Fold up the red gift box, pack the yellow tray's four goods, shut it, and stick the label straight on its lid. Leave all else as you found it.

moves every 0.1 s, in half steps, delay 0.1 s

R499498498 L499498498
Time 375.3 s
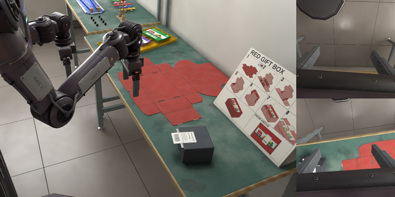C536 R492655478500600500465500594110e443625406 L423666520500600500465500594110e346615475

B502501502
B508504506
R499500498 L499500498 B517508511
B526511517
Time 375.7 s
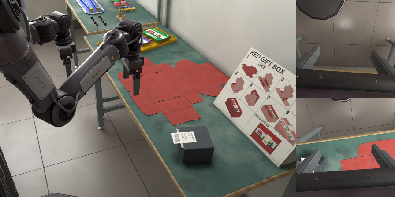C536 R492655480500600500464500593110e444625407 L423665522500600500464500593110e347615476

B533515523
B539518527
B544521530
B548523534
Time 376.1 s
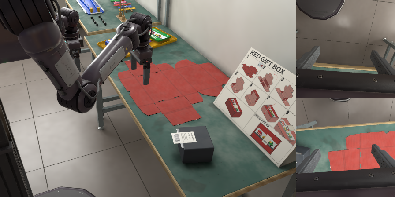C536 R501655500500600500457500590110e456625422 L428666537500600500457500590110e355615484

B551525536
B553526537
B553526538
B553525538
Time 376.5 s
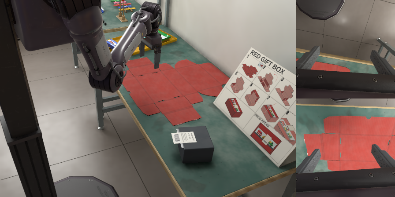C536 R510655531500600500448500585110e474625447 L434666559500600500447500585110e367615498

B551524536
B548523533
B543521530
B538518527
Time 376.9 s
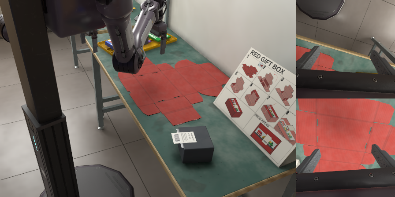C536 R516655565500600500438500578110e492625481 L437666584500600500438500578110e378615516

B531514522
B524511517
B516507511
B508504505
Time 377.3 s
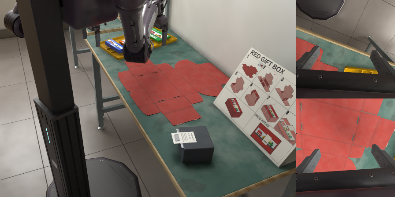C536 R517656581500600500433500575110e497625495 L437666595500600500433500574110e382615524

hold
hold
hold
hold
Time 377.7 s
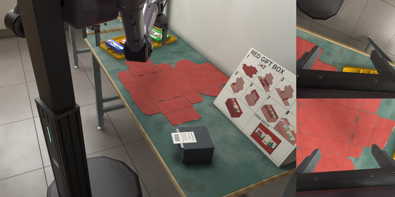C536 R516655580500600500433500575110e498625495 L436666595500600500433500574110e382615524

hold
hold
hold
hold
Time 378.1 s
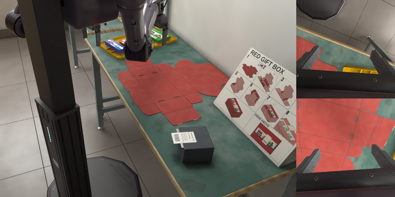C536 R517655581500600500433500575110e498625496 L437666595500600500433500574110e383615525

hold
hold
R501494497 L499494498
R502480499e501482502 L499480498e502484504
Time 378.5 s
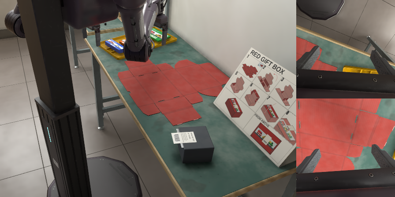C536 R517655581500600500433500575110e498625496 L437665595500600500433500574110e382615525

R499468498e501466502 L501468497e501468502
R498468496e500466500 L501470497e503468501
R500482496e498480501 L498482496e503482501
hold
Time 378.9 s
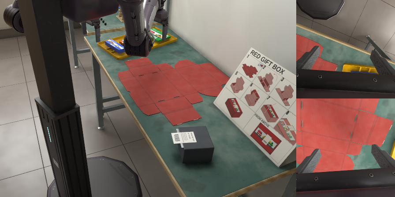C536 R517649581500600500433500575110e498619496 L437660595500600500433500574110e383609525

R499500498
hold
L501498497
hold
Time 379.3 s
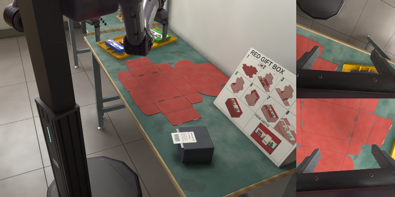C536 R517649581500600500433500575110e497619496 L437660595500600500433500574110e383609525

Le506500495
Le517500485
Le525500477
Le527502478
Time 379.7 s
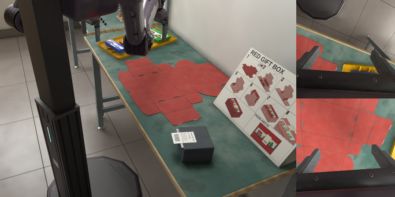C536 R517649581500600500433500575110e497619496 L437660595500600500433500574110e384609523

R506504493502502499460 L506500499502500499460e527504483
R529530477511506495460 L540514505506504493460e525510501
R555558461520512491460 L578528510507506486460e525520519
R567568451523514487500 L595530510508508483500e528524527
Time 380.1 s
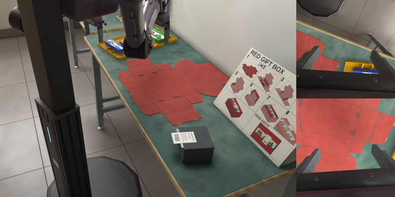C536 R523656577504600507437497578109e497621488 L445663597505600502435502576103e391611521

R568566448522514485500 L598530511509508482460
R567564446521514484465 L597532514511508481471
R568562442517516481500 L595532515511508481500
R568558437517514479500 L595530513509508482500e541518521
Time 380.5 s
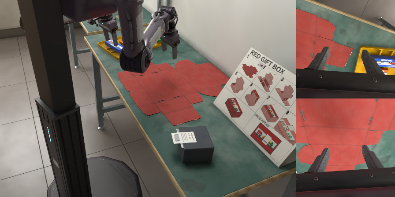C536 R538671565518596521446492583066e496623469 L467671600518598509440504580065e399616526

R566554434515514480500 L595530513509508482500e538518524
R564552430513514481500 L595530515509510482500e534518530
R564548425512512479500 L595530515509510482500e536516534
R563544422510512475500 L595532513509508481500e540514530
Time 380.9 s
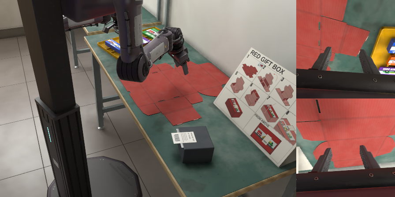C536 R553683550534590528453491588059e494621454 L489678604531594514447505584060e406620533

R562542420509512476500 L595532513509508481500e544512528
R560538416509512476500 L595530513509508482500e548510531
R556532421507510477500 L593528514509508482500e547508535
R532518450504506485500 L593528514509508482500e538508548
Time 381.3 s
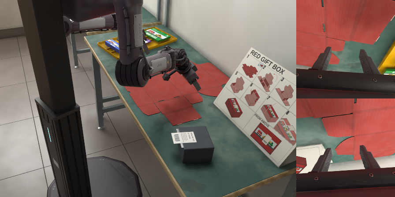C536 R567692532552580530459493591059e495618442 L510685607545588517453507588060e416622541

R508504485 L594530516509508482500e543506553
L592532517509508482500
L586528515509508482500
L551514509506504489500
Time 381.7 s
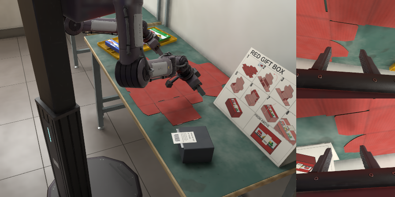C536 R568692530554579530460493591059e495617441 L529691610555581520459506591060e424623549

hold
R495498498 L495498498
L495498498
hold
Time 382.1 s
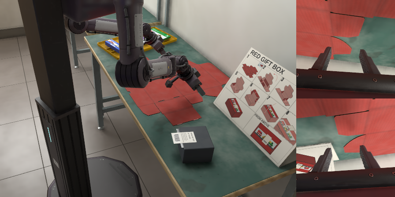C536 R568692530554579530460493591059e495617441 L533692610558579521460506591060e428622552

hold
L499500503
R498498501 L496500502
hold
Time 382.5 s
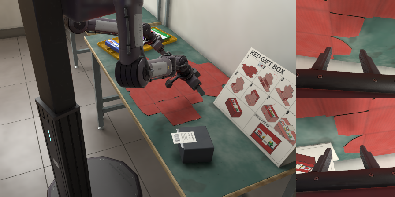C536 R568692530554579530460493591059e495617441 L533692610558579521460506591060e429622552

hold
hold
hold
R493534503 L492534502
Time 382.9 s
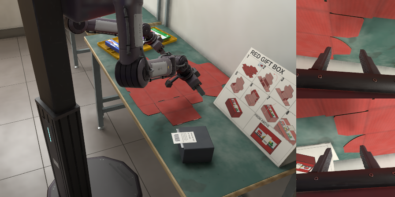C536 R568692530554579530460493591059e495617441 L533692610558579521460506591060e428622552

R490566507497498499500 L486566502500498500500
R491564509 L486564502
R494546507500498500500 L492544502
R494524501 L495524498
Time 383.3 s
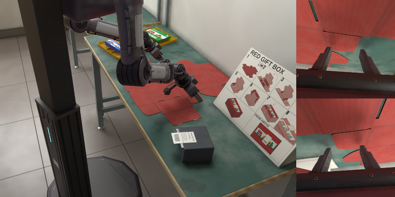C536 R567705532554579529459495591059e495620448 L531705611558579521459506591060e431622555

hold
R496500497
L499500498
hold
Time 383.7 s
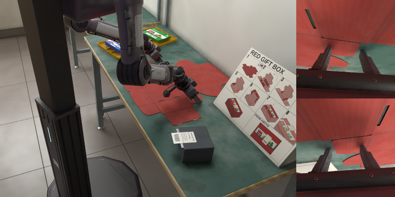C536 R567706532554579530458494591059e495620448 L530706611558579521459506591060e431622556

R499504498 L499504498
R499508498 L499506498
L499508498
hold
hold
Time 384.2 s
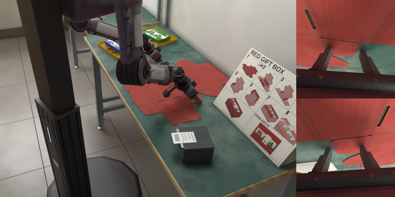C536 R567706532555578530458495591059e496620449 L530706611558578522459505591060e431622556

R497502499 L499502498
R498498501 L501500497
R494498507 L504500489
R492500515 L507500481499500498500
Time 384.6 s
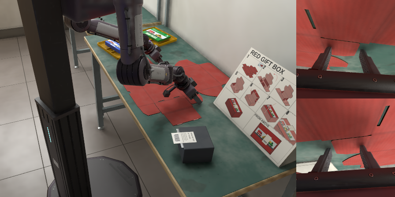C536 R567706532554579529459495591060e496620448 L531706611557579522458505591060e431622556

R492500515 L506500484
R495496509 L501498493
R494482510 L503482492
R493464512 L504466489
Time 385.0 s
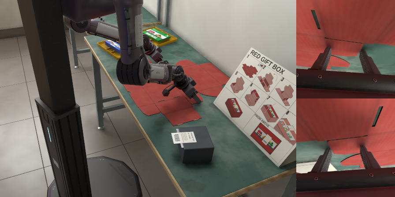C536 R566706533554579528459495591061e495620450 L531706609558579522458505591061e431622554

R490458516 L505460482
R487458519 L505460478
R485460525 L510462473e491500491
R485468525 L509470476e488502503
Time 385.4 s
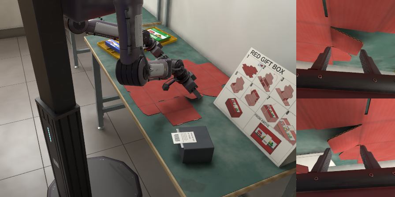C536 R565698535554579528459495591061e495619447 L532698608558579523458505591061e428622551

R496488502508498503500 L497492499492502497500
R509510478511498506500 L487514524489502494500
R510540475514500507500 L489540527486500493500
R505556487516500506500 L493554514485500492500
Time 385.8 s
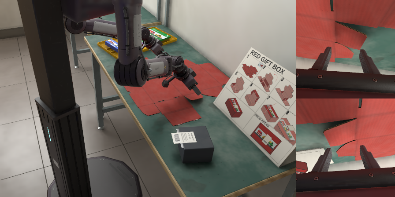C536 R565696534553579532458491591059e494619445 L532696608559578519459509591060e427622553

R498538496511500504500 L495538503
R497510499 L496512502497500499500
hold
hold
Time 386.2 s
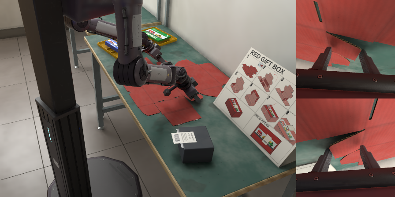C536 R566704533550578538459483590059e493619446 L531704610562578514459517590060e430622557

hold
R500498500
R502498499 L497498499
hold
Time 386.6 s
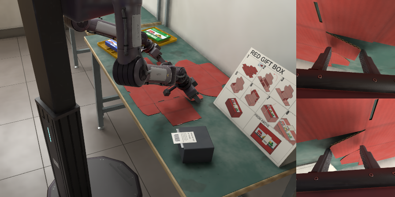C536 R566704533550578538459483590059e493619446 L531704610562578514459517590060e430622557

R499496498
hold
hold
hold
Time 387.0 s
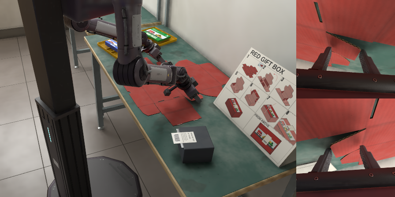C536 R566704533551578538459483590059e493619446 L531704610562578514459517590060e430622557

R494480511508500503500 L503478488491500495500
R487460524517500508500 L510458475483500492500
R479450536520500510500 L515448462480500490500
R470450554520498510500 L523450445480502490500e501500479
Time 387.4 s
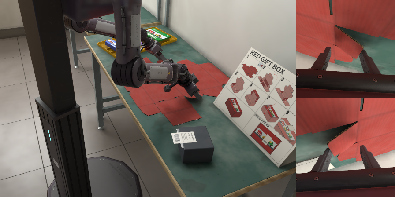C536 R565697537547576545461473588060e491618444 L533697605565576506460527587061e430622553

R466458565520498510500 L527458434480502490500e495500489
R465470572519500509500 L531468430481500491500e494500496
R465496572516500506500 L530498428483500492500e503500501
R467522566513498505500 L530524433486502493500e509500509
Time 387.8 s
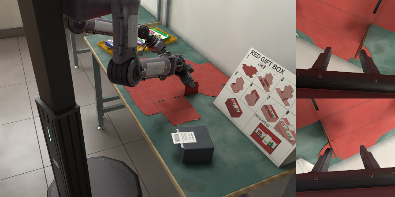C536 R559691550543572554462460583060e489619447 L539691593569572497462540583060e428622551

R475544549509498505500 L522544448491500495500e518498514
R482550533506500504500 L512550465494500496500
R490532516 L505532482
R496506502500500500500 L498504496500500500500
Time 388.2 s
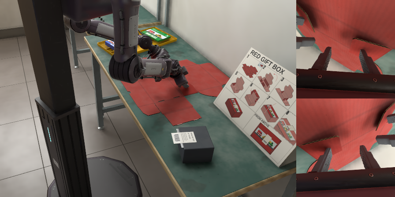C536 R554700560541570559463454581060e489622458 L544700583571569492463547581060e432621554

R509472476494500496500 L488470521506500504500
R521448450486500493500 L476448547514500507500
R527454434478500491500 L468456564522500509500
R522476430475500490500e515488457 L461476563524500513500
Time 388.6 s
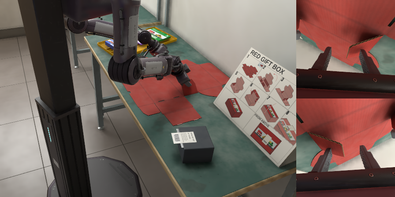C536 R558692551544574551461464585059e489620450 L539692591568573500461536585060e426622554

R480492439477498498500 L439492526517502517500
R438500443481496507500 L416502491507504519500
R435504431482496513500 L405506496503504521500
R458506416480496514500 L408506526502504523500
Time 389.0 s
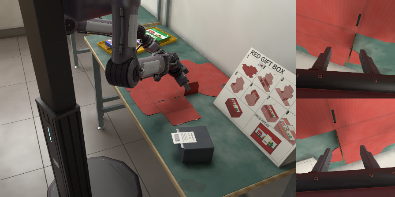C536 R550692536540582540460476589059e486616440 L523692594557582504459524588060e415623552

R487508407480496514500 L419508554502504523500
R508510404480496514500 L432510572502504523500
R515510400479496512500 L435508579502504523500
R515508400481498511500 L434508575504504522500
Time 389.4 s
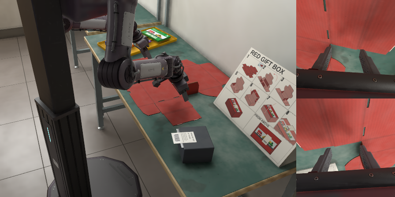C536 R549694515530591528459486590059e484611431 L507694609541591504459515590060e412623559

R511508397482498513500 L431508574504502522500
R509506405482498513500 L433506569504502522500
R505504440488498508500 L458502542502502514500
hold
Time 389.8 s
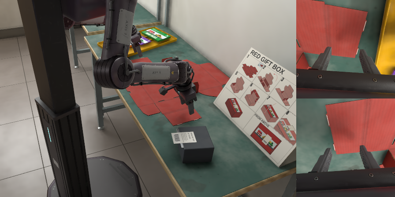C536 R552695496523596517458494591059e483609427 L494696622528596506459506591060e412622566

R499500498 L500500500
hold
hold
L497498499
R496500500
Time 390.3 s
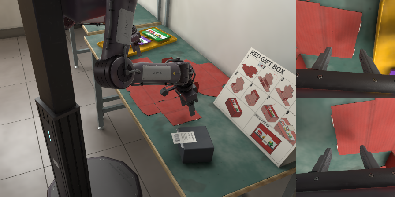C536 R552695496522596517458494591059e483609428 L494696622527596506459506591060e412622566

L496498497
hold
R497498499
hold
hold
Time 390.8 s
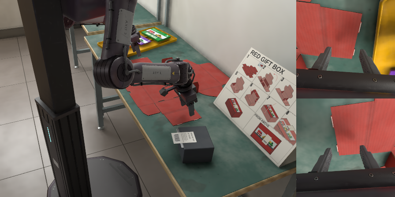C536 R551695496522596517458494591059e482609427 L494696622527596506459506591060e412622566

R500526500499502498500 L505526502
R504552503e524510509 L511552506
R504552505e523512511 L510552506
R502540504500502500500e515510513 L507538501
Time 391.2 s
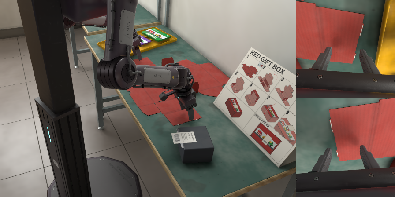C536 R552704497523596516459495591059e486610429 L496704623527596506459506591060e414622569

R494522510 L506522489
R490506516 L505508482
R491500513 L503502483
R496498506 L500498491
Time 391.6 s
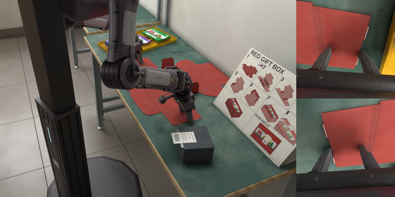C536 R552707499524596515460495592060e487611431 L497707622527596507458505591061e415622569

R494482507 L502484490497502499500
R494464510 L504466489
R491458513 L506458484
R489458519 L506458480
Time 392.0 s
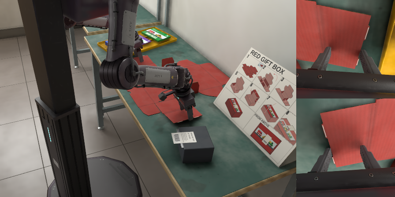C536 R551702499524596515460496592061e486611430 L497702621527596507459505591062e414622568

R485458525 L509460472
R483458530 L512462468
R480462538 L515464462
R481468535 L514470465
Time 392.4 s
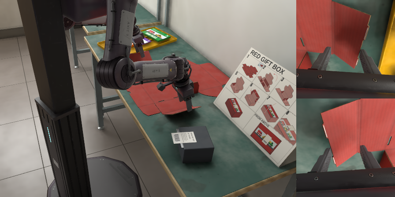C536 R549693503524596514460496592061e484610429 L499693617527596507459505591062e413623565

R498490501508498503500 L499492498495502498500
R516514459509498505500 L480516538491500495500
R518536454511500506500 L479536545489500494500
R512552468513500505500 L486550531489500494500
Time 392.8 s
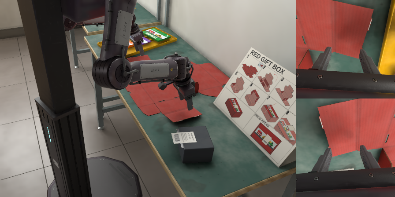C536 R551695500521596520460490591059e481611430 L497695621529596502459511591060e416623565

R506558484511500504500 L491556513489500494500
R500552496508500503500 L495552503491500495500
R497530499505500502500 L497532499
R497508499
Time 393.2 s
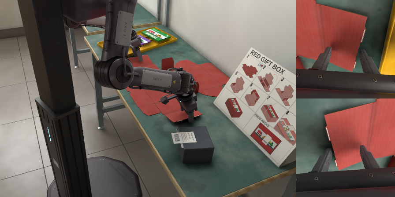C536 R552705498518595526460483590059e482612432 L497706622532595496460518590060e419622569

hold
R497498499
hold
hold
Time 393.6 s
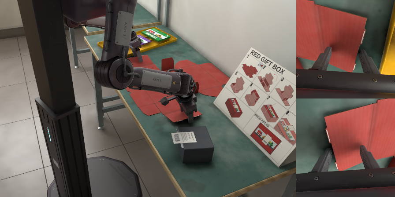C536 R552705498519595526460483590059e482612432 L497706622532595496460517590060e419622569

R500498500 L500500500
hold
hold
hold
R494484511505500502500 L505482487495500498500
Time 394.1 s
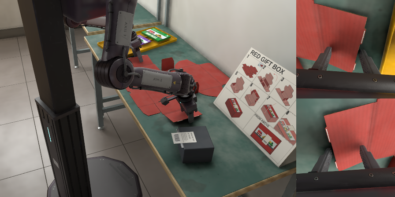C536 R552705498519595526460483590059e482612432 L497706622532595496460517590060e419622569

R487466524511500504500e496498500 L510466473489500496500
R483456530509500505500 L513456467491500495500
R479452541506500504500 L515454457494502496500
R473454555 L522458443495502498500
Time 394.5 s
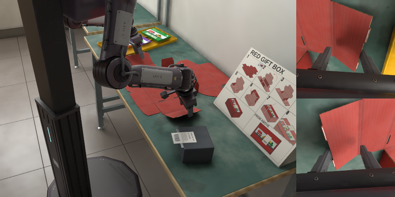C536 R549696504516594531461478589060e480612432 L499696616534593491460523589061e421622564

R473460559 L526460442
R470470567 L528470434
R468482568 L529482431
R470498563 L526498437
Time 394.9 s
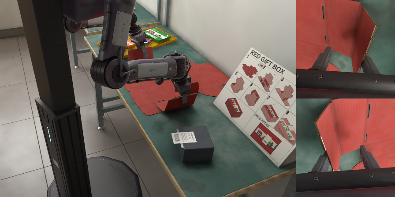C536 R544690517516594531461477589060e479614436 L505690603534593490460524589061e421623555

R475510554 L523510445
R484508532502498499500 L513510467
R495502504 L501504493
R513498463 L481498535
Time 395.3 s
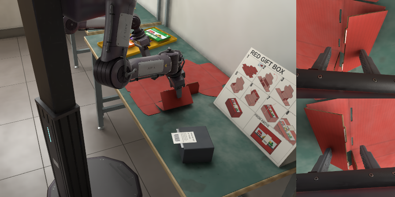C536 R541691524516594531460477589060e480615438 L509691596534593490460524589060e419623554

R529498426499500498500 L465498572503500501500
R537506410494500496500 L459506588508500503500
R530516413489502494500 L454516581511500504500
R482514433491502491500 L438512533513500499500
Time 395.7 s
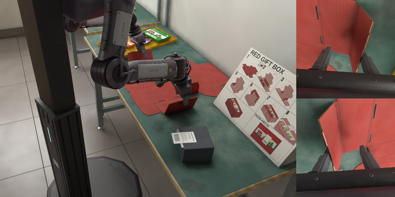C536 R547692509518594529460481590059e479612434 L502693611533594494460520589060e420623559

R432504455496502486500 L420504480513498494500
R407498462499502485500 L410500454513498490500e403492431
R405500467499502485500 L413500450513498490500
R412502486498502486500 L432504444512498492500
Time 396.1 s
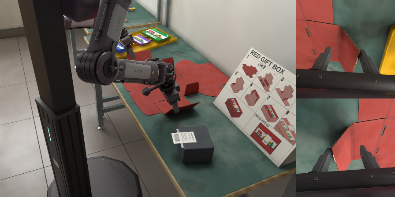C536 R530694498528592525460487591059e470599419 L482694606538592504460512591060e398621548

R424504512496502486500 L458506438511498495500
R443508547494502492500 L495508427508498498500
R460510570494500496500 L523508423507500501500
R477506550495500498500 L523506450
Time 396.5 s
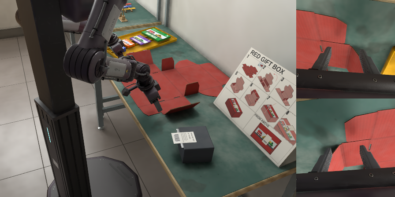C536 R517695504535591523460493591059e465599421 L478695593540591510459508591060e387616541

hold
L501500497
hold
hold
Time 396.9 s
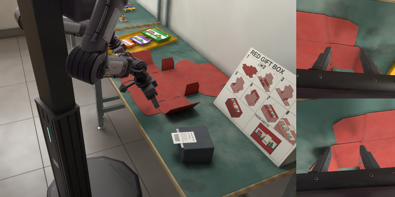C536 R516695508535591521460495591059e464603426 L480696588540591511459506591060e385615540

hold
hold
R501500497
hold
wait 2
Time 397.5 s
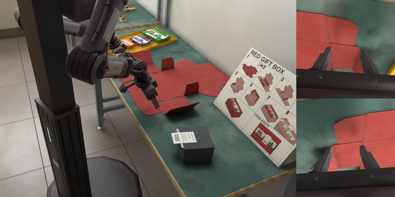C536 R516696508535591521460495591059e465603426 L480696589540591511459506591060e385615540

R498526501502500499500 L499526498
R497552504 L499550498
R497552504 L499550498501500502500
R497538504 L498538496
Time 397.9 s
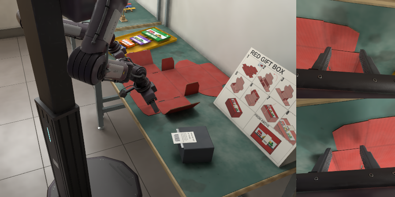C536 R516703508536591521460494591059e465604428 L480703588540591511459506591060e386616542

R492520511 L503522488
R490506516 L506508480
R492502511
R496498506 L502498490
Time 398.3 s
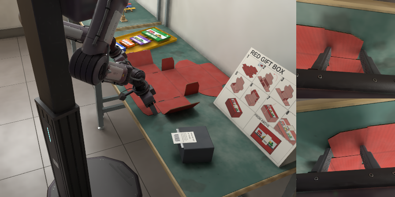C536 R515707510536591521460495591061e465607432 L481707587539591513459505591061e388617542

R494484507 L503484488
R494466510 L505466487
R492458515 L507460481
R489460519 L509460476
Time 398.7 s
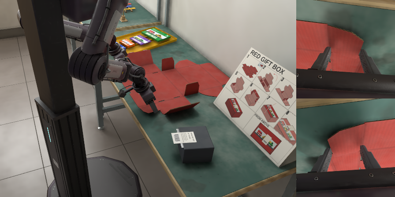C536 R514702511536591520460495592061e464606431 L481702586538591513459505591062e387616542

R487462524 L511464471
R487468524504498503500 L510472473
R498488501509498505500 L499492498492502497500
R509512476511498506500 L489514523487502495500
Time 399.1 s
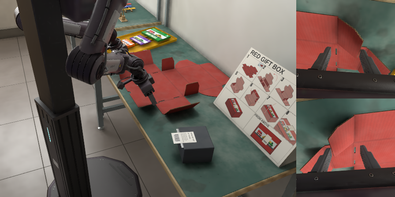C536 R513695514535591521460494591061e463606431 L483695583539591513459505591061e384615540

R512540474514500507500 L489540523485500492500
R507556486517500508500 L494556511485500492500
R499540494511500506500 L497538504489500496500
hold
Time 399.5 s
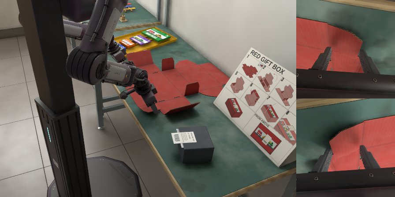C536 R515704510531590531460483590059e465603427 L481704587543590503460516590060e390617540

L497500499
hold
hold
hold
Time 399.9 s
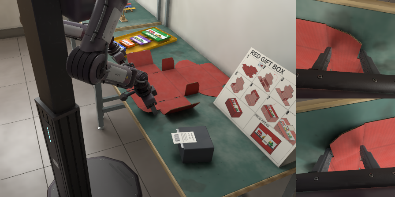C536 R515705510530590531460482590059e465603427 L481705587543590502460517590060e391618540

R496480511508500503500 L506480489491500495500
R490460525516500506500 L510460475483500492500
R483450539519500509500e499486483 L516450459481500491500
R473448555522498509500 L523450441480502490500
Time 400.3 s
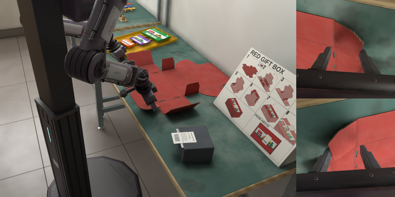C536 R514699513528588537461475589060e464602425 L482699584546589496460525588061e392617538

R470456563522500509500 L528458434480500490500e522496463
R469470570519500509500 L531472430481500491500e524496462
R470496572516500506500 L531498430483500492500
R470522567513500505500 L530524433487502495500
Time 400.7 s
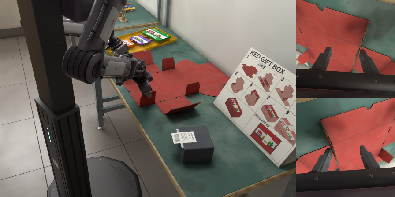C536 R506692529522583552463458583060e462603428 L489692568553583482463542583060e396616529

R476544551509500505500 L522544448491500495500
R483552534506498504500 L514550465494500496500
R492534517 L507534481
R498506501500500500500 L499506498
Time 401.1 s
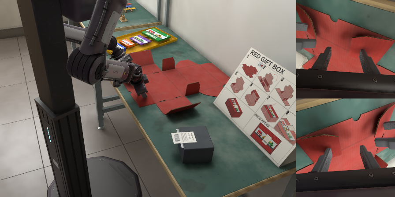C536 R503700537520581556464453581060e463609435 L493701560554581478464546581060e398617529

R508472474494500496500 L488474521506500504500
R521448450486500493500 L478450548514500507500
R527458434478500491500 L470456563522500509500
R531476435473500490500 L469476565527500511500
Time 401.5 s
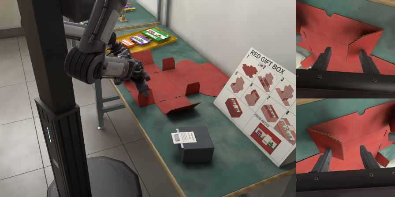C536 R506693530523584549462461584059e462606431 L490694567551584484463539584060e396616529

R543478469473498499500 L478482543531500510500
R556472507471496509500 L485480516534500506500
R562468524469494514500 L489480501536500505500
R560468525468494517470 L489480496536500505500e452484529
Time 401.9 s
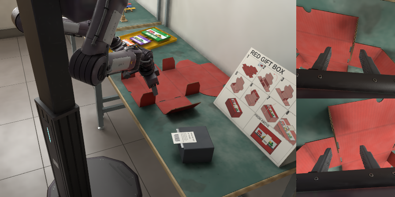C536 R518687526518594528460481590059e467610435 L485689574545589508461512591060e382613535

R565470529471496518500 L488478497536498505500e468490531
R571478533474496521500 L488476499537498507500e485498529
R576490535478498524500 L487478500537498507500
R573498532482498524500 L487480501534498506500
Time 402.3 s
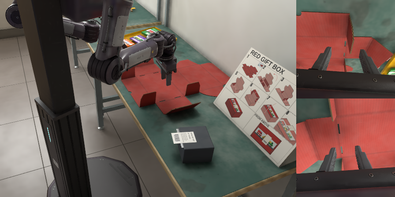C536 R534683534502600509460493591029e476621458 L483684573541585532461485591060e378612541

R544500519490498516500 L491486500521498503500
R512498503 L496494500
R499498494 L495498498502500499470
R523502502494500507500 L495496498508502494500
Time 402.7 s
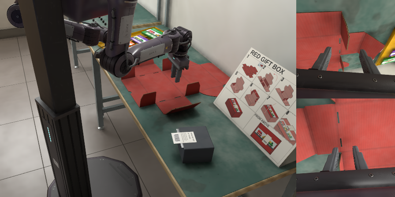C536 R540683536495600505459494591029e480623468 L482682573540583540461476589060e378612540

R561508518488500517500 L495494498519506484500
R584510529484500523500 L496498502520506477500
R590510531483498526500 L500502504512506470500
R581508526484498523500 L502504504505506469500
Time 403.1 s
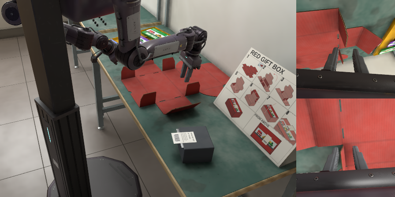C536 R556685541479597494459497591029e499621487 L481682574554569548460472587030e372609544

R497498499500500500500 L497498499500500500500
R462494485 L496494495
hold
hold
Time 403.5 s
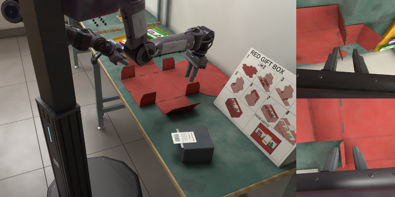C536 R556685541479597494460497591029e499621487 L481681573554569548460471587030e372609544

hold
R506502504 L504502505501500497500
R527504510494500507500 L504504503500502487500
R549504515491500513500 L501504502501504475500
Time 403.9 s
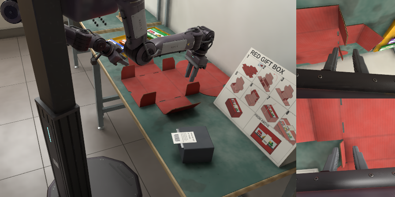C536 R559686542476597492460498591029e503620489 L482682574557567547459473587030e372608545

R561504518490500516500 L501506502501504469500
R557504517490500516500 L502506504500504467500
R534500511 L502506504503506468500
L502506504503506468500
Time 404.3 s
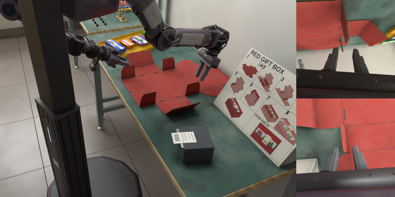C536 R570687546467593485460500592029e518612499 L482683575571553546457482588030e369607548

R494500496500500500500 L499504503501506469500
L498504501501504469500
L501504502501504469500
L503504505501504469500
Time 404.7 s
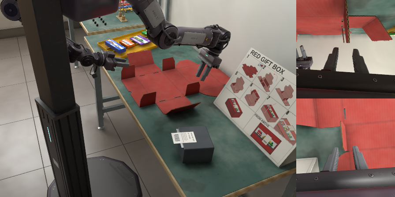C536 R570687546466593485460500592029e520611500 L482685575584533543457491590030e370608550

L501504506503506468500
L502504504502506471500
L500502500500502482500
hold
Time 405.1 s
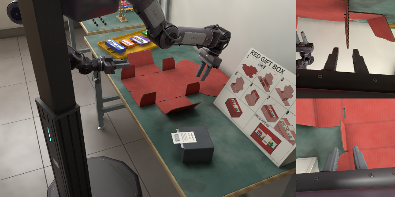C536 R570687546466593485460500592029e520611500 L483686577591513540459500591030e375612550

hold
hold
hold
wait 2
R497496499
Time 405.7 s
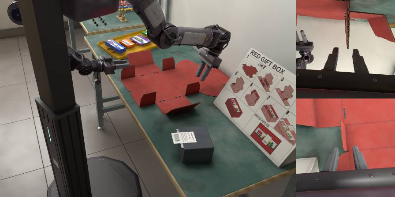C536 R570687546466593485460500592029e520611500 L483686577590513541459500591030e376612549

hold
hold
hold
R496522495500498500496 L502522499500500500496
R495546494 L507544501
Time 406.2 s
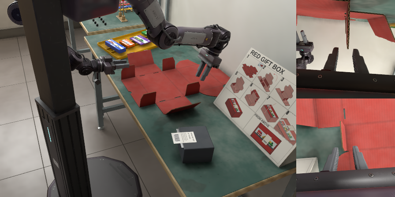C536 R570687546466593485460500591029e520611500 L483686577591513541459500591030e377613549

R495556494 L510552502501500497500
R497550495 L509548500
R497532495499500498474 L504532500500502500472
R498512496 L500512500
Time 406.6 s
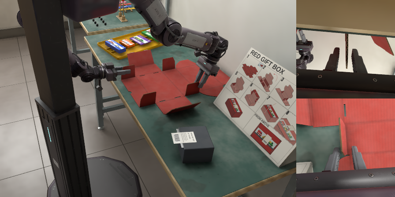C536 R569699545466593485459500591019e524608502 L485697577591511540459500591019e387618548

R496500497
hold
hold
L496500500501498502500
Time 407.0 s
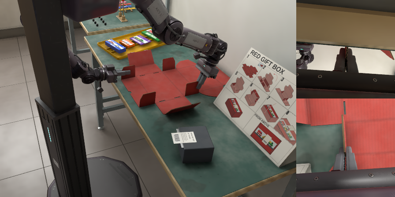C536 R569700545466593485459500591002e524608502 L485698577591511539460501592002e387618548

hold
L497500499500498504500
R499494498503500492500 L503496501494498516500
R496490500506500484500 L508492503489498527500
R490486498509500481500 L508492503485500534500
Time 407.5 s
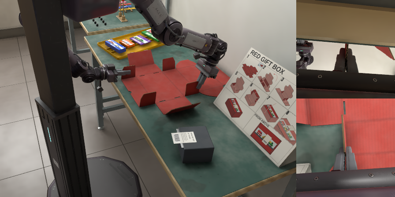C536 R569699545470594486459500591002e519612499 L487697577590520539460500592002e382615550

R489486496510498480500 L509492505486500535500
R489486496511498477500 L511492504486500535500
R489486494510500475500 L513494505485498534500
R488484493512500474500 L513496505485498534500
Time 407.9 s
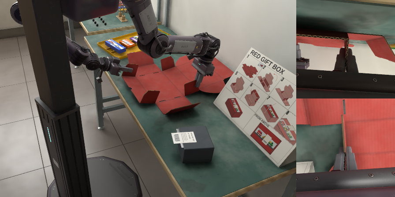C536 R567696544486599493459501591002e507619489 L489696578581547535460500592002e376612555

R486484493513498472500 L514494507486500535500
R483484492514498469500 L516496506486500535500e515508522
R482486491516500468500 L517498508485498534500
R481486491516500468500 L517500508485498534500
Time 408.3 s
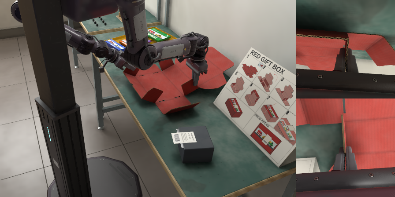C536 R564693543506600501459501591002e499622478 L491695579568568530460500592002e377613558

R480488490516498468500 L517500508485498534500
R480490490514498469500 L519502507485498534500
R478490491514498469500 L519502507485498534500
R476492491516498468500 L519504507487498533500
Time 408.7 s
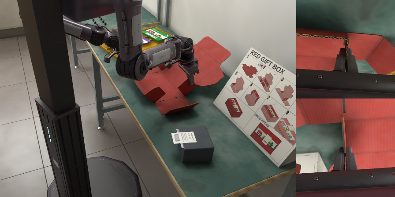C536 R560690541534593514460501592002e495622456 L495695581544588519460500592002e388618560

R476496491516498468500 L519506507487498533500
R475498490514496469500 L519506507487498533500
R475498490514496469500 L516508506487496533500
R475502490514498469500e498494481 L516508506487496533500
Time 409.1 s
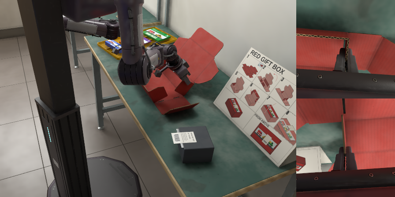C536 R555689539556579525460500591002e496619446 L498697583519598508461500592002e404622557

R475504490514498469500 L515510504487498533500
R476506491512498470500 L515512504487498533500
R478510491512498470500 L514510502486498531500
R478512491511498473500 L511506499491498518500
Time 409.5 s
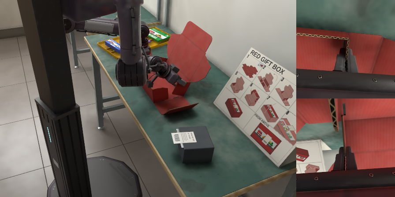C536 R551689537572561532460500592002e494619445 L500699584497600499460500592002e418623558

R480514490510498475500
R481516491510498475500 L503500496500498500500
R483516492509500478500
R489514496504500489500
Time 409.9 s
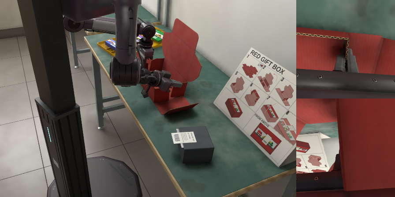C536 R546690535584539538459500591002e489620449 L501699584488599495460500592002e425623559

hold
hold
L503500496500500500518
hold
hold
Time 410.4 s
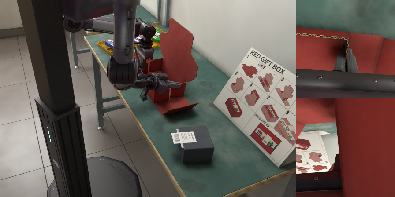C536 R545690535586534538460500591002e487620451 L501699584488599495460500592002e425623559

hold
hold
L502498499
hold
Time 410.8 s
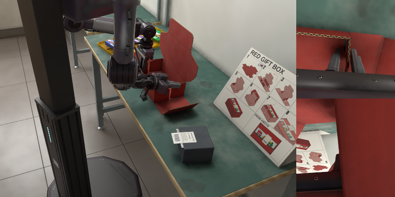C536 R545690535586534538460500591002e487620451 L502699584488599495460500592020e425623559

hold
L499498498
L500496496
L500488496502500499500
L502450504514500491500
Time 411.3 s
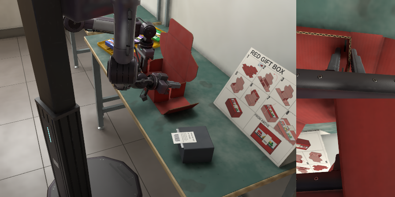C536 R545690535586534538460500591002e487620451 L502699583488599495460500591020e425623559

L501416511525500484497
L500426524521500475500
L502454537512502468500
L502466546506502466500
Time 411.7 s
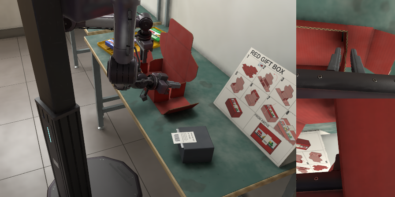C536 R545690535586534538460499591002e487620451 L503686586500600508459493591020e415623561

L502466547508502465500
L504466547508502465500
L503468543507500468500
L501480526504500480500
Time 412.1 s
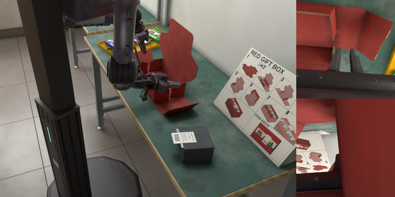C536 R545690535586534538460500591002e487620451 L503678596526596513460499592017e405623556

hold
L500498500502500499500
hold
L497500499
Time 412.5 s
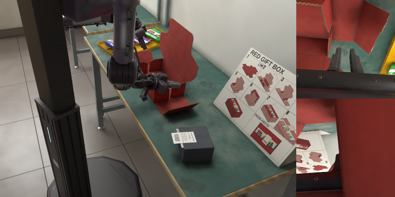C536 R545690535586534538460500591002e487620451 L504675600535593515460500592017e403622554

L496502506
L490510540495500503500
L484520574491500504500
L481526586489500505500
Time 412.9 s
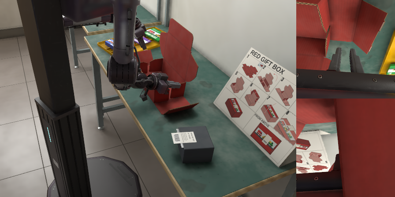C536 R545690535586534538459499591002e487620451 L502677606534593513460502591017e410623552

L480526589489500505500
L480526585490500507500
L481530577490500507500
L486548551486500507500
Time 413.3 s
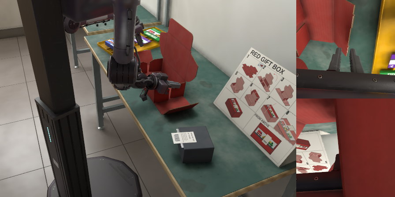C536 R545690535586534538459499591002e487620450 L498684625529595505460508591017e424623560

L493566519484502508500
L501574497484502508500
L507570481482502509500
L516556459479502508500
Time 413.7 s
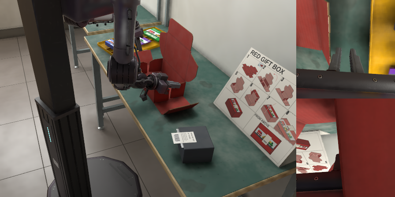C536 R545690535586534538459500591002e487620450 L497696630525597494460516590017e429621568

L526540442478502504500
L525520440482502500500
L521504450489502496500
L513492463493500494500
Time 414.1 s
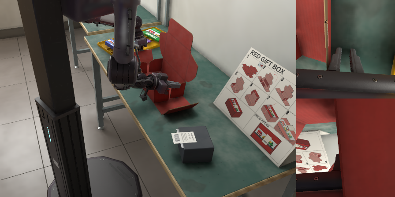C536 R545690535586534538459500591002e487620450 L502706619521595478461529587017e436619571

L509480476492498493500
L509472476492496488500
L509470476494496483500
L507480481497498488500e497502488
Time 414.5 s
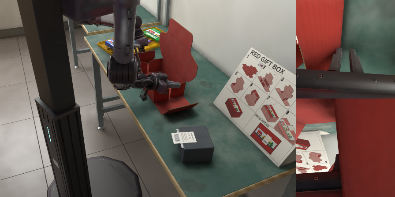C536 R545690535586534538459500591002e487620450 L504702614527592474461536585016e437619566

Le488502517
L501502493499500498500e486500527
L503500492498500496508e487500524
L506488484494496487500e491500509
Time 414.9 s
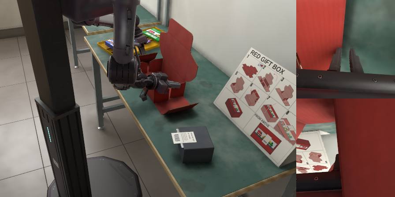C536 R545690535586534538459500591002e487620450 L505700613533591473462539584016e434620568

L510474475489492476516e499502487
L513472467486490471500
L515478462486488469509
L515482457486486471500
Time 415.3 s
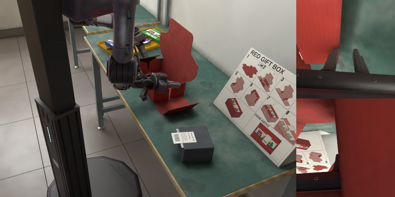C536 R545690535586534538460500592002e487620451 L506694610550581470465551579037e434620563

L517490457486488476500
L512500468491494485500e486506493
Le466508512
Le458508520
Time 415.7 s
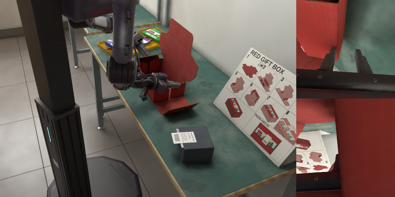C536 R545690535586534538460500592002e487620451 L508690605565570469468562572040e431621562

Le459506521
Le460502523
Le461500525
L504510485501500502506e461500521
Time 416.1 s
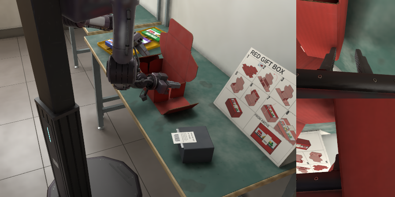C536 R545690535586534538460500592002e487620451 L508690605565569468468562571040e425622566

L510504473502494495500e462504494
L517496457501490488515e470508459
L524492442
L527486439506498499506
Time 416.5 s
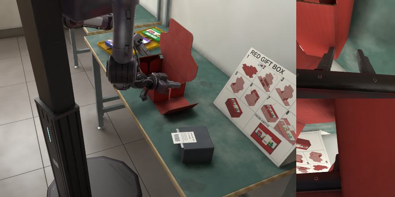C536 R545690535586534538460500592002e487620451 L510689599570565471469565569056e417623563

L527486441513500505500
L523494445517500508500
L515504462522500509500
L506512484528500513500
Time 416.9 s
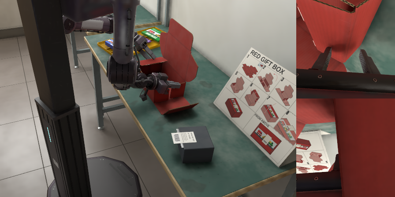C536 R545690535586534538460500592002e487620451 L515687589569569476467558574060e415623553

L503512492531500514500
L501512493531500514500
L502514495530500512500
L500516496530500512500
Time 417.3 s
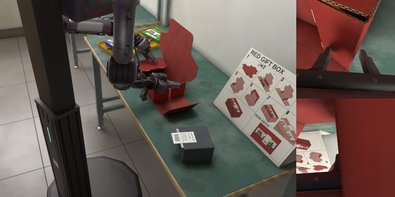C536 R545690535586534538460500592002e487620451 L517689586561579493462537585060e409623548

L499520498531500514500
L498524501531500514500
L496524506530498512500
L495522513528498513500
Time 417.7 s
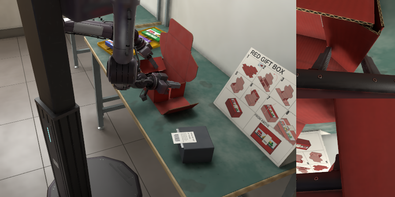C536 R545690535586534538460500592002e487620451 L517694585552584514460509591060e405623553

L489522529528498513500
L486518542525500510466
L490512531519500509500
L495506513514498507500
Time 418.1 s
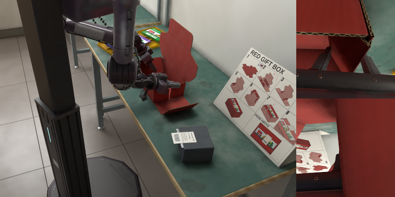C536 R545690535586534538460499591002e487620451 L515699591544584530460488591061e407623559

L498504505508498503500
hold
L497502508
L496500511503498501500
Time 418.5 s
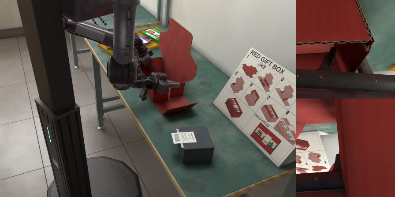C536 R544690536585534539458499591002e487620451 L515699591543584534460484590031e408623560

L497498508503498501495
hold
L498498505
hold
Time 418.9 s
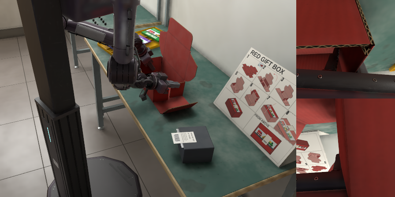C536 R545690536585534540458499591002e487620450 L515699591542584534461483590027e408623560

hold
L498500505502498499497
hold
L500502504502498499497
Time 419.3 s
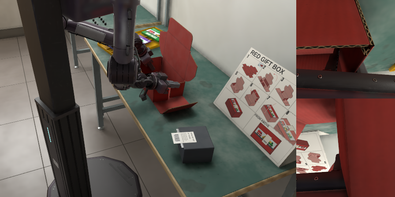C536 R544690536585534540458499591002e487620450 L515700591542584534461483590026e408623560

hold
L499498503
L499498503502498499497
R505510491
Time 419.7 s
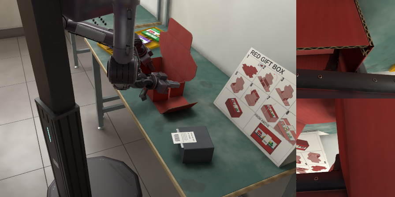C536 R544690536585534540458499591002e487620450 L514700592543584534460483590025e409623560

L499498503502498499497
hold
L499498503502498499497
hold
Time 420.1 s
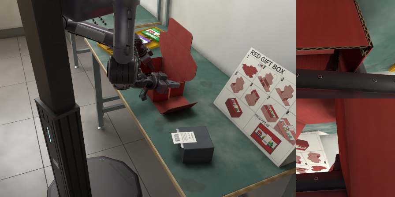C536 R544690536585534540458499591002e487620450 L514700592542584534460483590024e408623560

L501500502502500499497
hold
hold
L499498503502498499497
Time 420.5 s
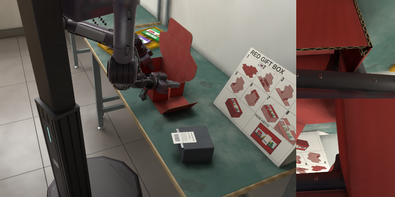C536 R544690536585534540458499591002e487620450 L514700592543584534461483591023e408623560

L499496503
L499496503503498501497
L499498503
L499500503502498499497
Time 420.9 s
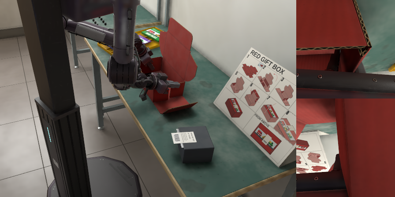C536 R545690536585534540458499591002e487620450 L514700592542584534460483590022e408623560

hold
hold
L499498503502500499497
hold
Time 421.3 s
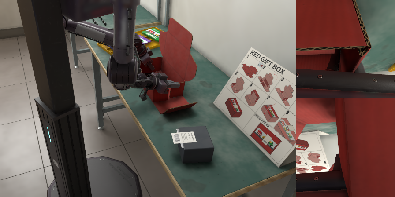C536 R544690536585534540458499591002e487620450 L514700592542584534460483590021e408623560

L497498504502498499497
hold
L499498503502498499497
hold
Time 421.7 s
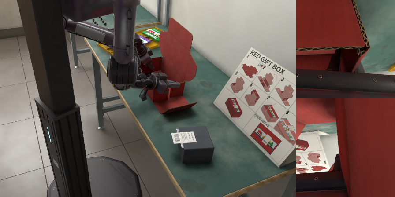C536 R544690536585534540458499591002e487620450 L514700592542584534460483590020e408623560

L499500503502500499495
hold
hold
L499498503
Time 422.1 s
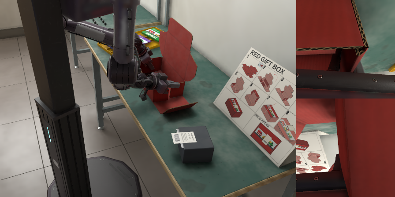C536 R544690536585534540458499591002e487620450 L514700592543584534461484591018e408623560

L499498503503498501495
hold
L499500503503498501504
hold
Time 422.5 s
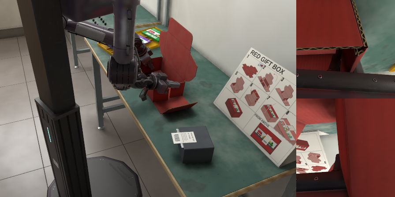C536 R545690536585534540458499591002e487620450 L514700592543584533461484591017e408623560

L499506503
L499514503
L499520503
L498524501
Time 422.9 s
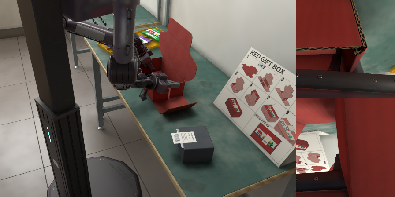C536 R544690536585535540458499591002e487620450 L514701592543584532461485591017e408623560

L498532501
L498538501505496502500
L496538502505496502504
L498538501505498502510
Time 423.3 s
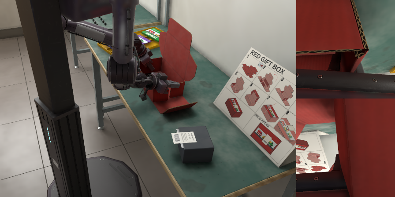C536 R544690536585535540458499591002e487620451 L514701593543584532461485591018e409623560

L498538501505498502509
hold
hold
hold
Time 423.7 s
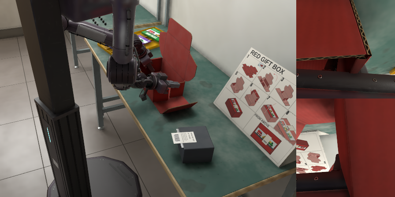C536 R544690536585534540458499591002e487620451 L514703593541585533461483591027e410623560

hold
L502528499
hold
hold
L502530499
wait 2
R505510491497502499518 L502516499
L502506499
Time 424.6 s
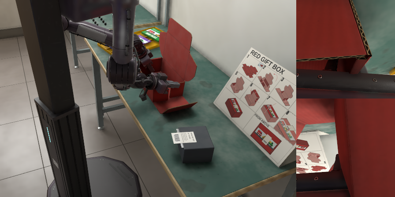C536 R544690536585534540458499591002e487620451 L514703593540585533461483591027e411623560

R504508494 L502504499
R504506498
R501496502
R500486504
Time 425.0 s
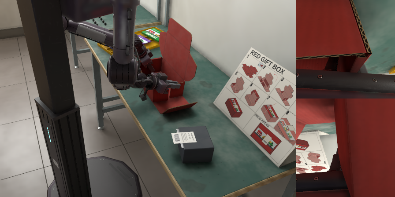C536 R544690536585535539458500591020e487620450 L514702593541584534461483590027e410623560

R501480502496502506500
R501480497492502515500
R502480495490502520500
R498480492491500522500e519490469
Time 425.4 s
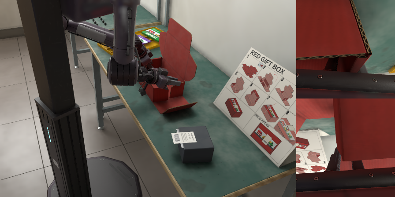C536 R544686536583543537459500591020e488619447 L514702593542584534461483590027e410623560

R497482479490500525497
R493484466487500528500
R490484460486500531500
R492482460486500531500
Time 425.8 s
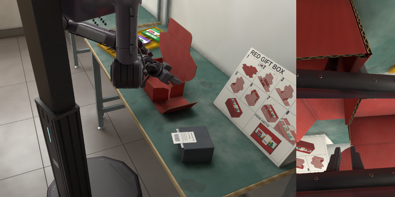C536 R543682531572562532459500591020e491616438 L514702593542584535461483590027e409623560

R492482460488500530500
R490484460488500530500
R488484461486500531500
R489482463487500528500
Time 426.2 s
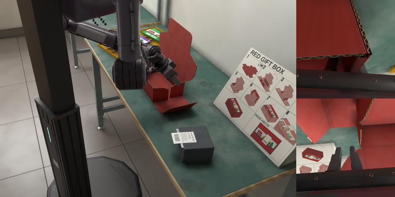C536 R541678521555580525459500591017e494610429 L514702593542584535460482590027e410623560

R493488477491500518500
hold
hold
hold
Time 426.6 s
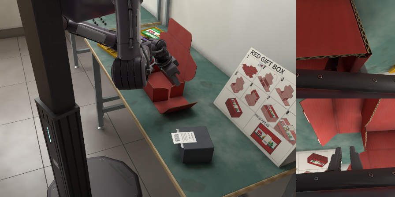C536 R540676517545587520459500591017e494607424 L514702593542584535460483590027e409623560

hold
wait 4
R516510477501500506500
R532518452501500515500
R536522436498500519500
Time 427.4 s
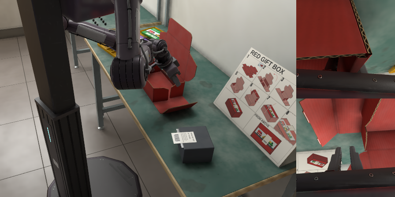C536 R542677516544587520459499591017e492606423 L514702593542584534460483590027e409623560

R538522431498502519500e405512529
R538524431499500521500e420528555
R539530428499500522500e459536568
R536538436499500522500
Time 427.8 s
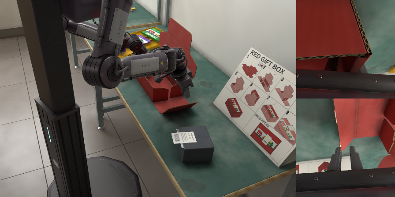C536 R552683499529594519460493592017e473610432 L514702593542584534460483590027e410623560

R519556465501498522500
R503570492505496520500
R494572511507496519500
R489562527508498521500
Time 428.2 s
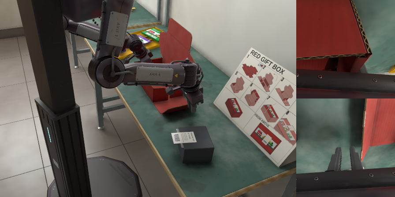C536 R555694492515597521461486591017e477615439 L514702593542584535461482590027e409623560

R478548548509498520500
R473532559512496516500
R474516557511498510500
R479502545509500505500
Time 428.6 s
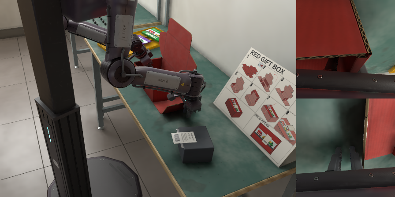C536 R551706503499595530462472588017e484620449 L514702593542584534461483590027e409623560

R486488531508500503500
R490478520511502499500
R490470520515504495500
R488466521520506491508
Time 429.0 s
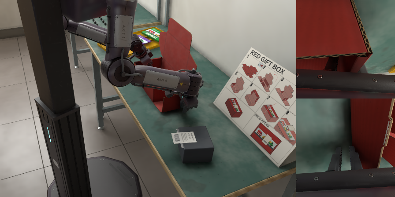C536 R548703509499593537464465587016e481620450 L514702593541584535461482590027e409623560

R485466525526506490500
R484468527531508490516
R483472530530512488500
R481476531530514488509
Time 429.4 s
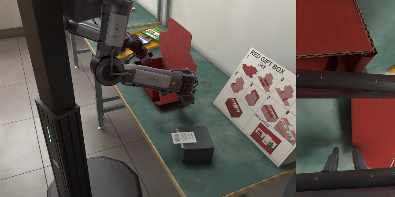C536 R547696513509584554466452581031e470617449 L514702593542584535461482590028e410623560

R479480534531512490500
R476486538527512492507
R477490540522512490500
R476490542513510490509
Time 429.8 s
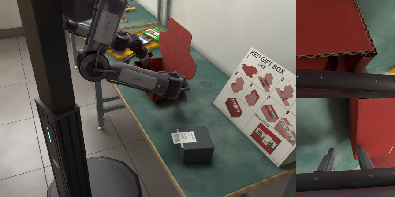C536 R544691519521571568469439573046e463615451 L514702593542584535461482590027e410623560

R472488549e465488519
R471484556494500496504e479488499
R473488555489500494500e489490485
R477496546483500492500e491494491
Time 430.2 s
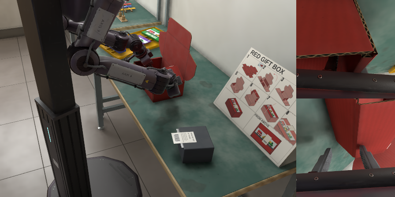C536 R539688530528566570470437571059e455613454 L514702593542584534461483590027e410623560

R485506529475500490500e495496494
R493512514472500487500e501498493
R496512506469500486500e502500499
R497514504469500486500
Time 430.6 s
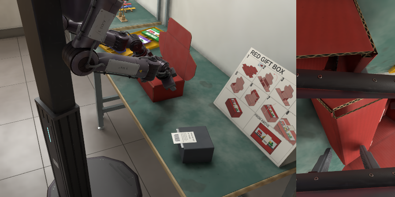C536 R536688537533574558465452581059e455612452 L514702593542584535460483590027e410623560

R497516504470500488500
R498518501468500488500
R499518498469502486500
R500522496469502486500
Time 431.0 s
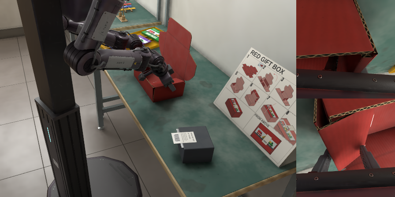C536 R536691538540582540461476589060e456613455 L514702593542584535460483590027e410623560

R501528488468500488500
R508532479468500488500
R516528464471502489500
R522518461475502490467
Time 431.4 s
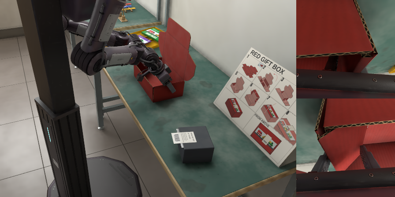C536 R536697536550585519460503592060e461617462 L514702593541584535460483590027e410623560

R515512475481500491500
R507508488486500493500
hold
R503504492
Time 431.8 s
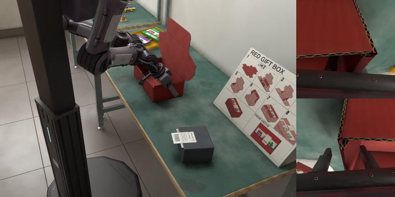C536 R538699533554584509460516590060e463618464 L514702593542584535460482590027e410623560

R506500490497502499478
R506502490
hold
hold
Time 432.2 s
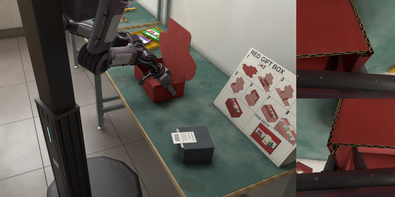C536 R538699533554584508460517590028e464618464 L515702592541584535460482590027e410623560

R506500493499502498497
hold
R506502493499502498497
hold
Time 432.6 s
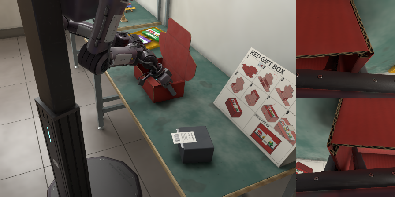C536 R538699533554584508460517590025e464618465 L515702593541584535460482590027e410623560

R506502493501502497497
hold
R506500493499502498497
hold
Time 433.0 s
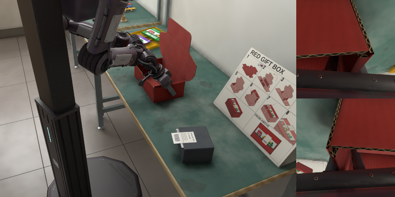C536 R538700533554584508460517590022e464618464 L515702592541584535460482590027e410623560

R504500494499502498497
hold
R504500494499502498497
hold
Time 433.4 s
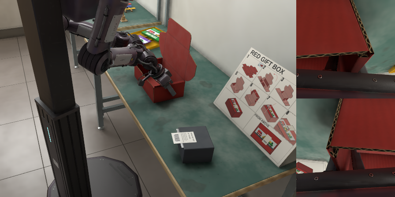C536 R538700532554584508460517590021e464618464 L515702592541584535460482590027e410623560

R504500494499502498497
hold
hold
R505498496499500498497
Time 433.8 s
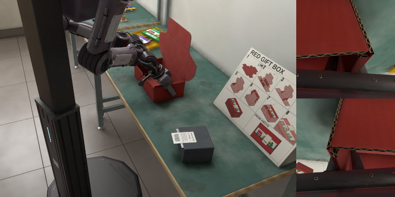C536 R538700532554584508461517590020e464618465 L515702592541584535460482590027e410623560

hold
R505498496499502498497
hold
R503500496499502498497
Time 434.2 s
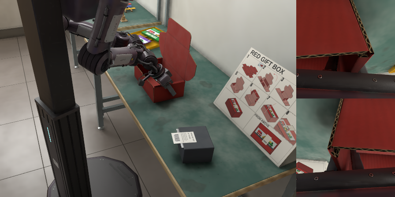C536 R538700532554584508461517590019e464618465 L515702593541584535460482590027e410623560

hold
R503500496
R503506496
R503514496499500498497
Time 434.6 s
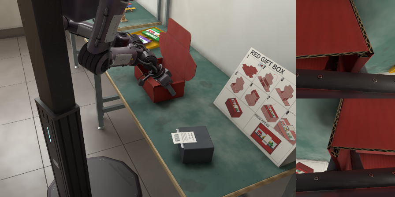C536 R538700532554584507461517591018e464618465 L515702593541584535460482590027e410623560

R501518497
R501524497
R501532497
R501538497
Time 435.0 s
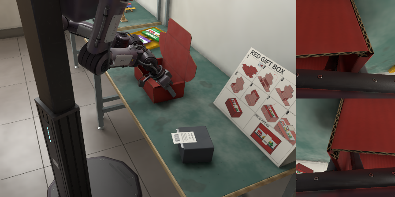C536 R539701532554584508461517591019e464618465 L515702592541584535460482590027e411623560

R501536497
R502532499501498497510
R504530498500498496507
R504530498
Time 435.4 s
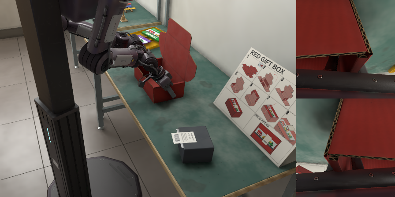C536 R538702532553585507462516591019e465619466 L514702592541584535460482590027e411623560

hold
hold
hold
hold
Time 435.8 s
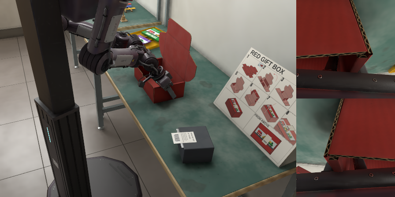C536 R538703532552585507461516591027e465619466 L514702592541584535460482590027e411623560

hold
R504528500
R504530500
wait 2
R504496500506500493507 L495480503496500495507
R504462500508500494500 L492450502493502494500
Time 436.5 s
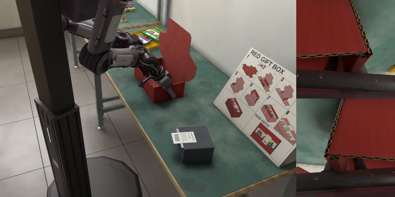C536 R538703532551586507461516591027e465619466 L514702592541584535460483590027e411623560

R505430502510500493500 L496430500492502493500
R498416501512500497500 L493426494493502494500
R495418498511500499500 L492428493493502494500
R497426499509500500500 L494434496491500495500
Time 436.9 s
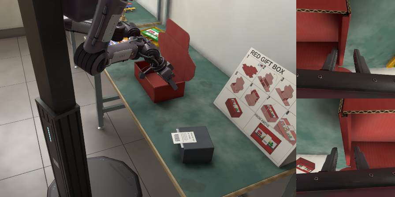C536 R539688532552585513461510591034e461617461 L513687593545584529460489591034e403622560

R500456500505500502500 L497462499
R501486502
hold
L499500498
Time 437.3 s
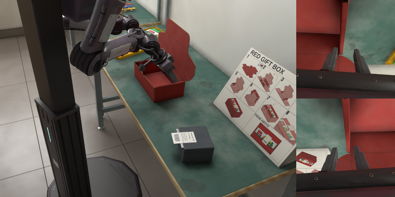C536 R539680532551585516460507592034e459615459 L512680593546585527460493591034e400622558

hold
hold
R498500496 L498500496
R498500496 L498502496
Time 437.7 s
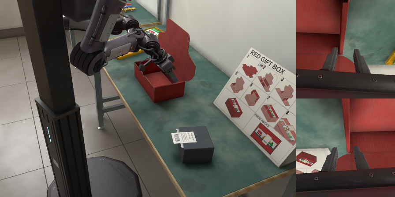C536 R538680532551585516461507592034e459615459 L512680592546585527460493591034e400622558

L498502496
R499500498
hold
hold
L499498498e498498519
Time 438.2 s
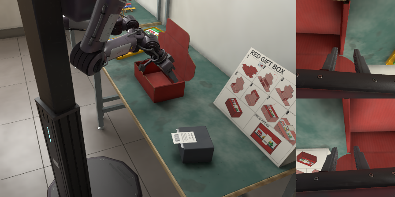C536 R538680532551585516461507592034e459615459 L512680592546585527460493591034e400622558

Le492494554
Le490488578
Le494482582
Le500478580
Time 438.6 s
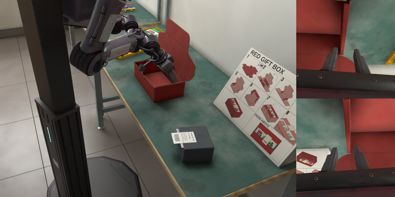C536 R538680532551585516461507592034e459615459 L512680592546585527460493591034e398619573

Le503476578
Le509474575
Le514470571
Le520468566
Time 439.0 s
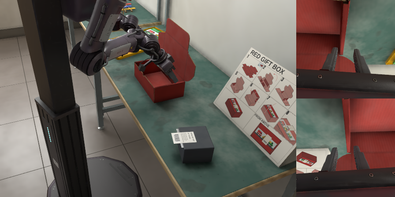C536 R538680532551585516461507592034e459615459 L512680592546585527460493591034e400613590

Le523466562
Le525466559
Le530464554
Le533462551
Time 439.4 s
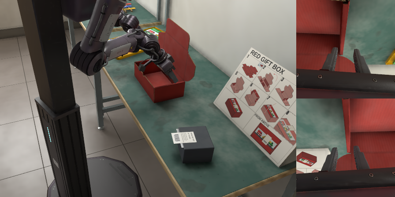C536 R538680532551585516461507592034e459615458 L512680592546585527460493591034e404607600

Le536460547
Le537458542
L500498500e533466533
Le518482516
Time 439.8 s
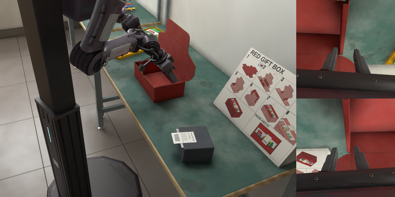C536 R538680532551585516461507592034e459615458 L512680592546585527460493591034e413596613

L498500496
hold
hold
R497498488495486503500 L459492517500502504540
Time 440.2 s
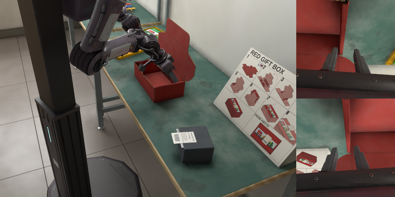C536 R538680532551585516461507592034e459615458 L512681592546585526460493591034e414596613

R494498478490472507500 L419488538497506508540
R493496475486466509500 L403488548495506509540
R491494476486466509500 L402490546496506511540e430446520
R493496477487466510500 L404494545496506511540e435442517
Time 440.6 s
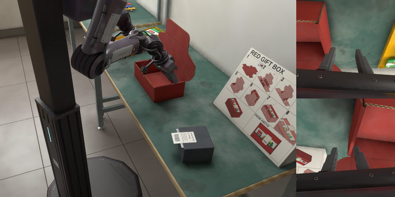C536 R537680528543588518442512581034e461615452 L495679600542588523464493593049e401589616

R495498476487466510500 L408496543496506511540
R494498474488466508500 L408496543496506511539
R494496472488466508500 L406496544498504510500
R492496473487466510500 L403498543498504510500
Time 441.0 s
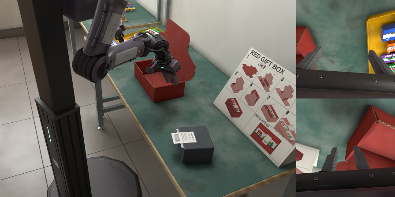C536 R536679523532593519422514561034e464614445 L474678611536592518469493595107e387576619

R493496475489468510500 L404500545496506511500
R497498484494482505500 L407500546495506509500
L406500544495506509500
R502500499500500500500 L404500545496506511500
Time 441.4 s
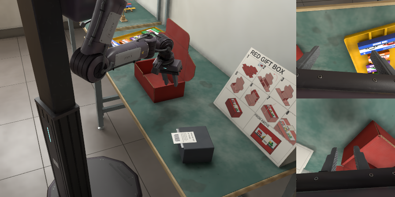C536 R535679519523596517412513545034e463613443 L450678623529595513474494596110e373561616

L404500545498504510500
L406500544498504510500
L403500543496506511500
L406500544496506511500
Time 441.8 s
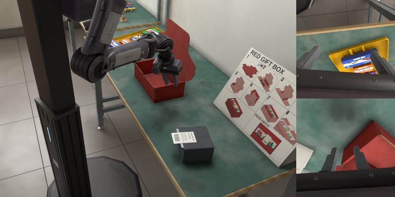C536 R535679519523596517412513545034e463613443 L432678632523597511478495597110e368554614

L406500544496506511500
L406500544496506511500
L404500545496504511500
L404500545498504510500
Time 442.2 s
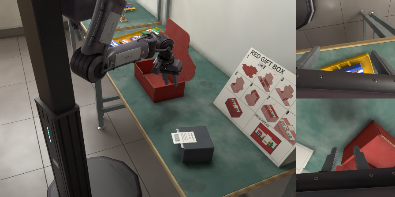C536 R535679519524596517412513545034e463613444 L408678644515599506483497598110e365548611

L412500539498506510500
L444500522
L483498506
hold
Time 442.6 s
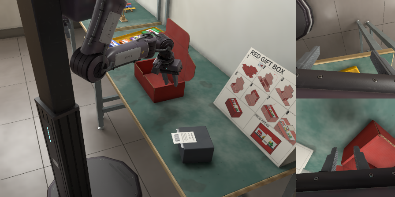C536 R535679520524596517412513545034e463613444 L395679650511599504486497599110e365547611

R500500496
hold
hold
R501498497 L502498499
R502498499
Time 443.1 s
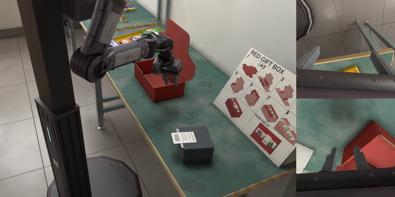C536 R535679519523596517412513545034e463613444 L396679650511599505486497599110e365547611

hold
hold
hold
B500501498
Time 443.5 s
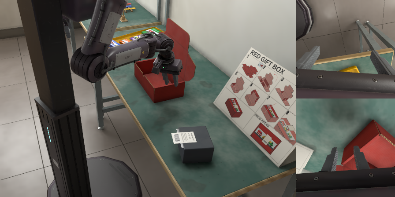C536 R535678520524596517412513545034e463613444 L396679650511599505486497599110e365547611

B499505491
B498511481
B497518471
L498500501 B496523463
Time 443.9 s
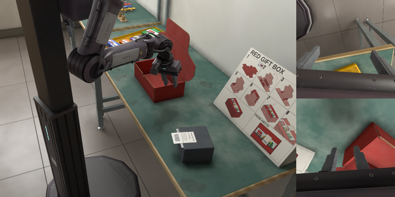C536 R533679517524596516414513550034e457613445 L401678654511599504491497600110e368547618

B495528455
B495533447
B495537439
B494540433
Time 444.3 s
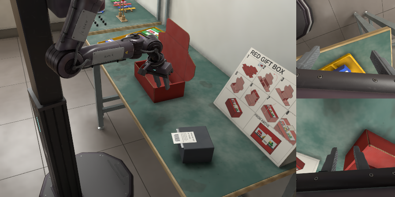C536 R523678512527596512424513563034e437613453 L415679669511599502507497600110e376547637

B494542429
B494545426
B494547423
B494547422
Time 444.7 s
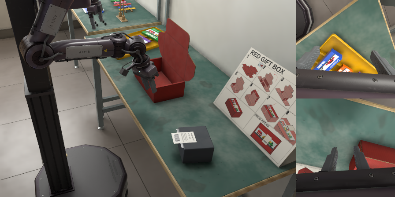C536 R510678506529596507438513577034e417613464 L436679682512599500527497596110e389547656

B494547422
B494547423
B494545425
B495543428
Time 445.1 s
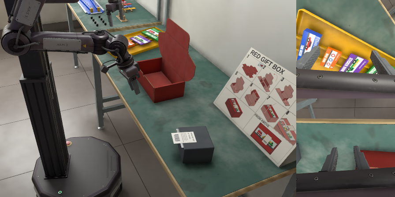C536 R492678504529596499461513591034e389613491 L467679693511599497552497586110e419547682

B495540433
B495537440
B495532447
B495527454
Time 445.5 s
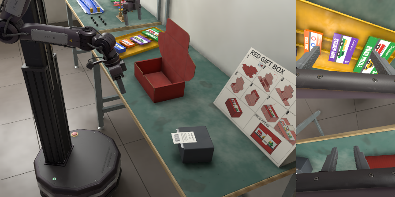C536 R481678505529596494477513596034e378613507 L489679696510599495565497576110e436547692

B496522462
B497517471
B498512481
B499506491
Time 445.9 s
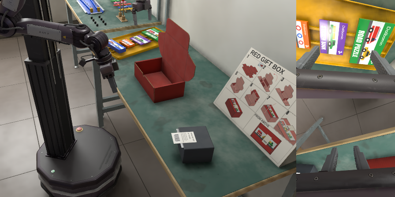C536 R474678507528596490487513598034e371613522 L502679695510599494573497568110e451547698

hold
hold
hold
hold
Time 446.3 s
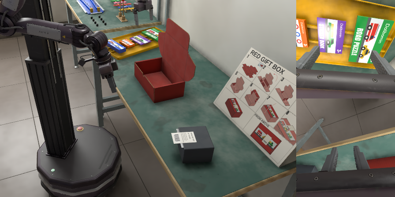C536 R473679506528596490488513598034e370613524 L503678695510599494574497567110e453547698

hold
hold
hold
hold
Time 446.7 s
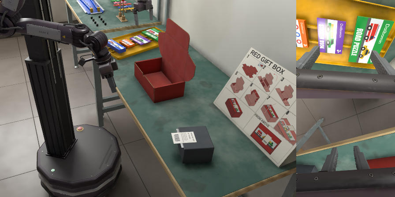C536 R473678507528596490488513598034e370613523 L503679695510599494574497567110e453547698

L503498501
L529500519504502505500
L556504540507506510500
L569506547509508514500
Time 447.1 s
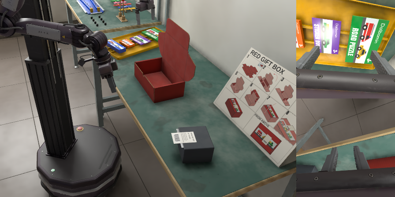C536 R473678507528596490488513598034e370613523 L509679700506600496575498566110e457552697

L565504545508506512500
L537500522505504506500
L509498505
hold
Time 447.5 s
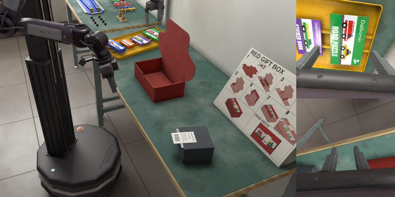C536 R474679507527596490488513598034e370613523 L519680706500600500578500563110e463561694

L495496498
hold
hold
hold
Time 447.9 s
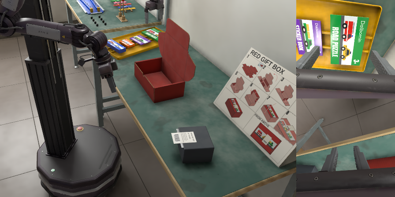C536 R473678507528596490488513598034e370613523 L519680706501600500577499563110e463561694

L501498497
hold
hold
hold
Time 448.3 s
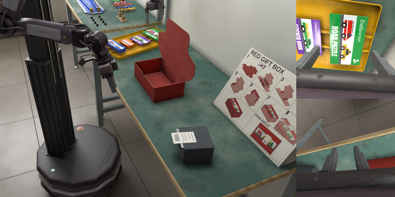C536 R473678507528596490488513598034e370613523 L519680706500600500578500563110e463561694

hold
L505520496486498493500
L513544490473498484500
L517550490469498481500
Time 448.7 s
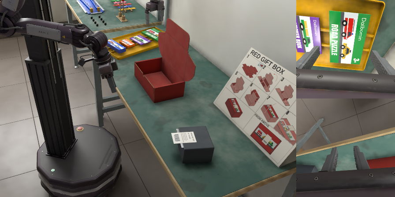C536 R473679507528596490488513598034e370613523 L520684705504600493577502564110e464562694

L517548490469498481500
L514544491473498484500
L507540492481498487500
L502536495
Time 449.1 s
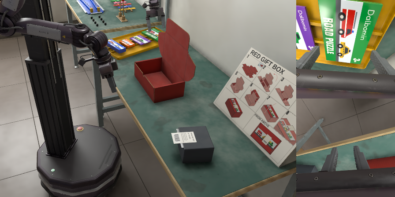C536 R473678507528596490488513598034e370613523 L524695703516594471577506564110e466574689

L496532495496500497500
L495516494499500498500
L490504494
L489502494505500496500
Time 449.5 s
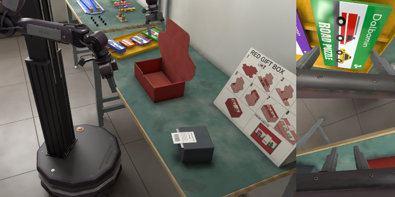C536 R473679507528596490488513598034e370613523 L524700702519593469576506564110e468581685

L490504494510500493500
L493504494513500500500
L494508496516500510500
L496510495521500517500
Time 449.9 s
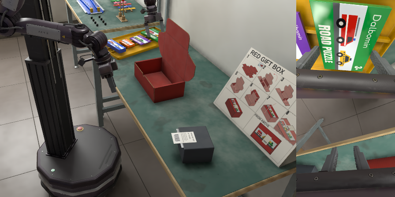C536 R473678507528596490488513598034e370613523 L522701702519595476577501564110e465579687

L496510495525500521500
L495506498527500525500
L494502501526500523500
L496498500518500514500
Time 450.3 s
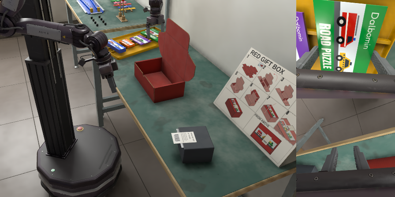C536 R473679507528596490488513598034e370613523 L522704702502600498576500564110e472580683

hold
hold
L496498502500500500492
L497498499
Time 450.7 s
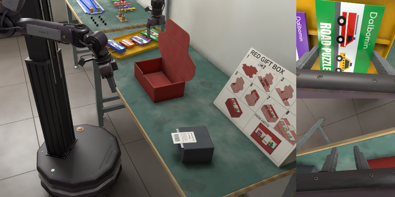C536 R473678507528596490488513598034e370613523 L522704702499600500576500565110e473580682

hold
hold
hold
hold
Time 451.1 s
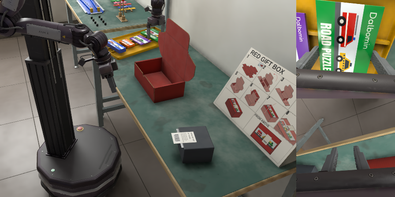C536 R473678507528596490488513598034e370613523 L522704702499600500576500565108e473580682

hold
L497498499499500498492
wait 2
L497454499500500500500
L499410498
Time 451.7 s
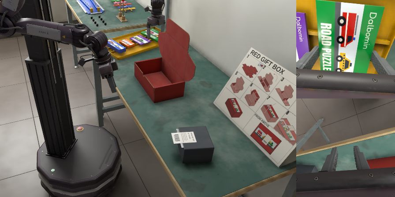C536 R473679507528596490488513598034e370613523 L521703701499600500576501564108e471577685

L497392495
L492400477500502500500
L486432447500504500500
L480470415500506500500
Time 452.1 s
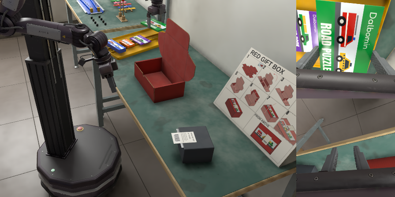C536 R473678507528596490488513598034e370613523 L521681699500600501577500564108e464562694

L476490398500506500500
L476494398498506501500
L476494398498506501500
L474494397500506500500
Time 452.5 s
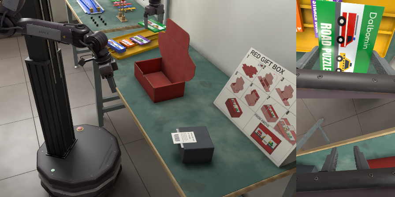C536 R473679507528596490488513598034e370613523 L516679677499600500580501560108e463561694

L474494397500506500500
L472494398500506500500e519514489
L474496397500506500500
L475494399500506500500
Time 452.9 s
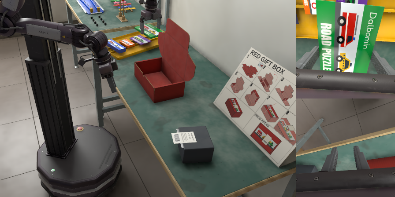C536 R473678507528596490488513598034e370613523 L511678654500600500583500556108e467564692

L472496398498506501500
L470496399498506501500
L468496400500504500500
L468494400500504500500
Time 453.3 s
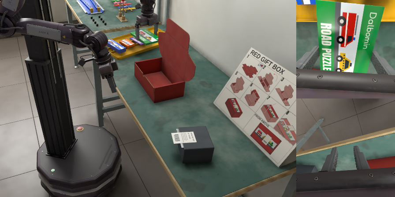C536 R473678507528596490488513598034e370613523 L506678635499600500585501553108e471570688

L468496400500506500500
L467496401500506500500e538544449
L464496400500506500500e539544442
L465498402e537546432
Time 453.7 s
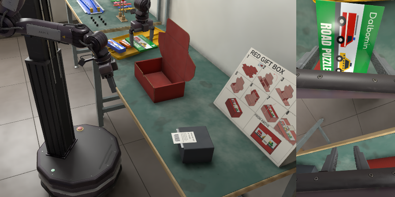C536 R473679507528596490488513598034e370613523 L499677613499600500587501550108e478580678

L467500401500504500500
L468500400500506500500e540536415
L468500400500506500500e551514407
L472500398500506500500e558498398
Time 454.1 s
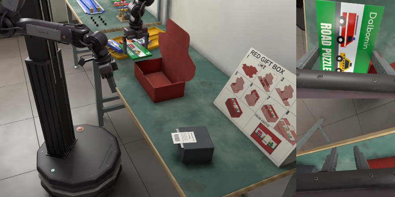C536 R473678507528596490488513598034e370613523 L491678588499600500589501546108e489590656

L472502398500506500500e555488390
L473504400500506500500e538492389
L473506400499506498500e525494389
L473506409e514496398
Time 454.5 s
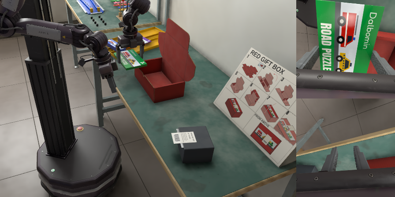C536 R473679506528596490488513598034e370613523 L485679565499600500591501542108e498588632

L483502446500502500500e504498438
L494498483e500498480
L498498501
hold
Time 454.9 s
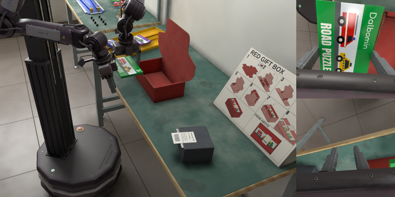C536 R473679506528596491488513598034e370612523 L482680555499600501591500541108e499588623

hold
hold
L496498502
L497498504
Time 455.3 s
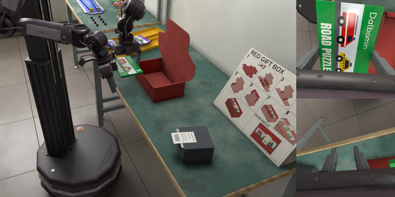C536 R473679507528596490488513598034e370612523 L482680555499600500591501541108e499588624

hold
hold
hold
L540496505
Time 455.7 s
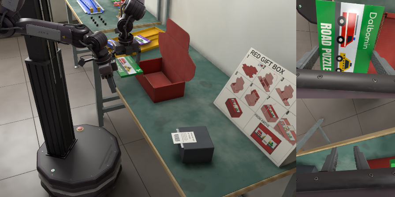C536 R473679506528596490488513598034e370612523 L482680556499600500591501541108e499588624

L582492510
L596494512
L596498512499500498500
L595500510
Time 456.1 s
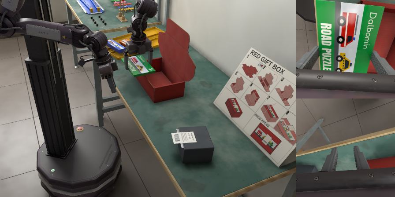C536 R473679506528596490488513598034e370613523 L502679558499600500591501540108e501584627

L593502509e512478492
L578516510499502498500
L559532508
L529548504
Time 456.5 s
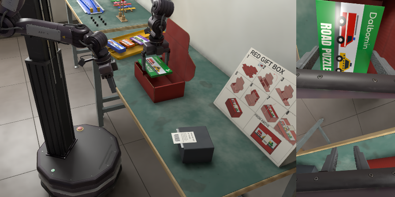C536 R473679506528596490488513598034e370613523 L519682559500600500592500540108e503581625

L508556503
L498560501
L498560501
L498558501
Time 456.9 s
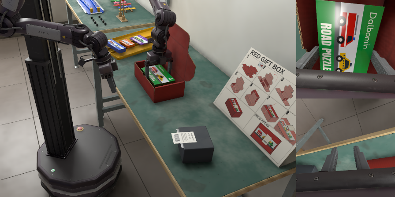C536 R473679506528596490488513598034e370613523 L521697560500600500592500540108e499588619

L498552501
L498540501
L499526503500500500510
L498512501
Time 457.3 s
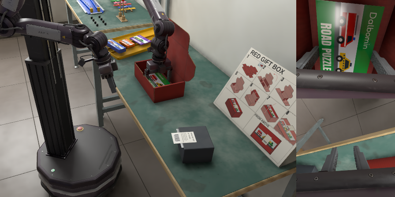C536 R473679506528596490488513598034e370613523 L521706560500600500592500539108e495591614

hold
hold
hold
hold
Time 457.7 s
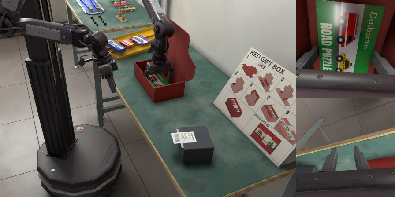C536 R473679506528596490488513598034e370613523 L521707560500600500592500539110e495592613

hold
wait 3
L499454503
L499408503e537456547
L501390502e537448547
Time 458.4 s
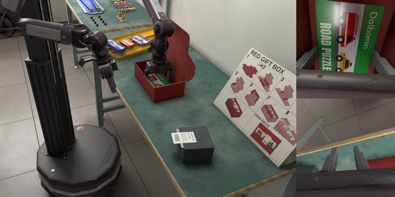C536 R473679506528596491488513598034e370613523 L521704560500600500592500539110e496591615

L494396507500498500497e529454542
L484410523
L469430543500498500495
L453460564500496500500
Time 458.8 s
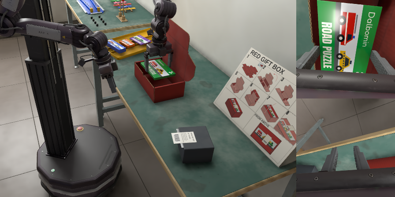C536 R473679506528596491488513598034e370613523 L520681562500600499592500540110e503581627

L443484582501494502500
L441496590501492502500
L443498591500492500500
L449500593500494500500
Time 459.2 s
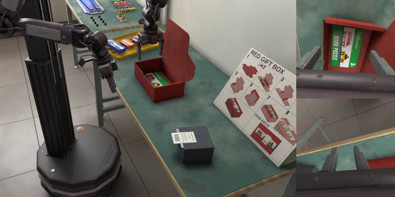C536 R473679507528596490488513598034e370613523 L509676578500600500590500544105e500579646

L456498594500494500500e466478587
L461500596501494502500
L469500599501494502500
L480502602500494500500
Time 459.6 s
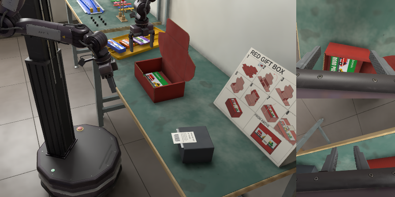C536 R473679507528596490488513598034e370613523 L498676602500600500587500549105e489573671

L489504604500494500500
L493504603500494500500
L495504602500494500500
L496504604500494500500
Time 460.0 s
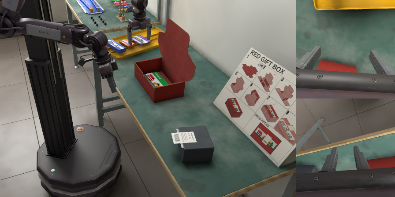C536 R473678507528596490488513598034e370613523 L496677625500600499585500553105e475565687

L498504603500494500500
L497506601500494500500
L495506602500494500500
L494506605500494500500
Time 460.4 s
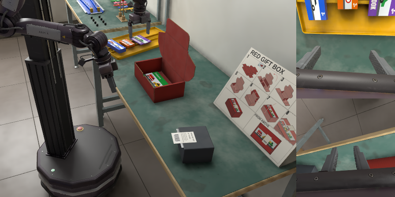C536 R473678507528596490488513598034e370613523 L496678646500600499582500557105e466559693

L496504604502494499500
L495504602502494499500
L492506601500494500500
L490506602500494500500
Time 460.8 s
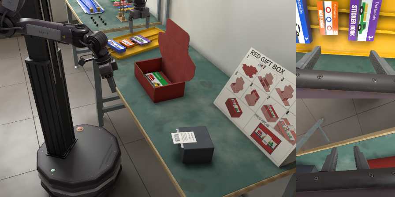C536 R473678507528596490488513598034e370613523 L496679669500600500580500560105e457552697

L493506594500494500500
L496502557500496500500
L498498519
hold
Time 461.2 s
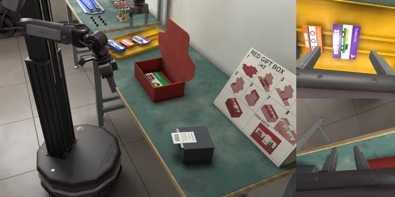C536 R473678507528596490488513598034e370613523 L495681688500600499577501563105e453549699

hold
hold
hold
L496500497
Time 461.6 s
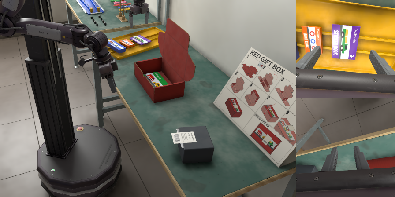C536 R473679507528596490488513598034e370613523 L495681688500600499577501563105e453549699

hold
L497498495
hold
hold
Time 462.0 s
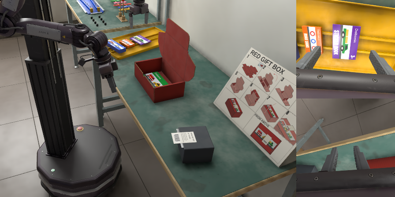C536 R473678507528596490488513598034e370613523 L494681688500600499577501563105e453549699

L497498499
L500518496
L506556490502498499500
L511578486
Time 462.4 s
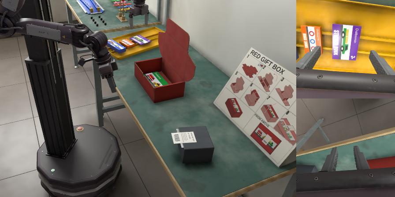C536 R473678507528596490488513598034e370613523 L495684687500600499577500564105e454551698

L511580486e556554474
L504566489e545546474
L504548494
L493532499
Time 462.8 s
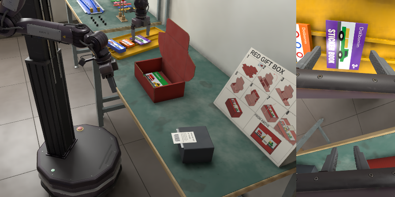C536 R473678507528596490488513598034e370613523 L497702685500600500577500564105e466564692

hold
hold
L499498498500500500477
hold
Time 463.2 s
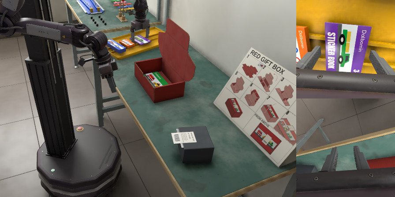C536 R473678507528596490488513598034e370613523 L497704685500600500577500564105e467565691

hold
hold
hold
L497498499
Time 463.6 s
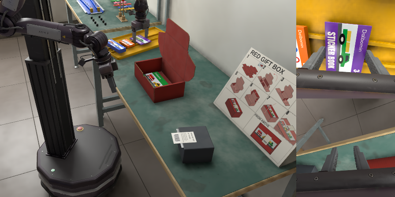C536 R473678507528596490488513598034e370613523 L497704685500600500577500564085e467565691

hold
L497498499500500500496
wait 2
L499454498
L499408498
L496392497
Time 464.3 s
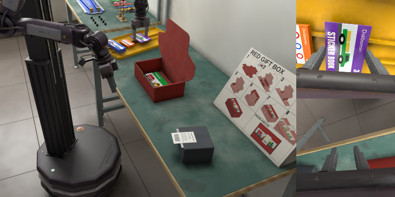C536 R473679507528596490488513598034e370613523 L497697685500600500577500564084e465563693

L494400487
L497432451500502500500
L499468414500506500500
L498488397501508502500
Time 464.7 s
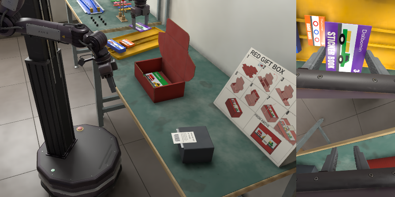C536 R473678507528596490488513598034e370613523 L497680675500600500578500562084e456552698

L498494393500506500500
L496496393500506500500
L497494395500508500500
L495494396500508500500
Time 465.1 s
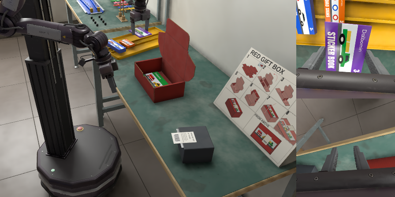C536 R473679507528596490488513598034e370613523 L497679654500600500581500559084e461556696

L497496395500506500500e557534466
L499496394500506500500e563534459
L502494395500506500500e562536453
L502496395500506500500e562538444
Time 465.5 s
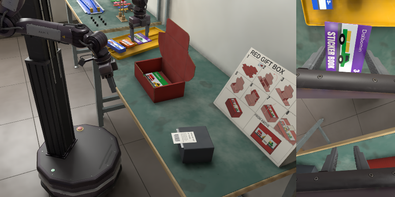C536 R473678507528596490488513598034e370613523 L497678631500600500584500555084e473563689

L506496395500506500500e562540435
L511496397500506500500e562536429
L515496396500508500500
L523498399500508500500
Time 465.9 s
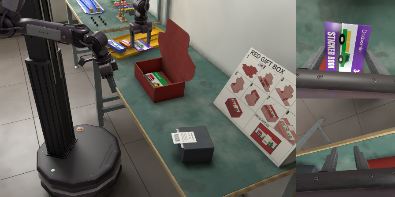C536 R473678507528596490488513598034e370613523 L499678608500600500586500550084e487572675

L531498401499506498500
L538500402499506498500
L542502405500506500500
L542502407500506500500
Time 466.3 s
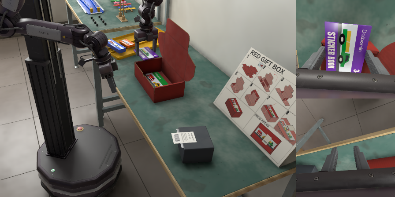C536 R473679507528596490488513598034e370613523 L507678586500600500589500546084e497578656

L543504409500506500500e525504402
L548506409499506498500
L546510414499506498500
L530530442
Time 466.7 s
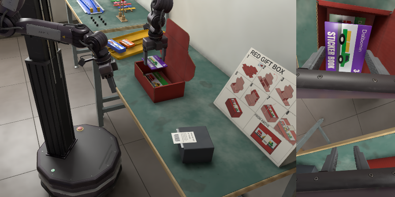C536 R473679506528596490488513598034e370612523 L519680564500600500591500541084e503580629

L517550470499502498500
L506562493
L501564502
L500566504
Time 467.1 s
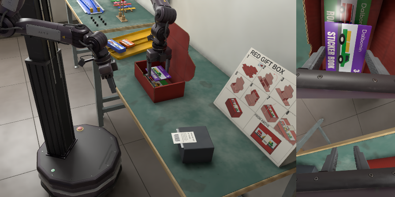C536 R473679506528596490488513598034e370612523 L521693559500600500591500540084e500586620

L500562504
L499544503
L498528501500500500517
L498514501
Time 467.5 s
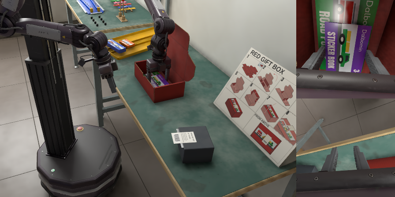C536 R473679506528596490488513598034e370612523 L521703560500600500591500540084e496590616

hold
hold
hold
hold
hold
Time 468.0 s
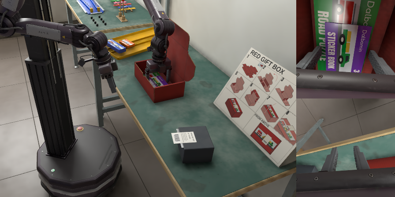C536 R473679506528596490488513598034e370612523 L521705560500600500591500540101e496591614

hold
hold
hold
L500498504
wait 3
L496452502e521476521
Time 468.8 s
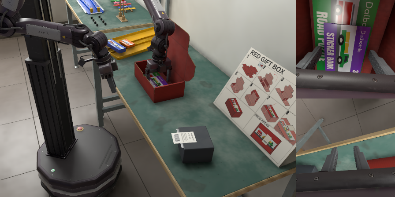C536 R473679506528596490488513598034e370612523 L522705560500600500591500540101e496591615

L496404502e536454543
L499386503
L493394508500500500471
L473424537500498500500
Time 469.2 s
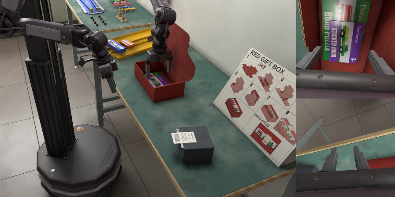C536 R473679506528596490488513598034e370612523 L521688560500600500591500540101e501583622

L455458568500494500500
L442482587501492502500
L438496593501494502500
L438504593500494500500e476492591
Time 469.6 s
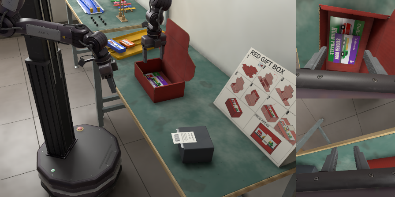C536 R473679506528596490488513598034e370612523 L511677575500600500590500544072e500580645

L440504592500492500500e471486589
L439502591501492502500
L437502592501494502500
L437502592500494500500
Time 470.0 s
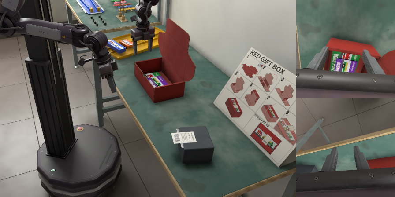C536 R473678507528596490488513598034e370612523 L500678593500600500587500549072e495577660

L437502592500492500500
L439502591500492500500
L439504591500494500500
L439504591500494500500
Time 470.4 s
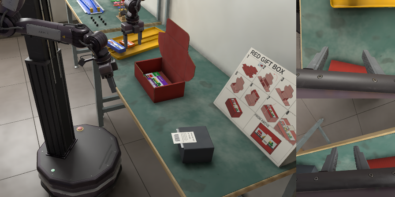C536 R473678507528596490488513598034e370613523 L486678614500600500584500553072e482572679

L439502591500492500500
L439502591500492500500
L438502589500494500500
L438502589500494500500
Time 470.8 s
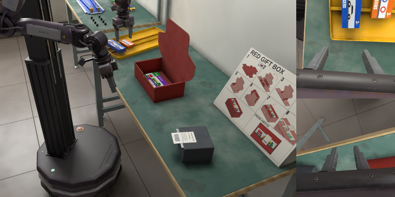C536 R473678507528596490488513598034e370613523 L473679634500600500581500558072e465561693

L438502589500492500500
L439502591500492500500
L443502585500494500500
L464500550e469474506
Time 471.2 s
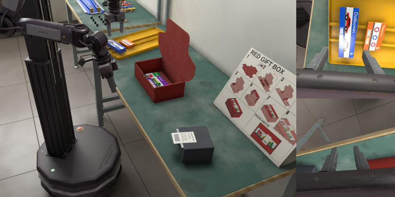C536 R473678507528596490488513598034e370613523 L458680657500600500578500563072e449545699

L487498515
hold
hold
hold
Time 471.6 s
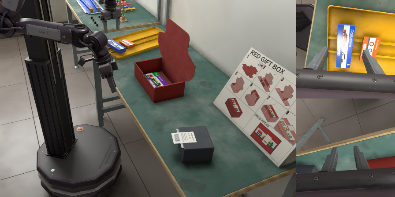C536 R473678507528596490488513598034e370613523 L455680662500600500577500563072e447544700

hold
L498500496
hold
hold
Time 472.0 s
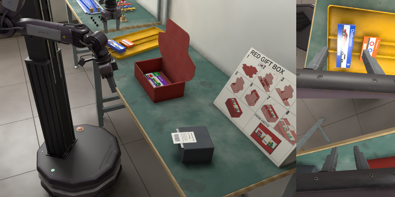C536 R473678507528596490488513598034e370613523 L455680661500600500577500563072e447545700

hold
L513540481500498500500
L524578467
L520580473
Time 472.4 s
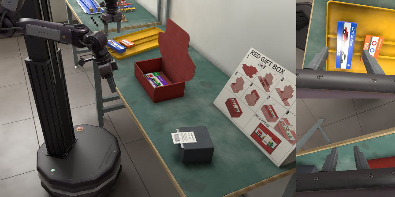C536 R473678507528596490488513598034e370613523 L458689658500600500577500564072e455554698

L511568486502498499500
L501556493
L496544497
L496524500
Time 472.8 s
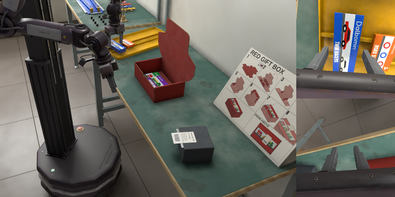C536 R473679507528596490488513598034e370613523 L460701656500600500576500565072e462564694

L497508499
hold
L499498498500500500475
hold
hold
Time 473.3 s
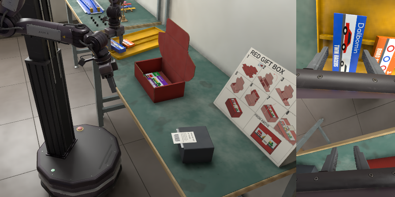C536 R473679507528596490488513598034e370613523 L460704656500600500576500565072e463567693

hold
hold
hold
hold
L498500501500500500496
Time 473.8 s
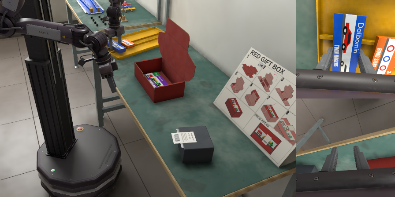C536 R473678507528596490488513598034e370613523 L460704656500600500576500565049e463567693

hold
hold
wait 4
L497454499
L498408496
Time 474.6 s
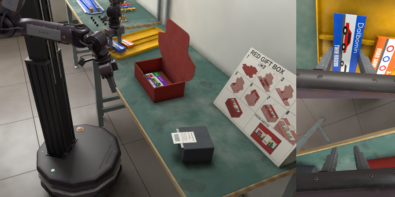C536 R473679507528596490488513598034e370613523 L460702656500600500576500565049e463567693

L501392493
L506402484500502500500
L524436453500504500500
L548474424500506500500
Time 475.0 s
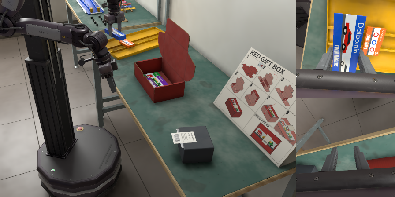C536 R473678507528596490488513598034e370613523 L462680652500600500577500564049e453551699

L559492410500508500500
L560496408500508500500e572558466
L559496408500508500500e581554455
L555494410500508500500e579550447
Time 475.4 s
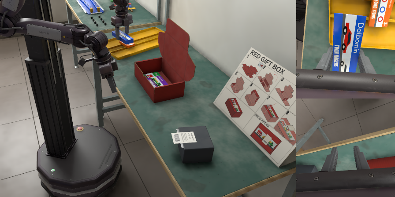C536 R473678507528596490488513598034e370613523 L474679634500600500580500560049e464560694

L552494409500508500500e578546439
L554494408500508500500
L555496410502508499500
L555496410502506499500
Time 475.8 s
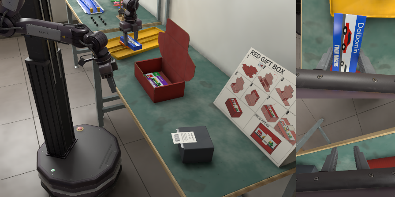C536 R473678507528596490488513598034e370613523 L487679614500600500584500554049e481570681

L554496408499506498500
L554496408499508498500
L553496411500508500500e548514413
L553498411500508500500e542510412
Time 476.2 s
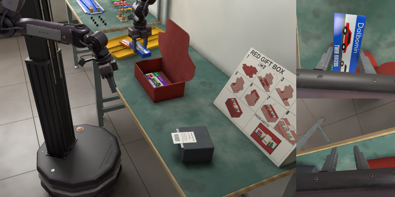C536 R473678507528596490488513598034e370613523 L500678594500600500587500550049e493577663

L553500411500508500500e534510409
L555502410499508498500e527510408
L555504410499508498500e522506406
L552508414499506498500
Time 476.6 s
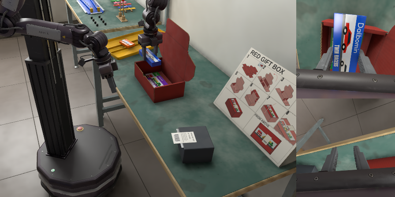C536 R473679506528596490488513598034e370613523 L512679574500600501590500544049e501579643

L544520429499506498500
L533536447
L517552474500502500500
L506562495
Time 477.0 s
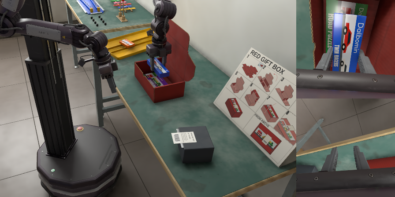C536 R473679506528596490488513598034e370613523 L521687559500600501591500541049e502583622

L500566504
L498564505
L499548503
L498530501499500498517
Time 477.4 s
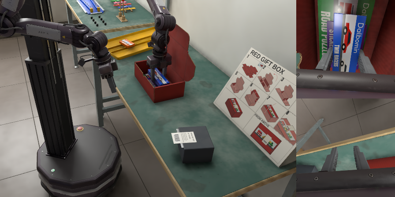C536 R473679506528596490488513598034e370613523 L522701560500600501591500541049e497589616

L498512501
L498502501
hold
hold
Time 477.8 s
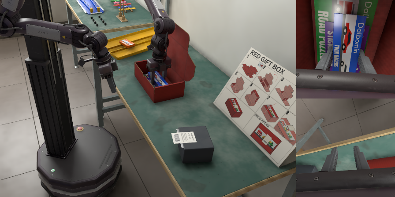C536 R473679506528596490488513598034e370613523 L522703560500600500591500541065e497590615

hold
hold
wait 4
L499498503
L500496504
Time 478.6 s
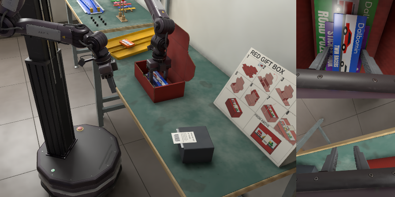C536 R473679506528596490488513598034e370613523 L522703560500600500591500541066e497590615

hold
hold
hold
L498452501
L496406502e531454538
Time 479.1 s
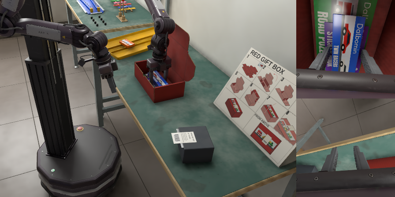C536 R473679506528596490488513598034e370613523 L521701560500600501591500541066e498588618

L496388506
L490398516501500502511
L474432548501496502500
L455470579500494500500
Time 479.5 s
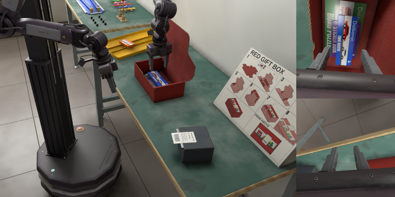C536 R473679506528596490488513598034e370612523 L520679562500600500591500541066e503579630

L446492596500494500500
L446500601500494500500
L448502600500494500500e474488594
L451502598501492502500e469482590
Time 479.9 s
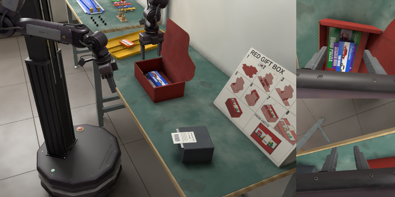C536 R473679507528596490488513598034e370612523 L511677581501600500589499545077e500579648

L454502599501492502500e462480589
L456504600500494500500
L457504602500494500500
L462502602500494500500
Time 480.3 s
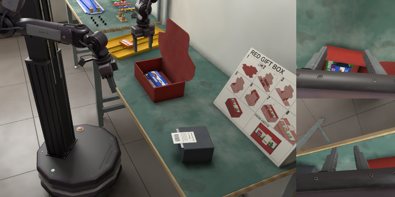C536 R473679507528596490488513598034e370613523 L501678603500600500587500550077e491574668

L464502603500494500500
L464502603500494500500
L464502603500494500500
L464502603500494500500
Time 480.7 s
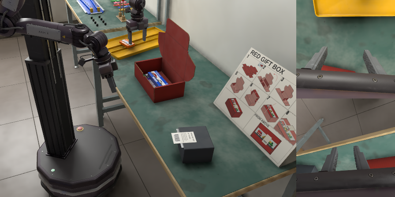C536 R473678507528596490488513598034e370613523 L493679626500600500584500554077e476566686

L461502600500492500500
L458502599500492500500
L456500598500494500500
L454500599500494500500
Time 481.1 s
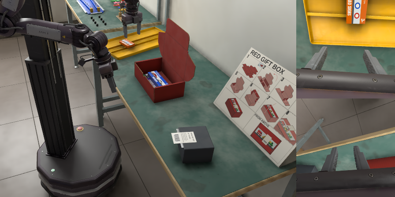C536 R473678507528596490488513598034e370613523 L483679652500600500581500559077e457553697

L453502597500494500500
L454502590502494499500
L470500554
L488498517
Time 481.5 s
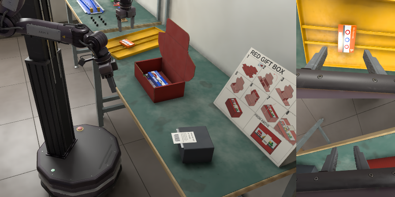C536 R473678507528596490488513598034e370613523 L474680672500600500578499562077e448545700

hold
hold
hold
hold
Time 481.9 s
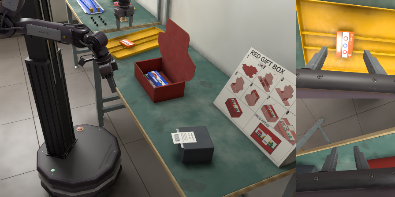C536 R473679507528596490488513598034e370613523 L474680673500600500578499562077e447544700

L496500497
L497500495
hold
hold
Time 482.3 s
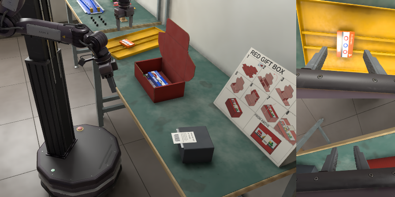C536 R473678507528596490488513598034e370613523 L473680672500600500578499562077e448545700

hold
L506540490498498501500
L513578481
L515584480500498500500
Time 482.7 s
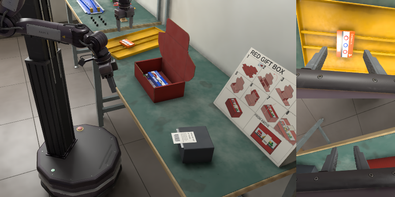C536 R473678507528596490488513598034e370613523 L475686671500600500578500563077e454552698

L507570488
L501556493e539544479
L496542497500500500500
L500522500
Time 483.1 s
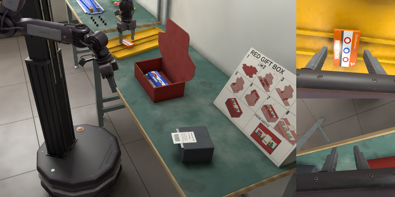C536 R473678507528596490488513598034e370613523 L476700669499600500577501564077e462561695

hold
hold
L499498498500500500475
hold
hold
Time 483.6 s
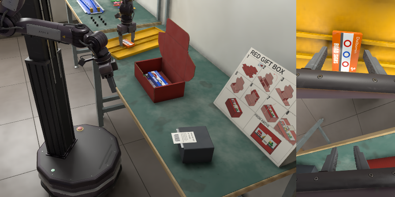C536 R473678507528596490488513598034e370613523 L477704669499600500577501564077e464563693

hold
hold
hold
hold
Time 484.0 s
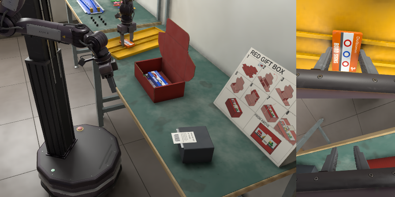C536 R473678507528596490488513598034e370613523 L477704669499600500577501564055e464563693

L497500499500500500496
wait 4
L497454499
L497410499
L498394496
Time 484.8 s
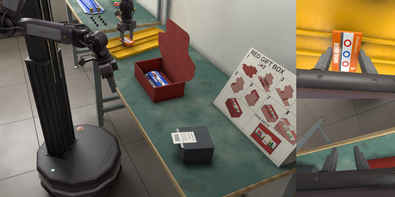C536 R473679507528596490488513598034e370613523 L477697669499600500577501564054e462560695

L500402487
L516436455500504500500
L533472420500506500500
L541490403500506500500
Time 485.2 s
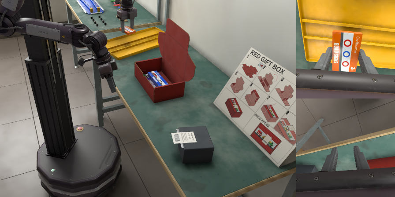C536 R473678507528596490488513598034e370613523 L479680662500600499578501562054e452549699

L540496402500506500500
L535496402500508500500
L531494401500508500500e570546461
L528494400500506500500e574542454
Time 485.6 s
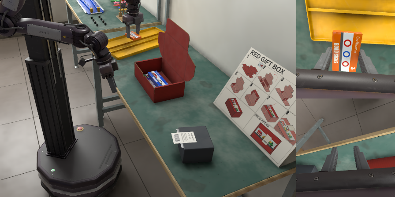C536 R473679507528596490488513598034e370613523 L488679641499600499582501558054e464558694

L529494402500506500500e571540449
L528494400500508500500e571538440
L528496400500508500500
L530496400502506499500
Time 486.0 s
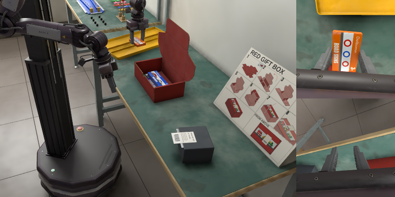C536 R473679507528596490488513598034e370613523 L496678616499600500585501553054e484569679

L529496402500506500500
L532496403499506498500
L536498403499506498500
L539498404500508500500
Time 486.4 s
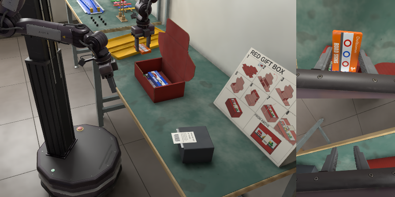C536 R473678507528596490488513598034e370613523 L502678597500600500587501549054e493575666

L540500406500508500500e538512407
L542502407499506498500e533506405
L545502408499506498500
L544504411500508500500
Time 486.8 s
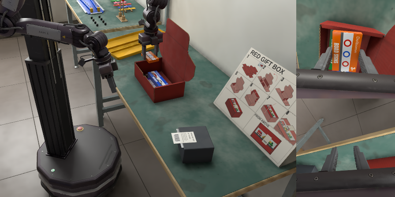C536 R473679506528596490488513598034e370613523 L512679576500600500590501545054e501578645

L542510416500508500500
L531528439
L518548467499502498500
L506560490
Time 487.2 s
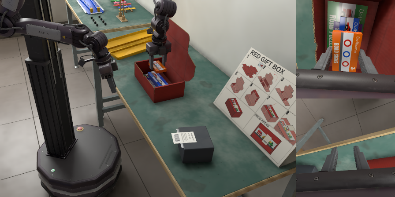C536 R473679506528596490488513598034e370612523 L521685560499600500591501540054e502582623

L503560501
L500544504
L499528503499500498517
L498514501
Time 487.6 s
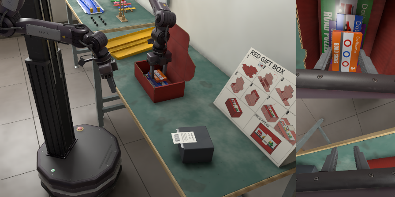C536 R473679506528596490488513598034e370612523 L521695560500600500592501540054e500586619

hold
L498498501
hold
hold
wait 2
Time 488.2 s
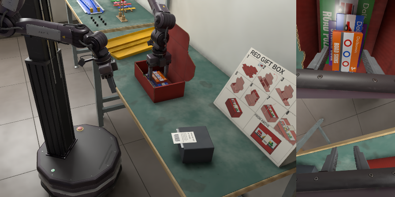C536 R473679506528596490488513598034e370612523 L521696560500600500592500540071e499587619

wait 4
L497498504
hold
L499498503
hold
hold
L498454501
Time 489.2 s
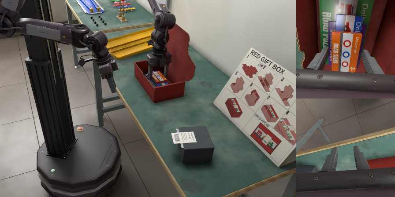C536 R473679506528596490488513598034e370612523 L521696560500600500592500540071e499587619

L495412504e527458529
L488408521500504500500
L475426541501508502500
L462458564501512502500
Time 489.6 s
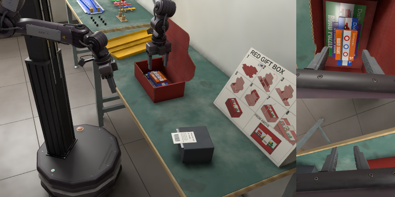C536 R473679506528596491488513598034e370613523 L519678564500600500593500537071e504578630

L451490583500518500500
L446504592500520500500
L446504592500518500500
L445504590501518502500
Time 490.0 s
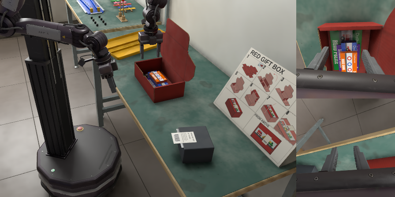C536 R473679507528596490488513598034e370613523 L508678583500600500597500524071e500576650

L446504587501518502500
L448504586500520500500e468478577
L450504581500518500500
L468502550500510500500
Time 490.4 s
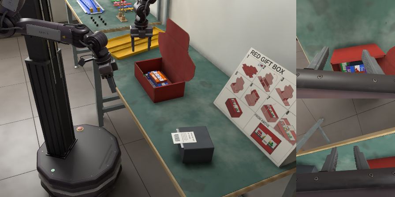C536 R473679507528596490488513598034e370613523 L497679602500600500599500510071e493572667

L488500517
hold
hold
hold
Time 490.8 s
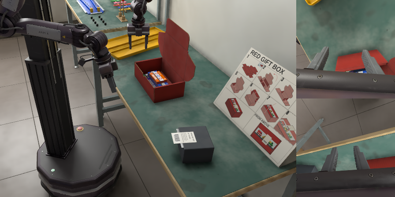C536 R473678507528596490488513598034e370613523 L496679605500600500600500509071e492572669

hold
hold
hold
hold
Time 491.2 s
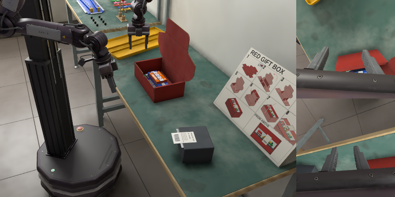C536 R473678507528596490488513598034e370613523 L495679604500600500600500509071e492572669

hold
B500498503
B501492512
L496498497 B503483525
B505475537
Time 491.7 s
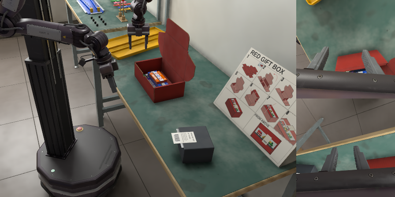C536 R475678507528596491486514598034e372613518 L495679605499600499599501512071e488572669

B507467548
B508461557
B509456565
B510453570
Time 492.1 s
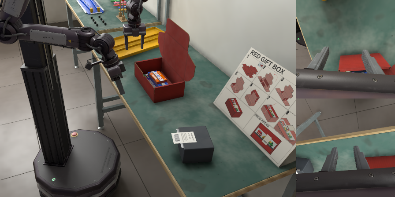C536 R483678503529596495473513595034e378613504 L490679603500600500597500524071e476572666

B511452574
B512452574
B512452573
B510454568
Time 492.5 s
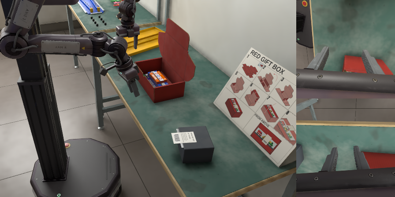C536 R497678500529596501452513587034e396613477 L482679599500600500589500546071e454572658

B509459562
B508464554
B506471544
B504478533
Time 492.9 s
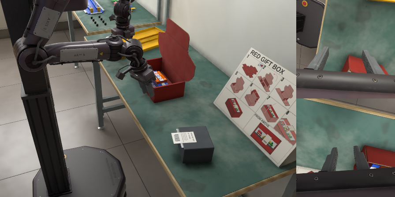C536 R511679500528596507436513576034e415613458 L476679594500600500579500562071e438572647

B502487521
B501495508
hold
hold
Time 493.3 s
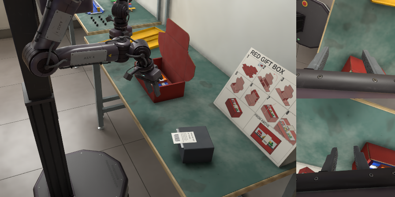C536 R515679501528596509431513571034e423613452 L474679592500600500574500567071e432572642

hold
hold
hold
hold
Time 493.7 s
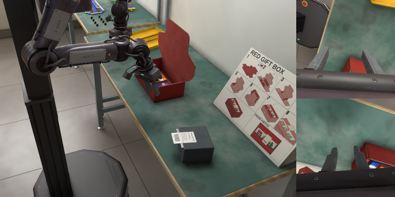C536 R515678502528596509431513571034e423613453 L474679593500600499574501567071e432572642

Re516500473
Re531498448
Re537496443
Re538496449
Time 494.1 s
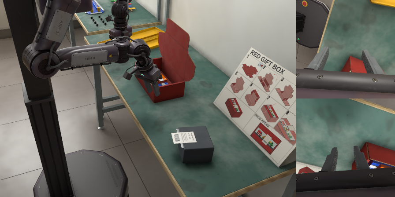C536 R515678502528596509431514571034e426613446 L474679593500600499574500567071e432572642

Re538494453
Re540494459
Re544494462
Re547492464
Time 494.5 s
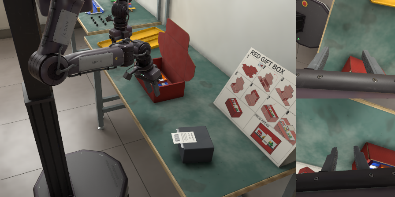C536 R515679501528596509431514571034e435611434 L474679593500600499574500567071e432572642

Re551490467
Re554490470
Re557490471
Re561486474
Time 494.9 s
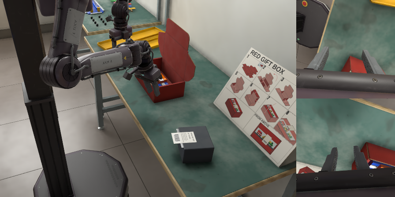C536 R515678501528596509431514571034e447608426 L474679593500600499574500567071e432572642

R498498501e565484478
Re568480481
Re572478484
Re574476487
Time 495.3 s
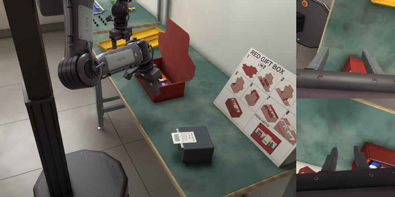C536 R515678501528596509431514571034e462604420 L474679593500600499574500567071e432572642

R497500499e573472490
Re571470495
Re569470501
Re563470503
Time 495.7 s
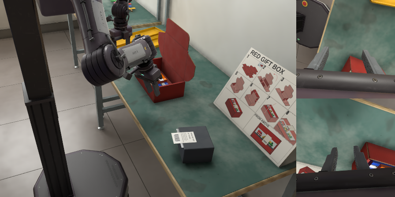C536 R515678501528596509431514571034e479597417 L474679593500600500574500567071e432572642

Re556472507
hold
hold
hold
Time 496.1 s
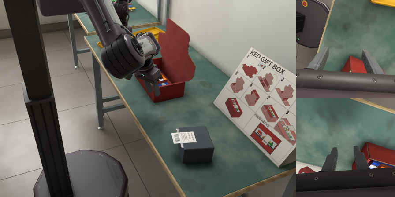C536 R515679501528596509431514571034e489591417 L474679593500600499574501567071e432572642

hold
hold
R515494504509486500503 L535472512491508495465
R529490511517474499500 L569444525483518488500
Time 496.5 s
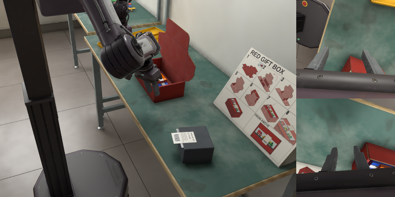C536 R515678502527596510430512570034e490590416 L475678593500600498575501566071e431570643

R535488512520470500500 L582434530480522485500
R532488512520468500500 L581436531479520488500
R534486511520468500500 L581434531479520488500
R532486512520470500500 L580434529480520485500
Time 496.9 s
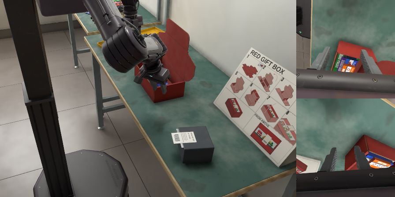C536 R523676504523593530415504553037e492582412 L493664600508598482584502554050e429564645

R532486512520470500500 L580436529480520485500e518474500
R529486511520468500500 L582442530481520487500
R529486511520468500500 L590460531488512493500
R529486511520470500500 L588480527496504495500
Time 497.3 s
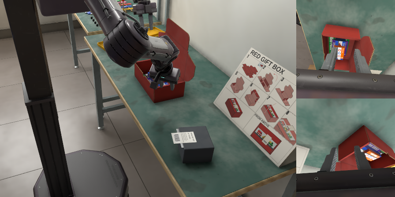C536 R530673507514587548405497531037e493579412 L512651607514593466592501540036e436560644

R531486510520470500500 L555492514
R528486509520470500500 L515498504
R527482510520470500500 L496498502
R525482510520470500500 L494498501500500500500
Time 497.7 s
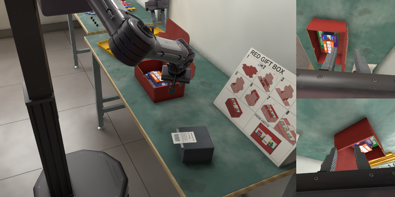C536 R537671509503579561401495511037e495579413 L523650609515593465592500539036e442560642

R526484512520470500500
R527488511520468500500
R530488508520468500500
R528486509518470500500
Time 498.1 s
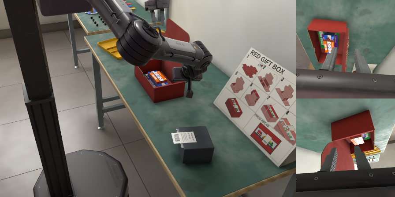C536 R544667512485568572402496483037e503584422 L522650610515593465592500539036e442560642

R527484510518470500500
R530486512517472499500
R552490526513482499500
R569494538504492500500e568480616
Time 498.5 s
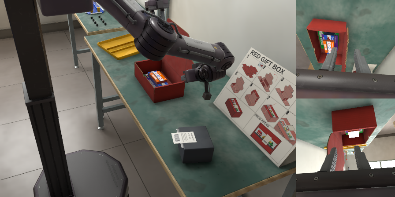C536 R551665513470559575407499464037e511584433 L522650610515593465592500539036e442560642

R549494528e545480583
hold
R496498495
hold
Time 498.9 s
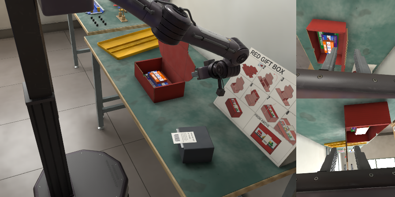C536 R561664519467557575408499460037e521582448 L522650610514593465592500539036e441560642

hold
hold
R497500504
L499500503
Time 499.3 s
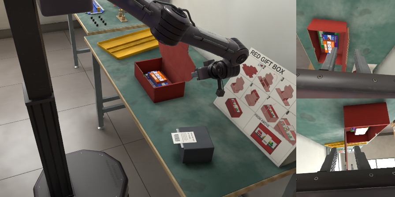C536 R561664519467557575408500460037e521582448 L522650609515593465592500539036e442560642

L497500504
hold
hold
hold
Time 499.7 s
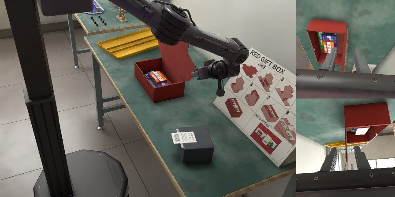C536 R561664519467557575408500460037e521582448 L522650610515593465592500539036e442560642

hold
R487514519500502500493 L505520491500500500494
R479528541 L509542481
R474534548 L509550476500502500500
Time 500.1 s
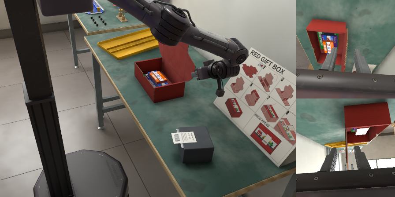C536 R559667522468557575408499461037e520584450 L523653609515593465592500539036e444562641

R477532544501502497500 L510544480
R484520527501502497470 L505528487
R492506511 L499510494502500499470
hold
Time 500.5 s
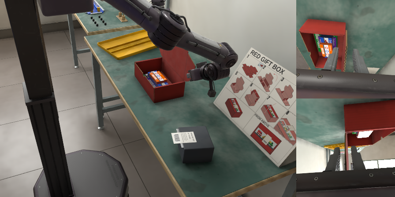C536 R556672529469557576408500462016e519588452 L525661605514593465592501538030e447565638

hold
hold
hold
hold
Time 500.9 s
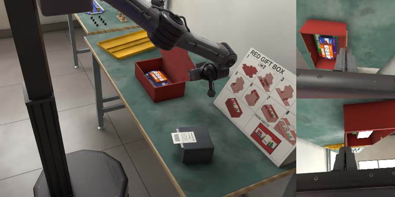C536 R556672530469557576408500462002e519588453 L525661605514593466592500538002e447566638

R496498500500502500500 L497498499500498500500
R488500499500516500500 L494498496499484498500
R481500498500530500500 L488498493499468498500e475504512
R478500495500538500500 L484498490499462498500
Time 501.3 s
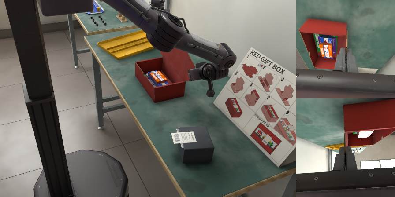C536 R556672530473557577406500467002e516589448 L525661605516593467590500543002e446566639

R479500497500538500500 L486498489500462500500
R479500499502538499500 L488498488500462500500
R481500502502538499500 L489500490499462498500
R482500504500538500500 L488500488499462498500
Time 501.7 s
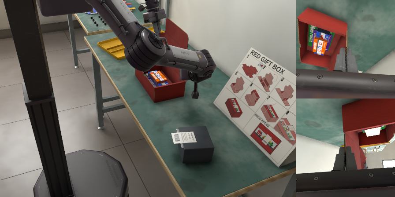C536 R552672529499557582400501499002e498595428 L522661603526593474572499570002e437568642

R482500504502538499500 L489498485498462501500
R482500504502538499500 L491498485499462498500
R480500505502538499500 L491500485499462498500
R480500505504536498500 L490500483500464496500
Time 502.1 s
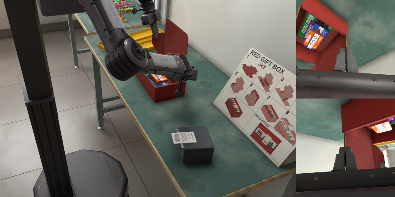C536 R548672529524557579404502528002e487598422 L519661600534593483548499588002e433570643

R481502507505536496500 L490500483500464496500e495510498
R482502509505536496500 L490502483499464494500e497506499
R482502509506536493500e458530513 L487502482500464491500
R482504509507536492500 L489502481500464491500
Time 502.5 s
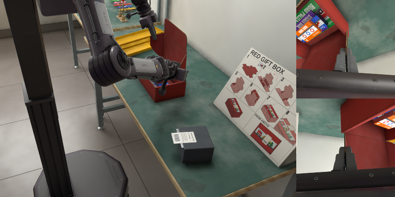C536 R545673530544554571414503551002e479602422 L518662597540591492525497597002e431571643

R482504509507536492500 L489504481499464489500
R482504509509536491500 L489504481500466487500
R482504509511534490500 L488506479500466487500
R482506509511534490500 L490506478499466485500
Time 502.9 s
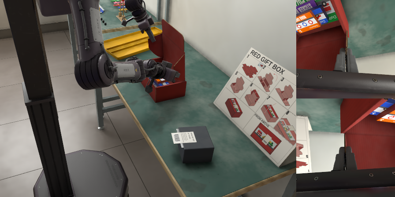C536 R541674532568546557434504575002e464612430 L515663593549587507493495600002e430577641

R485508509513534490500 L491508480499468485500
R485508509514532487500 L491510480500468482500
R486508509514530487500 L491510480500470480500
R486510509515528484500 L488512479501472478500e532502489
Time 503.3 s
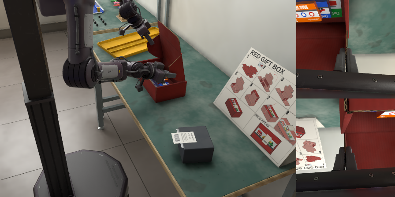C536 R538676534583536543453502588002e455618441 L514665589555581519470498595002e430581639

R487512506517524481500 L485516478501476475500
R487514501514514478500 L485518483505488473500e583478479
R492514497511504477500 L483520488509498476500e598480463
R494512496509500478500 L486516493510502480500e592488452
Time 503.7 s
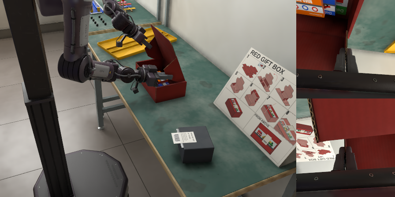C536 R535679535593519530470497595002e448622457 L511668586564570530454504589002e442580635

L492510497507502488500e553498466
R497500499
R497498499500500500500
hold
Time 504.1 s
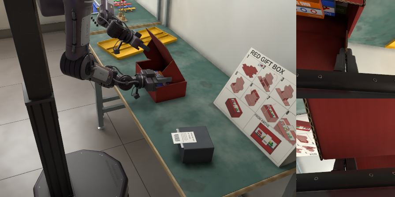C536 R535680535595508531469496595002e448623463 L509670585571562533455505589002e455578629

hold
L499500498500500500520
hold
hold
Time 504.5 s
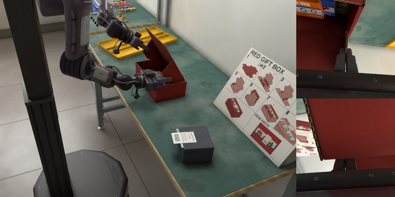C536 R535680535595509531469495595002e448623462 L509670585571562533455505589002e455578629

L497498499502500499500
hold
R497498499 L501498497
hold
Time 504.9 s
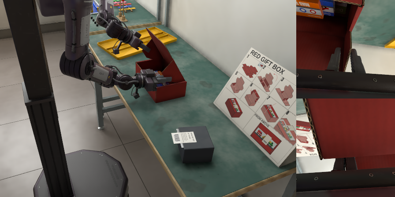C536 R535680535595509531469495595002e448623462 L509670585571562533455504589022e455578628

hold
L492494497500502500518
L475478494500506504500
L463464491500512509500
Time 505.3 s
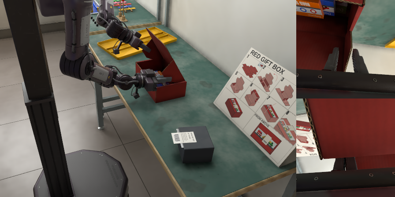C536 R535680535595509531469495595002e448623462 L508669585571562532456504590040e455576629

L471470498501520515500e433480551
L486482509503526521500e379500566
L493486519503530521500e369496559
L494486520501532522500e398480541
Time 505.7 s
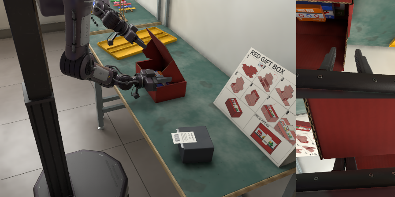C536 R535680535595509531469495595002e448622462 L503664585568569524468499595040e442573638

L493486519501530522500
L495486518501530522500
L494488516502530523500
L496488515504530522540
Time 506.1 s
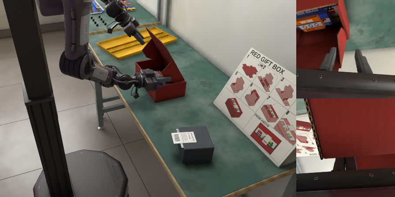C536 R535680535595509531469496595002e448623462 L502660590559581508495494600040e424566646

L498486514504530522500
L501484513503530521500
L507480510505532511500
L514478507505536502500
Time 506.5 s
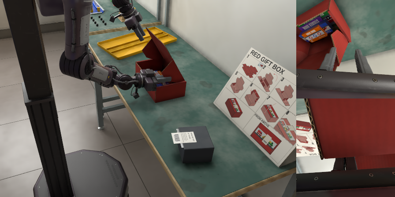C536 R535680535594509531469496595002e448623462 L502658593548588499516493598040e424562647

L520476504505536497500e503478501
L525474501505536497500
L527474501505538497500
L526474499505536497500
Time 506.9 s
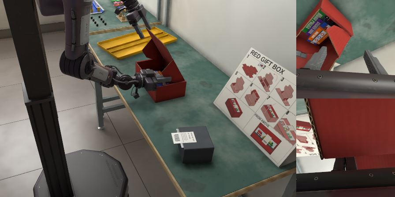C536 R535680535594509531469496595002e448622462 L507653595546588489542489590080e424557647

L524474500505536497500
L522476499505534497500
L513486500504518498500
hold
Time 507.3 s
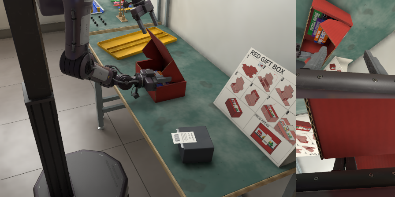C536 R535680535594509531469496595002e448622462 L512647595543588480565485574080e426555647

L499498498500500500500
hold
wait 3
L497498495
L499496494
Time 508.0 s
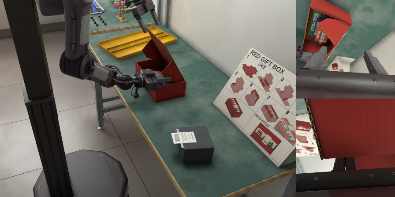C536 R535680535594509531469496595002e448622462 L513647595543588479567485573080e426554647

hold
L498498496
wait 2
L510488498503516501500
L522476499506532499500
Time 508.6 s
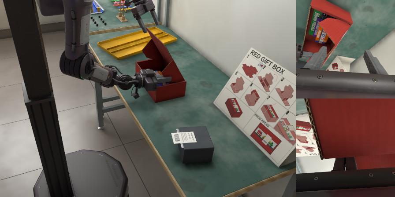C536 R535680535594509531469496595002e448622462 L513647595542588479568485572080e427554647

L526472499505536497500
L522476499505536497500
L520478495505536497500e532480494
L522480485504534498500
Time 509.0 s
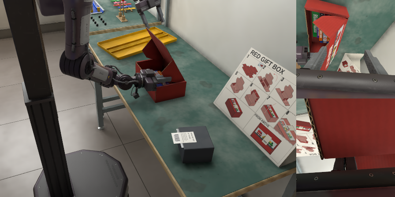C536 R535680535594509531469496595002e448622462 L518641595537588472585480550080e432550646

L532480454502522499500
L541482423502508499500
L545486404
L543488398
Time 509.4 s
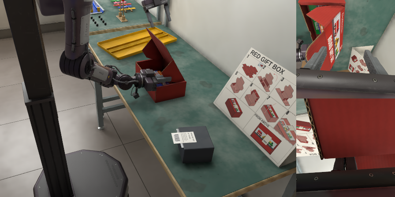C536 R535680535595509531469496595002e448622462 L526637584534589468590479537080e445550641

L538488398e582502453
L533490405e573498453
L504500434
L471508467
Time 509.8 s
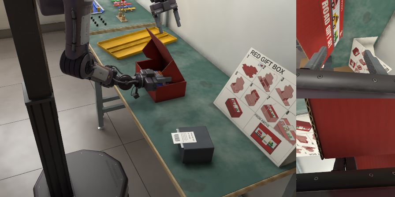C536 R535680535594509532469495595002e448623462 L534636563534589468590479537080e459550633

L459516484
L459524488
L466532489
L473538489
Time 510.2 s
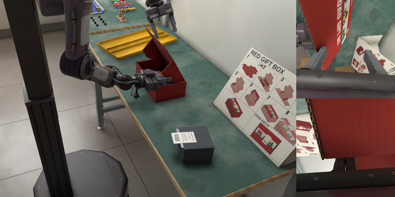C536 R535680535595509531469496595002e448623462 L527639559534588468590479538080e457552634

L481546491
L487552495502500499490e506522493
L498552501502500499500
L506550504502500499475
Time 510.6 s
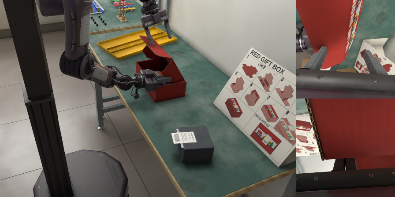C536 R535680535595509531469496595002e448623463 L523649557533589468590480538080e458558633

L504550503503500496500
L505548502503500492472
L511544506506500484500
L517538508509500478500
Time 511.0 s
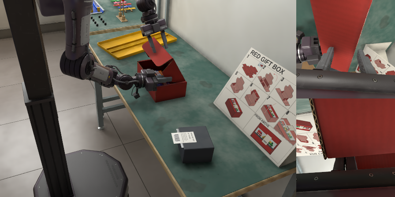C536 R535680535595509531469496595002e448623463 L523658557534588468590479537044e458562632

L511528506508500485500
hold
L501504502502498499497
L501502502502498499496
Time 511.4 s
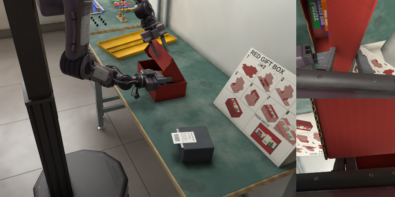C536 R535680535595509531470496595002e448623463 L525663558543586472588468536042e457566632

hold
R496498500502498499520
hold
L498502501
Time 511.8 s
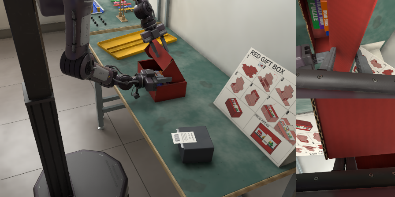C536 R535680535595509531469496595002e448623463 L526663558544586473587467537040e457566632

hold
hold
hold
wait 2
R492496497
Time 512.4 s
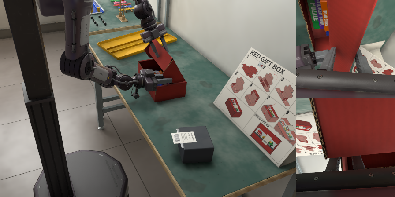C536 R535680535595508531469496595022e448623462 L526663558544586473587467537040e457566632

R457488485
R423478472498500501508 L497504499501500497500
R424476461491500500500 L489514496507500486500e495508503
R445478458484498499500 L478526491512502474503e491520500
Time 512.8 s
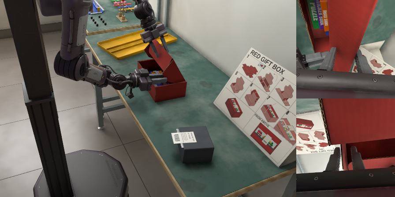C536 R526678532594509532469496595022e443621457 L526663558545585473587466536040e457566632

R474484455475494499500 L475532490514502469500e488534497
R495488456469492499500 L478532491513500467500e491540491
R503490454467492500500 L481534491513500467500e493548486
R503490454466494498500 L482536491515500466497e493560477
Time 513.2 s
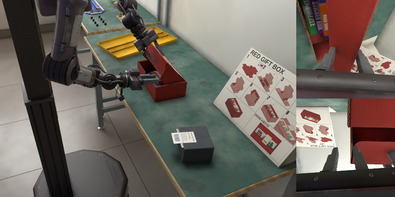C536 R518674523593515533465513593030e441617443 L521669556562576480577445532044e455572631

R504492452464494499500 L483536492515500466500e495570465
R503492450464494499500 L484536494513500467510e493572457
R502498439466492498500e526470448 L485534496511500473504e489570457
R501504431467492500500 L488528497509500481500e480558467
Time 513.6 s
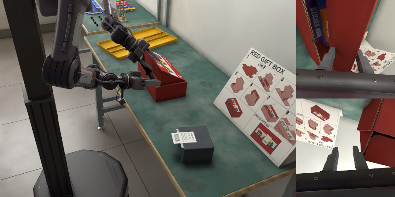C536 R519672511591524532460541582030e446610428 L517677555581558488559423525043e453590622

R501506427465494501500 L489518496501500502500e471526500
R501506427464494499500 L490506498492500521500e467494529
R501506427464494499500 L493500499488500530500
R501508427464494499500 L493500499485500534500
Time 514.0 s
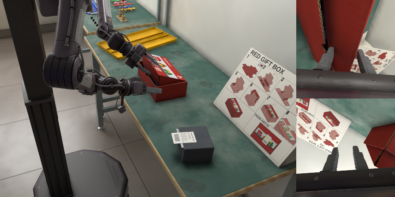C536 R520674494590533530456561566030e451601417 L515680554577562487563427526049e447591626

R500508425464492499500 L493500499485500534500
R502506424466492498500 L495500498487500533500
R502508424467494500500 L496500500487500533500
R501508427465494501500 L496500500487500533500
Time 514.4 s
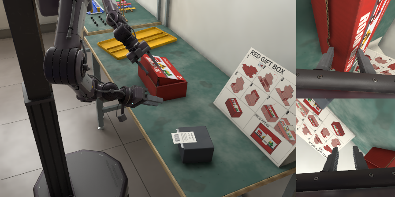C536 R521676477588540525453576545030e455593409 L514680553560577479579448533048e444586630

R501506427464494499500 L494502501488500535500e518486500
R500506425464494499500 L493502499486500535500
R500506425464494499500 L493506499486500535500
R500506425464494499500 L493510499487502533500
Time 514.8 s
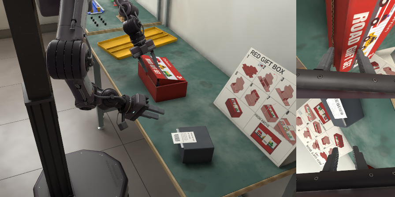C536 R521677463587546519451584523030e458587406 L513680553541586471588470537048e447584630

R500506425465494501500 L493512499487502533500
R498506430467494500500 L493514499488500532500
R498502459479496499500 L494522501489500527500
L496526500491500522500
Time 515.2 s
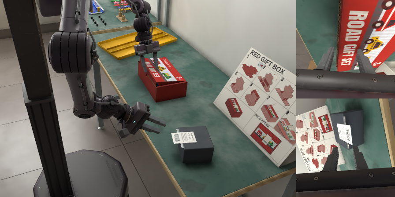C536 R521679446586550510450587497030e462581402 L513682553519591462592497538048e453584627

R496498502 L496516500495500513500
L496500502498500505464
L495466509e501478513
L497436521504500498500
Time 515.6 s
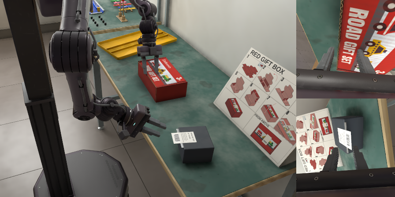C536 R521679445586550509451587495030e462581402 L512685553508590458592509538048e455584625

L498446552511500499500
L498476580514500502500
L498490594516502501500
L497494597516502501500
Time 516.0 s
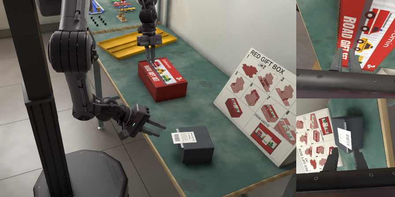C536 R521679445586549509451587495030e461581402 L512676564508593464592507539012e453578630

L497496597516500501500
L496496595518500500500e492472517
L498494594518502500500
L497494588516502501500
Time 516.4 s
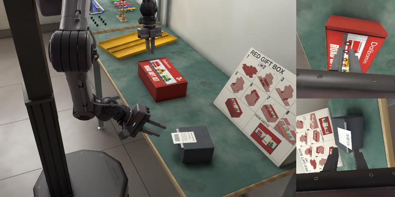C536 R521679445586550509451587495030e462581402 L512675585507597476592502539012e450572634

L495498555510500502500
hold
hold
hold
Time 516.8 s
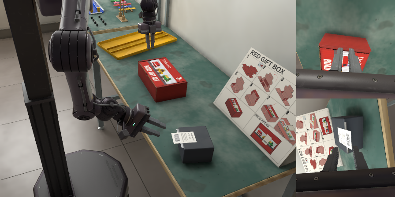C536 R521679445586550509451587495030e461581402 L512674597506598484592501539012e449569636

hold
hold
R497498504 L496498502
hold
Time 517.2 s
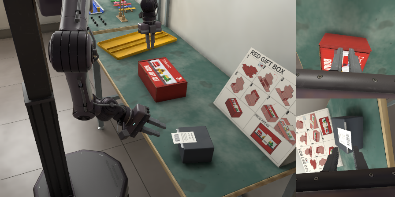C536 R521679445586550509451587495030e461581402 L512674597506599484592500539012e449569636

hold
L498500501
hold
R500502500500500500496
R512514501500500496500
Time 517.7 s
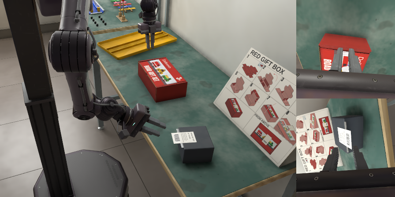C536 R521679445586550509451587495030e461581402 L512674597506599484592500539012e449569636

R523528502501500488500
R528534502502500486500
R528532502501498488500
R526522503500498491500
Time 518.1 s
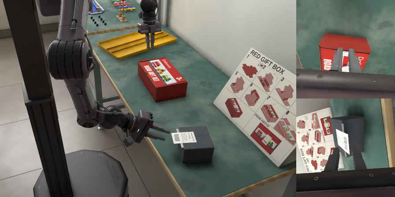C536 R528686445590542510459591495026e458591408 L512674597506599484592500539012e449569636

R523512502502500495500
R521508501500502496497e510516511
R519506502500500496474
R512504501
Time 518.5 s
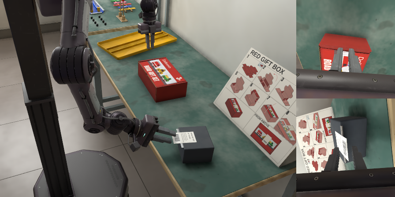C536 R533689446592538511462593496026e459595411 L512674597506599484592501539012e449570636

R504500500
R500500500
hold
hold
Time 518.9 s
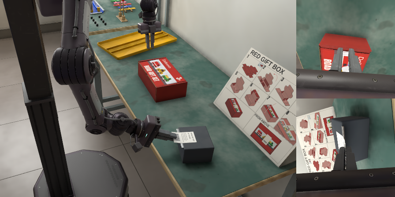C536 R534688446593536511464593496001e459595411 L511674597506598484592500539012e449569636

hold
hold
hold
hold
R496496500
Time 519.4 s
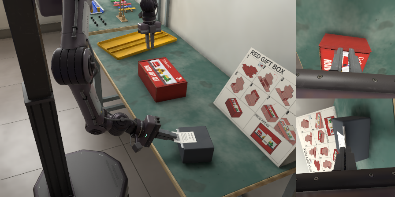C536 R534688446593536511465593496001e459596412 L511674597506598484592500539012e449570636

R494480501
R489462501
R485448501
R485440511
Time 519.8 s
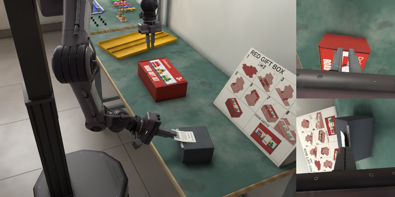C536 R533682446592538511463593496000e461589407 L512674597506599484592501539012e448570636

R484440527
R485462562499496498500
R488484596499494498500
R488496612500492500500
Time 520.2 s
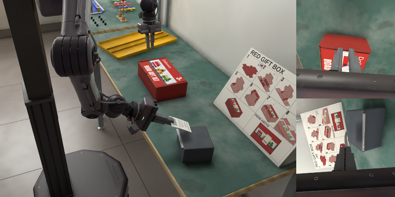C536 R530673453592538512463593495000e462585405 L511674597506599484592500539012e449570636

R487498612500492500500
R486498611500494500500
R486500611502492499500e489556547
R486500611502492499500e492554553
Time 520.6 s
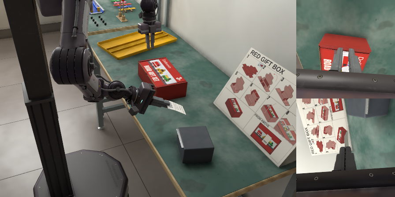C536 R528672481591538517463593493000e457600415 L511674597506598484592501539012e448570636

R488500610500492500500e490552558
R488500610500492500500e490550562
R486500611500492500500e491550566
R485500609500494500500e492546572
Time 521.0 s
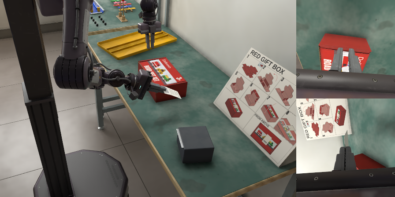C536 R526673502590538521463593491000e455608425 L512674597506598484592500539012e449569636

R485500609500494500500
R487500608500492500500
R487500608500492500500
R487500608500492500500
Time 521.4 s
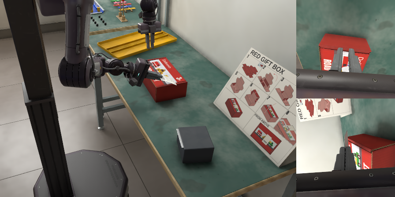C536 R523673527589537526464593489000e453618442 L511674597506598484592500539012e449569636

R488500610500492500500
R487500608501494502500
R487498599501494502500
R491498560
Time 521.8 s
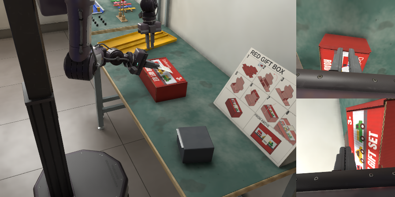C536 R520673555587538531464593487000e451623466 L511674598506598484592501539012e448569636

R497498517
hold
hold
R498500496
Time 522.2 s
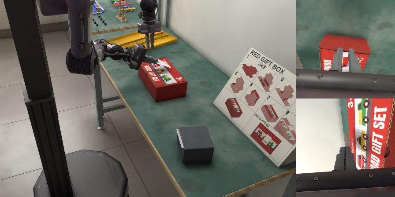C536 R519673560587538532465593487000e451623468 L511674598506598484592501539012e449569636

hold
R499508498 L507500486497500499500
R500522496502498499500 L522500457494502496500
R499528494 L532500436489502494500
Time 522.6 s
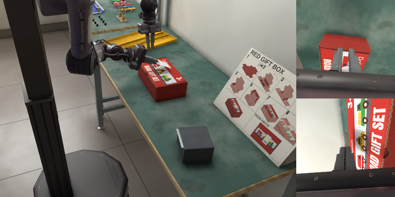C536 R519675560587538532465593487000e451623468 L513675595507598482592500538012e450571635

R498526492 L537498432489502494500
R496520495 L537498434489502494500
R492518497 L536500435489502494500
R492518497 L535500437489502494500e529510473
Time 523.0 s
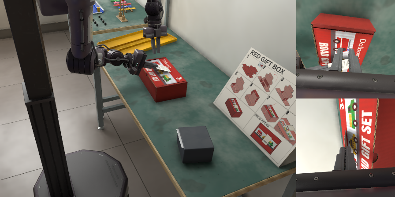C536 R519680559587537533465593487000e451623470 L521675581510596473593500537012e456574629

R492518497 L536500435487502495500
R496512495 L536500435486502493500
R498504496 L534504435488502493500
L524516449491500495500
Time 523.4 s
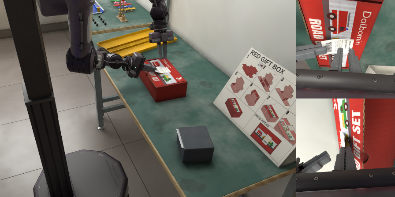C536 R518683559587537533465593487000e450623471 L528675569513593465594500535012e460577625

L512532470495500498500
L503538488
L498534496
L497528499
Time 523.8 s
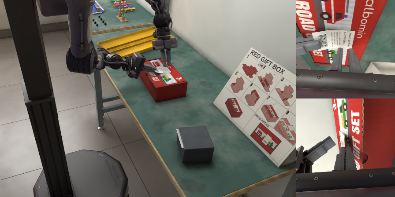C536 R518684559587537533465593487000e450623471 L532681561515591460594500535012e463582619

L497522499
L499514498
L497508499
hold
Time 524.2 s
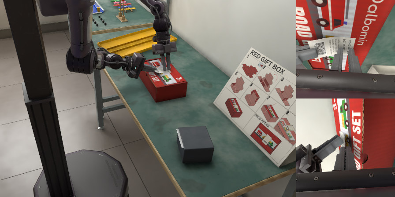C536 R518684559587537533465593487000e451623471 L532686561515590460594500535011e464584616

hold
R499498498500500500513
R499496498
R496494497
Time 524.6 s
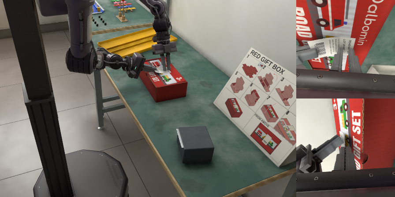C536 R518684559587537533465593487001e451623471 L532686561515590460594499535012e464584617

hold
R494496496
R496496497
R490494494
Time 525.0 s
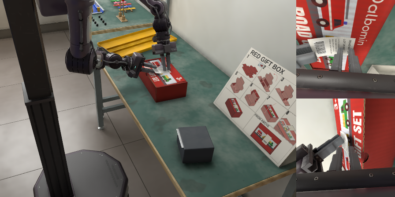C536 R517683559587537533465593487013e450623470 L532686561515590460594499535012e464584617

R480490490
R476488487
R475488485e497498484 L496504497
R468482471 L491490495
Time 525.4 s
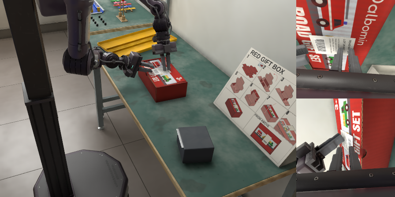C536 R514681557587538533465593487013e448623468 L532686561515590460594499535012e464584616

R461476454 L483474492
R454472444 L467474487
R452470441 L449488480e481496525
R451470439 L451504481
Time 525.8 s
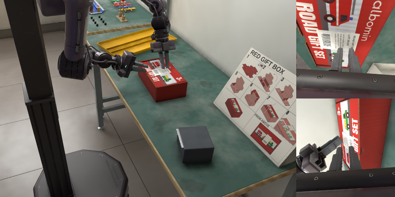C536 R506676549586538533465593487013e446622458 L528682560515591460594500535012e461583620

R458472444501500497537 L467514487
R476484467 L482522495
L494522496
R500500500 L499514498
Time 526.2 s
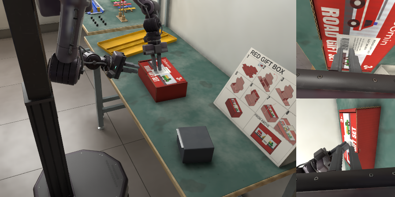C536 R497671538587537534465593487020e442619447 L520685557515591461594500535012e458584622

hold
hold
hold
hold
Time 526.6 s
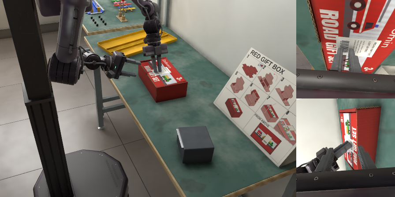C536 R497671538587537533466593487050e442619447 L521686557515590460594499535012e458585622

hold
R501500497
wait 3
L496490502
L494474505503500501538
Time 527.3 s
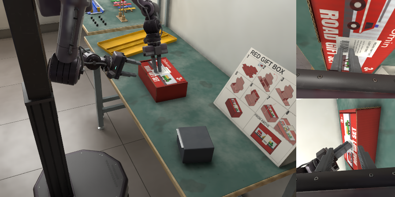C536 R497671538587537533466593487050e443619447 L521686557515591460594500535012e458584622

L486462522505500502500
L473464546508500503500
L463470566511500504500
R497498499 L457476578511500506500e468466539
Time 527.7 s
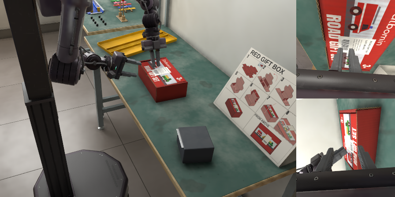C536 R498671537587537533466593487050e442619447 L518680562514592464594500535012e455581627

L454478581513500505500e465464539
L454478581513500505500e462464538
L453478579514500507500
L455476579514500507500
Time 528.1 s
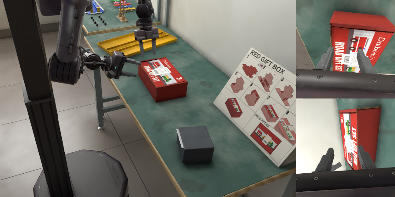C536 R497671538587537533466593487050e442618447 L508675581511596473594499535050e446573636

L454476581513500505500
L456478576513500505500
L472486544
hold
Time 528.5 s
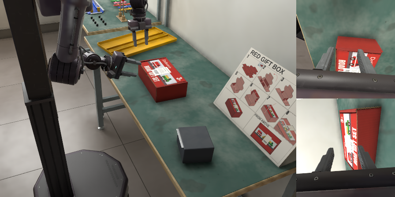C536 R497671538587537533466593487050e443618447 L498670599507598483594499535050e436567643

hold
hold
hold
hold
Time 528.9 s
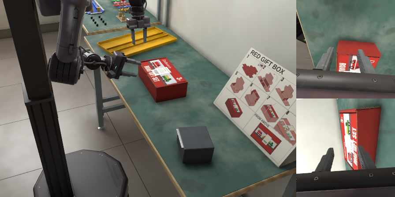C536 R498671538587537533465593487050e443618447 L497669600506598484594500535050e436566643

L499498498
hold
hold
hold
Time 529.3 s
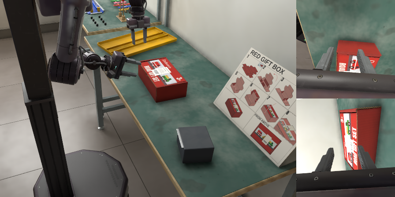C536 R497671538587537533466593487050e443618447 L497669600507598484594500535050e436566643

hold
hold
hold
hold
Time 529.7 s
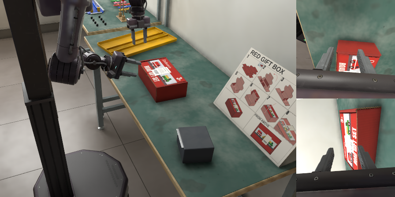C536 R497671538587537533466593487050e443618447 L498669600507598484594500535050e436566643

hold
hold
hold
hold
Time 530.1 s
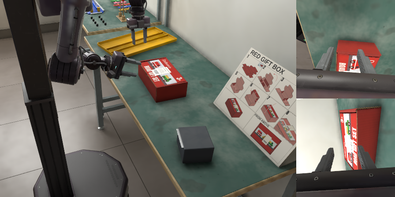C536 R497671538587537533466593487050e443618447 L497669600507598484594500535050e436566643

done
